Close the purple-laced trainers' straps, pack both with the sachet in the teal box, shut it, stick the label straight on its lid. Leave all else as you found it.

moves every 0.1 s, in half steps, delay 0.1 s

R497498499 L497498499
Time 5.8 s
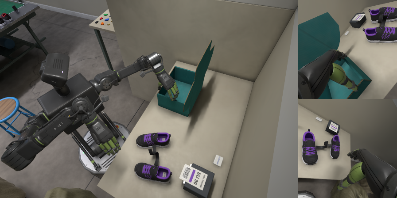C553 R438691334499600500567501426096t515488623i521606624m504606625r487607622l472604602e360657306 L506710412499600500433500575096t515512623i521394624m504394625r487393622l472396602e472711483

hold
Ri501500500r500489501l500498501
Ri502500500m501500500r500458494l502476507
Ri502500500m502500500r502437467l506446496
Rm502500500r503450448l507439468
Rl505462455
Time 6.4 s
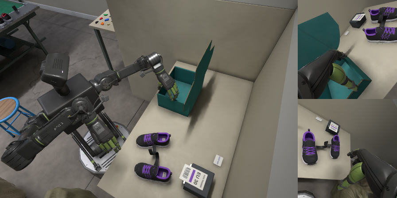C553 R438691334499600500567501426096t515488623i523605624m505606625r488562613l474576609e360657306 L506710412499600500433500575096t515512623i521394624m504394625r487393622l472396602e472711483

Rl501489465
Rl500500486
Rr500500495l501500495
R497496499l501501496 L499492498
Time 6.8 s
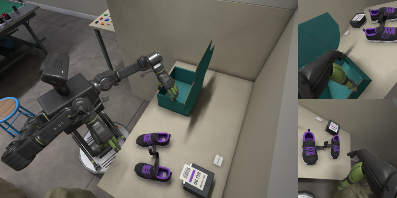C553 R438691334499600500567501426096t515488623i523606624m506606625r490540571l478538563e360657306 L506710412499600500433500575096t515512623i521394624m504394625r487393622l472396602e472711483

R497484499r500501497l500501497e503486501 L499482498e500488500
R497470499e503470501 L497470499e501476497
R498458501e503458501 L497458499e499464498
R497450499e502454504 L497448499e499452503
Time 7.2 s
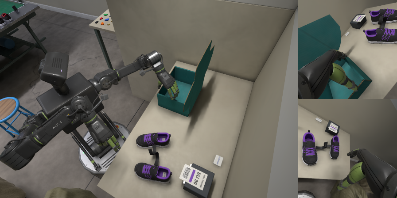C553 R438688334499600500567501426096t515488623i523606624m506606625r490540566l479539560e360654306 L506706412499600500433500575096t515512623i521394624m504394625r487393622l472396602e472708483

R497446499e502454504 L498444501e499446503
R497448499e502454504 L497448499e499450503
R498454501e502456504 L497454499e500458500
R499458498e501458502 L499458498e500462500
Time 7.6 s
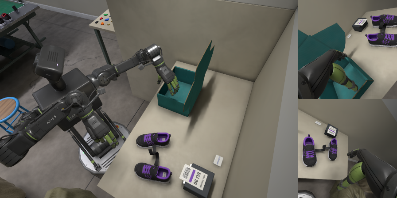C553 R438677334499600500567501426096t515488623i523606624m506606625r490541566l479539560e360644306 L506696412499600500433500575096t515512623i521394624m504394625r487393622l472396602e472696484

R499460498e503460501 L499458498e500464500
R497460499e503460501 L497458499e501464497
R496458500e503460501 L497458499e500464500
R497458499e503458501 L497458499e500464500
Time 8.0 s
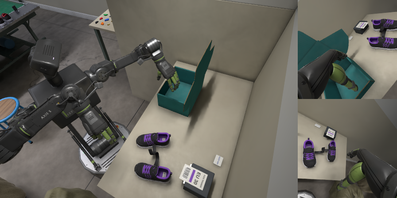C553 R438668334499600500567501426096t515488623i523606624m506606625r490541566l479539560e360633306 L507686412499600500433500575096t515512623i521394624m504394625r487393622l472396602e472685484

R497456499e503456501 L497454499e500460500
R497458499e503456501 L497456499e501464497
R496468500e502460499 L497466499e502478495
R497482499e502476499 L497480499
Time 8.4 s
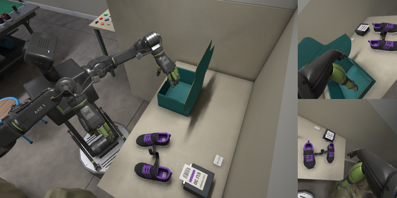C553 R438659333499600500567501426096t515488623i523606624m506606625r490541566l479539560e360624306 L507677412499600500433500575096t515512623i521394624m504394625r487393622l472396602e472678483

hold
hold
R496496502 L496496502
hold
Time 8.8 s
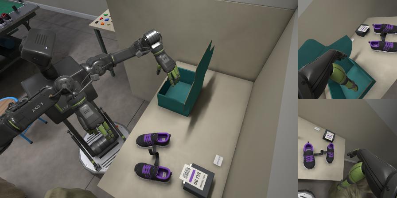C553 R438658333499600500567501426096t515488623i523606624m506606625r490541566l479539560e360623306 L507676412499600500433500575096t515512623i521394624m504394625r487393622l472396602e472677483

hold
B501500502
B502500509
B504500520
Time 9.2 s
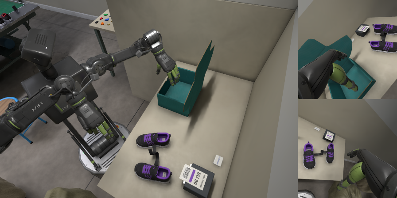C553 R438658334499600500568501426096t515488623i523606624m506606625r490541566l479539560e361623306 L507676413499600500433500574096t515512623i521394624m504394625r487393622l472396602e472677484

B507501532
B510501542
B512502550
B514502558
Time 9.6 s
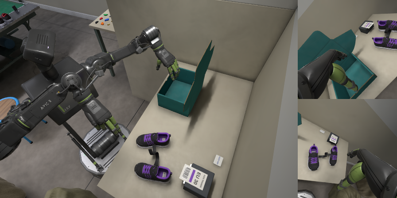C553 R446657339499600500574500432096t515488623i523606624m506606625r490541566l479539560e371623304 L507676423499600500427500568096t515512623i521394624m504394625r487393622l472396602e467677491

B515502565
B516502571
B517503575
B518503579
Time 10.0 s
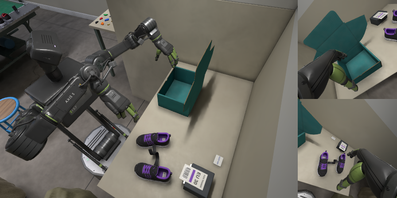C553 R463658352499600500585501447096t515488623i523606624m506606625r490541566l479539560e396623304 L507676447499600500415500553096t515512623i521394624m504394625r487393622l472396602e454677505

B519503581
B519503580
B518503579
B517502576
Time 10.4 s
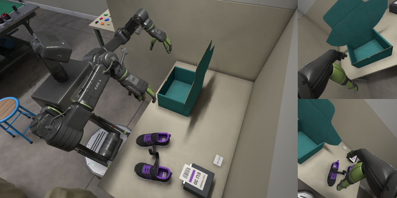C553 R481658376499600499596501472096t515488623i523606624m506606625r490541566l479539560e433623313 L499676479499600499404500529096t515512623i521394624m504394625r487393622l472396602e430677523

B517502573
B515502567
B514502560
B512502551
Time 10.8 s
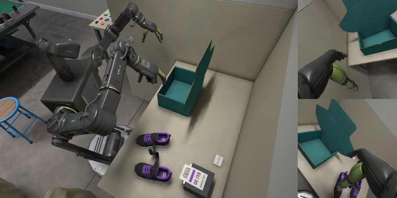C553 R491658397499600499600501493096t515488623i523606624m506606625r490541566l479539560e455623325 L486676502500600499400500508096t515512623i521394624m504394625r487393622l472396602e410678530

B510501543
B507501533
B505500523
B503500512
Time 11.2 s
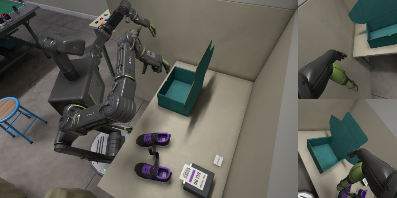C553 R494658410499600499600501504096t515488623i523606624m506606625r490541566l479539560e465623332 L478676513500600499400500497096t515512623i521394624m504394625r487393622l472396602e401678532

hold
hold
hold
hold
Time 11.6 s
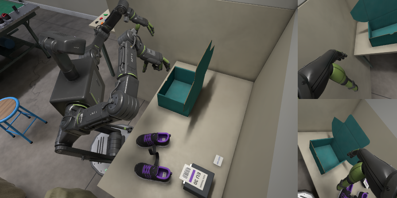C553 R494657412499600499600501506096t515488623i523606624m506606625r490541566l479539560e467623334 L476676514500600499400500495096t515512623i521394624m504394625r487393622l472396602e399677532

R503520460494504506500
R508542423490508510500
R512550405489510513500
R510550406487510514500
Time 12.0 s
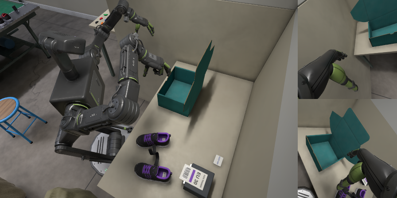C553 R495663402495600494600505502096t515488623i523606624m506606625r490541566l479539560e468627325 L476676515500600499400500495096t515512623i521394624m504394625r487393622l472396602e399677532

R508550409487510514500e494522447
R504552411485510515500
R496554413484510513500
R491560416484510513500e483512452
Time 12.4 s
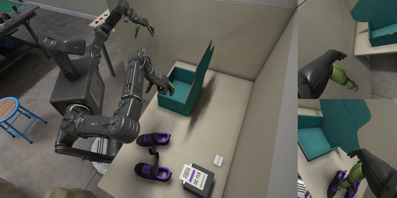C553 R497673384485598487599515495096t515488623i523606624m506606625r490541566l479539560e467632316 L476676515500600499400500495096t515512623i521394624m504394625r487393622l472396602e399677532

R483562418487510514500e478506455
R476562422487510514500
R467566427487510514500
R461568432487510514500
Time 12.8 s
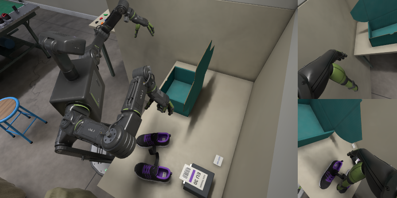C553 R493688365473593477596524484096t515488623i523606624m506606625r490541566l479539560e463637303 L476676515500600499400500495096t515512623i521394624m504394625r487393622l472396602e399678532

R454570436487510514500e488524470
R451570438484510513500e484508475
R452570440486510512500e485510476
R454564445489508513500e488522474
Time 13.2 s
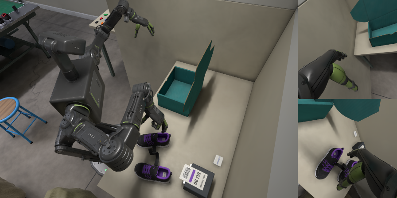C553 R485702352463588471592531476096t515488623i523606624m506606625r490541566l479539560e460640298 L476676515500600499400500495096t515512623i521394624m504394625r487393622l472396602e399678532

R471540463493504508500e493518483
R490514485
hold
hold
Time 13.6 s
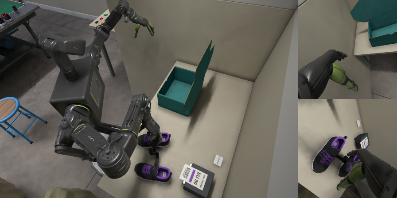C553 R478711344457584467589534470096t515488623i523606624m506606625r490541566l479539560e459643294 L476676514500600499400500495096t515512623i521394624m504394625r487393622l472396602e399677532

hold
hold
R498498496
R497498495
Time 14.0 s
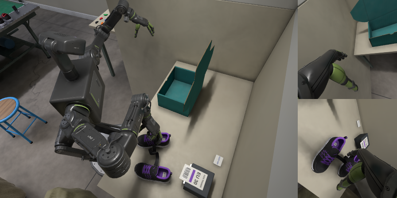C553 R478711345457584467589534470096t515488623i523606624m506606625r490541566l479539560e459643294 L476676515500600499400500495096t515512623i521394624m504394625r487393622l472396602e399677532

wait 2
R499498498
hold
R502518492
R510552481
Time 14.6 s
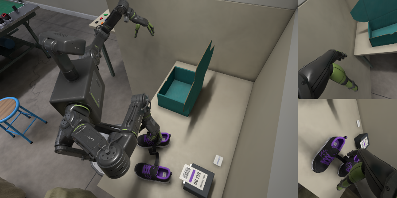C553 R478711344457584467589534471096t515488623i523606624m506606625r490541566l479539560e459644294 L476676515500600499400500495096t515512623i521394624m504394625r487393622l472396602e399677532

R510578476
R505584484
R499564489500498500500
R495528487
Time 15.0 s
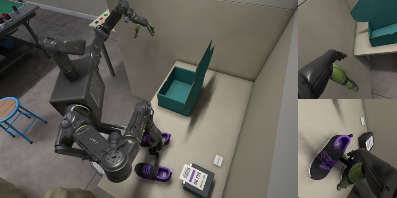C553 R480727341456584467589535470096t515488623i523606624m506606625r490541566l479539560e460653293 L476676514500600499400500495096t515512623i521394624m504394625r487393622l472396602e399677532

R490494482
R485470481e478484480
R482462480e474476482
R481462478e472482477
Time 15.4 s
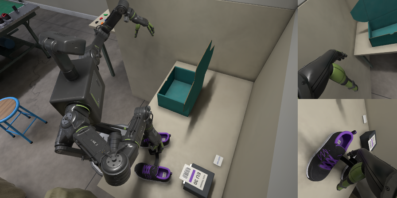C553 R479726338457584467589534471096t515488623i523606624m506606625r490541566l479539560e458652290 L476676515500600499400500495096t515512623i521394624m504394625r487393622l472396602e399678532

R480466472
R480470468
R480480463
R480484459
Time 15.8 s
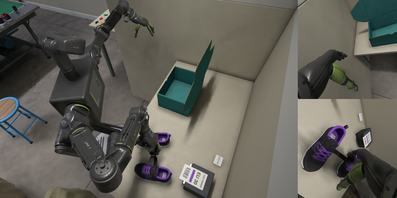C553 R475719333457584467589534471096t515488623i523606624m506606625r490541566l479539560e451650284 L476676515500600499400500495096t515512623i521394624m504394625r487393622l472396602e399678532

R478490455
R479496452
R480504447
R486512444
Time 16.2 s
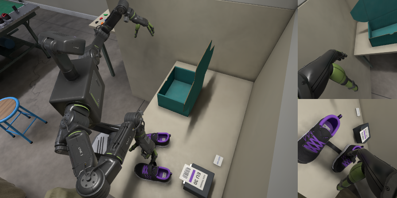C553 R471717323457584467589535471096t515488623i523606624m506606625r490541566l479539560e440652276 L476676515500600499400500495096t515512623i521394624m504394625r487393622l472396602e399678532

R492518456
R500522479
R503520496
Ri502503499
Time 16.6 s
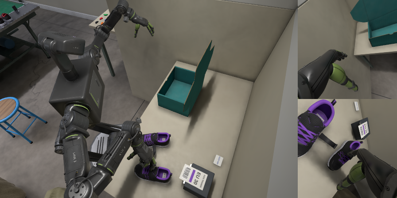C553 R470720315459585467590533472096t515488623i521603625m506606625r490541566l479539560e432657271 L475676515500600499400500495096t515512623i521394624m504394625r487393622l472396602e399678532

R499516494i503504499
Ri504505499m502502500
Ri504506498
R498506492510502506500i504507498
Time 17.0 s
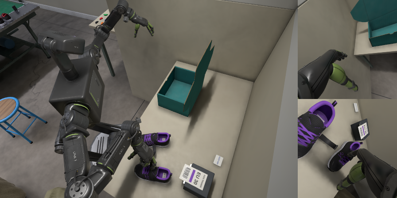C553 R470720316460585466591531472096t515488623i522602625m505604625r490541566l479539560e432658271 L475676515500600499400500495096t515512623i521394624m504394625r487393622l472396602e399677532

R498492492523498506500m502503500
R500480491531494503500i503507498m502503500
R499470494535492502500i500502499
R498464496534492500500i498498501m500500499
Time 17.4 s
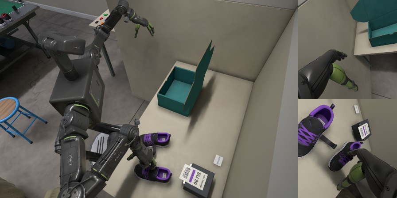C553 R470718315460588477591536478096t515488623i526609623m507607625r490541566l479539560e423661268 L476676514500600499400500495096t515512623i521394624m504394625r487393622l472396602e399677532

R499466498532492496500i498497501m499499500
R501472497534492495500
R503478496535492497500
R504484498533494498500
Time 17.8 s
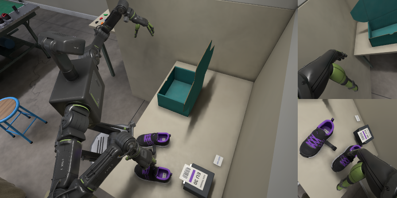C553 R470712315462592497592538493096t515488623i524606624m507607625r490541566l479539560e410667265 L476676514500600499400500495096t515512623i521394624m504394625r487393622l472396602e399678532

R503490501532494496500e464530501
R503496501534492495500
R504500503534492495500
R504502503533492498500
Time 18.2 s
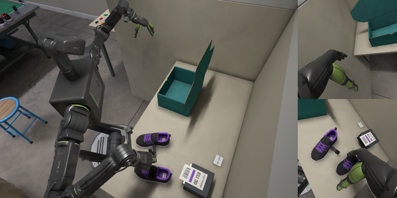C553 R470709316464591521593535510096t515488623i524606624m506607625r490541566l479539560e400674265 L476676514500600499400500495096t515512623i521394624m504394625r487393622l472396602e399678532

R505504504533492498500
R504504503526494497500
R503502501
hold
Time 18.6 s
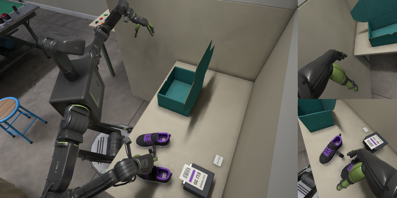C553 R471710317464586536593531521096t515488623i524606624m506607625r490541566l479539560e397676265 L476676514500600499400500495096t515512623i521394624m504394625r487393622l472396602e399678532

hold
hold
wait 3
R503500501
hold
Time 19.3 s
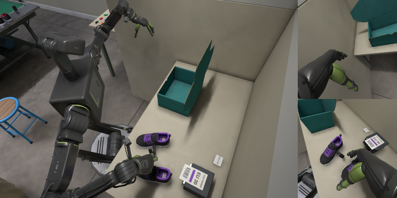C553 R471710318464586537593530521096t515488623i524606624m506607625r490541566l479539560e397676265 L476676514500600499400500495096t515512623i521394624m504394625r487393622l472396602e399678532

R500500500
hold
R498504501
R493534513500504500500
R489566522500508500500e481516503
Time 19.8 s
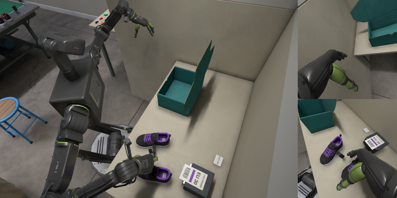C553 R471710318464586537593530521096t515488623i524606624m506607625r490541566l479539560e397676265 L476676514500600499400500495096t515512623i521394624m504394625r487393622l472396602e399678532

R490582519500508500500
R496578509
R500546509
R500510513e505484497
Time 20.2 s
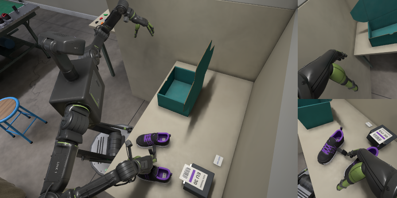C553 R469726321465585538594531517096t515488623i524606624m506607625r490541566l479539560e394678266 L476676514500600499400500495096t515512623i521394624m504394625r487393622l472396602e399678532

R496482518e504488498
R492466523e502496499
R493460524e504500500
R492464527
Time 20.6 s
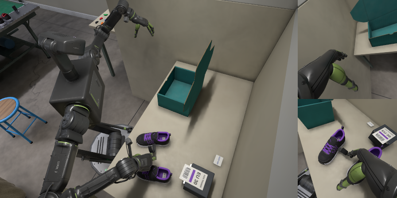C553 R469724325465586538594530517096t515488623i524606624m506607625r490541566l479539560e395676265 L476676514500600499400500495096t515512623i521394624m504394625r487393622l472396602e399678532

R495470532
R498476538
R500482541
R501486545
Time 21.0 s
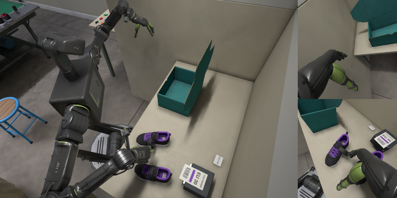C553 R467718332466586538594530517096t515488623i524605624m506607625r490541566l479539560e398674265 L476676514500600499400500495096t515512623i521394624m504394625r487393622l472396602e399678532

R502494549
R503500553
R509508554
R510516552
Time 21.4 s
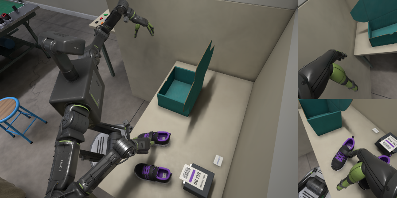C553 R468716342465586538594530517096t515488623i524605624m506607625r490541566l479539560e407670265 L476676514500600499400500495096t515512623i521394624m504394625r487393622l472396602e399678532

R509522529
R506520506502500499500
R502514495
R498512496m499504500
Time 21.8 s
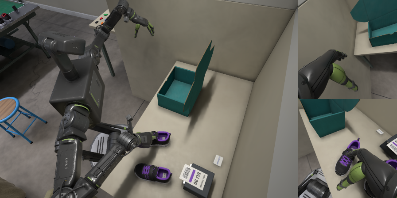C553 R470720349466586539594529517096t515488623i524606624m507603625r490541566l479539560e415666266 L476676515500600499400500495096t515512623i521394624m504394625r487393622l472396602e399678532

Rm498505500
Rm498507500
R500504500500498504500t500505501i500493501m498496500
R507480501501494502500t500512501i500491501m499495500
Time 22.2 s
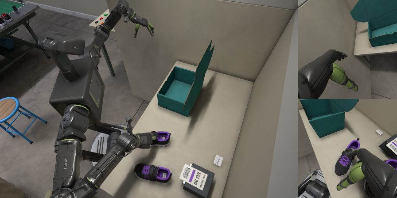C553 R470720349467586539594528517096t515488623i524605624m507602625r490541566l479539560e414666266 L475676514500600499400500495096t515512623i521394624m504394625r487393622l472396602e399678532

R514458501501488497500t500508501
R517462502501478490500t500506500i500495500m500495500
R515480503500470484500t500507501i500496501m500495500r500500499
R514492501501468481500t500501500i500499500m500499500
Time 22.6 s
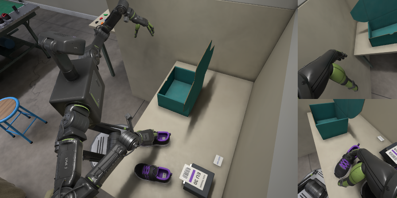C553 R473714350467588534592522531080t515500624i524594625m506595625r490541566l479539560e416665266 L476676514500600499400500495096t515512623i521394624m504394625r487393622l472396602e399678532

R516496500501466481500m501500500
R519498501501466481500m500501500
R520498503501468481500t500499500
R520498503503468480500
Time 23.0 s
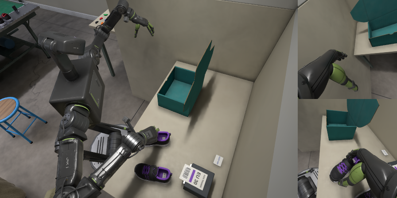C553 R477714350472592528584509553080t515499624i524595625m506595625r490541566l479539560e419664267 L476676514500600499400500495096t515512623i521394624m504394625r487393622l472396602e399678532

R520498503503466480500e515488506
R520498503501466481500
R520496503501468481500
R520498503501468481500
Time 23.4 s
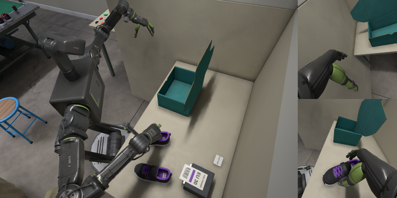C553 R481713351479595523569498572081t515499625i524595625m506595625r490541566l479539560e423662268 L476676514500600499400500495096t515512623i521394624m504394625r487393622l472396602e399678532

R520498503503466480500
R519500501503466480500
R519498501501468481500
R519498501501468481500
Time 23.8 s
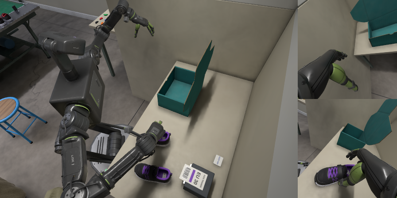C553 R486713351486597521551489585081t515499625i524595625m506595625r490541566l479539560e426662269 L476676514500600499400500495096t515512623i521394624m504394625r487393622l472396602e399678532

R519498501500466479500
R519500501500466479500
R520498503503466480500
R519498501503466480500
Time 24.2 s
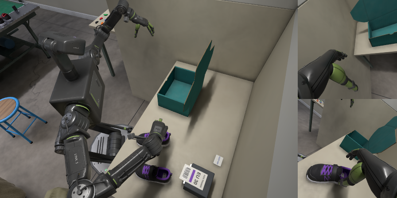C553 R490713352495598520526482595081t515499625i524595625m506595625r490541566l479539560e431661271 L476676514500600499400500495096t515512623i521394624m504394625r487393622l472396602e399678532

R518498499501470481500
R512500501501482488500
R503500501
R497498499500498500500
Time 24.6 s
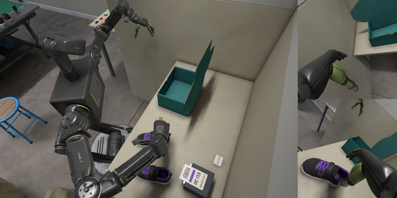C553 R494713353501598521507479598081t515499625i524595625m506595625r490541566l479539560e436662273 L476676514500600499400500495096t515512623i521394624m504394625r487393622l472396602e399678532

hold
R499498498
R500506500i500499500
R498536505t500505500i500497500m500497500
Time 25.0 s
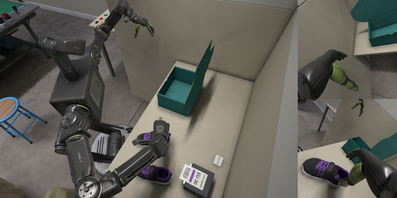C553 R494714353501598521506479598080t515499625i524595625m506595625r490541566l479539560e436662273 L476676514500600499400500495096t515512623i521394624m504394625r487393622l472396602e399678532

R499570510500498500500t500504500i500495500m500495500e518512508
R499580510t500504500i500495500m500495500e521516509
R501572506500498500500t500504500i500495500m500495500e518518508
R500564500t500507500e515520508
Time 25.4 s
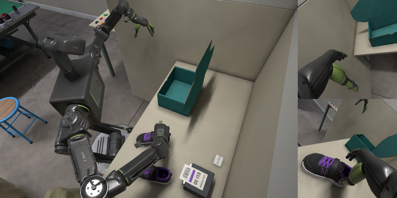C553 R494729355500598521505479598070t515504625i524589625m506589625r490541566l479539560e440665275 L476676514500600499400500495096t515512623i521394624m504394625r487393622l472396602e399678532

R499554498t500502500
R497532499t500505500i500497500m500497500
Rt500499500i500501500m501500500
Ri500501500m500501500
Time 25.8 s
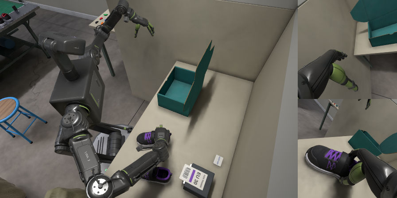C553 R493737355501598521505479598063t515508625i524586625m506586625r490541566l479539559e442668275 L476676514500600499400500495096t515512623i521394624m504394625r487393622l472396602e399678532

Ri500499500m500494500
Ri500499500m500488500
Rm500488500
R499500498t500508500i500496500m500499499
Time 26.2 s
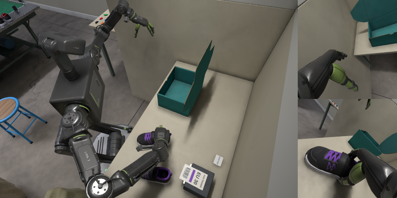C553 R493737355501598521505479598063t515505624i524586625m506581626r490541566l479539559e442668275 L476676515500600499400500495096t515512623i521394624m504394625r487393622l472396602e399678532

Rt501519499i499492500m500498499r500500497l500500498
Rt501526498i499489500m500494498l501500497
Rt501522498m500491498r500500497
Rt501523497i499488499m500488498r500500497l501501497
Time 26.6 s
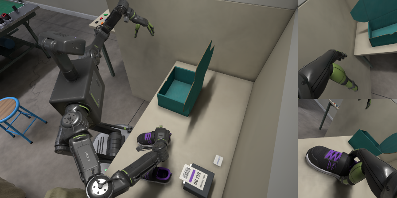C553 R493737354501598521505479598057t515510625i523583626m506582625r490540563l479539557e442668275 L476676514500600499400500495096t515512623i521394624m504394625r487393622l472396602e399678532

Rm500488498
Ri500488499m500488498r500500497l500500498
Rr500500497l500500498
hold
Ri499492499r499501498l500501498
hold
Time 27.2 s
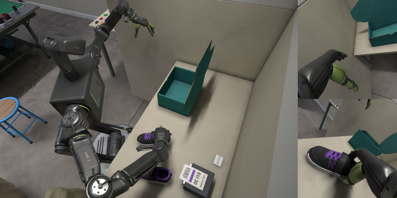C553 R493737355501598521505479598050t515513624i524579625m507578625r491540559l479540553e442668275 L476676514500600499400500495096t515512623i521394624m504394625r487393622l472396602e399678532

Rt502522496i499488498m499488497r500501498
R500492500t502522496l500501499
R500454500500506500500
R498412501500510500500t502522496m500490498r499501499
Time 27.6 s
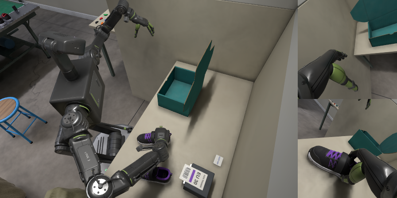C553 R493737355500598521505479598046t515516624i524577625m506576624r490541557l479541552e442668275 L476676514500600499400500495096t515512623i521394624m504394625r487393622l472396602e399678532

R497390499500512500500e469464485
R496390502500512500500e477462492
R500394516500514500500
R503406530500516500500
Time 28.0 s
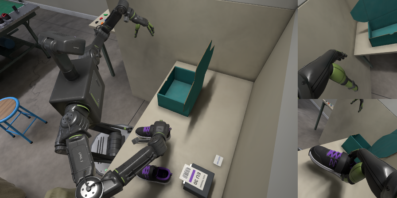C553 R494713355503598520514479597042t515518624i524575625m506574624r490542556l478541551e436660273 L476676514500600499400500495096t515512623i521394624m504394625r487393622l472396602e399678532

R505432534500524500500t501521495i499488498m500489498r500501500
R503460530501532502500
R501476531501536502500
R500482534502538499500e506468511
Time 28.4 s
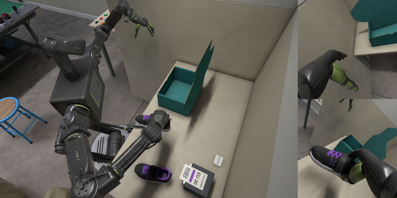C553 R495701362507598519533480592039t515519624i524573625m507572625r490543556l478541551e436655274 L476676515500600499400500495096t515512623i521394624m504394625r487393622l472396602e399678532

R500486538502538499500e511456517
R502488542501536502500
R504490546501538502500
R503494548501538502500
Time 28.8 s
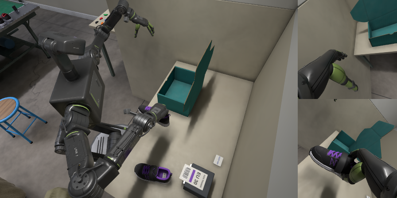C553 R495699369511598517553480582037t515520624i524573625m507571625r490543556l478541551e438647277 L476676514500600499400500495096t515512623i521394624m504394625r487393622l472396602e399678532

R503494548500538500500t503520496
R505494547502538499500
R506494549502538499500
R506494549503538501500
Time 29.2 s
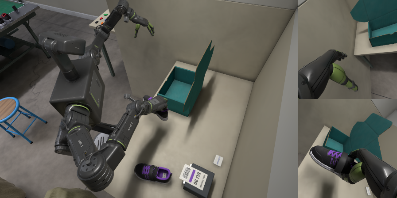C553 R496698381516598512576480562036t515521624i524572625m507571625r490543556l478541551e451638289 L476676515500600499400500495096t515512623i521394624m504394625r487393622l472396602e399678532

R508494548502538499500
R507496546502538499500e552468583
R509494545500538500500
R512494543501538502500
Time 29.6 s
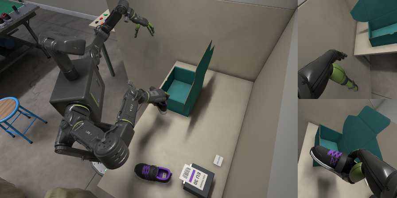C553 R498698391519598509589479542035t515521624i524572625m507571625r490543556l478541551e460634302 L476676515500600499400500495096t515512623i521394624m504394625r487393622l472396602e399678532

R515496540503538501500
R519496540502538499500
R529496546500538500500
R539496556500536500500e524494608
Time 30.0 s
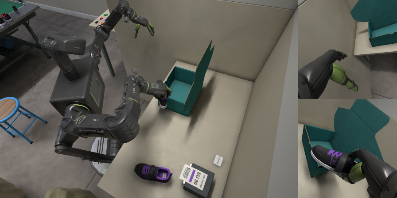C553 R502697401520598503597479512035t515522624i524572625m507571624r490543556l478541551e469629326 L476676515500600499400500495096t515512623i521394624m504394625r487393622l472396602e399677532

R555498559500536500500e521504607
R568500559500536500500e519516606
R575500555502536499500e515526603
R580498552501536497500e515544599
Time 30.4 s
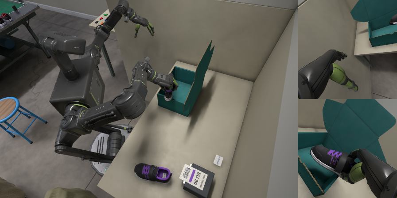C553 R515697414520598497597480485035t515522624i524572625m507571624r490543556l478541551e473632348 L476676515500600499400500495096t515512623i521394624m504394625r487393622l472396602e399677532

R580498548501536497500e517568595
R577500545502534499500e514584593
R549500528500522500500e504560566
R517498507499510498500
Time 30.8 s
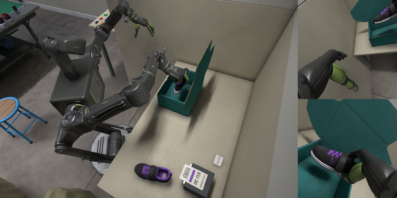C553 R531698425518598492590480461035t515522624i524572625m507571624r490543556l478541551e475646366 L476676515500600499400500495096t515512623i521394624m504394625r487393622l472396602e399677532

hold
R499494494
hold
R501500497502498499500
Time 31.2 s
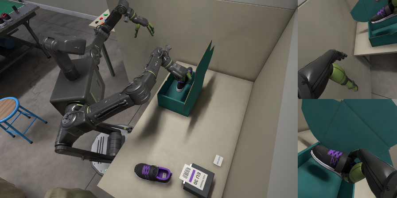C553 R532698425519598491589479459035t515522624i524572625m507571624r490543556l478541551e475646367 L476676514500600499400500495096t515512623i521394624m504394625r487393622l472396602e399677532

R510524493e509526495
R522554481e517556489
R521574480e519576492
R509580488e513586495
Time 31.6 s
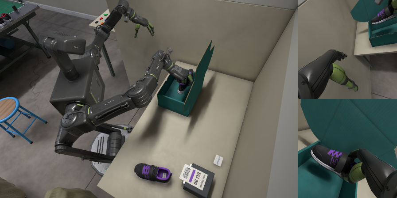C553 R535704424519598492589479460035t515522624i524572625m507571624r490543556l478541551e477652365 L476676515500600499400500495096t515512623i521394624m504394625r487393622l472396602e399677532

R500582496e508586502
R497582499e500582504
R497574499e496578505
R498566496e493572508
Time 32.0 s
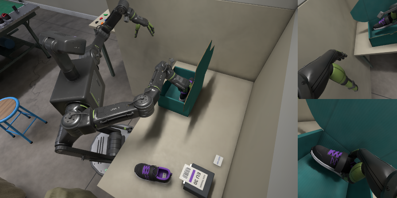C553 R536722423519598492589480460035t515522624i524572625m507571624r490543556l478541551e479670364 L476676515500600499400500495096t515512623i521394624m504394625r487393622l472396602e399678532

R498554496e492554507
R499542498500500500500t502516497i499492499m499494499
R496524497t501507499i500497500m500497500
R496504497t500499500i500501500m500501500
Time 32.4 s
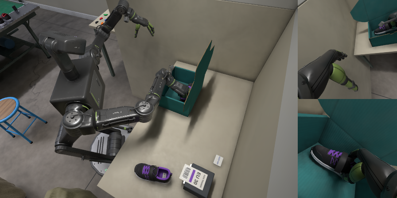C553 R536735423518598491589480460035t515521624i523572625m506571625r490543556l478541551e477682365 L476676515500600499400500495096t515512623i521394624m504394625r487393622l472396602e399677532

Rt500497500i500503500m500503500
Rt500496500i500504500m500504500
R499498498t500486500i500514500m500515500r500499502l500499502
Rt500488500i500511500r500498506l500498505
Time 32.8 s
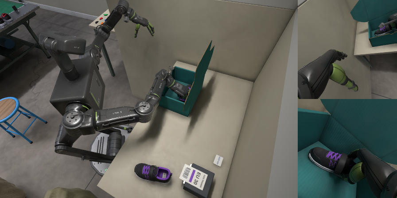C553 R536735423519598492589480460042t515518624i524575625m506574625r490543556l478541551e477682365 L476676515500600499400500495096t515512623i521394624m504394625r487393622l472396602e399677532

Ri500508500r500499505l500499504
Rm500503500
Rr500500502l500500502
Rr500500502
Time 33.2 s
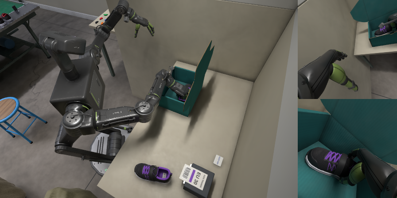C553 R536736423519598492589480460066t515506624i524587625m506588625r490541563l478540557e477682365 L476676515500600499400500495096t515512623i521394624m504394625r487393622l472396602e399677532

Rr500500502
Rr500500502l501500502
Rr500500502
hold
Rr500499501
Rr500499501l500499501
R496496497
hold
R498496496
R498496496
hold
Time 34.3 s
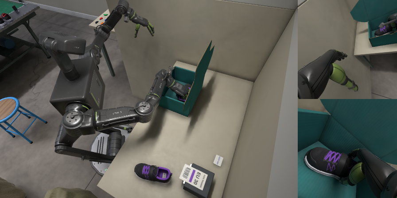C553 R536735423519598492589480460066t515506624i524587625m506588625r490540566l478539560e477682364 L476676515500600499400500495096t515512623i521394624m504394625r487393622l472396602e399677532

hold
R497466499
R495434498
R493420499
R489422501
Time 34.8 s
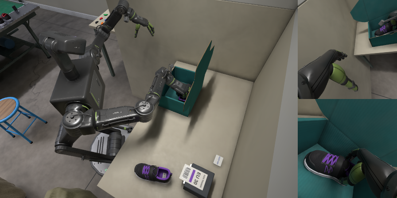C553 R536729423519598492589479460066t515506624i524587625m506588625r490540566l478539560e478679364 L476676515500600499400500495096t515512623i521394624m504394625r487393622l472396602e399677532

R487422500e505456504
R481424499t500494500i500506500m500506500e504454498
R468422483t500493500i500507500m500507500e505446479 Le502500499
R456424465500498500500i500506500e508444455
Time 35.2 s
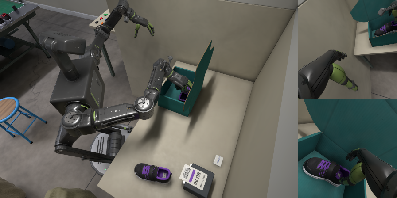C553 R533712423519598492589480460069t515505624i524588625m506589625r490540566l478539560e479670362 L476676515500600499400500495096t515512623i521394624m504394625r487393622l472396602e399677532

R448444451500490500500e508456434
R444470446499478503500
R440488444497470504500
R438496440497466504500
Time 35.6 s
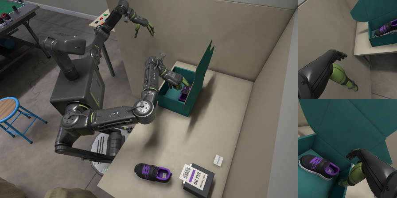C553 R523701414519598493592479467080t515499624i524594625m506594625r490540566l478539560e481661349 L476676514500600499400500495096t515512623i521394624m504394625r487393622l472396602e399677532

R436502437498464505500
R438504431498464505500
R445506427498462505500
R452508424498462505500e462504388
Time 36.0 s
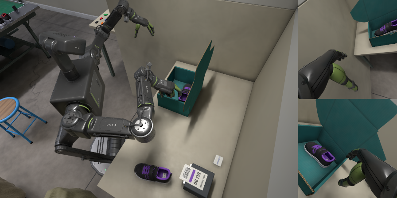C553 R510701401518598496598481492080t515499624i524594625m506594625r490540566l478539560e479662327 L476676515500600499400500495096t515512623i521394624m504394625r487393622l472396602e399677532

R461508419498464505500e451508383
R470508414498464505500e437520384
R478512412497464504500
R483512409497464504500
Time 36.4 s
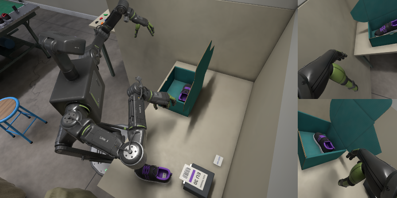C553 R502703384516599500597485520080t515499624i524594625m506594625r490540566l478539560e469665302 L476676515500600499400500495096t515512623i521394624m504394625r487393622l472396602e399678532

R486512407497464504500
R486512407498464505500
R486510407498464505500
R486510407497464504500
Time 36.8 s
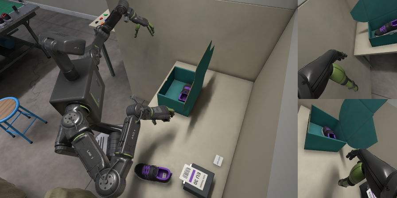C553 R499706363512599502587489548080t515499624i524594625m506594625r490540566l478539560e442668276 L476676515500600499400500495096t515512623i521394624m504394625r487393622l472396602e399678532

R489512408497464504500
R489512408497464504500
R487512409497464504500
R487512409499462503500
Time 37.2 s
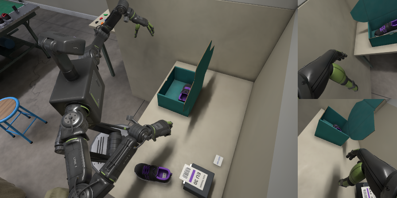C553 R497708346509600503574491567080t515499624i524594625m506594625r490540566l478539560e427668269 L476676514500600499400500495096t515512623i521394624m504394625r487393622l472396602e399678532

R487514409497462504500
R487512409497462504500
R486512410497462504500
R488512411497462504500
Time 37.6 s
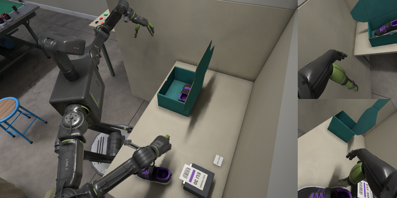C553 R494712324505600504551494586080t515499624i524594625m506594625r490540566l478539560e414668266 L476676514500600499400500495096t515512623i521394624m504394625r487393622l472396602e399678532

R488514411497462504500
R489512417497466504500
R492506447497478504500
hold
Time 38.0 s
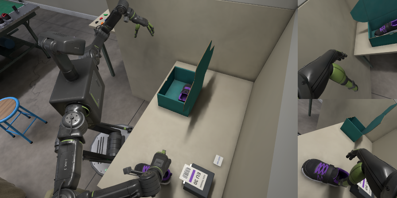C553 R492714307502600504530495595080t515499624i524594625m506594625r490540566l478539560e414668266 L476676514500600499400500495096t515512623i521394624m504394625r487393622l472396602e399678532

hold
hold
hold
R500500500
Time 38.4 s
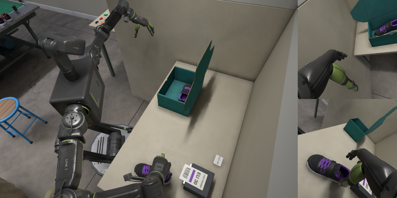C553 R492714305500600504526496596080t515499624i524594625m506594625r490540566l478539560e415668266 L476676514500600499400500495096t515512623i521394624m504394625r487393622l472396602e399678532

hold
R501500502
R501500502
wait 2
R500534500t500501500m500499500
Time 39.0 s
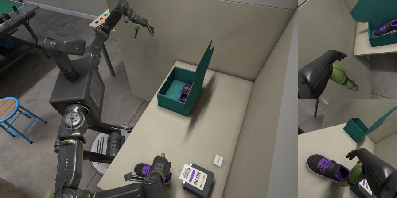C553 R492715305500600503526497596080t515499624i524594625m506594625r490540566l478539560e415668266 L476676514500600499400500495096t515512623i521394624m504394625r487393622l472396602e399678532

R501570502500498500500t500506500i500498500m500497500r500500499l501500499
R499576503t500505500i500496500m500495500r500500501l501500500
R501564502t500505500i500495500m500495500r500500501
R500558500t500503500i500495500m500496500
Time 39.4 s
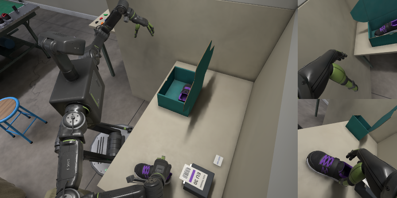C553 R492726306500600504525497597074t515503624i524592625m506592625r490540566l479539559e416670266 L476676514500600499400500495096t515512623i521394624m504394625r487393622l472396602e399678532

R500552500t500508500m500497500r500500499l500500499
R497532499t500501500i500499500m500499500r500500499l500501500
hold
Rl500500501
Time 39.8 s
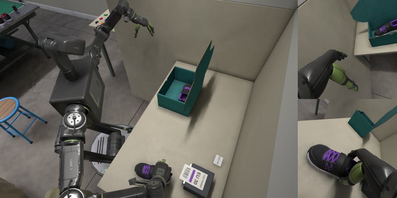C553 R492736306501600504525496597065t515508624i524588625m506588625r490540566l479539559e418671266 L476676514500600499400500495096t515512623i521394624m504394625r487393622l472396602e399678532

R500502500t500506500i500494500m500494500
Rt500512500i500488500m500488500
Rt500512500i500488500m500488500
Rt500503500i500499500m500499500
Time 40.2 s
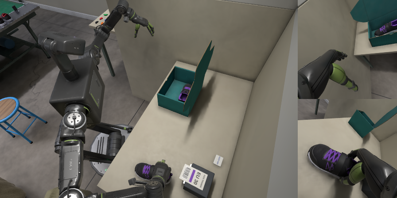C553 R492736306501600504525496597059t515509624i524583626m506584625r490540566l479539560e418671266 L476676514500600499400500495096t515512623i521394624m504394625r487393622l472396602e399678532

Rt501512499i499497499m500496498r500501498l500500498
Rt502520498i499493499m500493498r500500497l501500497
Rt502523497i499491499m499490498r500500497
Rt501524496i499489499m499488498r500500497l501501497
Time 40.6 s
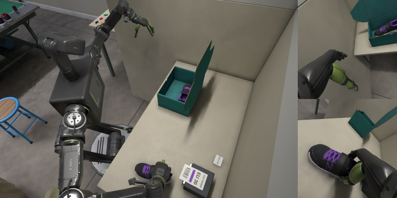C553 R492736306501600503525496597056t515511624i523582625m507582625r490540564l479539558e418671266 L476676514500600499400500495096t515512623i521394624m504394625r487393622l472396602e399678532

Ri500488499r500500497
Ri500489499l501500498
Rr500500497l500500498
hold
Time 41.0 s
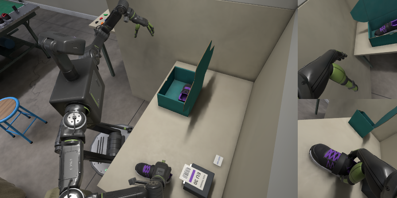C553 R492736306501600503525496597049t516514624i523578625m506578625r490540560l479540555e418671266 L476676514500600499400500495096t515512623i521394624m504394625r487393622l472396602e399678532

Rt499520497r500501497l500500498
hold
Rr500501498l500501498
R499492498
R500454500500504500500t499522495i500488498m501489498r500501498l500501498
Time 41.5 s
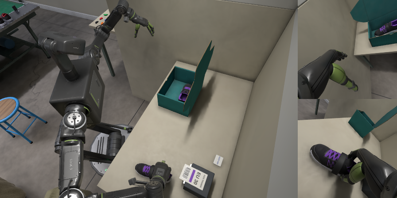C553 R492736306501600503525497597044t516518624i523576625m506577624r490541557l478541553e418671266 L476676514500600499400500495096t515512623i521394624m504394625r487393622l472396602e399678532

R501412502500506500500
R500392500500506500500
R498390505500506500500
R501394518500508500500
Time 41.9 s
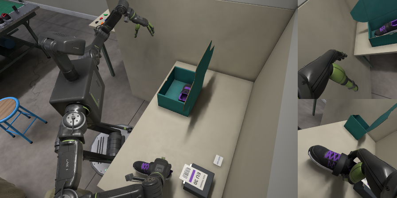C553 R492719306501600503529497596040t514520624i524574625m507575625r490542556l478541551e415669266 L476676514500600499400500495096t515512623i521394624m504394625r487393622l472396602e399678532

R502404533501510502500
R503428548501520502500
R505452559500532500500t503518497m499490498r499501500
R505472568502536499500t503520496i498490498m499488497
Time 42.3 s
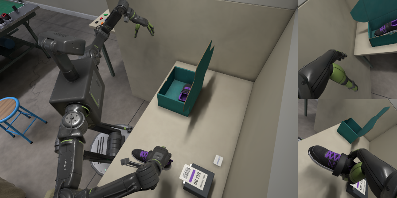C553 R493701314501600503540497591037t514521623i524573625m507574625r490542556l478541551e415667266 L476676514500600500400500495096t515512623i521394624m504394625r487393622l472396602e399678532

R506484579502538499500e510494501
R506492587500538500500e525492505 Le503502501
R506494592501538502500
R507496589503538501500
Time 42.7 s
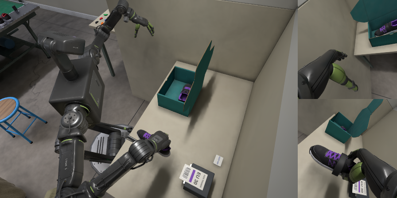C553 R494698331502600502564497577034t515523624i523572625m506572625r490543556l478541551e418666266 L476676514500600499400500495096t515512623i521394624m504394625r487393622l472396602e400678532

R507496589503538501500
R506494590502538499500
R506494592502538499500
R506496592502538499500e597484550
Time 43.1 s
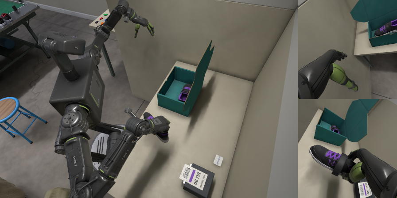C553 R495698350503600501582497557033t515523624i523571625m506572625r490543556l478541551e432665271 L476676514500600500400500495096t515512623i521394624m504394625r487393622l472396602e400678532

R507496589503538501500e600476562
R507494589503538501500
R505496588501538502500
R506494590500538500500
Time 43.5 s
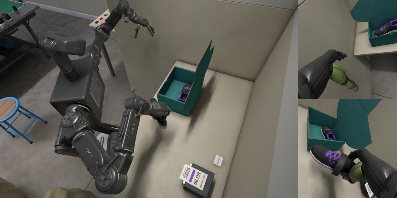C553 R497697372503600501596497529033t515523624i523571625m506572625r490543556l478541551e458660289 L476676515500600499400500495096t515512623i521394624m504394625r487393622l472396602e399678532

R507494589502538499500
R507494589502538499500
R509496588500538500500e562476623
R514496585500538500500e547474620
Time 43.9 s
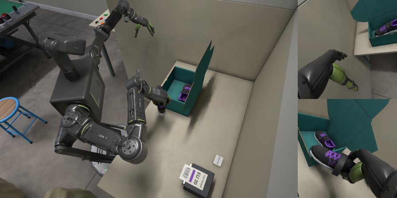C553 R499697392503600499600497501033t515524624i523571625m506572625r490543556l478541551e474656314 L476676515500600499400500495096t515512623i521394624m504394625r487393622l472396602e400678532

R519496585502536499500e530462618
R527498588502530499500e520470617
R538496591502524499500e513484616
R547500591502522499500e506498617
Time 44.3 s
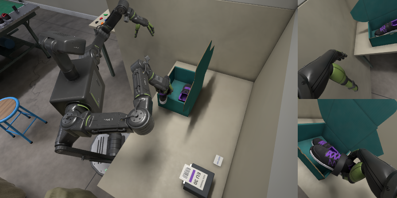C553 R503697409503600499598496480033t515524624i523571625m506572625r490543556l478541551e479650333 L476676515500600499400500495096t515512623i521394624m504394625r487393622l472396602e400678532

R553502590502522499500e497504617
R556502588502522499500e488506618
R553500581502520499500
R530498547502512499500
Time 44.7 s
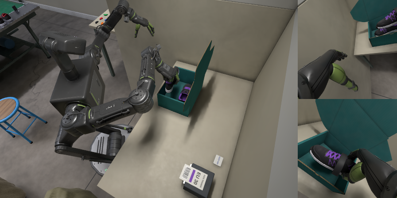C553 R515698429503600498593497463033t515524624i523571625m506572625r490543556l478541551e478651359 L476676515500600499400499495096t515512623i521394624m504394625r487393622l472396602e399678532

R510498515
hold
hold
hold
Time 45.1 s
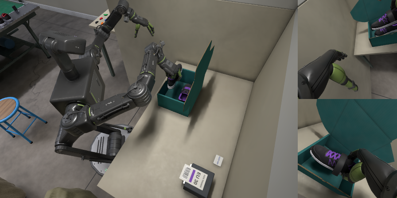C553 R518698433503600499592497460033t515524624i523571625m506572625r490543556l478541551e476652367 L476676514500600499400500495096t515512623i521394624m504394625r487393622l472396602e399678532

hold
hold
R496496497
hold
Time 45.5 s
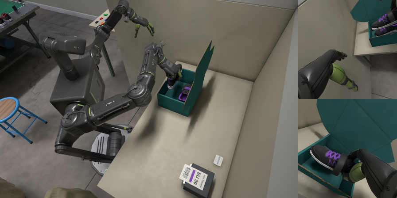C553 R518698433503600499592497460033t515524624i523571625m506572625r490543556l478541551e476652367 L476676515500600499400500495096t515512623i521394624m504394625r487393622l472396602e399678532

hold
hold
hold
R497532499
R496568500
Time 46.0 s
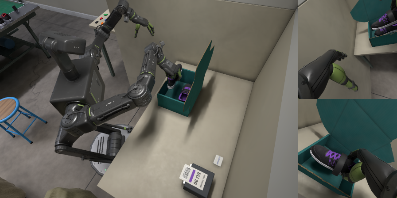C553 R517698433503600499592497460033t515524624i523571625m506572625r490543556l478541551e476652367 L476676515500600499400500495096t515512623i521394624m504394625r487393622l472396602e399678532

R497586499
R499582498
R496580497
R496578497e500562504 Le500506500
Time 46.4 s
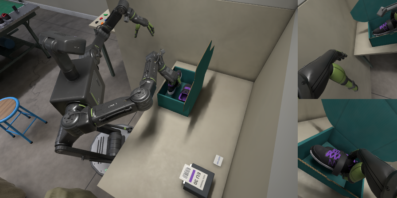C553 R517714433503600499592497460033t515524624i523571625m506572625r490543556l478541551e477661367 L476676515500600499400500495096t515512623i521394624m504394625r487393622l472396602e399678532

R498570496e498570501
R499562498e496560505
R499550498e494544506
R496538497t500513497i500494499m500493498e495534507
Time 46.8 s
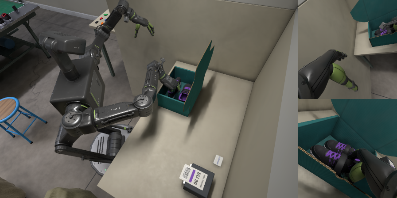C553 R517732433503600499592497460033t515524624i523571625m506572625r490543556l478541551e477676368 L476676515500600499400500495096t515512623i521394624m504394625r487393622l472396602e400678532

R496520497t500505499i500498500m500498499e497520506
Rt500499500i500501500m500501500e498508505
Rt500497500i500503500m500503500
Rt500496500i500505500m500505500
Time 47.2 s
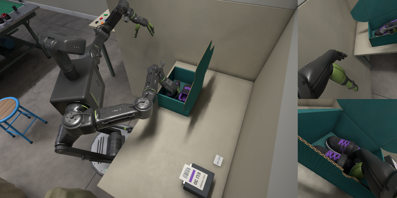C553 R517736433503600499592497460036t515521624i523572625m506573625r490543556l478541551e477679368 L476676515500600499400500495096t515512623i521394624m504394625r487393622l472396602e400678532

Rt500487500i500513500m500513500r500500503l500500503
Rt501485500i500510500m500511500r500499504l500499503
Rt501487499m500507500r500498507l501498507
Rt501491499r500499504l501498507
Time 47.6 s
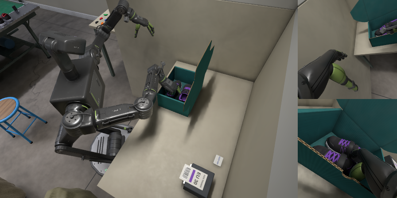C553 R517736433503600499592497460057t515511624i523583625m506584625r490542558l478541553e477679368 L476676515500600499400500495096t515512623i521394624m504394625r487393622l472396602e400678532

Rr500501503l500500506
Rr500500502l501500505
Rt500498500r500500502l501500501
Rl501500499
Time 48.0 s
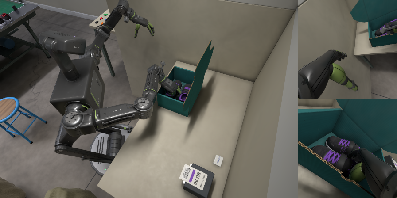C553 R517736433503600499592497460065t515505624i523584625m506585625r490541564l479539562e477679368 L476676515500600499400500495096t515512623i521394624m504394625r487393622l472396602e400678532

Rt500500501m500500501r500499501l500500498
Rt500501501
Rt500502500m500499500r500499501
Rt500504500
Rr500500501
R500498496t500504500
hold
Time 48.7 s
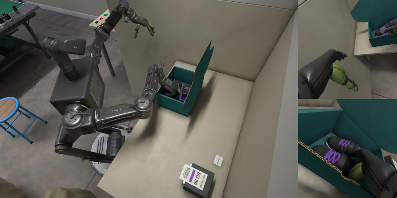C553 R517736433503600499592497460063t515506624i523584625m506585625r490540566l479539560e477679368 L476676515500600499400500495096t515512623i521394624m504394625r487393622l472396602e400678532

Rt499504500
Rt499504500
hold
Rt499504500l501500499
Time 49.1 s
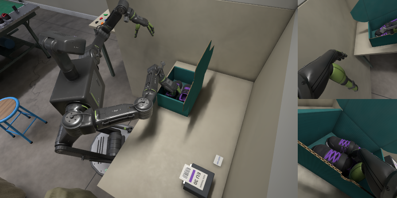C553 R517736433503600499592497460061t515508624i523584625m506585625r490540566l479539560e477679368 L476676515500600499400500495096t515512623i521394624m504394625r487393622l472396602e400678532

hold
hold
R498466496
R500432496
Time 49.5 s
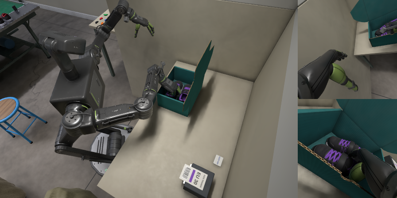C553 R517733433503600499592497460061t515509624i523585625m506585625r490540566l479539559e477678367 L476676515500600499400500495096t515512623i521394624m504394625r487393622l472396602e400678532

R503416494t500503500
R505420493t501500500
R508422489t500498500
R508422485t500493500i500505500m500505500e502450492
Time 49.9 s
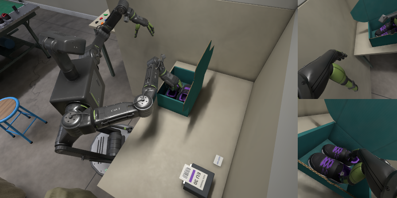C553 R518718432503600499592497460059t515511624i523585625m506585625r490540566l479539559e478672366 L476676515500600499400500495096t515512623i521394624m504394625r487393622l472396602e400678532

R495420466t500488500i500510500m500510500e504434470 Le496498500
R478422446499498498500e505424447
R460444426497490499500i500505500e506438422
R451464417493480499500e502454408
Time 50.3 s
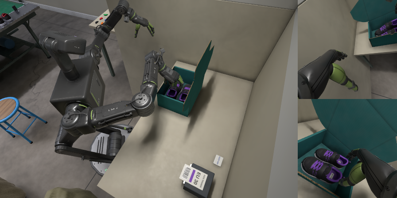C553 R517703424504600499592496462079t515500624i523594625m506594625r490540566l479539559e479659359 L476676515500600499400499495096t515512623i521394624m504394625r487393622l472396602e399677532

R447482410491474500500e495454403
R444492410491472500500e489462399
R442496409493472499500e484480399
R440498410492474498500e480492404
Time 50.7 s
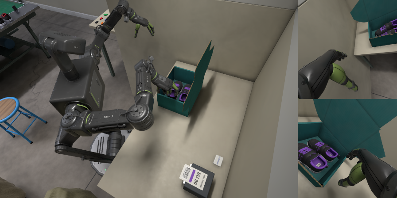C553 R506699405506600494598493480081t515499624i524595625m506595625r490540566l479539559e479649337 L476676515500600499400500495096t515512623i521394624m504394625r487393622l472396602e399677532

R441498407490474499500e473494403
R445498407491472500500e464496399
R457498403491470500500
R471500400490470499500
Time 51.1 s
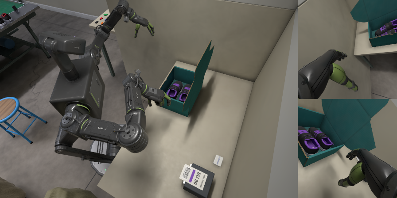C553 R494699382510599489599491504081t515499624i524595625m506595625r490540566l479539559e470648309 L476676515500600499400500495096t515512623i521394624m504394625r487393622l472396602e399677532

R498504399490468499500
R527506403490468499500
R553508412490468499500
R570508424492470498500
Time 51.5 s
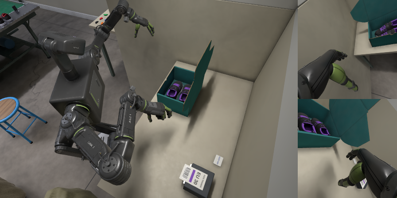C553 R497700364514598485596490525081t515499624i524595625m506595625r490540566l479539559e458652290 L476676514500600499400500495096t515512623i521394624m504394625r487393622l472396602e399678532

R579506432491472496500
R582508433491474496500
R583508435492474498500
R582508433492474498500
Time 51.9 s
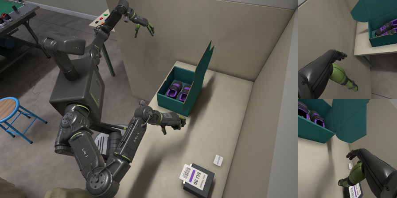C553 R517702348519597482588491547081t515499624i524595625m506595625r490540566l479539559e446659279 L476676515500600499400500495096t515512623i521394624m504394625r487393622l472396602e399678532

R581510436492474498500
R582512437493474495500
R582518442493472495500
R584526445491474496500
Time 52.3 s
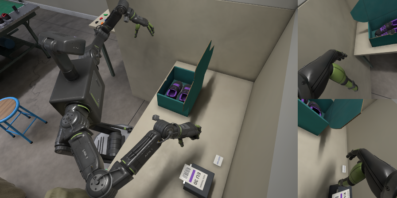C553 R535705335524595482577493563081t515499624i524595625m506595625r490540566l479539559e447661279 L476676514500600499400500495096t515512623i521394624m504394625r487393622l472396602e399678532

R586536453494482497500e538510527
R586542461496488497500e547514536
R584548466496492497500e553524544
R583554473496492497500e556534554
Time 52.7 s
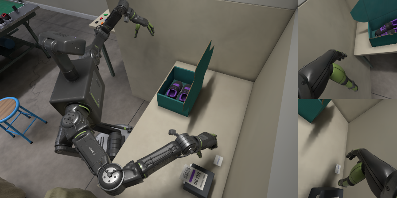C553 R552713327527595481570494571081t515499624i524595625m506595625r490540566l479539559e454664284 L476676514500600499400500495096t515512623i521394624m504394625r487393622l472396602e399678532

R581558477496492497500e559538563
R575554480497492499500
R548534488
hold
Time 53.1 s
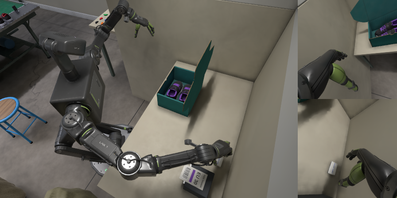C553 R569725323528594482566495575081t515499624i524595625m506595625r490540566l479539559e466671298 L476676514500600499400500495096t515512623i521394624m504394625r487393622l472396602e399678532

R499498498
hold
hold
hold
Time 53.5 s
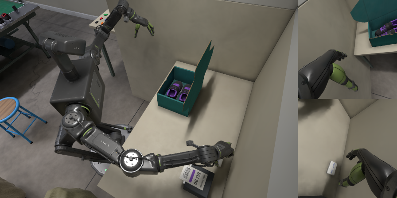C553 R570726323529594481566495575081t515499624i524595625m506595625r490540566l479539559e468673301 L476676514500600499400500495096t515512623i521394624m504394625r487393622l472396602e399678532

hold
hold
R496498502
hold
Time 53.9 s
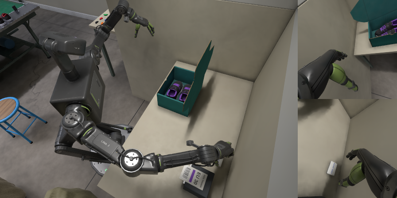C553 R570726323529594481566495575081t515499624i524595625m506595625r490540566l479539559e468673301 L476676515500600499400500495096t515512623i521394624m504394625r487393622l472396602e399678532

hold
hold
R496534502t500501500i500499500m500499500
R495566503500502500500
R496574502
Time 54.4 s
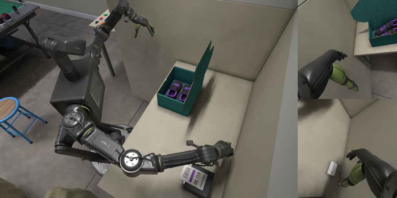C553 R569731323528594481566495575080t515499624i523594625m506594625r490540566l479539559e468677301 L476676515500600499400500495096t515512623i521394624m504394625r487393622l472396602e399678532

R498556501
R497544499
R497534499
R497518499
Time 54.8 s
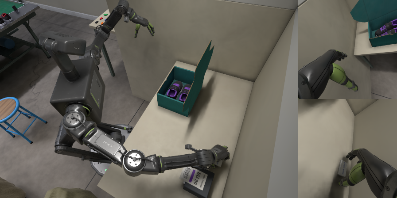C553 R569742324528594481567495574079t515499624i523594625m506594625r490540566l479539559e468682303 L476676514500600499400500495096t515512623i521394624m504394625r487393622l472396602e399678532

hold
Rt502513500i500487500m500488500
hold
Rt502513500i500487500m500488500
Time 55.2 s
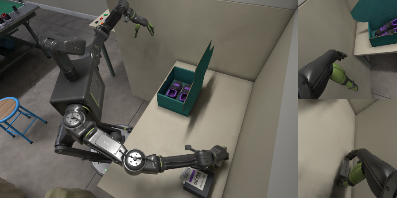C553 R569744324528594481567495574076t513499624i523591625m506591625r490540566l479539559e469683304 L476676515500600499400500495096t515512623i521394624m504394625r487393622l472396602e399677532

Rt502513500i500488500m500488500
Rt502512500i500489500m500489500
Rt502500500i500495500m500501500
Rt502503500i500501500m500499499
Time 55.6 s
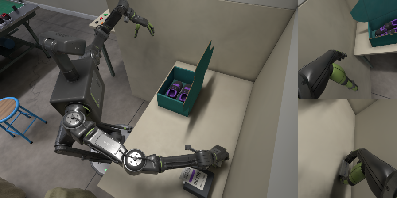C553 R569744324529594481567495574051t513510624i523576625m506577626r490540566l479539559e469683304 L476676515500600499400500495096t515512623i521394624m504394625r487393622l472396602e399677532

Rt502508500i500499500m500497499r500500498l500500499
Rt502513500i500497500m500494499r500500497l500500497
Ri500496500r500500497
Rt502513499i500493499m500493499r500500497l501500497
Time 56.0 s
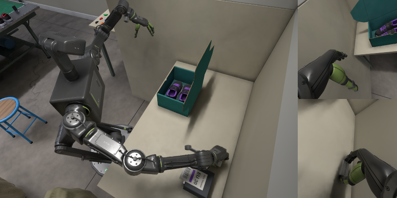C553 R569744324529594481567495574050t513512624i523576626m506577625r490540564l479539557e469683304 L476676515500600499400500495096t515512623i521394624m504394625r487393622l472396602e399677532

Ri500492499m500493499r500500497
Rt502513499m500493499r500500497l500501498
Rr500500497l500500498
hold
R496480497r500501497l500501498
R496436497e495460482
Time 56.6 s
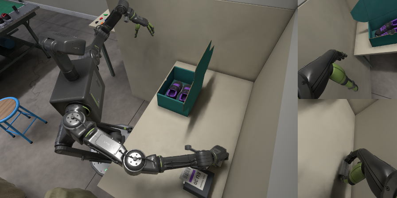C553 R569743324528594481567495574045t514514624i524574626m506574625r490540559l479540553e468682304 L476676515500600499400500495096t515512623i521394624m504394625r487393622l472396602e399677532

R495398498e491440475
R485386501m500496499r500501499l500501499
R465396507
R443412513
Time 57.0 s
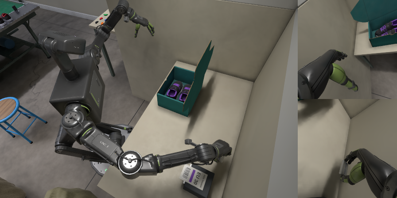C553 R567723324529594481567495574045t514514624i524574626m506574625r490541557l478541552e467673299 L476676515500600499400500495096t515512623i521394624m504394625r487393622l472396602e399678532

R423426517t500511499r499501499
R408444523e441464441
R401458531e443470449
R401466540e445478457
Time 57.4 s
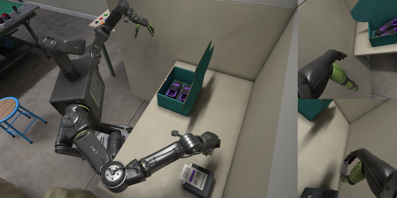C553 R551709328529594480567495574045t514514624i524574626m506574625r490542556l478542551e456663286 L476676514500600499400500495096t515512623i521394624m504394625r487393622l472396602e399678532

R403472548
R406478553501498502500
R407482559
R410486565
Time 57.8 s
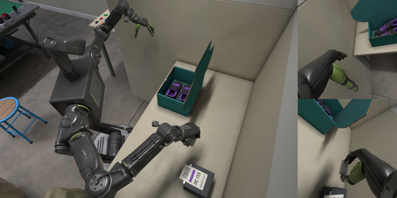C553 R530704338529594481567495574045t514514624i524574626m506574625r490542556l478542551e446660278 L476676514500600499400500495096t515512623i521394624m504394625r487393622l472396602e399678532

R411488566
R411488566e498488501
R412490568500498500500e505484504
R412490568e516486512
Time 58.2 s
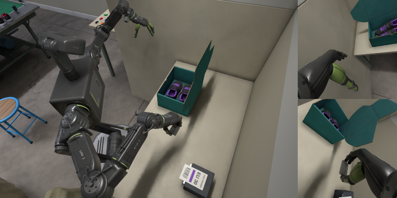C553 R511701352529594481566495575045t514514624i524574626m506574625r490542556l478542551e443659277 L476676514500600499400500495096t515512623i521394624m504394625r487393622l472396602e399678532

R417490570e528480522
R425490577
R445494587
R472494599
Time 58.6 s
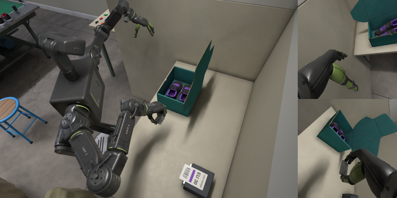C553 R493699371530594481566494575045t514514624i524574626m506574625r490542556l478542551e453653285 L476676514500600499400500495096t515512623i521394624m504394625r487393622l472396602e399677532

R501500604501498502500
R532502601
R549504594e563490596
R556504590e552492597
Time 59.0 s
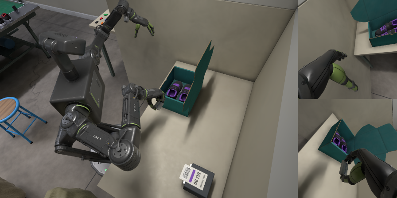C553 R496700390529594481565495576045t514514624i524574626m506574625r490542556l478542551e466651301 L476676515500600499400500495096t515512623i521394624m504394625r487393622l472396602e399677532

R559504589e543498593
R559506589
R559504589
R559504589
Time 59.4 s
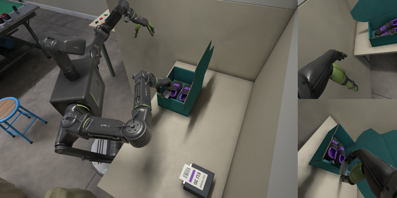C553 R508701410529594481565496575045t514514624i524574626m506574625r490542556l478542551e476650321 L476676515500600499400500495096t515512623i521394624m504394625r487393622l472396602e399677532

R561504588
R562504589e512510598
R562504589e505510602
R561504588e499520603
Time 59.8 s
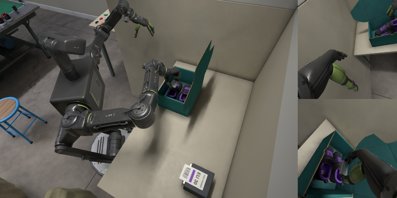C553 R521703431528594481565496576045t514514624i524574626m506574625r490542556l478542551e480652342 L476676515500600499400500495096t515512623i521394624m504394625r487393622l472396602e399677532

R547502566502498499500e497528579
R523498531e498520538
hold
hold
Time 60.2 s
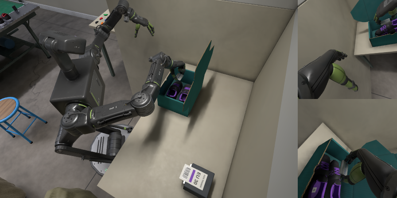C553 R528704443528594481565496576045t514514624i524574626m506574625r490542556l478542551e479656358 L476676515500600499400500495096t515512623i521394624m504394625r487393622l472396602e399677532

hold
hold
hold
R500498496
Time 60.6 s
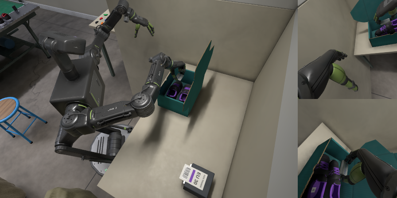C553 R528703442529594482565495576045t514514624i524574626m506574625r490542556l478542551e479657357 L476676515500600499400500495096t515512623i521394624m504394625r487393622l472396602e399677532

R500496496
hold
hold
hold
R508534498e503530510
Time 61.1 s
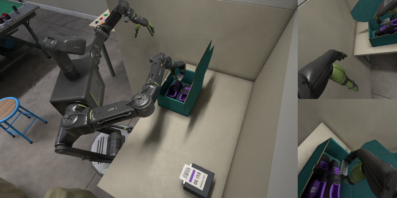C553 R529703442529594482565495576045t514514624i524574626m506574625r490542556l478542551e479657357 L476676515500600499400500495096t515512623i521394624m504394625r487393622l472396602e399677532

R517572498e504564507
R519592497
R519586497m500497500r500501499
R511566499
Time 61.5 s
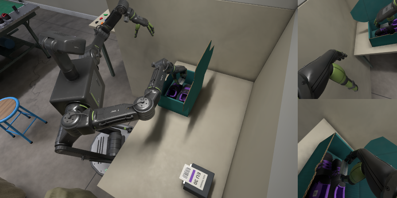C553 R532716442529594482565495576045t514514624i524574626m506574625r490542556l478542551e480667358 L476676515500600499400500495096t515512623i521394624m504394625r487393622l472396602e399677532

R504546498e497546511
R499534498
R498532496t501508499i499495499
R498520496t501502500i500498500m500499500
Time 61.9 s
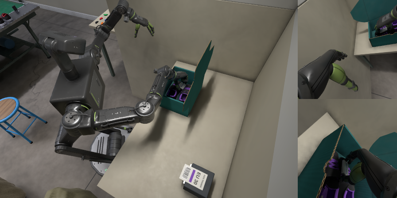C553 R533729442529594482565495576039t513519624i524572625m506573626r490543556l478542551e479677360 L476676515500600499400500495096t515512623i521394624m504394625r487393622l472396602e399677532

Rt500492501i500507501m500506501r500499501l500500501
Rt501489501i501509501m500508501
Rt501489500i500509500m500509500r500500501
Rt502487499i500509499m500509499r500499504l500500501
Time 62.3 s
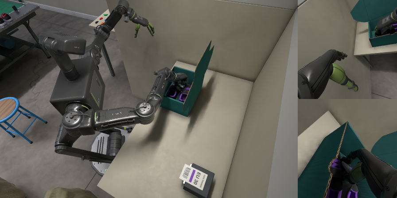C553 R534730442529594482565495576046t512516624i524576626m506577626r490542557l478542552e479677360 L476676515500600499400500495096t515512623i521394624m504394625r487393622l472396602e399677532

Rt503489499l501497503
Rt504491500i500504500l501499503
Rr500498503
Rr500498503l500500502
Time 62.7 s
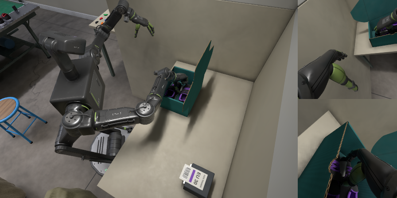C553 R534730442529594482565495576068t515503624i524586625m506586625r490541561l478540555e479677359 L476676515500600499400500495096t515512623i521394624m504394625r487393622l472396602e399677532

Rt502500500r500499503
Rt502501500l500500502
Rt502502500r500500502l500500502
Rr500501502
Rt502502500
Rt502502500l501500501
R497498499t501502501
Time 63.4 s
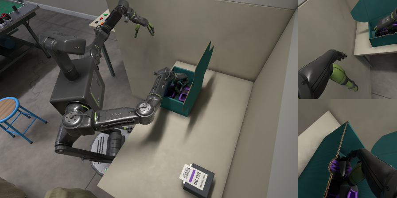C553 R534730442529594482565495576066t516504624i524586625m506586625r490540566l479540559e479677359 L476676515500600499400500495096t515512623i521394624m504394625r487393622l472396602e399677532

Rt501502501
Rt501502501l500499501
Rt501502500
Rt501502500
R496474497 Lt500489501i500511501m500512500r500512500l500509505
R496428497502502499500
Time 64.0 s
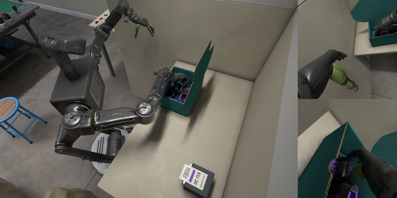C553 R533730442529594482565495576064t516507625i524586625m506586625r490540566l479539560e479677359 L476676515500600499400500495096t515512623i521395624m504394625r487394622l472396602e399677532

R496394493504504498500t500501500 Lt500486501i500513500m500512500r500511500l501509504
R492386489506504499500t499501500 Lt500488500i500511500m500512500r500512500l501509503
R484402479511508499500t499510500i500488500m500488500e504452470 Lt500488500i500512500m500512500r500512500l500508502
R477426469518514499500t499510500 Lt500488500i500512500m500512500r500512500l500516501
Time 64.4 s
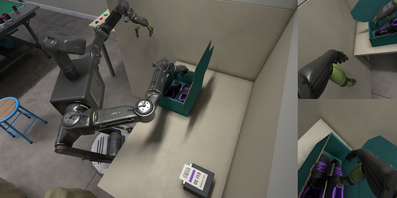C553 R532709441529594485567491574062t516508625i524585626m506585625r490540566l479539560e480669357 L476676515500600499400500495067t515494625i521412625m504412625r488411622l473409608e399677532

R471450463523520501500t500510500i500488500m500488500 Lt500489500i500512500m500512500r500512500l500514501
R468464458527524499500t500510500 Lt500490500i500512500m500512500r500512500l500512500
R465472455529526498500t500503500i500495500m500495500 Lt500491500i500505500m500505500r500507500l500505500
R461476453530524500500t500504500 Lt500498500i500505500m500505500r500505500l500504500
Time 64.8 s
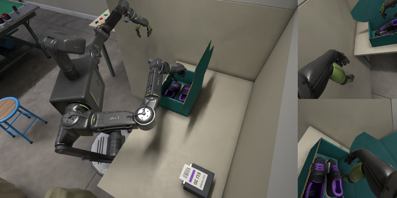C553 R526699434528596497577479560036t515521625i524572626m506572625r490540566l479539560e481665345 L476676515500600499400500495039t515481625i521428625m504427625r488426622l472426609e399678532

R459480449528524501500t500503499i500497499 Lt500497500m500503500r500503500
R460480447529526498500t500508498i499496499m500496499r500500498l500501498e493512445 Lm500502500
R458482448529526498500t500502500i500501500m499500500r500500501l501500500 Lt501489498i500506499m500503499
R456482449530524500500m500501500r500500501 Lt500496499i500502499m500502499
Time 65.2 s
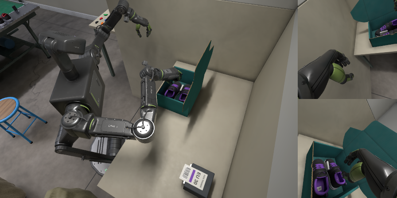C553 R517694422531594515587466536025t515527624i523567625m506567625r490540565l479539559e480669329 L476676515500600499400500495029t515475624i521432625m504430625r488430622l472428609e399678532

R456480449528524501500i500502501r500500501l500500501 Lt499500500i500499500m500501500
R458482448528524501500t500499500 Lt499504501
R458482448530524500500
R458482448529526498500
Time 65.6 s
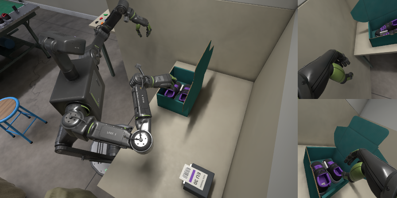C553 R510691413534590527591461515030t515525625i524569626m506569625r490540566l478539560e478673321 L476676515500600499400500495029t515475624i521431625m504431625r488430622l472428609e399677532

R456482449527526499500e489512467
R457482450528524501500
R457484450530524500500
R457484450529526498500
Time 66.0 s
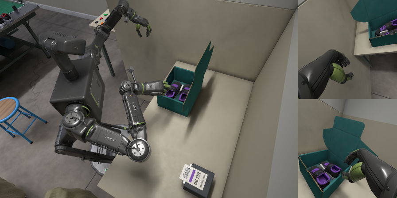C553 R500686401541581541591461486030t515525624i523569626m506569625r490540566l478539560e474677312 L476676515500600499400500495029t515476624i521431625m504431625r488430622l472428609e399677532

R466488459521520500500
R482492480510510501500
hold
hold
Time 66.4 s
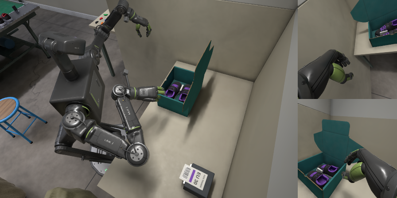C553 R496684396545577545589463474030t515525624i523569626m506569625r490540566l478539560e473679311 L476676514500600499400500495029t515476624i521431625m504431625r488430622l472428609e399677532

hold
hold
hold
L497494495
L497494495
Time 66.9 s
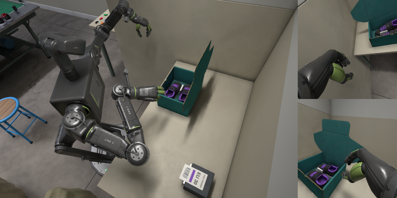C553 R496685396545577544589463474030t515525624i523569626m506569625r490540566l478539560e473679311 L476676515500600499400500495029t515476624i521431625m504431625r488430622l472428609e399677532

hold
hold
hold
B497505493
B490514478
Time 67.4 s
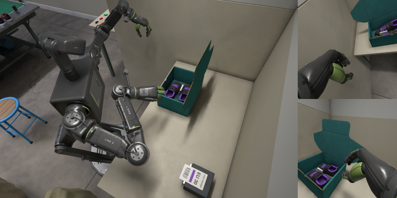C553 R496685396545577544589463474030t515525624i523569626m506569625r490540566l478539560e473679311 L476675514500600499400500495029t515476624i521431625m504431625r488430622l472428609e399677532

B482526461
B477536447
L490500507 B473544438
B471546433
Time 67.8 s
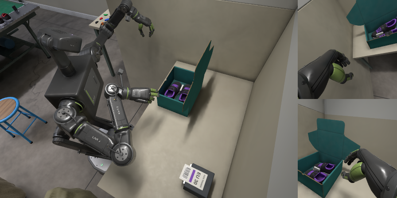C553 R486684394550577539585463463030t515525624i523569626m506569625r490540566l478539560e457679313 L481675513500600500400500508029t515476624i521431625m504431625r488430622l472428609e406677540

B473544436
B477538444
B482529457
B488517473
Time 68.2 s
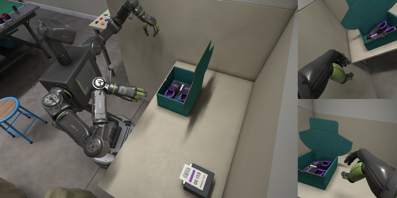C553 R472684396557577528577463448030t515525624i523569626m506569625r490540566l478539560e428679320 L489676514500600499403500525029t515476624i521431625m504431625r488430622l472428609e420677553

hold
hold
hold
hold
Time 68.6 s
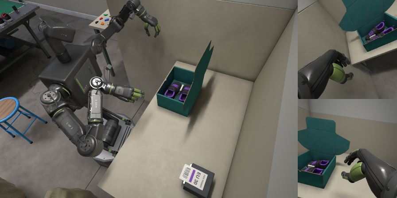C553 R470685394557577527575463446030t515525624i523569626m506569625r490540566l478539560e420679321 L490675512500600500404500528029t515476624i521431625m504431625r488430622l472428609e424676555

hold
R498496505499500498500
hold
hold
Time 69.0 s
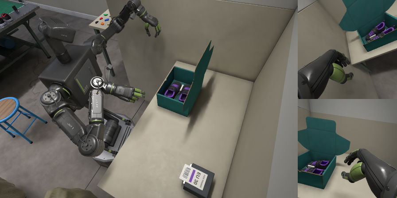C553 R471684395558577527575462446030t515525624i523569626m506569625r490540566l478539560e421679322 L490676513499600499404500528029t515476624i521431625m504431625r488430622l472428609e424677555

R497500495
hold
R497498499
L501496502499498498500
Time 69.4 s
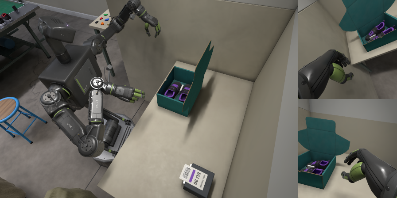C553 R471685395558577527575463446030t515525624i523569626m506569625r490540566l478539560e420679322 L490675512499600500404500528029t515476624i521431625m504431625r488430622l472428609e424677555

L508490502495496496500
L515484503489492492500e510512493
L523476506485488490500e517522489
L532470508481484485500e522526486
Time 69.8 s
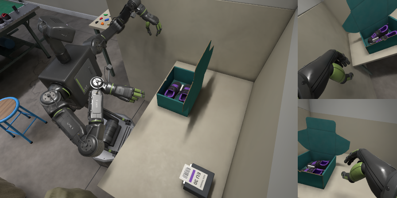C553 R471684395558577527575462446030t515525624i523569626m506569625r490540566l478539560e421679322 L493673513503600494403505524029t515476624i521431625m504431625r488430622l472428609e425678555

L539466509477482483500e522524486
L544458510473480480500e528526480
L551448511471478479500e537524476
L557444508468478479500e545522469
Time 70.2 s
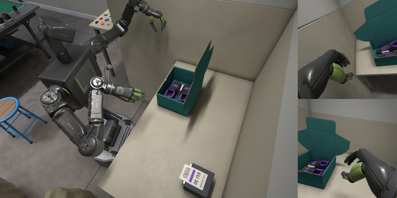C553 R471684395558577527575462446030t515525624i523569626m506569625r490540566l478539560e421679322 L503665515518596478402520508029t515476624i521431625m504431625r488430622l472428609e430683552

R499498498 L560444502466480480500e551518463
L569450490467486481500e560520452
L583468464475496486500e572518436
L594488426485508490500e582512420
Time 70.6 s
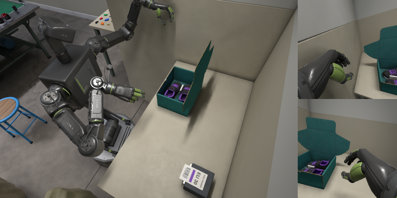C553 R471684395558577527575462446030t515525624i523569626m506569625r490540566l478539560e421679322 L519655514534585459406533490029t515476624i521431625m504431625r488430622l472428609e441687544

L598496388498518492500e586502406
L591494362507522492500e581492397
L576482345513524491500e574476392
L559470336518524488500e563462393
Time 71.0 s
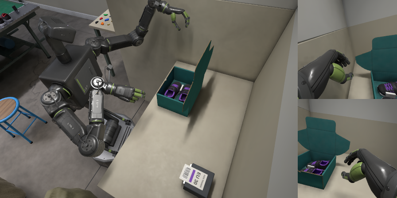C553 R471685395558577527575463446030t515525624i523569626m506569625r490540566l478539560e421679322 L539653489532583454407537502029t515476624i521431625m504431625r488430622l472428609e459687524

L541460337524522485500e551452397
L525454344524520482500e539450404
L511450356524518482500e528448412
L501450372524516482500e518450420
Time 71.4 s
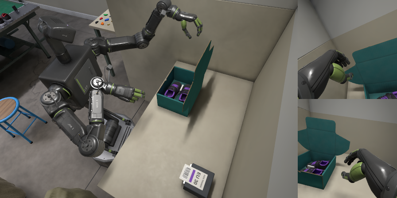C553 R471685395558577527575463446030t515525624i523569626m506569625r490540566l478539560e421679322 L549644452535587465415545526029t515476624i521431625m504431625r488430622l472428609e472673498

L494454392523514483500
L492460413518510483500
L491468437516506487500
L492478459510504493500
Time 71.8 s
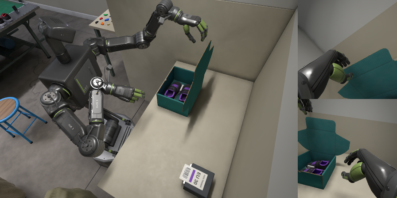C553 R471684395558577527575463446030t515525624i523569626m506569625r490540566l478539560e421679322 L548636435541587474422549539029t515476624i521431625m504431625r488430622l472428609e474666488

L494488481504502495500
hold
hold
hold
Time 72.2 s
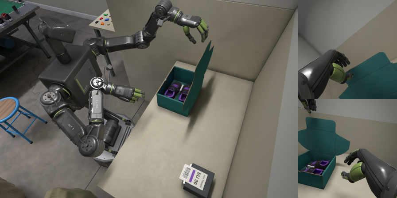C553 R471684395558577527575463446030t515525624i523569626m506569625r490540566l478539560e421679322 L548634431544587477424549542029t515476624i521431625m504431625r488430622l472428609e474663484

hold
hold
hold
L496498502
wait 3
L524510485t500497500i500501500r500502500l500502500
L547522470500502500500t501492498i500503499m500502499
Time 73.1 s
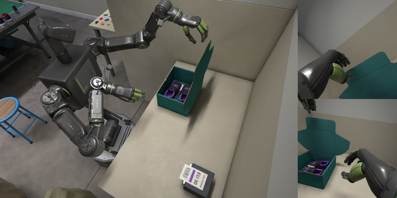C553 R471684395558577527575463446030t515525624i523569626m506569625r490540566l478539560e421679322 L548634431544587476424550541029t515476624i521431625m504431625r488430622l472428609e474663483

L543538470t500497500i500501500m500501500
L524546480t500501500m500501500
L507552492
L497548499
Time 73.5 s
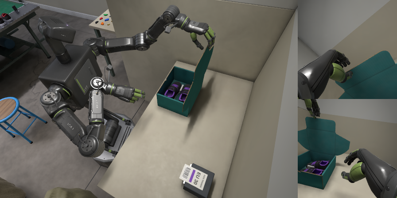C553 R471685394558577527575463446030t515525624i523569626m506569625r490540566l478539560e421679322 L556642426543587476424549542024t515472624i521432625m504432625r488432622l472430609e474665480

L496530502
L498508501
hold
Lt500496500i500505500m500504500r500505500l500505500
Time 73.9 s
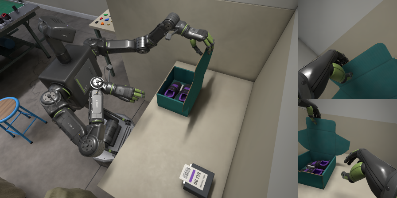C553 R471684395558577527575463446030t515525624i523569626m506569625r490540566l478539560e421679322 L556649426543587476424549542026t515473624i521432625m504432625r488432622l472430609e474671481

hold
Lt500496500i500505500m500504500r500505500l500506500
Lt500496500i500505500m500505500r500505500l500506500
Li500505500r500505500l500506500
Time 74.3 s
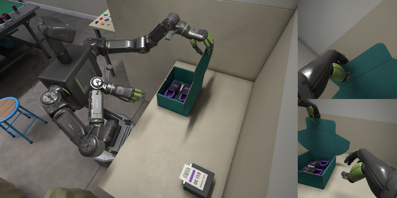C553 R471684395558577527575463446030t515525624i523569626m506569625r490540566l478539560e421679322 L556649426543587476424549542017t515469624i521438625m504437625r488437622l472436609e474671481

Lt500497500i500505500m500505500r500505500l500506500
Lt500496500i500505500m500505500r500505500l500506500
Lt500501500i500505500m500505500r500505500l501501500
Li500505500m500505500r500506500
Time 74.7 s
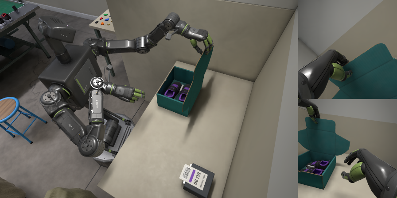C553 R471684395558577527575463446030t515525624i523569626m506569625r490540566l478539560e421679322 L556649426543587476424549542009t515467625i521444626m504443625r488444622l472442610e474671481

Li500505500m500505500
Lt500498500i500501500m500499500r500505500l500502499
Lt501490498i500504498m500500499
Lt502481494i499508496m500502498
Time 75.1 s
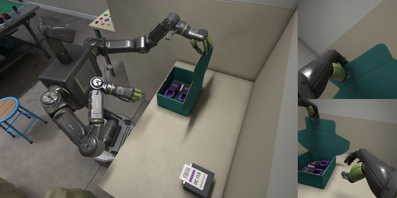C553 R471684395558577527575463446030t515525624i523569626m506569625r490540566l478539560e421679322 L556649426543587476424549542006t515468625i521447626m504446625r487449622l473443609e474671481

Lt502478492i499509496m500504498r501504498
Ll501502500
L496496502499500498500t502480493i499508497m500503499r501506497
hold
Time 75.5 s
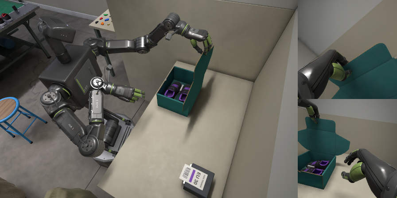C553 R471684395558577527575463446030t515525624i523569626m506569625r490540566l478539560e421679322 L556649426543587476424549542000t515464624i520450624m504449624r487449623l473443609e474671481

L498496501l500503499
Lr501506497
L496498500498498496500
L486500508492498486500
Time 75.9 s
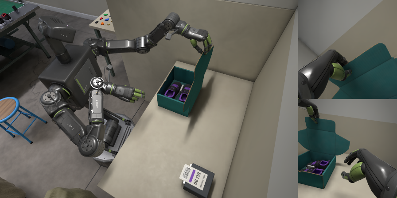C553 R471684395558577527575463446030t515525624i523569626m506569625r490540566l478539560e421679322 L556649426544587476424550542000t515464624i520450625m504449624r487450622l472444609e474671482

L474502514486500474500
L472502515485500472500
L477504512486500478500
L480504509488498482500
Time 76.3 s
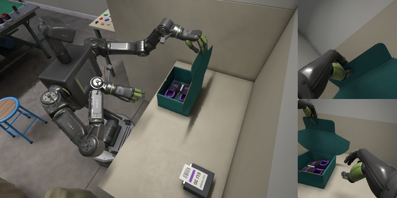C553 R471684395558577527575463446030t515525624i523569626m506569625r490540566l478539560e421679322 L552649428558575468435566537000t515465624i520450625m504449624r487450622l472444609e472685489

L481504506490498481500
L483506507490500481500
L483506507490500481500
L483508507490500481500
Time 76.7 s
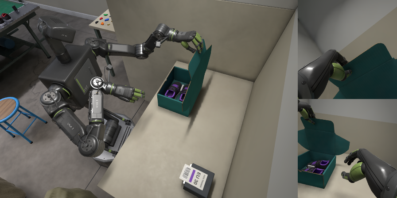C553 R471684395558577527575463446030t515525624i523569626m506569625r490540566l478539560e421679322 L549650430566566463443575532000t515465624i520449625m504449624r487450622l472443609e470692492

L483508507488498482500
L483510507488498482500
L483512507489500479500
L483514507489500479500
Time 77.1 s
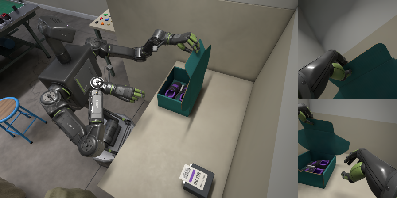C553 R471684395558577527575463446030t515525624i523569626m506569625r490540566l478539560e421679322 L546651432575551458455586526000t515465624i520449625m504449624r487450622l472443609e464703496

L483516507488498482500
L483518507488498482500
L485520506490500481500
L487520505489500483500
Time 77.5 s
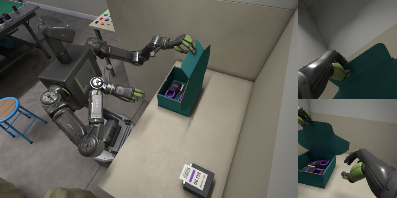C553 R471684395558577527575463446030t515525624i523569626m506569625r490540566l478539560e421679322 L542653434581537455468593519000t515464624i520449625m504449624r487449622l472443609e458713497

L487522505489500483500
L487524505489500483500t502481493i500508497m501503498r502507496l502502499
L488526504489500483500
L490528503489500483500
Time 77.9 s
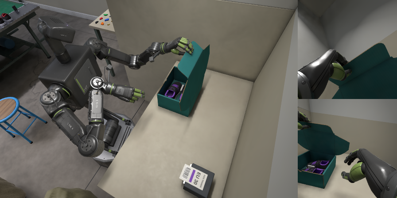C553 R471684395558577527575463446030t515525624i523569626m506569625r490540566l478539560e421679322 L539656435585524453479597513000t515463624i520449625m504448624r487449622l473444609e453719497

L490530503489500483500t501483493m500504498r501507497l500501500
L494538501489500483500
L496546500490500485500t502482493i500510496m500506498
L501552497490500485500
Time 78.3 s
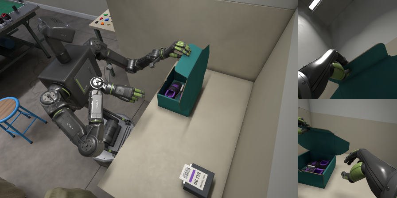C553 R471684395558577527575463446030t515525624i523569626m506569625r490540566l478539560e421679322 L537661436587508451493600505000t515462623i520449625m504448624r487449622l473444609e446726495

L506554494489500483500
L511552492489500483500
L513546491489500483500
L510532490493500490500
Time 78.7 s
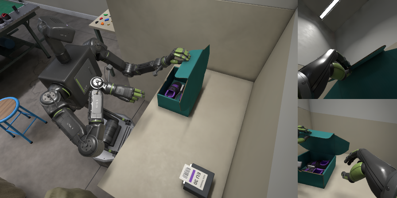C553 R471684395558577527575463446030t515525624i523569626m506569625r490540566l478539560e421679322 L538669436587492452508600497000t515463624i521449625m504449624r487450622l473445609e440732491

L507522492
hold
hold
L503502496502500508500t501491497i500505498m500503498r501503498
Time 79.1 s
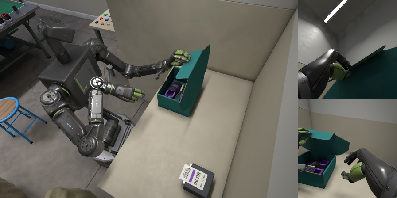C553 R471684395558577527575462446030t515525624i523569626m506569625r490540566l478539560e421679322 L538670436587486452513599494000t515463624i521449625m504448624r487450622l473445609e440732488

L501488497504498512500t500501500i500501500m500501500r500501500
L497470499509498520500t500502500i500498500m500498500r500498500l500498500
L496454500514500526500t500504499i500495500m500495500r500496500l500495500
L494448501516500530500t500510500i500487500m500489501r500484500l499490500
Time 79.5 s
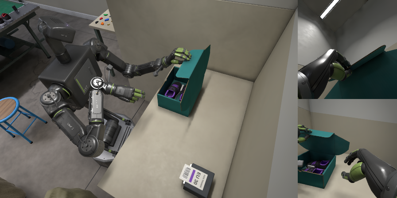C553 R471685395558577527575463446030t515525624i523569626m506569625r490540566l478539560e421679322 L538666436588497453503600499003t515465624i521447626m504447624r487448622l473444609e441732488

L495448503516500530500t500511500i500481499m500484500r500483499l498487501
L488450507516500530500t500508501i500487500m500488501r501489498l500489500
L477452512516500530500i500494500m500493500r501493499e542452541
L464456517515500528500r500498500e537450544
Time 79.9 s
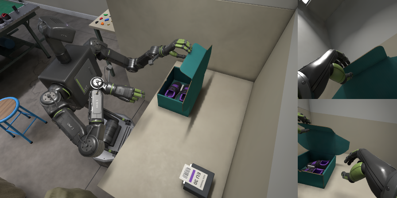C553 R471684395558577527575463446030t515525624i523569626m506569625r490540566l478539560e421679322 L537657437586522453481598511030t515475624i521430625m504431625r487432621l472430609e448724495

L464464526513498529500i500501500r500499501l500499500e533450544
L495480550510496531500e527448547
R504498495502500499500 L534498572505494534500m500501500
R536492474513506495500 L555504584503492535500
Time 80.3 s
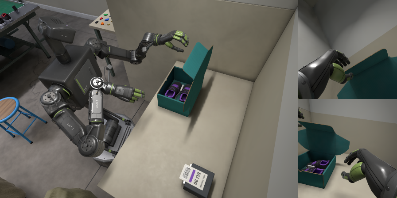C553 R471684395558577527575462446030t515525624i523569626m506569625r490540566l478539560e421679322 L533652445579544458460590518031t515476624i521431625m504430625r488430622l473428609e455714505

R569488447526510493500 L560506586501490536500
R585484434532512492500e453522464 L559506580500490534500
R586484431534512491500e462514473 L561508571502490533500
R585484434535514488500e473520483 L565512558502490533500
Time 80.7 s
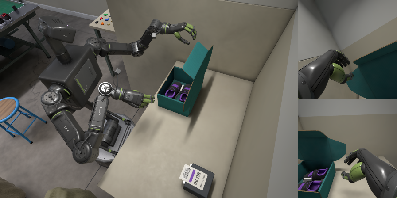C553 R486682385563569536570471434030t515524624i523569626m506569625r490540566l478539560e414683317 L546655463568563463437576515030t515476624i521431625m504431625r488430622l473428609e459703513

R586486436535514488500e486520496 L573518542503490535500
R588488439533512489500e496522505 L585524522502490533500
R586492444531512490500e506522511 L590530506502490533500
R580494455528512489500e516516517 L583530494502490529500
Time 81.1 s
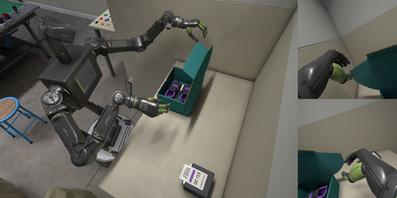C553 R506679372571554545561484423030t515524624i523569626m506569625r490540566l478539560e410687315 L563661471551579468419557511030t515476624i521431625m504431625r488430622l473428609e465690510

R573498463525510491500e520514521 L572526491503492526500
R561498474521508493500e521512523 L559520491502494520500
R532496487 L530510493501496511500
R507496496504502498500
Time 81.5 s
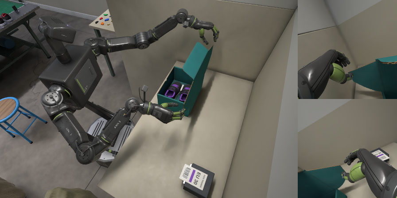C553 R521679365576543548556495417030t515524624i523569626m506569625r490540566l478539560e414689319 L577667471537588470409541507030t515476624i521431625m504431625r488430622l473428609e472674498

hold
hold
hold
L499498498
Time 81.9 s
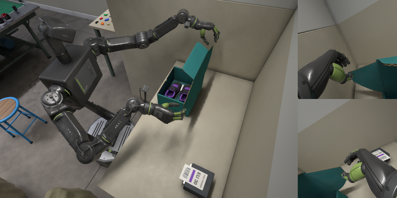C553 R521678365577542548555495417030t515524624i523569626m506569625r490540566l478539560e414690319 L577667470537588471409541507030t515476624i521431625m504431625r488430622l473428609e473673497

R500500500
L498496496
hold
hold
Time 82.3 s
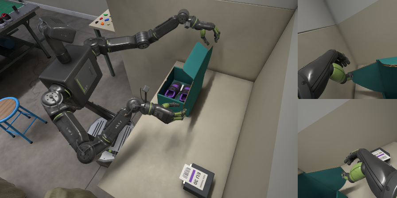C553 R522679365577542548555495417030t515524624i523569626m506569625r490540566l478539560e415690319 L578667470537588471409541507030t515476624i521431625m504431625r488430622l473428609e473672497

R506500503505500502500t500501500i500499500m500499500 L506506494498498505500t500499500i500501500r500501500l500501500
R515502508509500504500 L512514489498498513500t500495499i500502500
R521506518507500505500 L506526485t500499500i499500500
R521508530 L496536488i499500500
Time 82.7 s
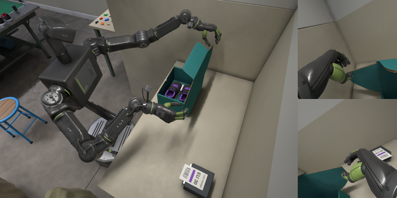C553 R525680367576542550555500417028t515525624i523568626m506569625r490540566l478539560e417690322 L579670468532590470407536505027t515473624i521432625m504431625r488431622l473429609e473669493

R518510538 L493542490
R515508537 L492536493
R509504520 L493522495i501500500
hold
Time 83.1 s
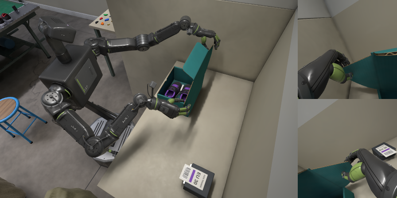C553 R528682374575542550555500417028t515525624i523568626m506568625r490540566l478539560e421691327 L579678467533590470407536505028t515474624i520431625m504431625r488431622l473429609e473676494

hold
Rt500505500i500493500m500495500 Lt500495500i500505500m500504500r500505500l500505500
hold
Rt500505500i500493499m500495500 Lt500495500i500505500m500504500r500505500l500505500
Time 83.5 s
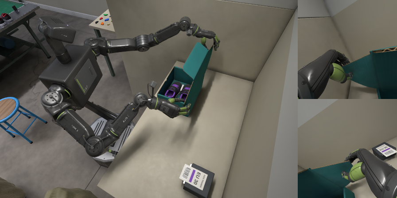C553 R528682374576542550555500417020t515529624i524563626m506565625r490540566l478539560e422691327 L579678466533590470407536505022t515471624i521435625m504434625r488435622l473433609e473677494

Rt500504500i500493499m500495500 Lt500496500i500505500m500504500r500505500l500505500
R497498499t500504500i500494500m500495500 Lt500496500i500505500m500504500r500505500l500505500
Rt500504500m500495500 Lt500496500i500505500m500504500r500505500l500505500
Rt500505500i500495500m500495500 Lt500500499i500505500m500504500r500500499l500505500
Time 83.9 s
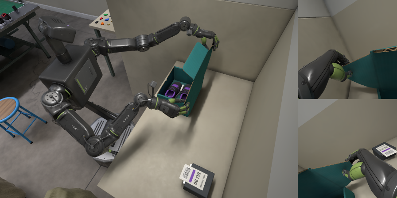C553 R528682374576542550555500417010t515533624i524557626m506560625r490540566l478539560e422691327 L579678467533590470407536505014t515468625i521440625m504438625r488439622l473438609e473677494

Rt499505500i500494500m500495500 Lt500501500i500505500m500504500r500499499l500505500
Rt499505500m500495500 Li500506500m500504500l500505500
Rt500500499i500499500m500494500 Li500506500m500505500l500505500
Rt501505498i499496498m500499499 Lm500505500
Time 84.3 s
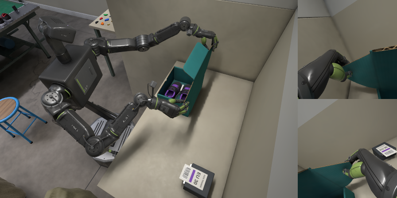C553 R528682374575542550555500417004t515535625i524553627m506554626r490540566l478539560e422691327 L579678466533590470407536505009t515469625i521446626m504443625r487438621l473444609e473677494

Rt501511497i499494498m500498498r500500498l501500498 Lm500505500
Rt502515496i499494498m499497497r500500497 Lt501496499i500503499m499500500r500499500l500504500
Ri499496498m499495497r500500497l501500497 Lt501492498i499505498m500499499l500504500
Rt502513496i498495498r500500497 Lt501488497i499506498m500500499r500501500
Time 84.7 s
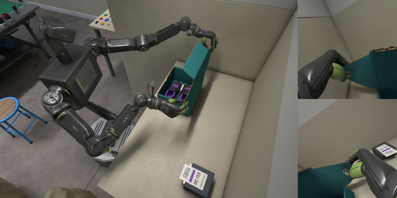C553 R528682374575542550556500417000t515537625i524551625m506554625r490540564l479539557e422691327 L579678466533590470407536505005t515468624i521450625m504446625r487437621l472449609e473676494

Rr500500497l501500498 Lt501486496i499506498m500502499r500501500l500502500
Rr500500497l500500498 Lt501488496
Lt502488496i499508497
Rr500500497l500500498
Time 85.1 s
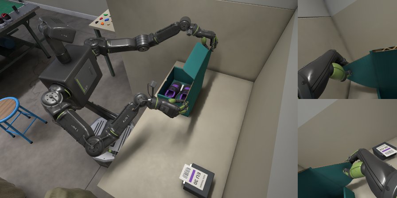C553 R528682374575542550556500417000t515537625i523551625m506554625r490540559l479539554e422691327 L579678466532590470407535506003t514467624i520451625m504447625r487438621l472451609e473676494

hold
Rr500501497l500501498
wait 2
Rr500501499l500501499 L497496499
L497494499
hold
Rr499501499l500501499
hold
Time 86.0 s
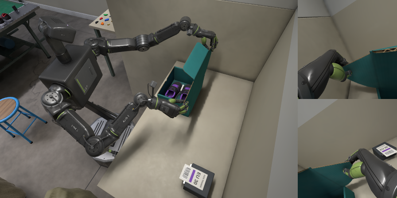C553 R528682374575542550555500417000t515537625i523551625m506554625r490542556l478542551e422691327 L579678466532590470407535506003t514467624i520451625m504447625r487438621l472451609e473676494

Lt501487497i500505498m500502499
R490498503499504498500 L490496503496496500500
R479498511498510496500e502504504 L480496509490488503500
R470498521500514496500e505508509 L471496513485482506500
R467498527500516496500e509512516 L464496513481480508500
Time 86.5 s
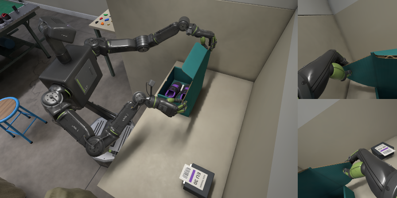C553 R526682376578542547552499414000t515537625i523550625m506554625r490542556l478542551e422692328 L576678467532589468406533499002t514466624i521452625m504446625r487438621l472451609e472679496

R465500532498516496500e515510524 L460498510479480507500
R465502537498516496500 L458500507477480508500t504490497m501504498r500502500
R470502541500518496500 L458500502477480508500
R473502546500518496500 L455500497476482506500
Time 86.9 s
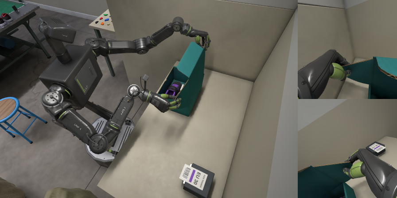C553 R519682382585539534539497408000t514539624i524551626m506555625r490542556l478542551e425695333 L568678470534584458406526477000t512463624i521451625m504445625r487438622l472451609e469689502

R476502549500518496500 L457502492473482505500t506492498m500506498r500503499
R484500550502520495500 L459502488473482505500
R490500549503522496500 L461502482475482504500i499508497m500504498
R493500549503522496500e534494568 L461502478474484503500t504494498i499510496m501505497
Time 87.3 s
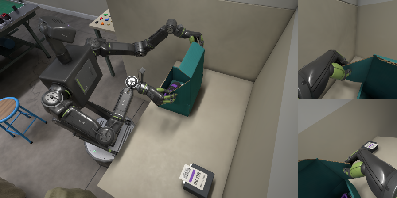C553 R515683391591536521524497403000t515539624i524553626m506553624r490542556l478542551e431697345 L560679469538577448410517459000t514461623i521448626m504446625r487441621l472453609e465698503

R494500549503524496500t501509497i498492497m500497499r500501500 L463502474473484501500i499511496
R499498548501524497500 L465502473473484501500
R506498549501522497500e528482578 L468502470474484498500t503494498
R510498552502522495500e528470578 L468502465473484496500i498508497
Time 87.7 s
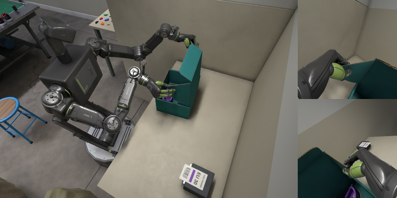C553 R515683400594534503505497400001t517537625i524555627m506553624r490543556l478542551e437694360 L553679465546566441417508445000t515461623i522449626m505446625r487441621l472454608e462705501

R511498551502520495500t499512496m500498500e526462573 L470502462477486494500m500506497l501497501
R514496547501516497500e521458568 L476500460481492494500t502496499l500495502
R513494536502510499500t497511496m500495498e514464551 L482498467486496496500
Re506486528 L489498476t500498500r500499501
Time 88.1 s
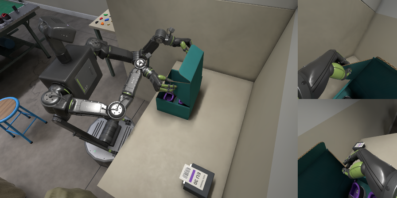C553 R517683406594532489489498401006t518537625i525559628m506557626r490543556l478542551e441688371 L550679461553557437423503437000t517458622i521444627m504443626r487440621l473456607e460711498

Lt499499500m500508497l499492503
R500496509 Lt499500500r500501500
Lm500509496
L492500481499502498500t500497498m500506498l500495502
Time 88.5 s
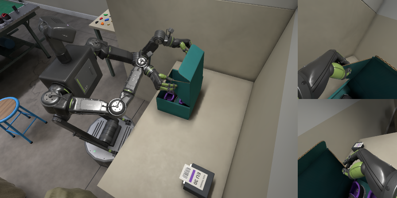C553 R518683407594532487487498401007t517536624i525559628m507557626r490543556l478542551e441687375 L549679460554556437424502435000t516458622i521443627m504442626r487440622l472456607e459712496

L487500471501498497500
Rt496511496 L481500460501494497500
L478500460498492496500m501507497
L478500460498492496500t500499500m501509497
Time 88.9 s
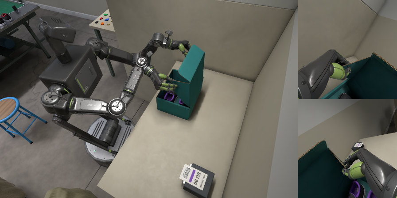C553 R518683407594532487487498401008t516535624i525560628m507557626r490543556l478542551e441687375 L547680457559555441428502430000t516456621i521441628m504441627r487440621l473458607e459713493

L478498460501492497500t500500501i499517495l499493503e498506480
L482498467501496497500t500499500m500508497l499493503
L488498477
hold
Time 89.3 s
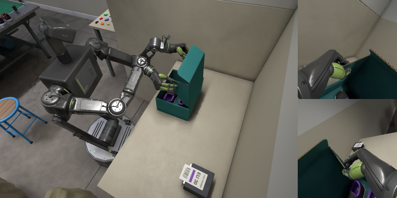C553 R518683407594532487487499401010t516534625i525561628m507558626r490543556l478542551e441687375 L544680452565553445435502424000t516455621i521439628m504440627r487440621l474459606e459714489

hold
Rt498516495i497482494m499491496 L493498479t500498499i499520494
Rt499521493i496480493m499489495 L491498471t500493497i499522493m501511496r501502499
Ri495479493 L489498467t501492497i499523493
Rt498522493m499489495 L489498467
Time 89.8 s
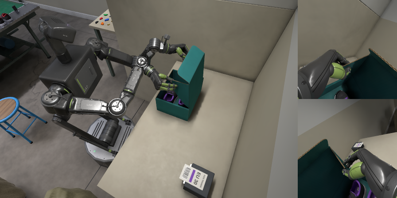C553 R518684407594532486486498401010t517534625i525561628m507558626r490543556l478542551e441687375 L544679451565553446435502424000t517453621i522439628m504440627r488441621l475460605e459714487

Rt498521493i496478492 L492498473t500494497i497524492r500501500
L493500479m500512495l496491504
R500494513499490498500
Ll496490505
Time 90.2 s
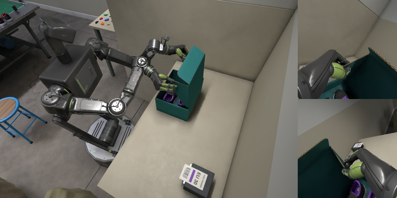C553 R517684407594532486486498401010t518534625i527562628m506557626r490543556l478542551e441687375 L544679449565553446435502424000t517453620i522438628m504440627r488441621l475461605e459714486

Rt495522492i493478492m499490496 Lr500501500
L494500481504508500500l495489505
R503494510499482498500e500494479 L494500481503500501500
R502496508497474499500e501490463 L491500480503492501500r500502499
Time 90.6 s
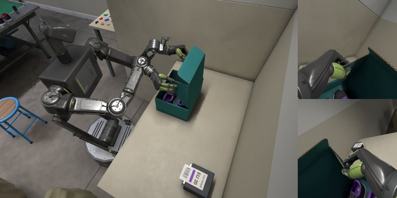C553 R517683407594532486486498401010t518534625i525562628m506557626r490543556l478542551e441686374 L543679449566553447436502423000t517453620i521439628m504440627r488441621l475461604e459714485

R502494508497470499500e499490455 L491500480503490501500
R500496509500472500500e496496459 L493500479502490499500
R501496511500478500500t494521492i495477492e496498472 L495498482502496499500r500501500l494489506
hold
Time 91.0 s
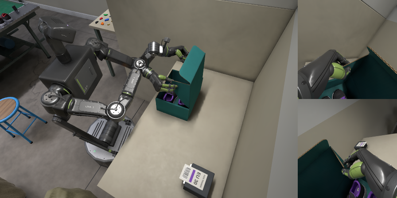C553 R517683406594533496497497400010t518534625i525562628m505557626r490543556l478542551e441685368 L543680448572553455446501416000t517453620i521439628m504440627r488441621l475461604e460714482

hold
R501496515501488497500 Lt501494497r500502499
hold
R499496512499488498500 L493498483l493489505
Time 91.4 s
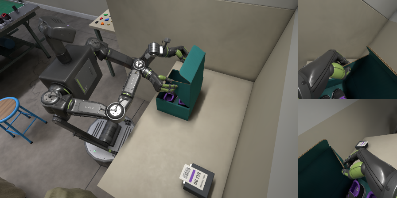C553 R517684407594533498499497400011t517534625i525562628m505557626r490543556l478542551e441685367 L543680449572553456448500415000t517453620i521439628m504440627r487441621l475460605e460713481

R494506515494484494500 L484504488503508496500t501494498
R486516521490482490500 L474514494501508493500
R481524524487480489500t493522492m501491496 L469522497499510489500
R478530523485480490500 L467528497501510488500
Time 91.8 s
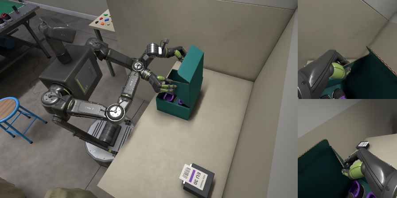C553 R516685407596529499501494400011t518534625i525562628m505557626r490543556l478542551e441686365 L541681450574551456449501414000t517453620i521438628m504440627r487441621l475460605e458716483

R475538520484484488500 L465532498501512486500m500513495
R471542518483490486500e485544494 L467536502500512484500t500494497l497490505
R466544509483496484500t496519493i495477491m499492497e477564499 L471542513499514482500t499486494i499520493m500502499l504497501
R462546502484500483500e470570500 L474544519501516481500t499483493m500498501
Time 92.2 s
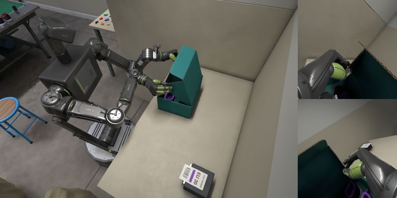C553 R510692409598520501504483402007t514537624i525561628m507557626r490543556l478542551e438693364 L535687452577542453447504416000t518460623i521443627m504448624r488443620l468450610e449726489

R465546494487504484500t499516494e470564498 L479544520506520481500t499484493
R469544489491506487500t501515495i495477491e472554499 L485538519507522483500t498483493i497516495m500502499
R481528490493502492500t502515495i495476490e482532496 L491524509505516488500
R491510496
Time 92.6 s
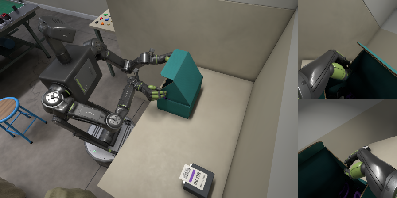C553 R503700408599508494496474403002t512538624i523557627m507554625r490543556l478542551e433706364 L531695457577533445439513422000t519460623i524442628m504447625r488443620l473451609e435733502

Rt501517494i499481492m499497499
hold
hold
Lt499488495i498513496m500501500
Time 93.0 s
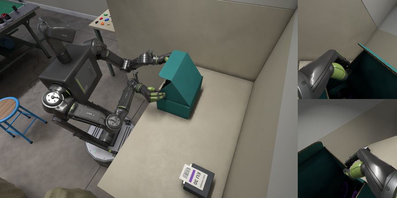C553 R502702407600506494496473404001t513537624i520554626m506552624r490543556l478542551e432707364 L530696458576531444437515423000t518460623i523442628m504449624r488443620l473451609e433734504

Lt500496499i499504499
Lt500501500i500499500m500499500r500499500l500499500
Lt500503500i500497500m500497500r500496500l500496500
Lt500505500i500496500m500494500r500494500l500495500
Lt498511501i500490498m500490501r500493501l500485500
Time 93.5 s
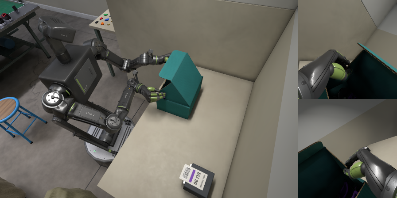C553 R502702407600506494496473404001t513537624i519554626m506552624r490543556l478542551e432707364 L530696458576532443437515424004t518462623i522439628m504447624r487440620l473449609e433734505

Lt498507501i499490498r500498501
Li499494497r500499501
L491496500i499501498m500498500
L465492515t499500500i499505499l500499500e482502526
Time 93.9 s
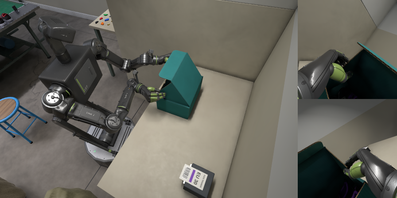C553 R502702407600506494496473404001t513537624i519554626m506552624r490543556l478542551e432707364 L530697457576532443437515424021t516470624i521430625m504437625r487436621l473435609e433733505

L437486532503500501500t499508500i500498500m501491500r500492500l500491500e468500547
L434470538508506502500t499520500i500483500m501481500r500480500l500481500
L449456537515514503500t500522500i500476499m500484500r500481500l500481501
L469446531523520506500t500515500i500485500m500485500r500486500l501488500
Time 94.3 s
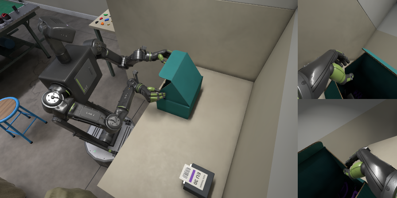C553 R502702407600506494496473404001t513537624i519554626m506552624r490543556l478542551e432707364 L519692464574535442434518427045t515482624i521422625m504423625r487423622l472421610e428733513

L479438529527522508500i500496500m500493500
L483432527530522509500i500502501m500496500r500497500l500498499
L485430526530524509500l500498499e532412571
L486432525529524507500i500501500e524410565
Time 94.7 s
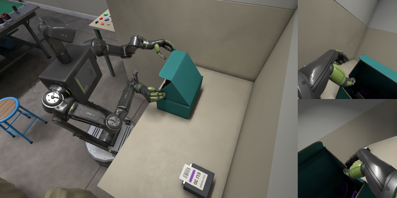C553 R502702407600506494496473404001t513537624i519554626m506552624r490543556l478542551e432707364 L514680470562551440423527443064t515493624i521413625m504414625r487414622l474416611e434719528

L486434524529524507500
L488440516530524509500
L492446507527524508500
L495454496527524508500
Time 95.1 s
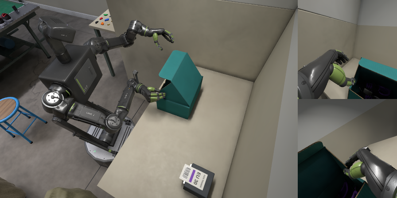C553 R502702407600507494496473404001t513537624i519554626m506552624r490543556l478542551e432708364 L512668475548567443412532464064t515493624i521414625m504414625r487413622l474417611e439700539

L500460487529524507500
Rt500518493i501483493m500499500 L505466475529524507500
L511474465529522507500
Ri499485493 L514482454527522508500
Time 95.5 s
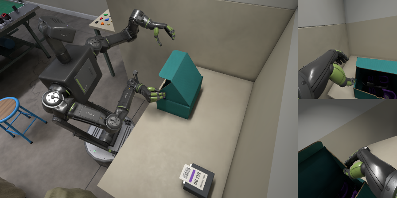C553 R502702407600507494496473404001t516537624i525554626m506551624r490543556l478542551e432708364 L513661471532582453406531490064t515493624i521414625m504414625r487413622l474417611e450686536

Rt496519493i496487495m500494496 L515486444527524508500
L518490436529524507500
Rt497518493i497486494m499496497 L520494432529522507500
L523496429529522507500
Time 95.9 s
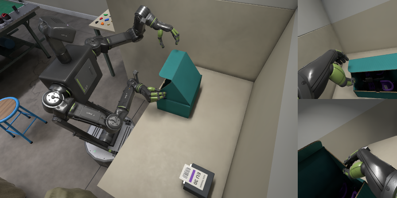C553 R503702407600507494496474404000t515536625i525553626m506550623r490543556l478542551e432708364 L517659459519593467404524513064t515493624i521413625m504414625r487413622l474417611e462679522

R497498499 L523498429529524507500
L521498430529524507500
Rt497519493m500498500 L521498430528522505500
L521498430528522505500
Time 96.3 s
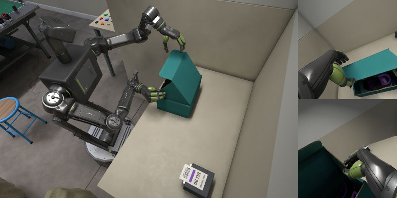C553 R503702407600507494496474404000t515537624i525554626m505549622r490543556l478542551e432708364 L521660446510598483406515531064t515493624i521414625m504414625r487413622l474417611e469672510

L519498435526522506500
L511496458516514505500
hold
hold
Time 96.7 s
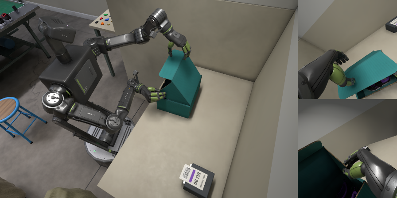C553 R503702407600507494496474404000t515537624i525554626m505549623r490543556l478542551e432708364 L525660436504600498411505545064t515493624i521413625m504414625r487413622l474417611e473664496

L496498502
hold
hold
L498498496
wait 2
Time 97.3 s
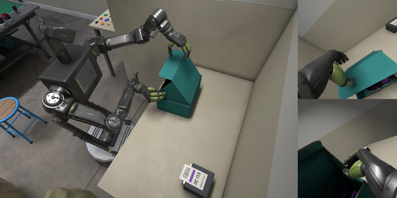C553 R503702407600507494496473404000t515537624i525554626m505549623r490543556l478542551e432708364 L525660436505600497411505544064t515493624i521413625m504414625r487413622l474417611e473664496

L496498497
Ri496485494m501499499
hold
L496512502499498498500
Rt495518493i495486494m500499500 L494538510499494498500
L493552513499494498500
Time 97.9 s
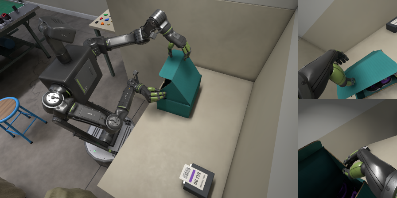C553 R503702407600507494496474404000t516536625i527553626m506549623r490543556l478542551e432708364 L525664436505600497410506543064t515493624i521413625m504414625r487413622l474417611e472668498

Rt495517493m500501500 L493548508
L495538503
Rt496517494i494488495m499498498 L497534499
L500532496
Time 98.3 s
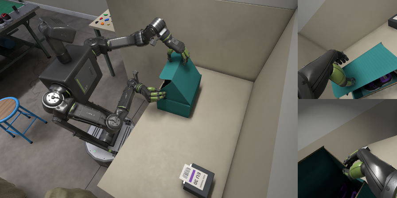C553 R503702407600507494496474404000t516536624i526553626m506550623r490543556l478542551e432708364 L524673438506600497409507541064t515492624i521413625m504414625r487413622l474417611e471674502

L504532495
Ri497486494 L510530493
L513530491
L515528490t500501501
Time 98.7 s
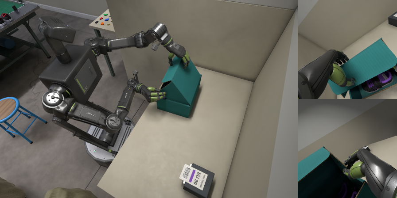C553 R503702408600507494496473404000t515536624i524553626m505549622r490543556l478542551e432708364 L526679437506600497409506541064t515493624i521413625m504414625r487413622l474417611e471677502

L519524490
L518522490505500504500t500499500i500512500m500512500r500512500l498504498
L511518492510500518500t500491500i500504500m500501500r500506500l498500498
Rt498509498i498493498m500499500 L506510494510500519500t500489500i500502500m500499500l499500498
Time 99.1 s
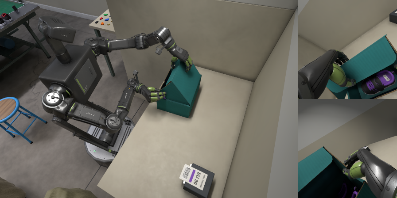C553 R503702408600507494496473404000t515536625i525553626m505549622r490543556l478542551e432708364 L530684435500600500409500541064t515497624i521419625m504418625r487420622l473420610e472677498

Rt501500500i500501500m500500501 Lt501488500i500498500r500498500
Rt500498500i500502500m500502500 L497504499502500504500t501490500i500501500m500501500r500501500
Rt500496500i501506501m500505500 Lt501492500i500503500
Rt499493500i500507499m500510501r500499502l500499501 Lr500501500
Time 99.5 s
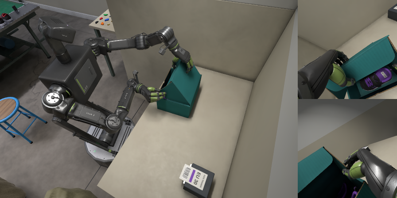C553 R502702408600507494496473404004t516534625i525555626m505550622r490543556l478542551e432708364 L530684435496600502409495542063t515493624i521415625m504415625r487418622l473418609e472676496

Rt499495499i499511499m500510502r500497503l501498505
Rt500499499i499506499m501508502r500498506l500499503
Ri499502500m501505502r500499504l501499506
Rl501499504
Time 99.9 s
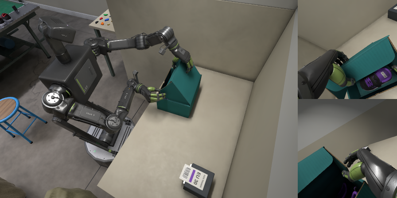C553 R503702408600507495497473404018t515529624i524565626m506561624r490540561l478540554e432708364 L530684435496600502409495542063t515493624i521416625m504415625r487418622l473418609e472676496

Rr500500502
Rm500501500r500500502l500500502
Rr500500502
R481500506r500500502l500500501e494514506
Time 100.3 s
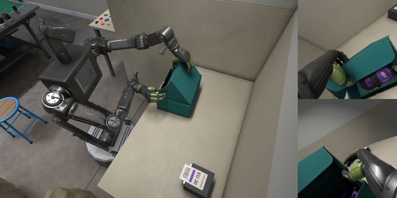C553 R503702408600507495497473404018t515530624i524564626m506563625r490540564l478540559e432708364 L530684435496600502409495542063t515493624i521416625m504415625r487418622l473418609e472676496

R452502521r500500502e473546517
R436502521496498502500t500492500i500508500m500508500r500500502e459562513
R442500502488494504500e459550488
R458500482482488505500e466530457 L491510500498500496500
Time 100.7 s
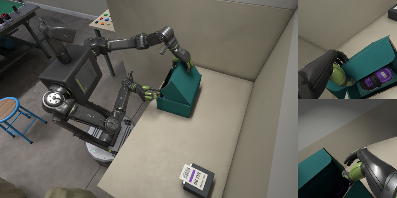C553 R492703410600509497500469405030t515525624i524569626m506569625r490540566l478539559e425718364 L530685435496600502409495542062t515493624i521416625m504415625r487418622l473418609e472676496

R473498467476484506500e467516438 L481520506494500485500
R482496462473482508500e463512427 L470530512489500476500
R484496458473482508500e461506423 L468536513488500474500
R485494456473480508500e461496419 L471538513488500474500
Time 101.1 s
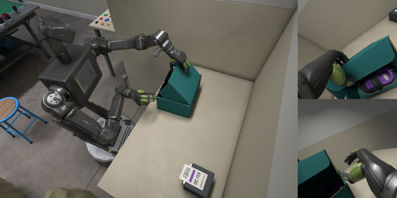C553 R488703404599514506512455412034t515522624i524571626m506571625r490540566l478539559e419720354 L526689437509600496410510542062t515493624i521416625m504416625r487419622l473418609e470682503

R487494455473480508500e466480416 L474538512489500476500
R487494455473482510500e469466417 L475540509489500476500e462540557
R488496457473482510500e467458418 L478542510487500475500
R488496457473482510500e463454420 L480544509487500475500
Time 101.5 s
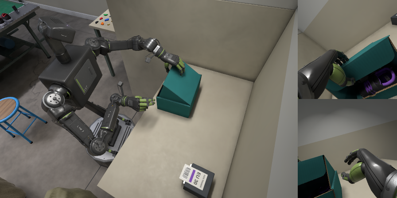C553 R485702394595524517529437427034t515522624i524571626m506571625r490540566l478539559e410714331 L521697439530594486414533539061t515493624i521417625m504416625r487419622l473418609e460694519

R488496457473482508500e460450422 L481544508488498474500
R488494457473480508500 L485546506488498474500
R486494457473480510500 L487546505489500476500
R486494457473482510500 L488536504492500481500
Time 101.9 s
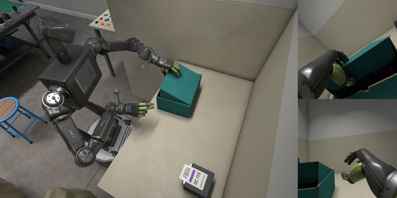C553 R482702385591535524542427447034t515522624i524571626m506571625r490540566l478539559e401703315 L519705440548585478422552535061t515493624i521417625m504416625r487419622l473418609e450703527

R488494457473482510500 L494520501495500491500
R491496466479486507500
R493498483490492503500
hold
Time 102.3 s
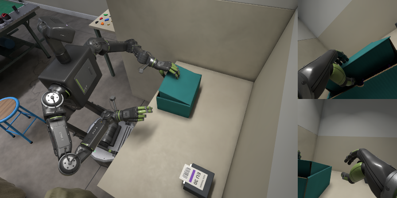C553 R480702379586543528551422463034t515522624i524571626m506571625r490540566l478539559e392694307 L518708440552582477425557534061t515492624i521416625m504415625r487418622l473418609e447706528

R500498500500500500500
hold
L502498499505500509500t500497500i500501500m500501500
L504492498510500522500t499500500i500501500m500501500r500501500
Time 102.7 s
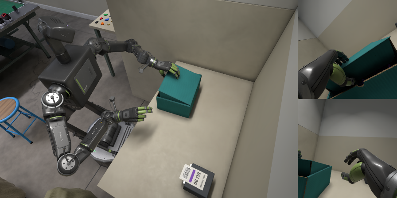C553 R480702379586543528551422463034t515522624i524571626m506571625r490540566l478539559e391694307 L518708441551583477424556534061t515492624i521416625m504416625r487418622l473418609e447706528

L504486498514500534500t500499500i500500501m500500501r500499500
L504486498515500537500t500498500i500501500m500501500r500499500
L504486498517500536500t500499500i500498500m500498500r500497500l500497500
L502486499517500536500t500499500
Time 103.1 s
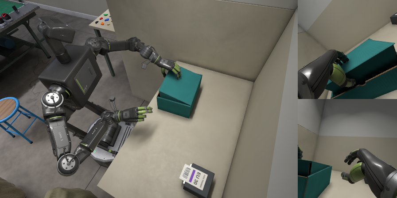C553 R481702379586543527551422463034t515522624i524571626m506571625r490540566l478539559e392694307 L518706441531594485414534539066t515496624i521416625m504414626r487418622l473418609e454700524

L497492499515500537500t500501500i500494500m500495500r500496500l500497500
L494502501515500537500l500497500
L492512502516500534500t501503501i500492500m500494500r500491500l500490498
L492518502513500529500t501502500i500496500m500495500l500492498
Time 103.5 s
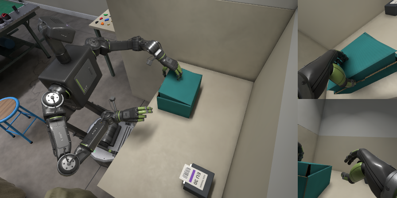C553 R481702379586543527551422462034t515522624i524571626m506571625r490540566l478539559e392694307 L516706441501600498409502541076t515499624i521409625m504408625r487412622l472410609e463692514

L493522504508500519500t500501500m500496500
L495526503t500499500
L496526502501500502500
L496524502m500501500l500501500
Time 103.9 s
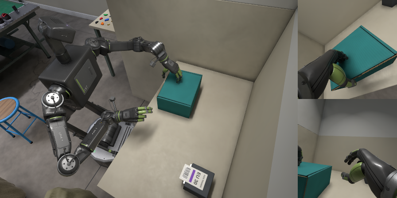C553 R481702379586543528551422462034t515522624i524571626m506571625r490540566l478539559e392694307 L515711442493600502409493541079t515500624i521407625m504404625r487407622l472406607e464693512

L498516501
Lm501502501l500499500
Ll500499500
Lm501503502
hold
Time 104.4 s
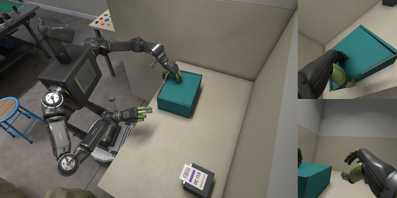C553 R480702379586543528551422462034t515522624i524571626m506571625r490540566l478539559e392694307 L515712442495600501409495541078t515499625i521407625m504405624r487407622l472405607e463694513

L496500502m501503502
R498498501 L496478502m500503502
L499456503500502504500t500496500i500505500m500506501r500504500l500511502
L507438508498504501500m500504499
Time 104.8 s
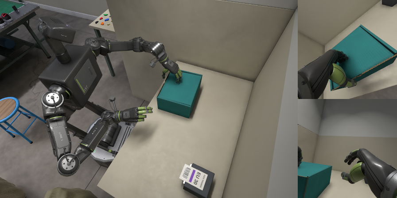C553 R481702379586543528551422463034t515522624i524571626m506571625r490540566l478539559e392694307 L515709442493600502409493541077t515499625i521407625m504407626r487407622l472406607e464693512

L509446513498512496500t500496500i500505500m500504499r500504500l500509501
L513464516496524493500t500496500i500505500m500505499r500505500l500506500
L519480519493532490500t500496500i500505500m500505500r500505500l500505500
L523490522493536490500t500496500i500505500m500505500r500505500l500505500
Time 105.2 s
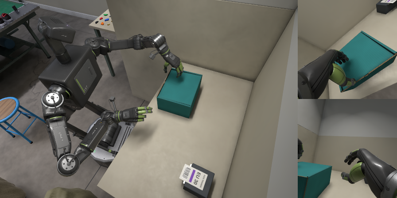C553 R480702379586543528551422463034t515522624i524571626m506571625r490540566l478539559e391694307 L518700444497600500415497553065t515494625i521414625m504413625r487413622l472419609e465689513

L524490523493536490500t500496500i500505500m500505500r500505500l500506500
L524490523493536490500t500496500i500505500m500505500r500505500l500505500
L524490523493534490500t500496500i500505500m500505500r500505500l500505500
L524490523493534490500t500496500i500505500m500505500r500505500l500505500
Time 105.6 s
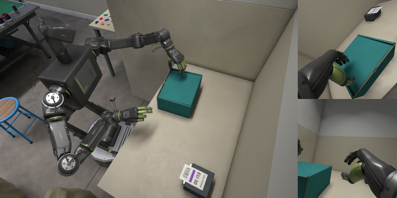C553 R481702379586543528551422463034t515522624i524571626m506571625r490540566l478539559e391694307 L524698449503600495432506573054t515489625i521420625m504420625r487419622l472426609e463689517

L523490526493536490500t500496500i500505500m500505500r500505500l500505500
L525490525492536489500t500495500i500505500m500505500r500505500l500505500
L519490519493528490500t500495500i500505500m500505500r500505500l500505500
Lt500495500i500505500m500505500r500505500l500505500
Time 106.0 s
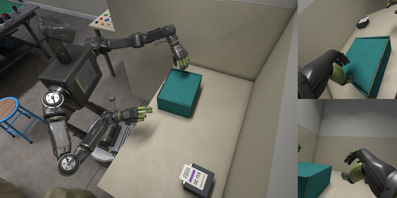C553 R481702379586543527551422463034t515522624i524571626m506571625r490540566l478539559e391694307 L530697454508599487453515587043t515484625i521427625m504426625r487425622l472432609e462689518

Lt500495500i500505500m500505500r500506500l500505500
Lt500495500i500505500m500505500r500506500l501505500
Lt500494500i500505500m499505500r500506500l501505500
Lt500494500i500505500m499505500r500506500l500505500
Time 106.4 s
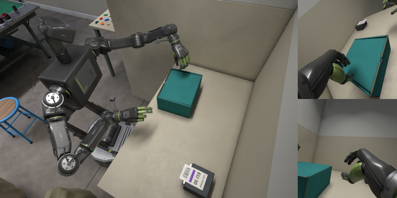C553 R480702379586543527551422463034t515522624i524571626m506571625r490540566l478539559e391694307 L530696454508599486456516588031t515478625i521433625m504432625r487432622l472439609e462688518

Lt500494500i500505500m500505500r500506500l500505500
L497498504t500494500i500505500m500505500r500506500l500505500
Lt500494500i500505500m500505500r500506500l500505500
L498498501t500494500i500505500m500505500r500506500l500503500
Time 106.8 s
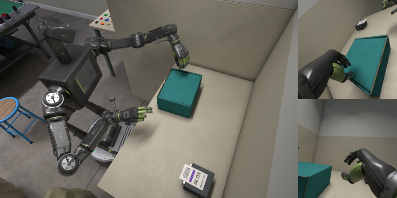C553 R481702379586543528551422463034t515522624i524571626m506571625r490540566l478539559e391694307 L531696455508599486456516588017t516471625i521439626m504439625r487440622l472445609e462689518

Lt499494500i500505500m500505500r500506500
Lt499494500i500506500m500505500r500506500
Lt500494500i500506500m500505500
Lt500494500i500505500m500505500
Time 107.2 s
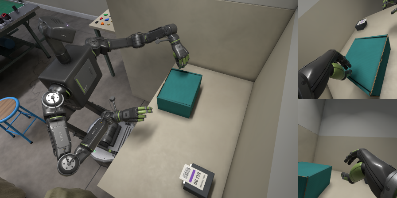C553 R481702379586543528551422463034t515522624i524571626m506571625r490540566l478539559e391694307 L531697455508599486456516588002t515463625i521446626m504446625r487448622l472447609e462689518

R502498499 Lt500494500m500504500
R509500495498500501500 Lt500494498i500504498m500502499
R520500491496498500500e501504502 Lt501490497i499506498m500503499
R533500485493498499500e497512504 Le500494504
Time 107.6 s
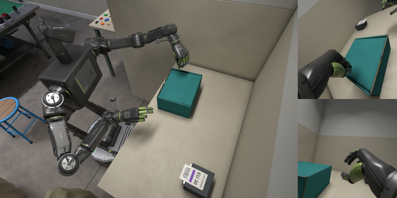C553 R482702378586543527551422463034t515522624i524571626m506571625r490540566l478539559e392694307 L531697455508599486456516588000t515459625i521449626m504449625r487449622l472447609e462689518

R542500477492498502500e494518506 Lt501495499i500503499m500501500
R551500468490498503500e492522507 Lt501498499
R556502456490498503500e488526507 Li500503499
R557502442489498501500e486528508 L497498499t501497499
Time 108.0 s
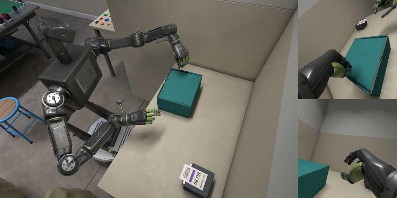C553 R494703371585547526553421470034t515522624i524571626m506571625r490540566l478539559e390699308 L531697455508599486456516588000t515458624i522449626m504450625r487449622l472447609e462688519

R554502428492500502500e484528509 Lt501496499
R549504414494500501500e482530510
R541502403496500500500e480530509
R532506394e478532510
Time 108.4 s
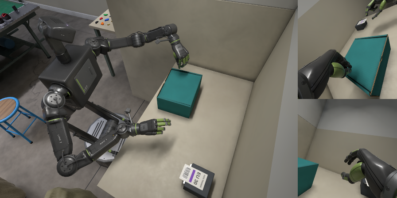C553 R505704356584549524554420474034t515522624i524571626m506571625r490540566l478539559e387703309 L531697455508599486456516588000t515458624i521448626m504450625r487449622l472447609e462688519

R521506391497502499500e479530511
R507508391e479528511
R498508394499502498500e478524510
R490510405501504497500
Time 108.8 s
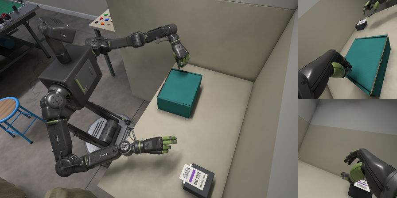C553 R509706333584549522554420475034t515522624i524571626m506571625r490540566l478539559e382709311 L531697455508599486456516588000t515458624i521448626m504450625r487449622l472447609e462688519

R485508417502504495500
R484506433
R486504453501502497500
R489502472
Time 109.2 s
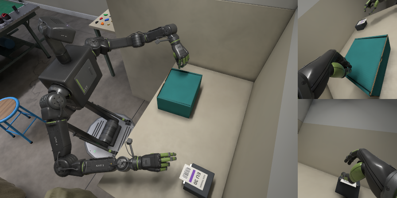C553 R506708316586547521551418473034t515522624i524571626m506571625r490540566l478539559e378713313 L531697455508599486456516588000t515458624i521448626m504450625r487449622l472447609e462688519

R494500489
hold
hold
R498498501
hold
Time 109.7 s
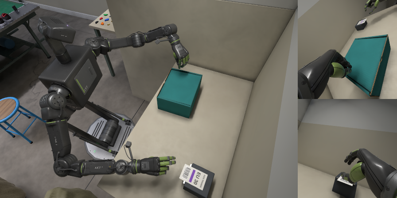C553 R506709314586547521551418473034t515522624i524571626m506571625r490540566l478539559e377713313 L531697455508599486456516588000t515458624i521448626m504450625r487449622l472447609e462688519

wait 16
Lt500497499
hold
hold
Lt501496499
hold
hold
hold
R507534496t500501500i500499500
R516568491t500505499i500496499m500498499r500500499
R523584488499500498500t500500501i500499500m500499500r500501500
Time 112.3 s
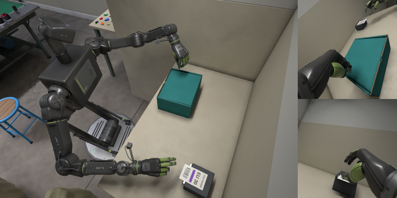C553 R507716313586547521551418473032t515524624i524570625m506571625r490540566l478539559e380718317 L530697455508599486456516588000t514458625i521448626m504450625r487449622l472447609e462688519

R527574483t500504499i500497499m500497499r500500499
R537552480t501509498i499495499m500495499r500500497l501500498
R545524474t500500501i500500501m500500501r500500501l501500500
R545504474t500497501i500502501r500500501
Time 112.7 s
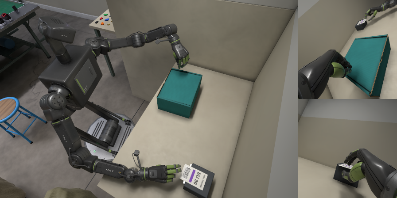C553 R514728309586546521550418473022t516530623i523566625m506567624r490540564l479539558e388723325 L531697455508599486456516588000t514458625i521448626m504450625r487449622l472447609e462688519

R538500477m500502501r500500502
R520496487
hold
hold
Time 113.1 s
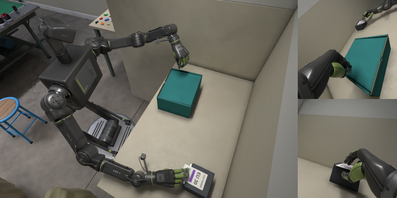C553 R521728306586546521550418474029t515525624i523569626m506569625r490540566l479539559e399719327 L531697455508599486456516588000t514458625i521448626m504450625r487449622l472447609e462688519

Rt500505500i500494500m500495500 Lt501497499
R498498501
Rt500505500i500494500m500495500
Rt500504500i500494500m500494500
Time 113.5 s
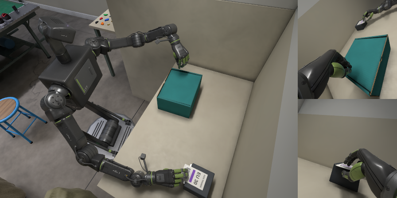C553 R521728306586546521550418473020t515529624i523564626m506565626r490540566l479539559e398720327 L531697455508599486456516588000t515458624i521448626m504450625r487449622l472447609e462688519

Rt500504500i500494500m500495500 Lt501496499
Ri500494500m500494500
Rt499504500i500493500m500494500
Rt499504500i500493500m500494500
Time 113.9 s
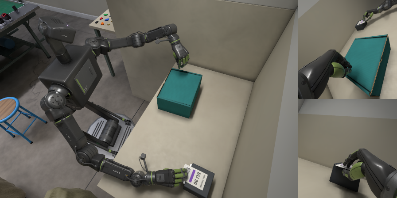C553 R521728306586546521550418473010t516533624i524557626m506559626r490540566l479539559e399720327 L531697455508599486456516588000t515458625i521448626m504450625r487449622l472447609e462688519

Rt500504500i500494499m500500499
Rt500505500 Lt500497499
Rt500506500
Rt500502499i500499500m500497499
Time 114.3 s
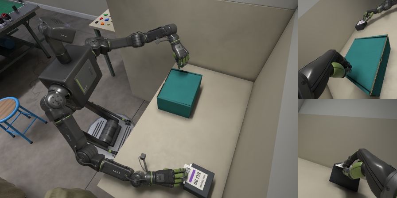C553 R521728306586546521550418473004t515536625i524551625m507559626r490540566l479539559e398720327 L530697455508599486456516588000t514458625i521448626m504450625r487449622l472447609e462688519

Rt501507497i499495498m500494498r500500499l500500499 Lt501497499
Rt501511495i498492497m499491497r500500497l500500497 Lt501496499
Rt501514495
Rr500500497
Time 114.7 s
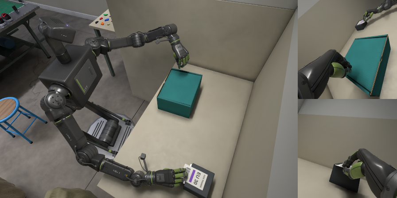C553 R521728306586546521550418473000t515538624i524550625m506557625r490540564l479540557e399719327 L531697455508599486456516588000t514458625i521448626m504450625r487449622l472447609e462688519

Rt501512496i497493497r500500497l501500498
Rl501501498
Rr500500497l501501498 Lt501497499
Rr500500497l500500498
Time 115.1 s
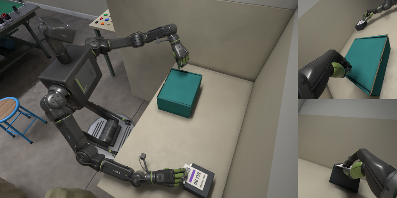C553 R521727306587546521550417474000t515539624i523550625m506557625r490540561l479540555e399720327 L530697455508599486456516588000t514458625i521448626m504450625r487449622l472447609e462688519

Rt502511496l500500498
Rr500501497l500500498
R497488499 Lt501496499
R497468499
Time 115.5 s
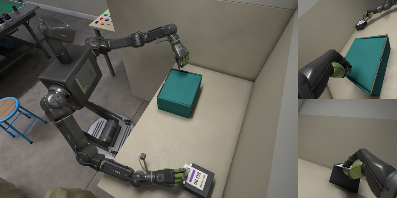C553 R521727306587546521550417473000t515539623i523550625m506556625r490540558l479540552e399720327 L531697455508599486456516588000t515458625i521448626m504450625r487449622l472447609e462688519

R496444500i499492497r499501499l500501499
R490426503m500497499
R483410507t501506498i499494497m500499499r500501499 Lt501497499
R478398514503500501500r500502499l500501499
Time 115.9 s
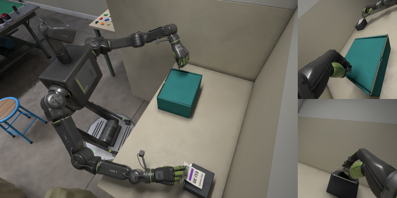C553 R520715306586546521550418473000t515540623i524549625m506554625r490541556l478541551e395716322 L531697455508599486456516588000t515458625i521448626m504450625r487449622l472447609e462688519

R477400533t501507498i498494498m500497499
R479412557504500500500t501509497m500496498
R483438582506502499500t501510497i497492497 Lt501496499
R490462599507502501500
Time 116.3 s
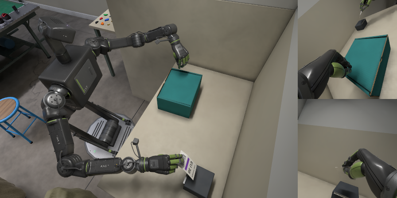C553 R515695317586546521550419470000t515540623i524548625m506554624r490543556l478542551e387702309 L530697455508599486456516588000t515458625i521448626m504450625r487449622l472447609e462688519

R495480609507500501500t501509497i497493497m500497499
R496486611509500500500t502511497e521504509 Lt501497499
R496492611509502500500t502509497 Li500502499
R496492611507502501500t502510496
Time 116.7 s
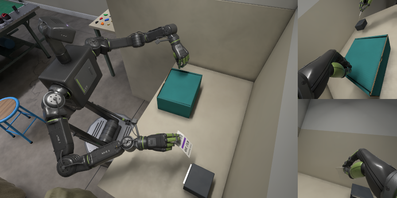C553 R515692338586545523550421465000t514540624i523549625m506554625r490543556l478542551e389701309 L531697455508599486456516588000t515458625i521448626m504450625r487449622l472447609e462688519

R496494611507502501500t502507497i499494497
R496492611507502501500t502506498m500498499e548524538 Lt501496499i499503499
R496494611507500501500i499495498e551524543 Li499504499
R497492608507500501500t502507498e554526550
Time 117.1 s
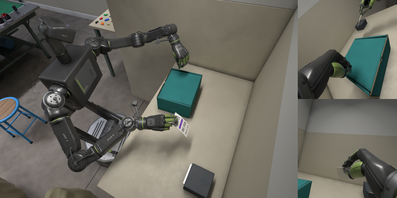C553 R514691365586544524550424460000t515539623i524548625m507554625r490543556l478542551e400708318 L531697455508599486456516588000t515458624i521448626m504450625r487449622l472447609e462688519

R498494610509502500500e556530561
R498492610509502500500e558528569 Lt501497499i500503499
R503494610507502501500e558526578
R507496610507502501500e557522585 Lt500497499i500502499
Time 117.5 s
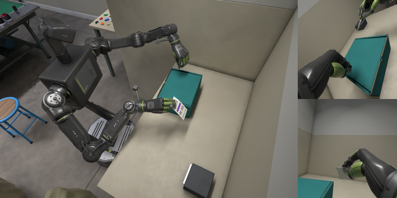C553 R514690386586543526550426455000t515540623i524549625m507554625r490543556l478542551e409712328 L531697455508599486456516588000t515458625i521448626m504450625r487449622l472447609e462688519

R517496607507502501500e555514589
R523498606507502501500e552508592
R528500603506502499500e547500595 Lt501496499i500503499
R535502602504500500500e543494597 Li499504499
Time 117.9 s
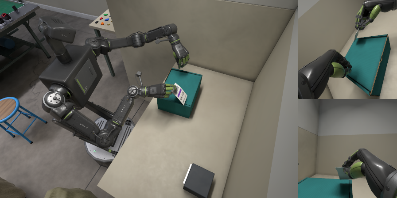C553 R519690412587542527550429450000t515540623i524549625m507554625r490543556l478542551e423716353 L531697455508599486456516588000t514458624i522448626m504450625r487449622l472447609e462688519

R538502600504500500500e544482594
R538502600505502502500t502508498i498494498e548458581
R525498571504502500500t502509497i498493497m499497498e537456553 Lt501497499i500503499
R508496527t503511496i497492496m499496498
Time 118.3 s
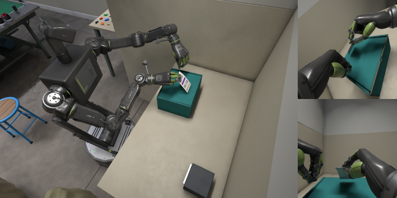C553 R526690431587542527550431448000t515540624i523549625m507554625r490543556l478542551e430711367 L531697455508599486456516588000t514458625i521449626m504450625r487449622l472447609e462688519

Rt503510496 Lt501498499i500502499
Rt502506498i498494497m500498499 Lt501497499
hold
Lt501496499i500503499
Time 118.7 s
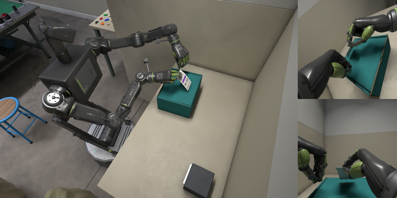C553 R526690432587542527550431447000t514540623i523549625m506555625r490543556l478542551e432709370 L531697455508599486456516588000t515458624i521448626m504450625r487449622l472447609e462688519

Ri499494498 Lt501495499i500504499
hold
Lt501496499
Lt501497499i499503499
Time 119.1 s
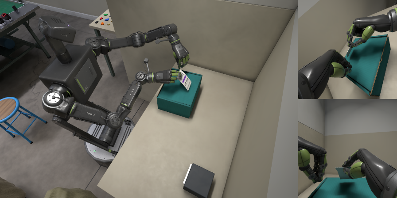C553 R526691433587542527550431447000t515539623i524548625m506555625r490543556l478542551e432709370 L531697455508599486456516588000t515458625i522448626m504450625r487449622l472447609e462688519

Lt500498499i499502499
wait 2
Lt501496499i500503499
Li500504499
hold
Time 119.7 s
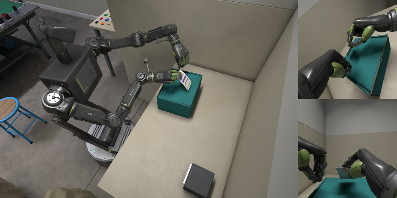C553 R526691432587542527550431447000t515539624i524548625m506555625r490543556l478542551e432709370 L531697455508599486456516588000t514458624i521448626m504450625r487449622l472447609e462688519

hold
Lt501497499i499503499
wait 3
Lt501497499i500502499
hold
hold
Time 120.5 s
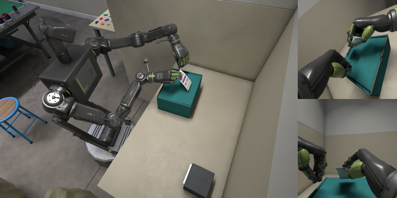C553 R526691432587542527550431447000t515539624i524548625m506555625r490543556l478542551e432709370 L531697455508599486456516588000t514458624i521448626m504450625r487449622l472447609e462688519

Lt501496499i500503499
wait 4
Rt503507498i498493497m500499500
hold
hold
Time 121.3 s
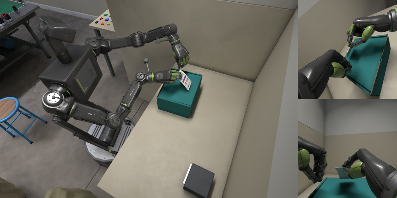C553 R526691432587542527550431447000t515539624i524548625m506555625r490543556l478542551e432709370 L531697455508599486456516588000t514458624i522448626m504450625r487449622l472447609e462688519

hold
hold
hold
hold
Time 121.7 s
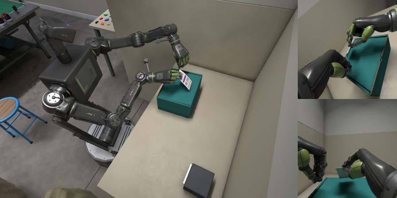C553 R526691432587542527550431447000t515539624i524548625m507555625r490543556l478542551e432709370 L531697455508599486456516588000t514458624i522448626m504450625r487449622l472447609e462688519

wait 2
R496510497e503494494 L506500490
R498522496e507488487 L516504483
R500528496502502499500e507486487 L520506478
R496528497e506486490 L520506478
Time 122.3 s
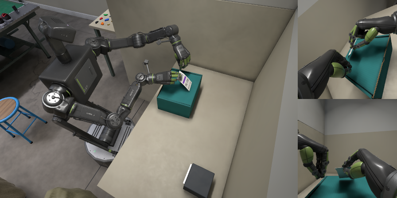C553 R526695432587541527549431447000t515539624i524548625m507555625r490543556l478542551e433707367 L534698452508599486456516588000t514458624i522448626m504450625r487449622l472447609e464688515

R488526502e504488491 L520506478
R481526506e505488493 L520506478
R477526508e506488494 L518506479
R479528507e504490495 L518506479502502499500
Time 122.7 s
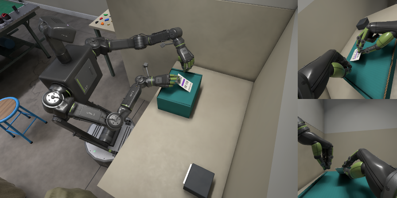C553 R523701433587541527549431446000t515539624i524548625m507555625r490543556l478542551e434705365 L539700448508599486456516588000t514458624i522448626m504450625r487449622l472447609e467687510

R482530505 L521506480
R486530503 L520506478
R488530502 L518506479
R490526503 L517504482
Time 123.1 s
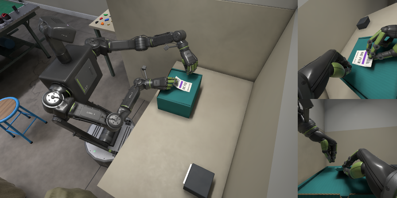C553 R521707434587541527549431446000t515539624i524548625m507555625r490543556l478542551e433706365 L543702444508599487457515589000t514458624i522448626m504450625r487449622l472447609e469685505

R492512502 L511502487
Rt503507498m499497498e503496501
hold
L496496500
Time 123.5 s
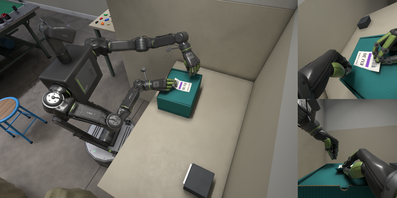C553 R520710435587541527549431446000t515539624i524547625m506556625r490543556l478542551e432707366 L545702442508599487457515589000t514458624i522448626m504450625r487449622l472447609e470684501

R497498499
hold
hold
hold
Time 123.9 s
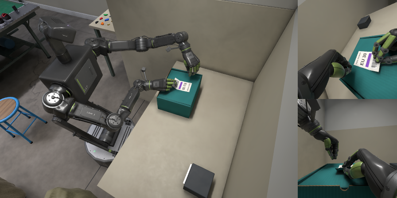C553 R520710435587541527549431447000t515539624i524547625m506556625r490543556l478542551e432707366 L545702442508599487457516589000t514458624i522448626m504450625r487449622l472447609e470684501

hold
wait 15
Rt505507498m500497499
hold
hold
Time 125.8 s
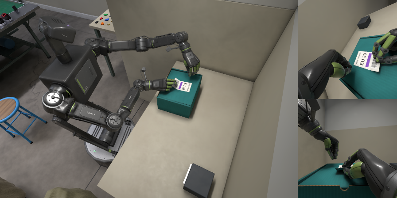C553 R520710435587541527549431447000t515539624i524547625m506556625r490543556l478542551e432707366 L545702442508599487457516589000t514458624i522448626m504450625r487449622l472447609e470684501

hold
hold
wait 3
R498498501500502500500 L490504473
R497498504500506500500 L481510449
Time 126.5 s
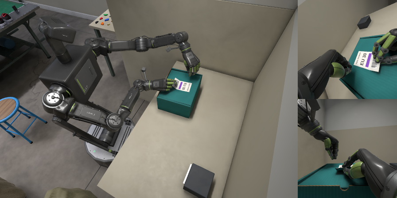C553 R520710435587541526549431446000t515539624i524547625m506556625r490543556l478542551e433707366 L545703440508599487457516589000t514458624i522448626m504450625r487449622l472447609e470685500

R498498505500506500500 L477514437
R500496504500506500500 L479516441
L483524452
R497498499 L487532468
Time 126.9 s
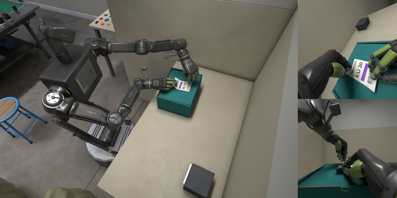C553 R520710436588541523547431445000t515539624i524547625m506556625r490543556l478542551e433707369 L541706429508599487457516589000t514458624i522448626m504450625r487449622l472447609e470687497

L493534483
R497498499 L496526493
L497514499t501497499
L497512499t501492497i499506498m501502499
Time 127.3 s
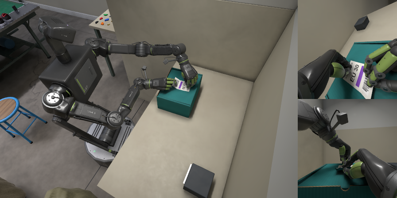C553 R520710436588541523547431445000t515539624i524547625m506556625r490543556l478542551e433707369 L540711426509599486457516589000t514457624i522448626m504450625r487449622l472447609e470691495

L497500499t502487495i499509497m501504498
L492490502t502486494i499509496
L477488508t502487494m500504498
L465492515t501495498i499504498m500502499
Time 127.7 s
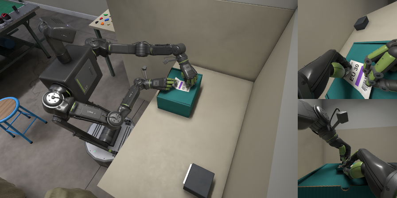C553 R521710436588541523547431445000t516539624i524547625m506555625r490543556l478542551e433707369 L540711427508599487457515589000t514455623i522449626m504450625r487449622l472447609e469691496

L470504512t501500499i499502499m500501499
L485514506m500501500
L496514500t500498499i500502499
Rt503508497i497494497 L497514499t501496499i500504499m500502500
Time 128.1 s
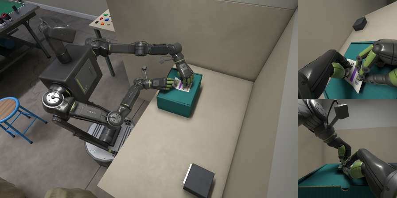C553 R520710436588541523547431445000t515539624i524547625m506555625r490543556l478542551e433707369 L535712429509599486457516589000t514457623i521448626m504450625r487449622l472447609e467694501

Rt503510497i497493497m500497499 L499514498t501489496i499507497m500503498
Rt503511496m500496498 Lt502485494i499510496m500504497
Rt504512496
Rt504512496i497491496m500495498
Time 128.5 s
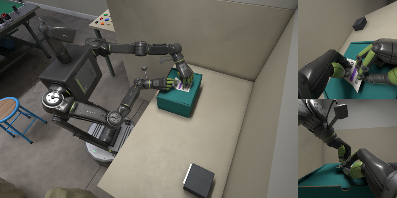C553 R520710436588541523547431445000t515539624i524548625m506555625r490543556l478542551e433707369 L535712429509599486457516589000t514454622i522449625m504450624r487449622l472447609e467694501

Rt503509497i498493497m500497498 Lt502487495
R498494496t501503499i499498499m500499499 L496514497i497510497
R500492496t500499500i500501500m500501500
R501490493t500497500i501505501m500504500 Lt503487495
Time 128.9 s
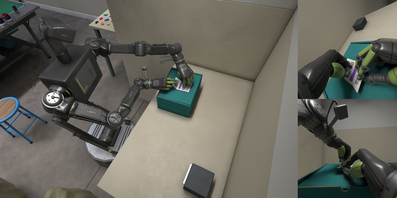C553 R521709435588541523547431445000t515538624i524548625m507555625r490543556l478542551e433707369 L535712429509599486457517589000t513454622i521449626m503450625r487449622l472447609e467694501

R501492493t500495500i501505500m500506500
R498494496t500493500i500511500r500498504l500498504
R495496498t500494500i500510500m500503501l500499503
R492496502t501495500r500498507l501498506
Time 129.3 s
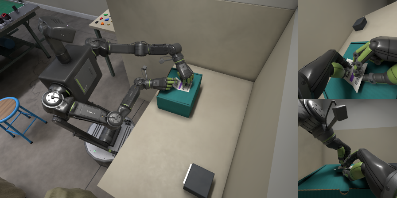C553 R521709435588541523547431445012t514531624i524556625m507560625r490542558l478541553e433707369 L535712429509599486457516589000t513454622i521449626m503450625r487449622l472447609e467694501

R490496503r500500504l500500503
R490496503r500500502l500500503
R488496504t503501500r500500502l500500502
R487496505
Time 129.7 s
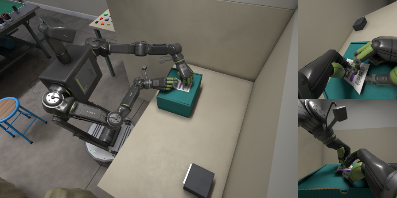C553 R520709435588541522546431444019t513528624i524561625m507561626r490541563l478540557e433707369 L535712429509599486457516589000t513454622i521449626m503450625r487449622l472447609e467694501

R487496505i499500500r500500502
R487494505t504502499r500500502l501500501
R487494505
R486494508t505502499l500499501
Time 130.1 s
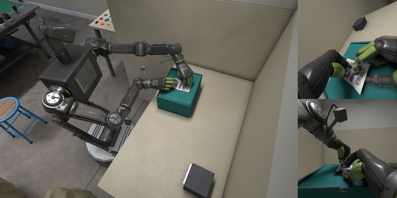C553 R519709435588541522546431444017t513529624i523561625m507561626r490541565l479540559e433708369 L535712429509599486457516589000t513454622i521449626m503450625r487449622l472447609e467694501

R486494508l500499501
R488498502t501502500
R495500498t498502501
R496500500
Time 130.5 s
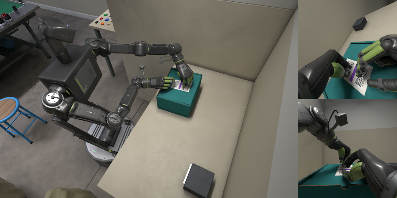C553 R517708437588541523547431445015t517531624i523561625m507561626r490541566l478539560e432708369 L535712429509599486457516589000t513454622i521449626m503449625r487449622l472447609e467694501

R494498501
R492498502
R494498501t499500500
R494498501
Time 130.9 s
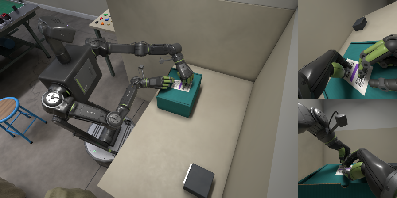C553 R516708437588541523547431445014t516532625i523561625m507561626r490541566l478539560e432708369 L535712429509599486457516589000t513454622i521449626m503449625r487449622l472447609e467694501

R494498501
R494498501
R492498502e503496501
R490498503
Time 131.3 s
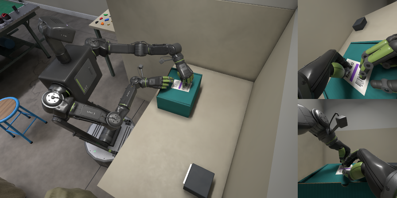C553 R515708438588541523547431445014t515532625i523561625m507561626r490541566l479539560e432709369 L535712429509599486457516589000t513454622i521449626m503449625r487449622l472447609e467694501

R490496503
R490496503
R490496503
R488496502
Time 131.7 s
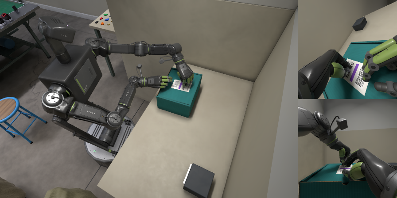C553 R513708439588541523547431445014t515532625i523561625m507561626r490541566l478539560e432709369 L535712429509599486457516589000t513454622i521449626m503449625r487449622l472447609e467694501

R488496502
hold
hold
hold
R480478475t500488500i500512500m500512500 L497512506501502502500
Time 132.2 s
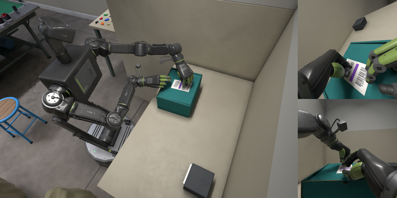C553 R511707439588541523547431445014t515532625i523561625m507561626r490541566l478539560e432709369 L535712429509599486457516589000t513454622i521449626m503449625r487449622l472447609e467694501

R460460447t500494500i500506500m500506500e493492440 L494510515501504502500
R455456424t500485500i500515500m500515500e489488422 L486508521
R456460419t500478500i500522500m500521500e483490418 L478508523
R460464417t500472500i500526500m500525500e475490416 L474510523
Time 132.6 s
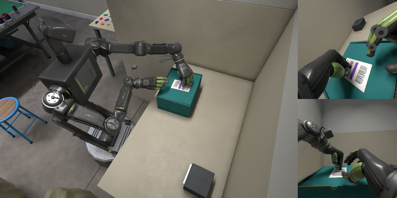C553 R505702429588541523547431444032t515523625i523570625m507570626r490541566l479539560e430708359 L534712431508599486458517589000t513453622i521449626m503449625r487449622l472447609e467694503

R462466413t500478499m500521499e471486416 L474508523
R464468413i500510500e464484417 L474508519
R461470412e458482418 L472508515
R460470413t500499500e452480419 L471508513
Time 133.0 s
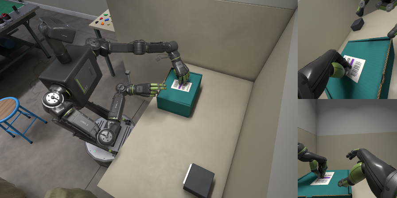C553 R497695411588542523547431445087t515495624i524597626m507598625r490541566l479539560e424705340 L529712435509599486458517589000t513453622i521449626m503449625r487449622l472447609e464696509

R458474414e446478420 L470508512
R458474414e439474421 L470508512
R459476420e436474428 L473508512e486502525
R473486451e457484458 L481508508
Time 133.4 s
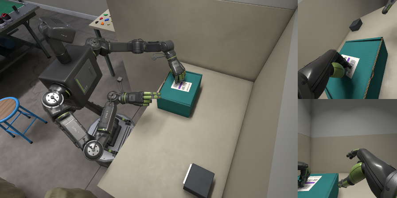C553 R489689392588541523547431445090t515494624i524599626m507599625r490541566l479539560e413700323 L524712438509599486458517589000t513453622i521449626m503449625r487449622l472447609e461698514

R491494484e485494485
hold
hold
hold
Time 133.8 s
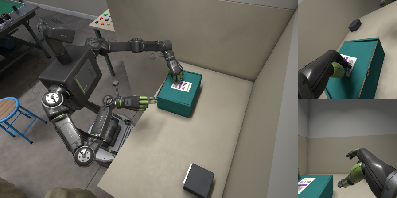C553 R486687386588541523547431445090t515494624i524599626m507599625r490541566l479539560e407698317 L521712438508599486458517589000t513453622i521449626m503449625r487449622l472447609e460698516

R497498499
L492506489
L482506467
L490506451
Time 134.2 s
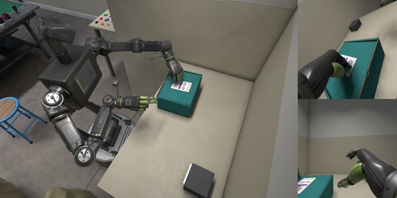C553 R486687386588541523547431445090t515494624i524599626m507599625r490541566l479539560e407698317 L521712437508599486458516589000t512454622i520449626m503449625r487449622l472447609e460698516

L516506457
L537506468
L546506475
L548504476
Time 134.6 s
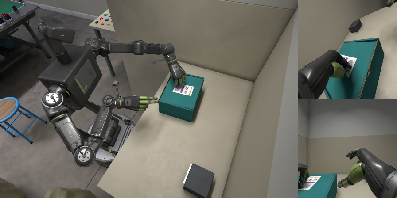C553 R486687386588541523547431444090t515494624i524599626m507599625r490541566l479539560e407698317 L526712429508599486458516590000t513454623i520449626m503449625r487449622l472447609e465697506

L549504478
L547504477
L547504477
L538494482
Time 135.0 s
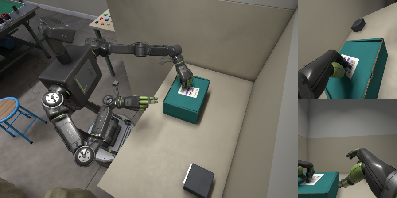C553 R486687386588541523547431444090t515494624i524599626m507599625r490541566l479539560e407698317 L535712425507599486458516590000t513454623i520449626m503449625r487449622l472447609e468694499

L519480490
L505474497m501505498
L498480501t504487495
Lm501505498
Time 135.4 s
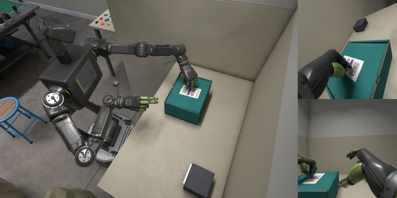C553 R486687386588541523547431444090t515494624i524599626m507599625r490541566l479539560e407698317 L539709423508599486458516590000t513454623i520449626m504449625r487449622l472447609e470690493

Lt504488496i500509496
Lt503490497i500508497m501504499
Lt503491497i499507497
Lt502497499i499502499m500502499
Lt502501500i500500499m499500499
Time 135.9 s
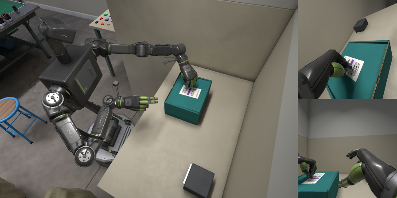C553 R486687386588541523547431444090t515494624i524599626m507599625r490541566l479539560e407698317 L539709423508599486458516590000t513456624i521450625m504449626r487449622l472447609e470690494

L490472507t501507501i501492502m499493501r500494501l498494502
L481436519t501527503i502473504m499478503r499475503l497476503
L460426540t500544501i502459503m499460502r499463502l498462499
L437446559t501542499i500454498m501461499r501464499l502464494
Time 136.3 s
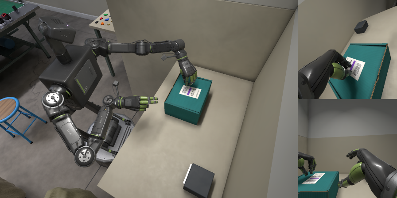C553 R486687386588541523547431444090t515494624i524599626m507599625r490541566l479539560e407698317 L537701425508599486458516590021t514472626i522437629m503435628r486433625l469431613e470688495

L425466572i499472496
L421474577500500500500t501511498i499488497m501488497r501488497l502490496e465508591
L421476577i499495498r500493498l501496498
L420474575t501500500i499496498r500496499
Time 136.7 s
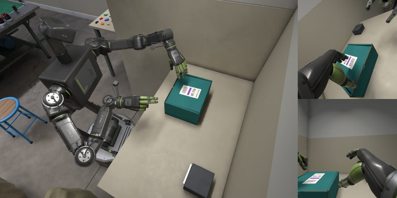C553 R486687386588541523547431445090t515494624i524599626m507599625r490541566l479539560e407698317 L519693443509599486458516589088t514506624i521405627m504401625r488402622l472402606e463689517

L420474575
L420476575i500496498
L420476575
L422476574
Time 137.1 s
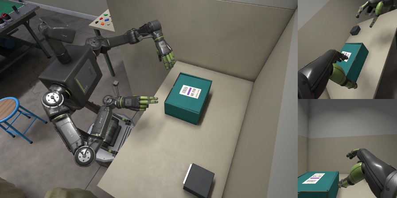C553 R486687386588541523547431445090t515494624i524599626m507599625r490541566l479539560e407698317 L502688459509599486458516589088t515506624i520405627m504400625r488400622l472402606e451687535

L443482551
L475490520
hold
hold
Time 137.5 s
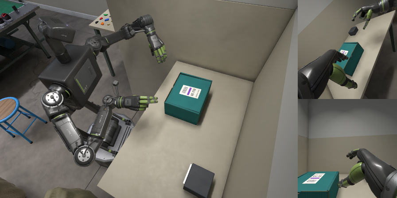C553 R486687386588541523547431445090t515494624i524599626m507599625r490541566l479539560e407698317 L495685466509599486458516589088t515506624i521405627m504400625r488400622l472402606e444685542

hold
hold
hold
L496496500
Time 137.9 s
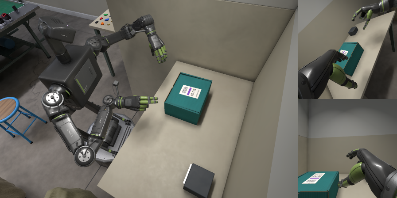C553 R486687386588541523547431445090t515494624i524599626m507599625r490541566l479539560e407698317 L495685466508599486458516589088t515506624i521405627m504400625r488400622l472402606e444685542

hold
hold
L515504481t500497500i500494498m500503500r500502500l500502501
L532510462t500495500i500495498m500505500r500505500l500504502
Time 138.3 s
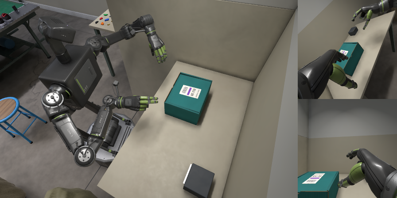C553 R486687386588541523547431445090t515494624i524599626m507599625r490541566l479539560e407698317 L496685465508599486458516589088t515506624i521405627m504400625r488400622l472402606e444685542

L541512453t500495500m500505500r500505500l500504502
L539512454t500495500i501496498m500505500r500505500l500504502
L537510455500502500500t500495500m500505500r500505500l500504502
L538510457t500495500m500505500r500505500l500504501
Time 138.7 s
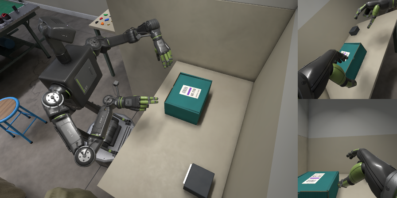C553 R486687386588541523547431444090t515494624i524599626m507599625r490541566l479539560e407698317 L506689455507599486459516590077t515498625i521405627m504408625r488407622l472408608e454688530

L538512457t500496500i500492498m500505500r500505500l500504501
L537512455t500496500m500505500r500505500l500504500
L539512454t500496500i500493498m500505500r500505500l500501499
L540510456t500496500m500505500r500505500l499499499
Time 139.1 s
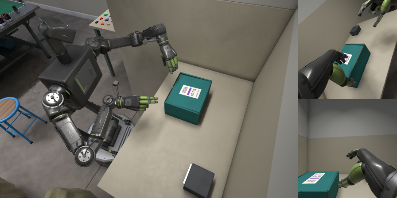C553 R486687386588541523547431445090t515494624i524599626m507599625r490541566l479539560e407698317 L513692447507599486459516590073t515494624i521398625m504413625r488413622l473416611e459689523

L538510457499502498500t500496500m500505500r500505500l499497498
L538512457t500496500m500505500r500505500l499497498
L538512457t500496500m500505500r500505500l499497498
L537512455t500496500m500505500r500505500l499492498
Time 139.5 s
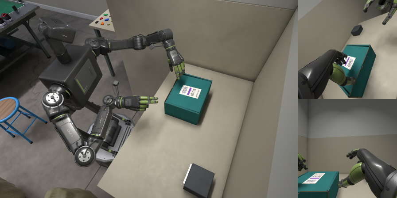C553 R486687386588541523547431445090t515494624i524599626m507599625r490541566l479539560e407698317 L523695436507599486460516590065t515489625i521396625m504420625r488420622l473418611e466689510

L538510457t500496500m500505500r500505500
L538510457m500505500r500505500
L538510457t500497500m500505500r500505500
L540512456t500497500m500505500r500505500
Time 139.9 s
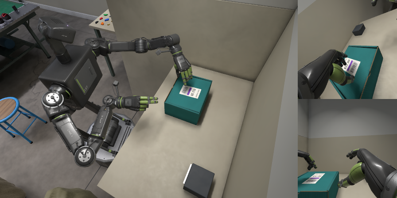C553 R486687386588541523547431444090t515494624i524599626m507599625r490541566l479539560e407698317 L532698427507599486460516590058t515485625i521396625m504426625r488426622l472410609e470687499

L540512456501502497500t500497500m500505500r500505500
L538512457t500497500m500505500r500505500
L538510457t500497500m500505500r500505500
L538512457500500500500t499497500m500505500r500505500
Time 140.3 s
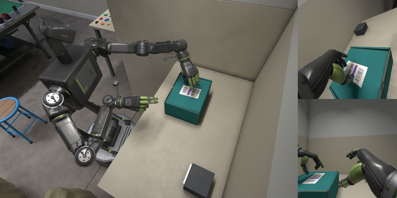C553 R486687386588541523547431444090t515494624i524599626m507599625r490541566l479539560e407698317 L541701417508599486461516591052t516481625i521396625m504433625r488433622l472410609e472683486

L537516459t499497500m500505500r500505500
L533522464t500497500m500505500r500505500
L523530476499500498500t500497500m500505500r500505500
L514538488t500497500m500505500r500505500
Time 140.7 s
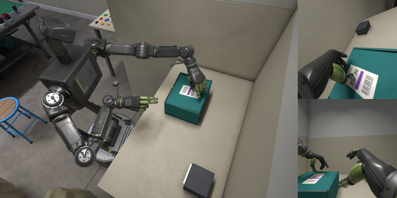C553 R486687386588541523547431444090t515494624i524599626m507599625r490541566l479539560e407698317 L549706410507599486462516591045t515478625i521396625m504439625r488439622l472410609e473677473

L506532499t500497500m500505500r500505500
L500518500t500496500m500505500r500505500
L498510501t500496500m500505500r500505500
L495516503t500496500m500505500r500505500
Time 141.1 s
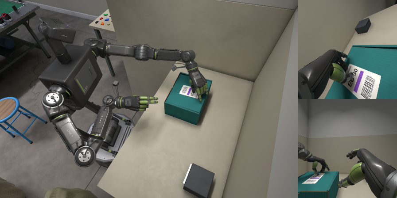C553 R486687386588541523547431445090t515494624i524599626m507599625r490541566l479539560e407698317 L550711409508599486462516591040t515475625i521396625m504444625r488444622l472410609e473678471

L482516510t500496500m500504500r500504500
L470518516t501496500
L459516520t503498501e496548564
L453514523t504501501
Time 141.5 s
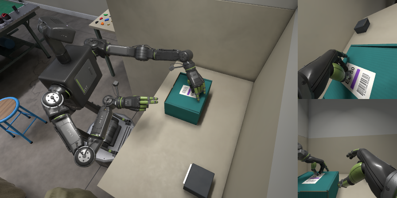C553 R486687386588541523547431444090t515494624i524599626m507599625r490541566l479539560e407698317 L546711411509599486462516591028t512465623i521396625m504449626r488449622l472410609e472683476

L453512523t503502502
L454512525t502503502
L454510525t502503502
L453510523t502503502
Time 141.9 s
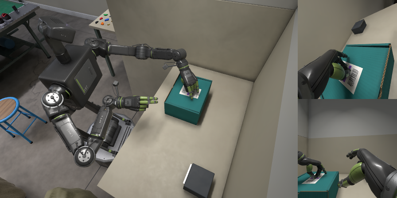C553 R486687386588541523547431444090t515494624i524599626m507599625r490541566l479539560e407698317 L538712416509599485462517591022t513460622i521396625m504449626r488449622l472410609e471690488

L456510524t502503502
L459510525t502502502
L467510527t502502502
L473510530t502502502
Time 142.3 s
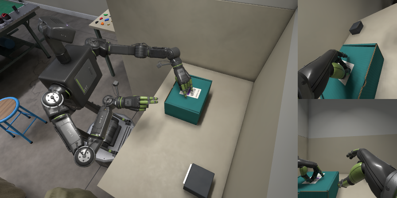C553 R486687386588541523547431444090t515494624i524599626m507599625r490541566l479539560e407698317 L530712420509598485462517591020t514457623i521396625m504448626r488449622l472410609e468695497

L477510533t501500501
L480512531t501503500i500501500m500502499r499492501
L486510521t501497498i500505501m500504498r500481500
Lt501491496i500508502m500506497
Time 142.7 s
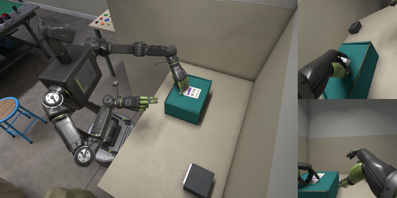C553 R486687386588541523547431444090t515494624i524599626m507599625r490541566l479539560e407698317 L526713425509598485462517591018t515455623i521397625m504448626r487445622l472410609e465697504

Lt502488495i500509502m501506497
Ll500501500
Lt500494498m501504499
Lt499498499l500501500
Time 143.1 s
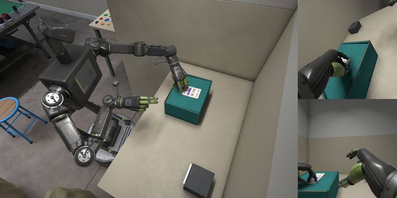C553 R486687386588541523547431444090t515494624i524599626m507599625r490541566l479539560e407698317 L526713426508599485462517591002t517446619i521407627m504451623r488430622l472411609e465697505

Ll500502500
Lm500503499
hold
Lt499503502i500497500m500501500l500501500
Lt498511505i500493499m500499501
Lt498510504
Ll500501500
hold
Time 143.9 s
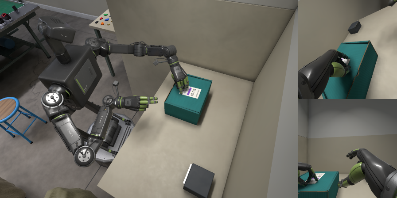C553 R486687386588541523547431444090t515494624i524599626m507599625r490541566l479539560e407698317 L526713426508599485462517591010t517451622i521401626m504451624r488430622l472414609e465697505

R504502500 L496500505t499501500i500501500r500499500
R539516493 L489468513t498513503m499490503r499493501l500496500
R576530484e510506510 L480434527t498535505i500500499m499472504r500484502l500493499
R593536479e517504514 L468418547t498547503m500453501r500478501l500488496
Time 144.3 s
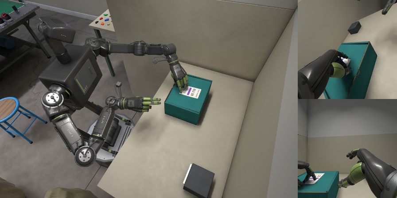C553 R494691384588542523547431444090t515494624i524599626m507599625r490541566l479539560e408699318 L524707428508599486462516591029t515465625i521402626m504440627r487422623l472410609e465695507

R596536480e524502519 L456428565t500540499m500464499r500482500l500490496
R594536481e527504524 L451436577r500486498
R594536481e531504529 L448440580m500492498
R595536478e534504534 L448442580
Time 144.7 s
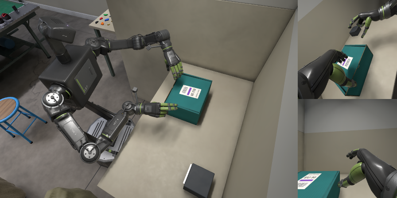C553 R515700381588541523547431445090t515494624i524599626m507599625r490541566l479539560e414700323 L514692444508599485461517591087t515504624i521401625m504404626r488402622l472400605e461690520

R595538478e538504541 L451448574
R595538478e541504546 L468466547
R592538480e542504552
R576538484497496504500
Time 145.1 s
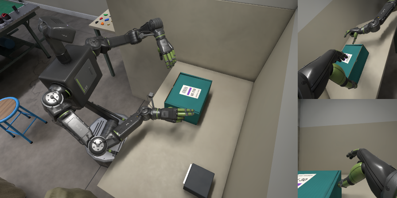C553 R536708377588541523547431445090t514494624i524599626m507599625r490541566l479539560e422701333 L508686454508599486462516591089t515505624i521401625m504401625r488400622l472400605e457687528

R556534490494490510500
R533526498489484517500
R517516502485480522500t502500500 L496496500
R508514502483478523500
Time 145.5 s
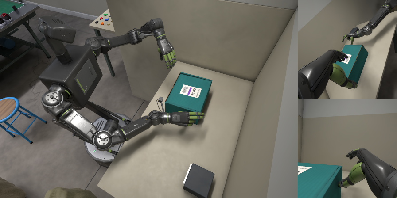C553 R544715376581551528558433454089t514494624i524599626m507599625r490541566l479539560e425699336 L508686454507599486462516591089t515505624i521401625m504401625r488400622l472400605e457687527

R505514502483478523500
R505516502484478525500
R505516504484476525500
R504518507484476525500
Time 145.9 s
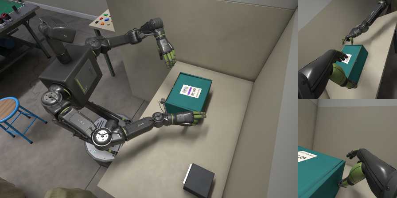C553 R546719378566568533575440473089t515494624i524599626m507599625r490541566l479539560e428689334 L508685454508599486462516591089t515505624i521401625m504401625r488400622l472400605e457687528

R504518507483478523500
R503514510485480522500
R501510511488482520500
R496504518492490511500
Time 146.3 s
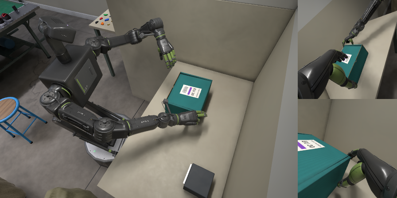C553 R546724380548581533587451493089t515494624i524599626m507599625r490541566l479539560e434674339 L508685454508599486462516591089t515505624i521401625m504401625r488400622l472400605e457687528

R489500526
R484502534
R480500538
R479500541i501499500
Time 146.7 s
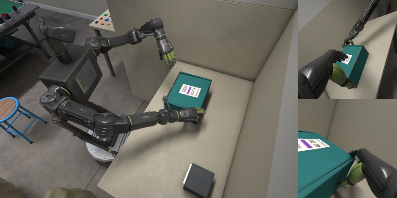C553 R545725385545583533589454496090t515494624i523600625m507599625r490541566l479539560e436669342 L508685454507599486462516591089t515505624i521401625m504401625r488400622l472400605e457687528

R479500541500498500500e504492507
R479498541i501498500e507492510
R479498541
R481500540
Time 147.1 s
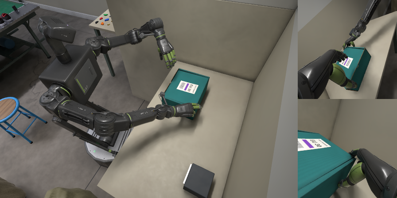C553 R541725393544583533589454497091t515494624i523600625m507599625r490541566l479539560e436667342 L508685454507599486462516591089t515505624i521401625m504401625r488400622l472400605e457687528

R481500537
R487498523i501498501
R493498508t500501501
hold
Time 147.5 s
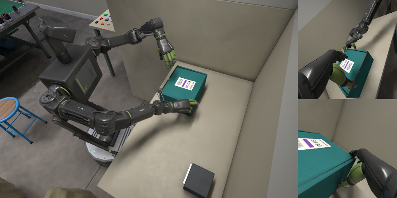C553 R538725399544583533589454497091t515494624i524600625m507599625r490541566l479539560e436667343 L508686454508599486462516591089t515505624i521401625m504401625r488400622l472400605e457687528

Rt500501500
Ri501497501
Rt500501500i500497500m500498500
R497496486t500506502i499495501m500495501r500500498l500501498
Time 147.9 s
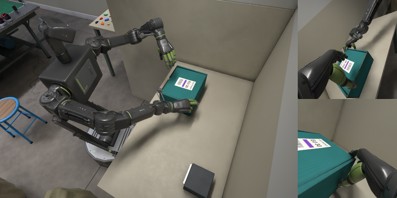C553 R538725399544583533589454497090t515495624i524600625m507599625r490541566l479539560e436667343 L508685454507599486462516591089t515505624i521401625m504401625r488400622l472400605e457687528

R498488462t500504502i499497501m500496501r500500497l501500497
R495470444t500499499i500501500m500502500r500500501l501500500
R484448441500500500500r500500502l500500501
R469432446l500500502
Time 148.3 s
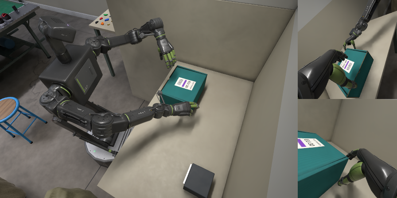C553 R538721391544583533589454497085t515497625i524598626m507597626r490540565l479539558e434665339 L508686454507599486462516591089t515505624i521401625m504401625r488400622l472400605e457687528

R455426454r500500501
R441428466t500499500e455428458
R427438483e450432461
R417446497e446440463
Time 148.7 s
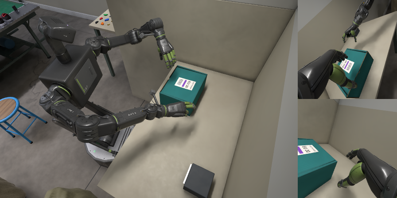C553 R527706382544583533589454497090t515494624i524599625m507599625r490541566l479539560e426651329 L508686454507599486462516591089t515505624i521401625m504401625r488400622l472400605e457687528

R413452506
R412456509
R410456510
R408456511e444460476
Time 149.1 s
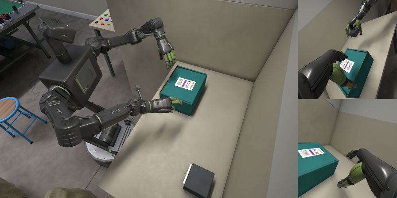C553 R507695383545583532589454497090t515494624i524599625m507599625r490541566l479539560e411639319 L508685454507599486462516591089t515505624i521401625m504401625r488400622l472400605e457687528

R408456511e441458479
R429466507e454468486
R463482504e477484494
Re496494502
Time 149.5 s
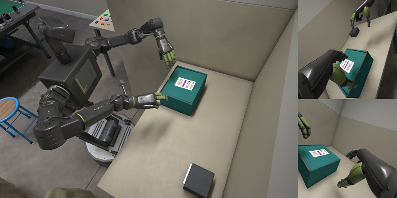C553 R493688385545583532589454497090t515494624i524599625m507599625r490541566l479539560e402633316 L508685454508599486462516591089t515505624i521401625m504401625r488400622l472400605e457687528

hold
hold
hold
hold
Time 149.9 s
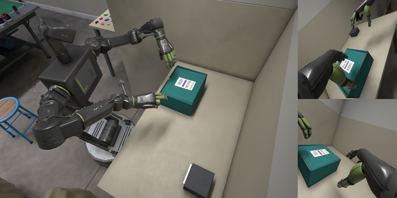C553 R493688385544584532589454497090t515494624i524599625m507599625r490541566l479539560e401632316 L508686454507599486462516591089t515505624i521401625m504401625r488400622l472400605e457687527

hold
hold
hold
hold
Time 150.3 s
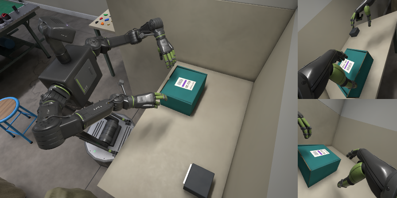C553 R493688385544584532589454497090t515494624i524599625m507599625r490541566l479539560e401632316 L508685454508599486462516591089t515505624i521401625m504401625r488400622l472400605e457687527

hold
hold
hold
hold
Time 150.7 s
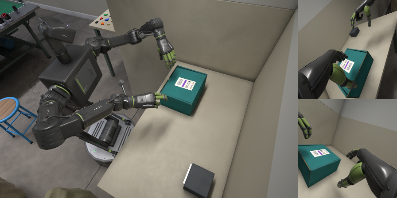C553 R493688385544584532589454497090t515494624i524599625m507599625r490541566l479539560e401632316 L508685454507599486462516591089t515505624i521401625m504401625r488400622l472400605e457687527

done
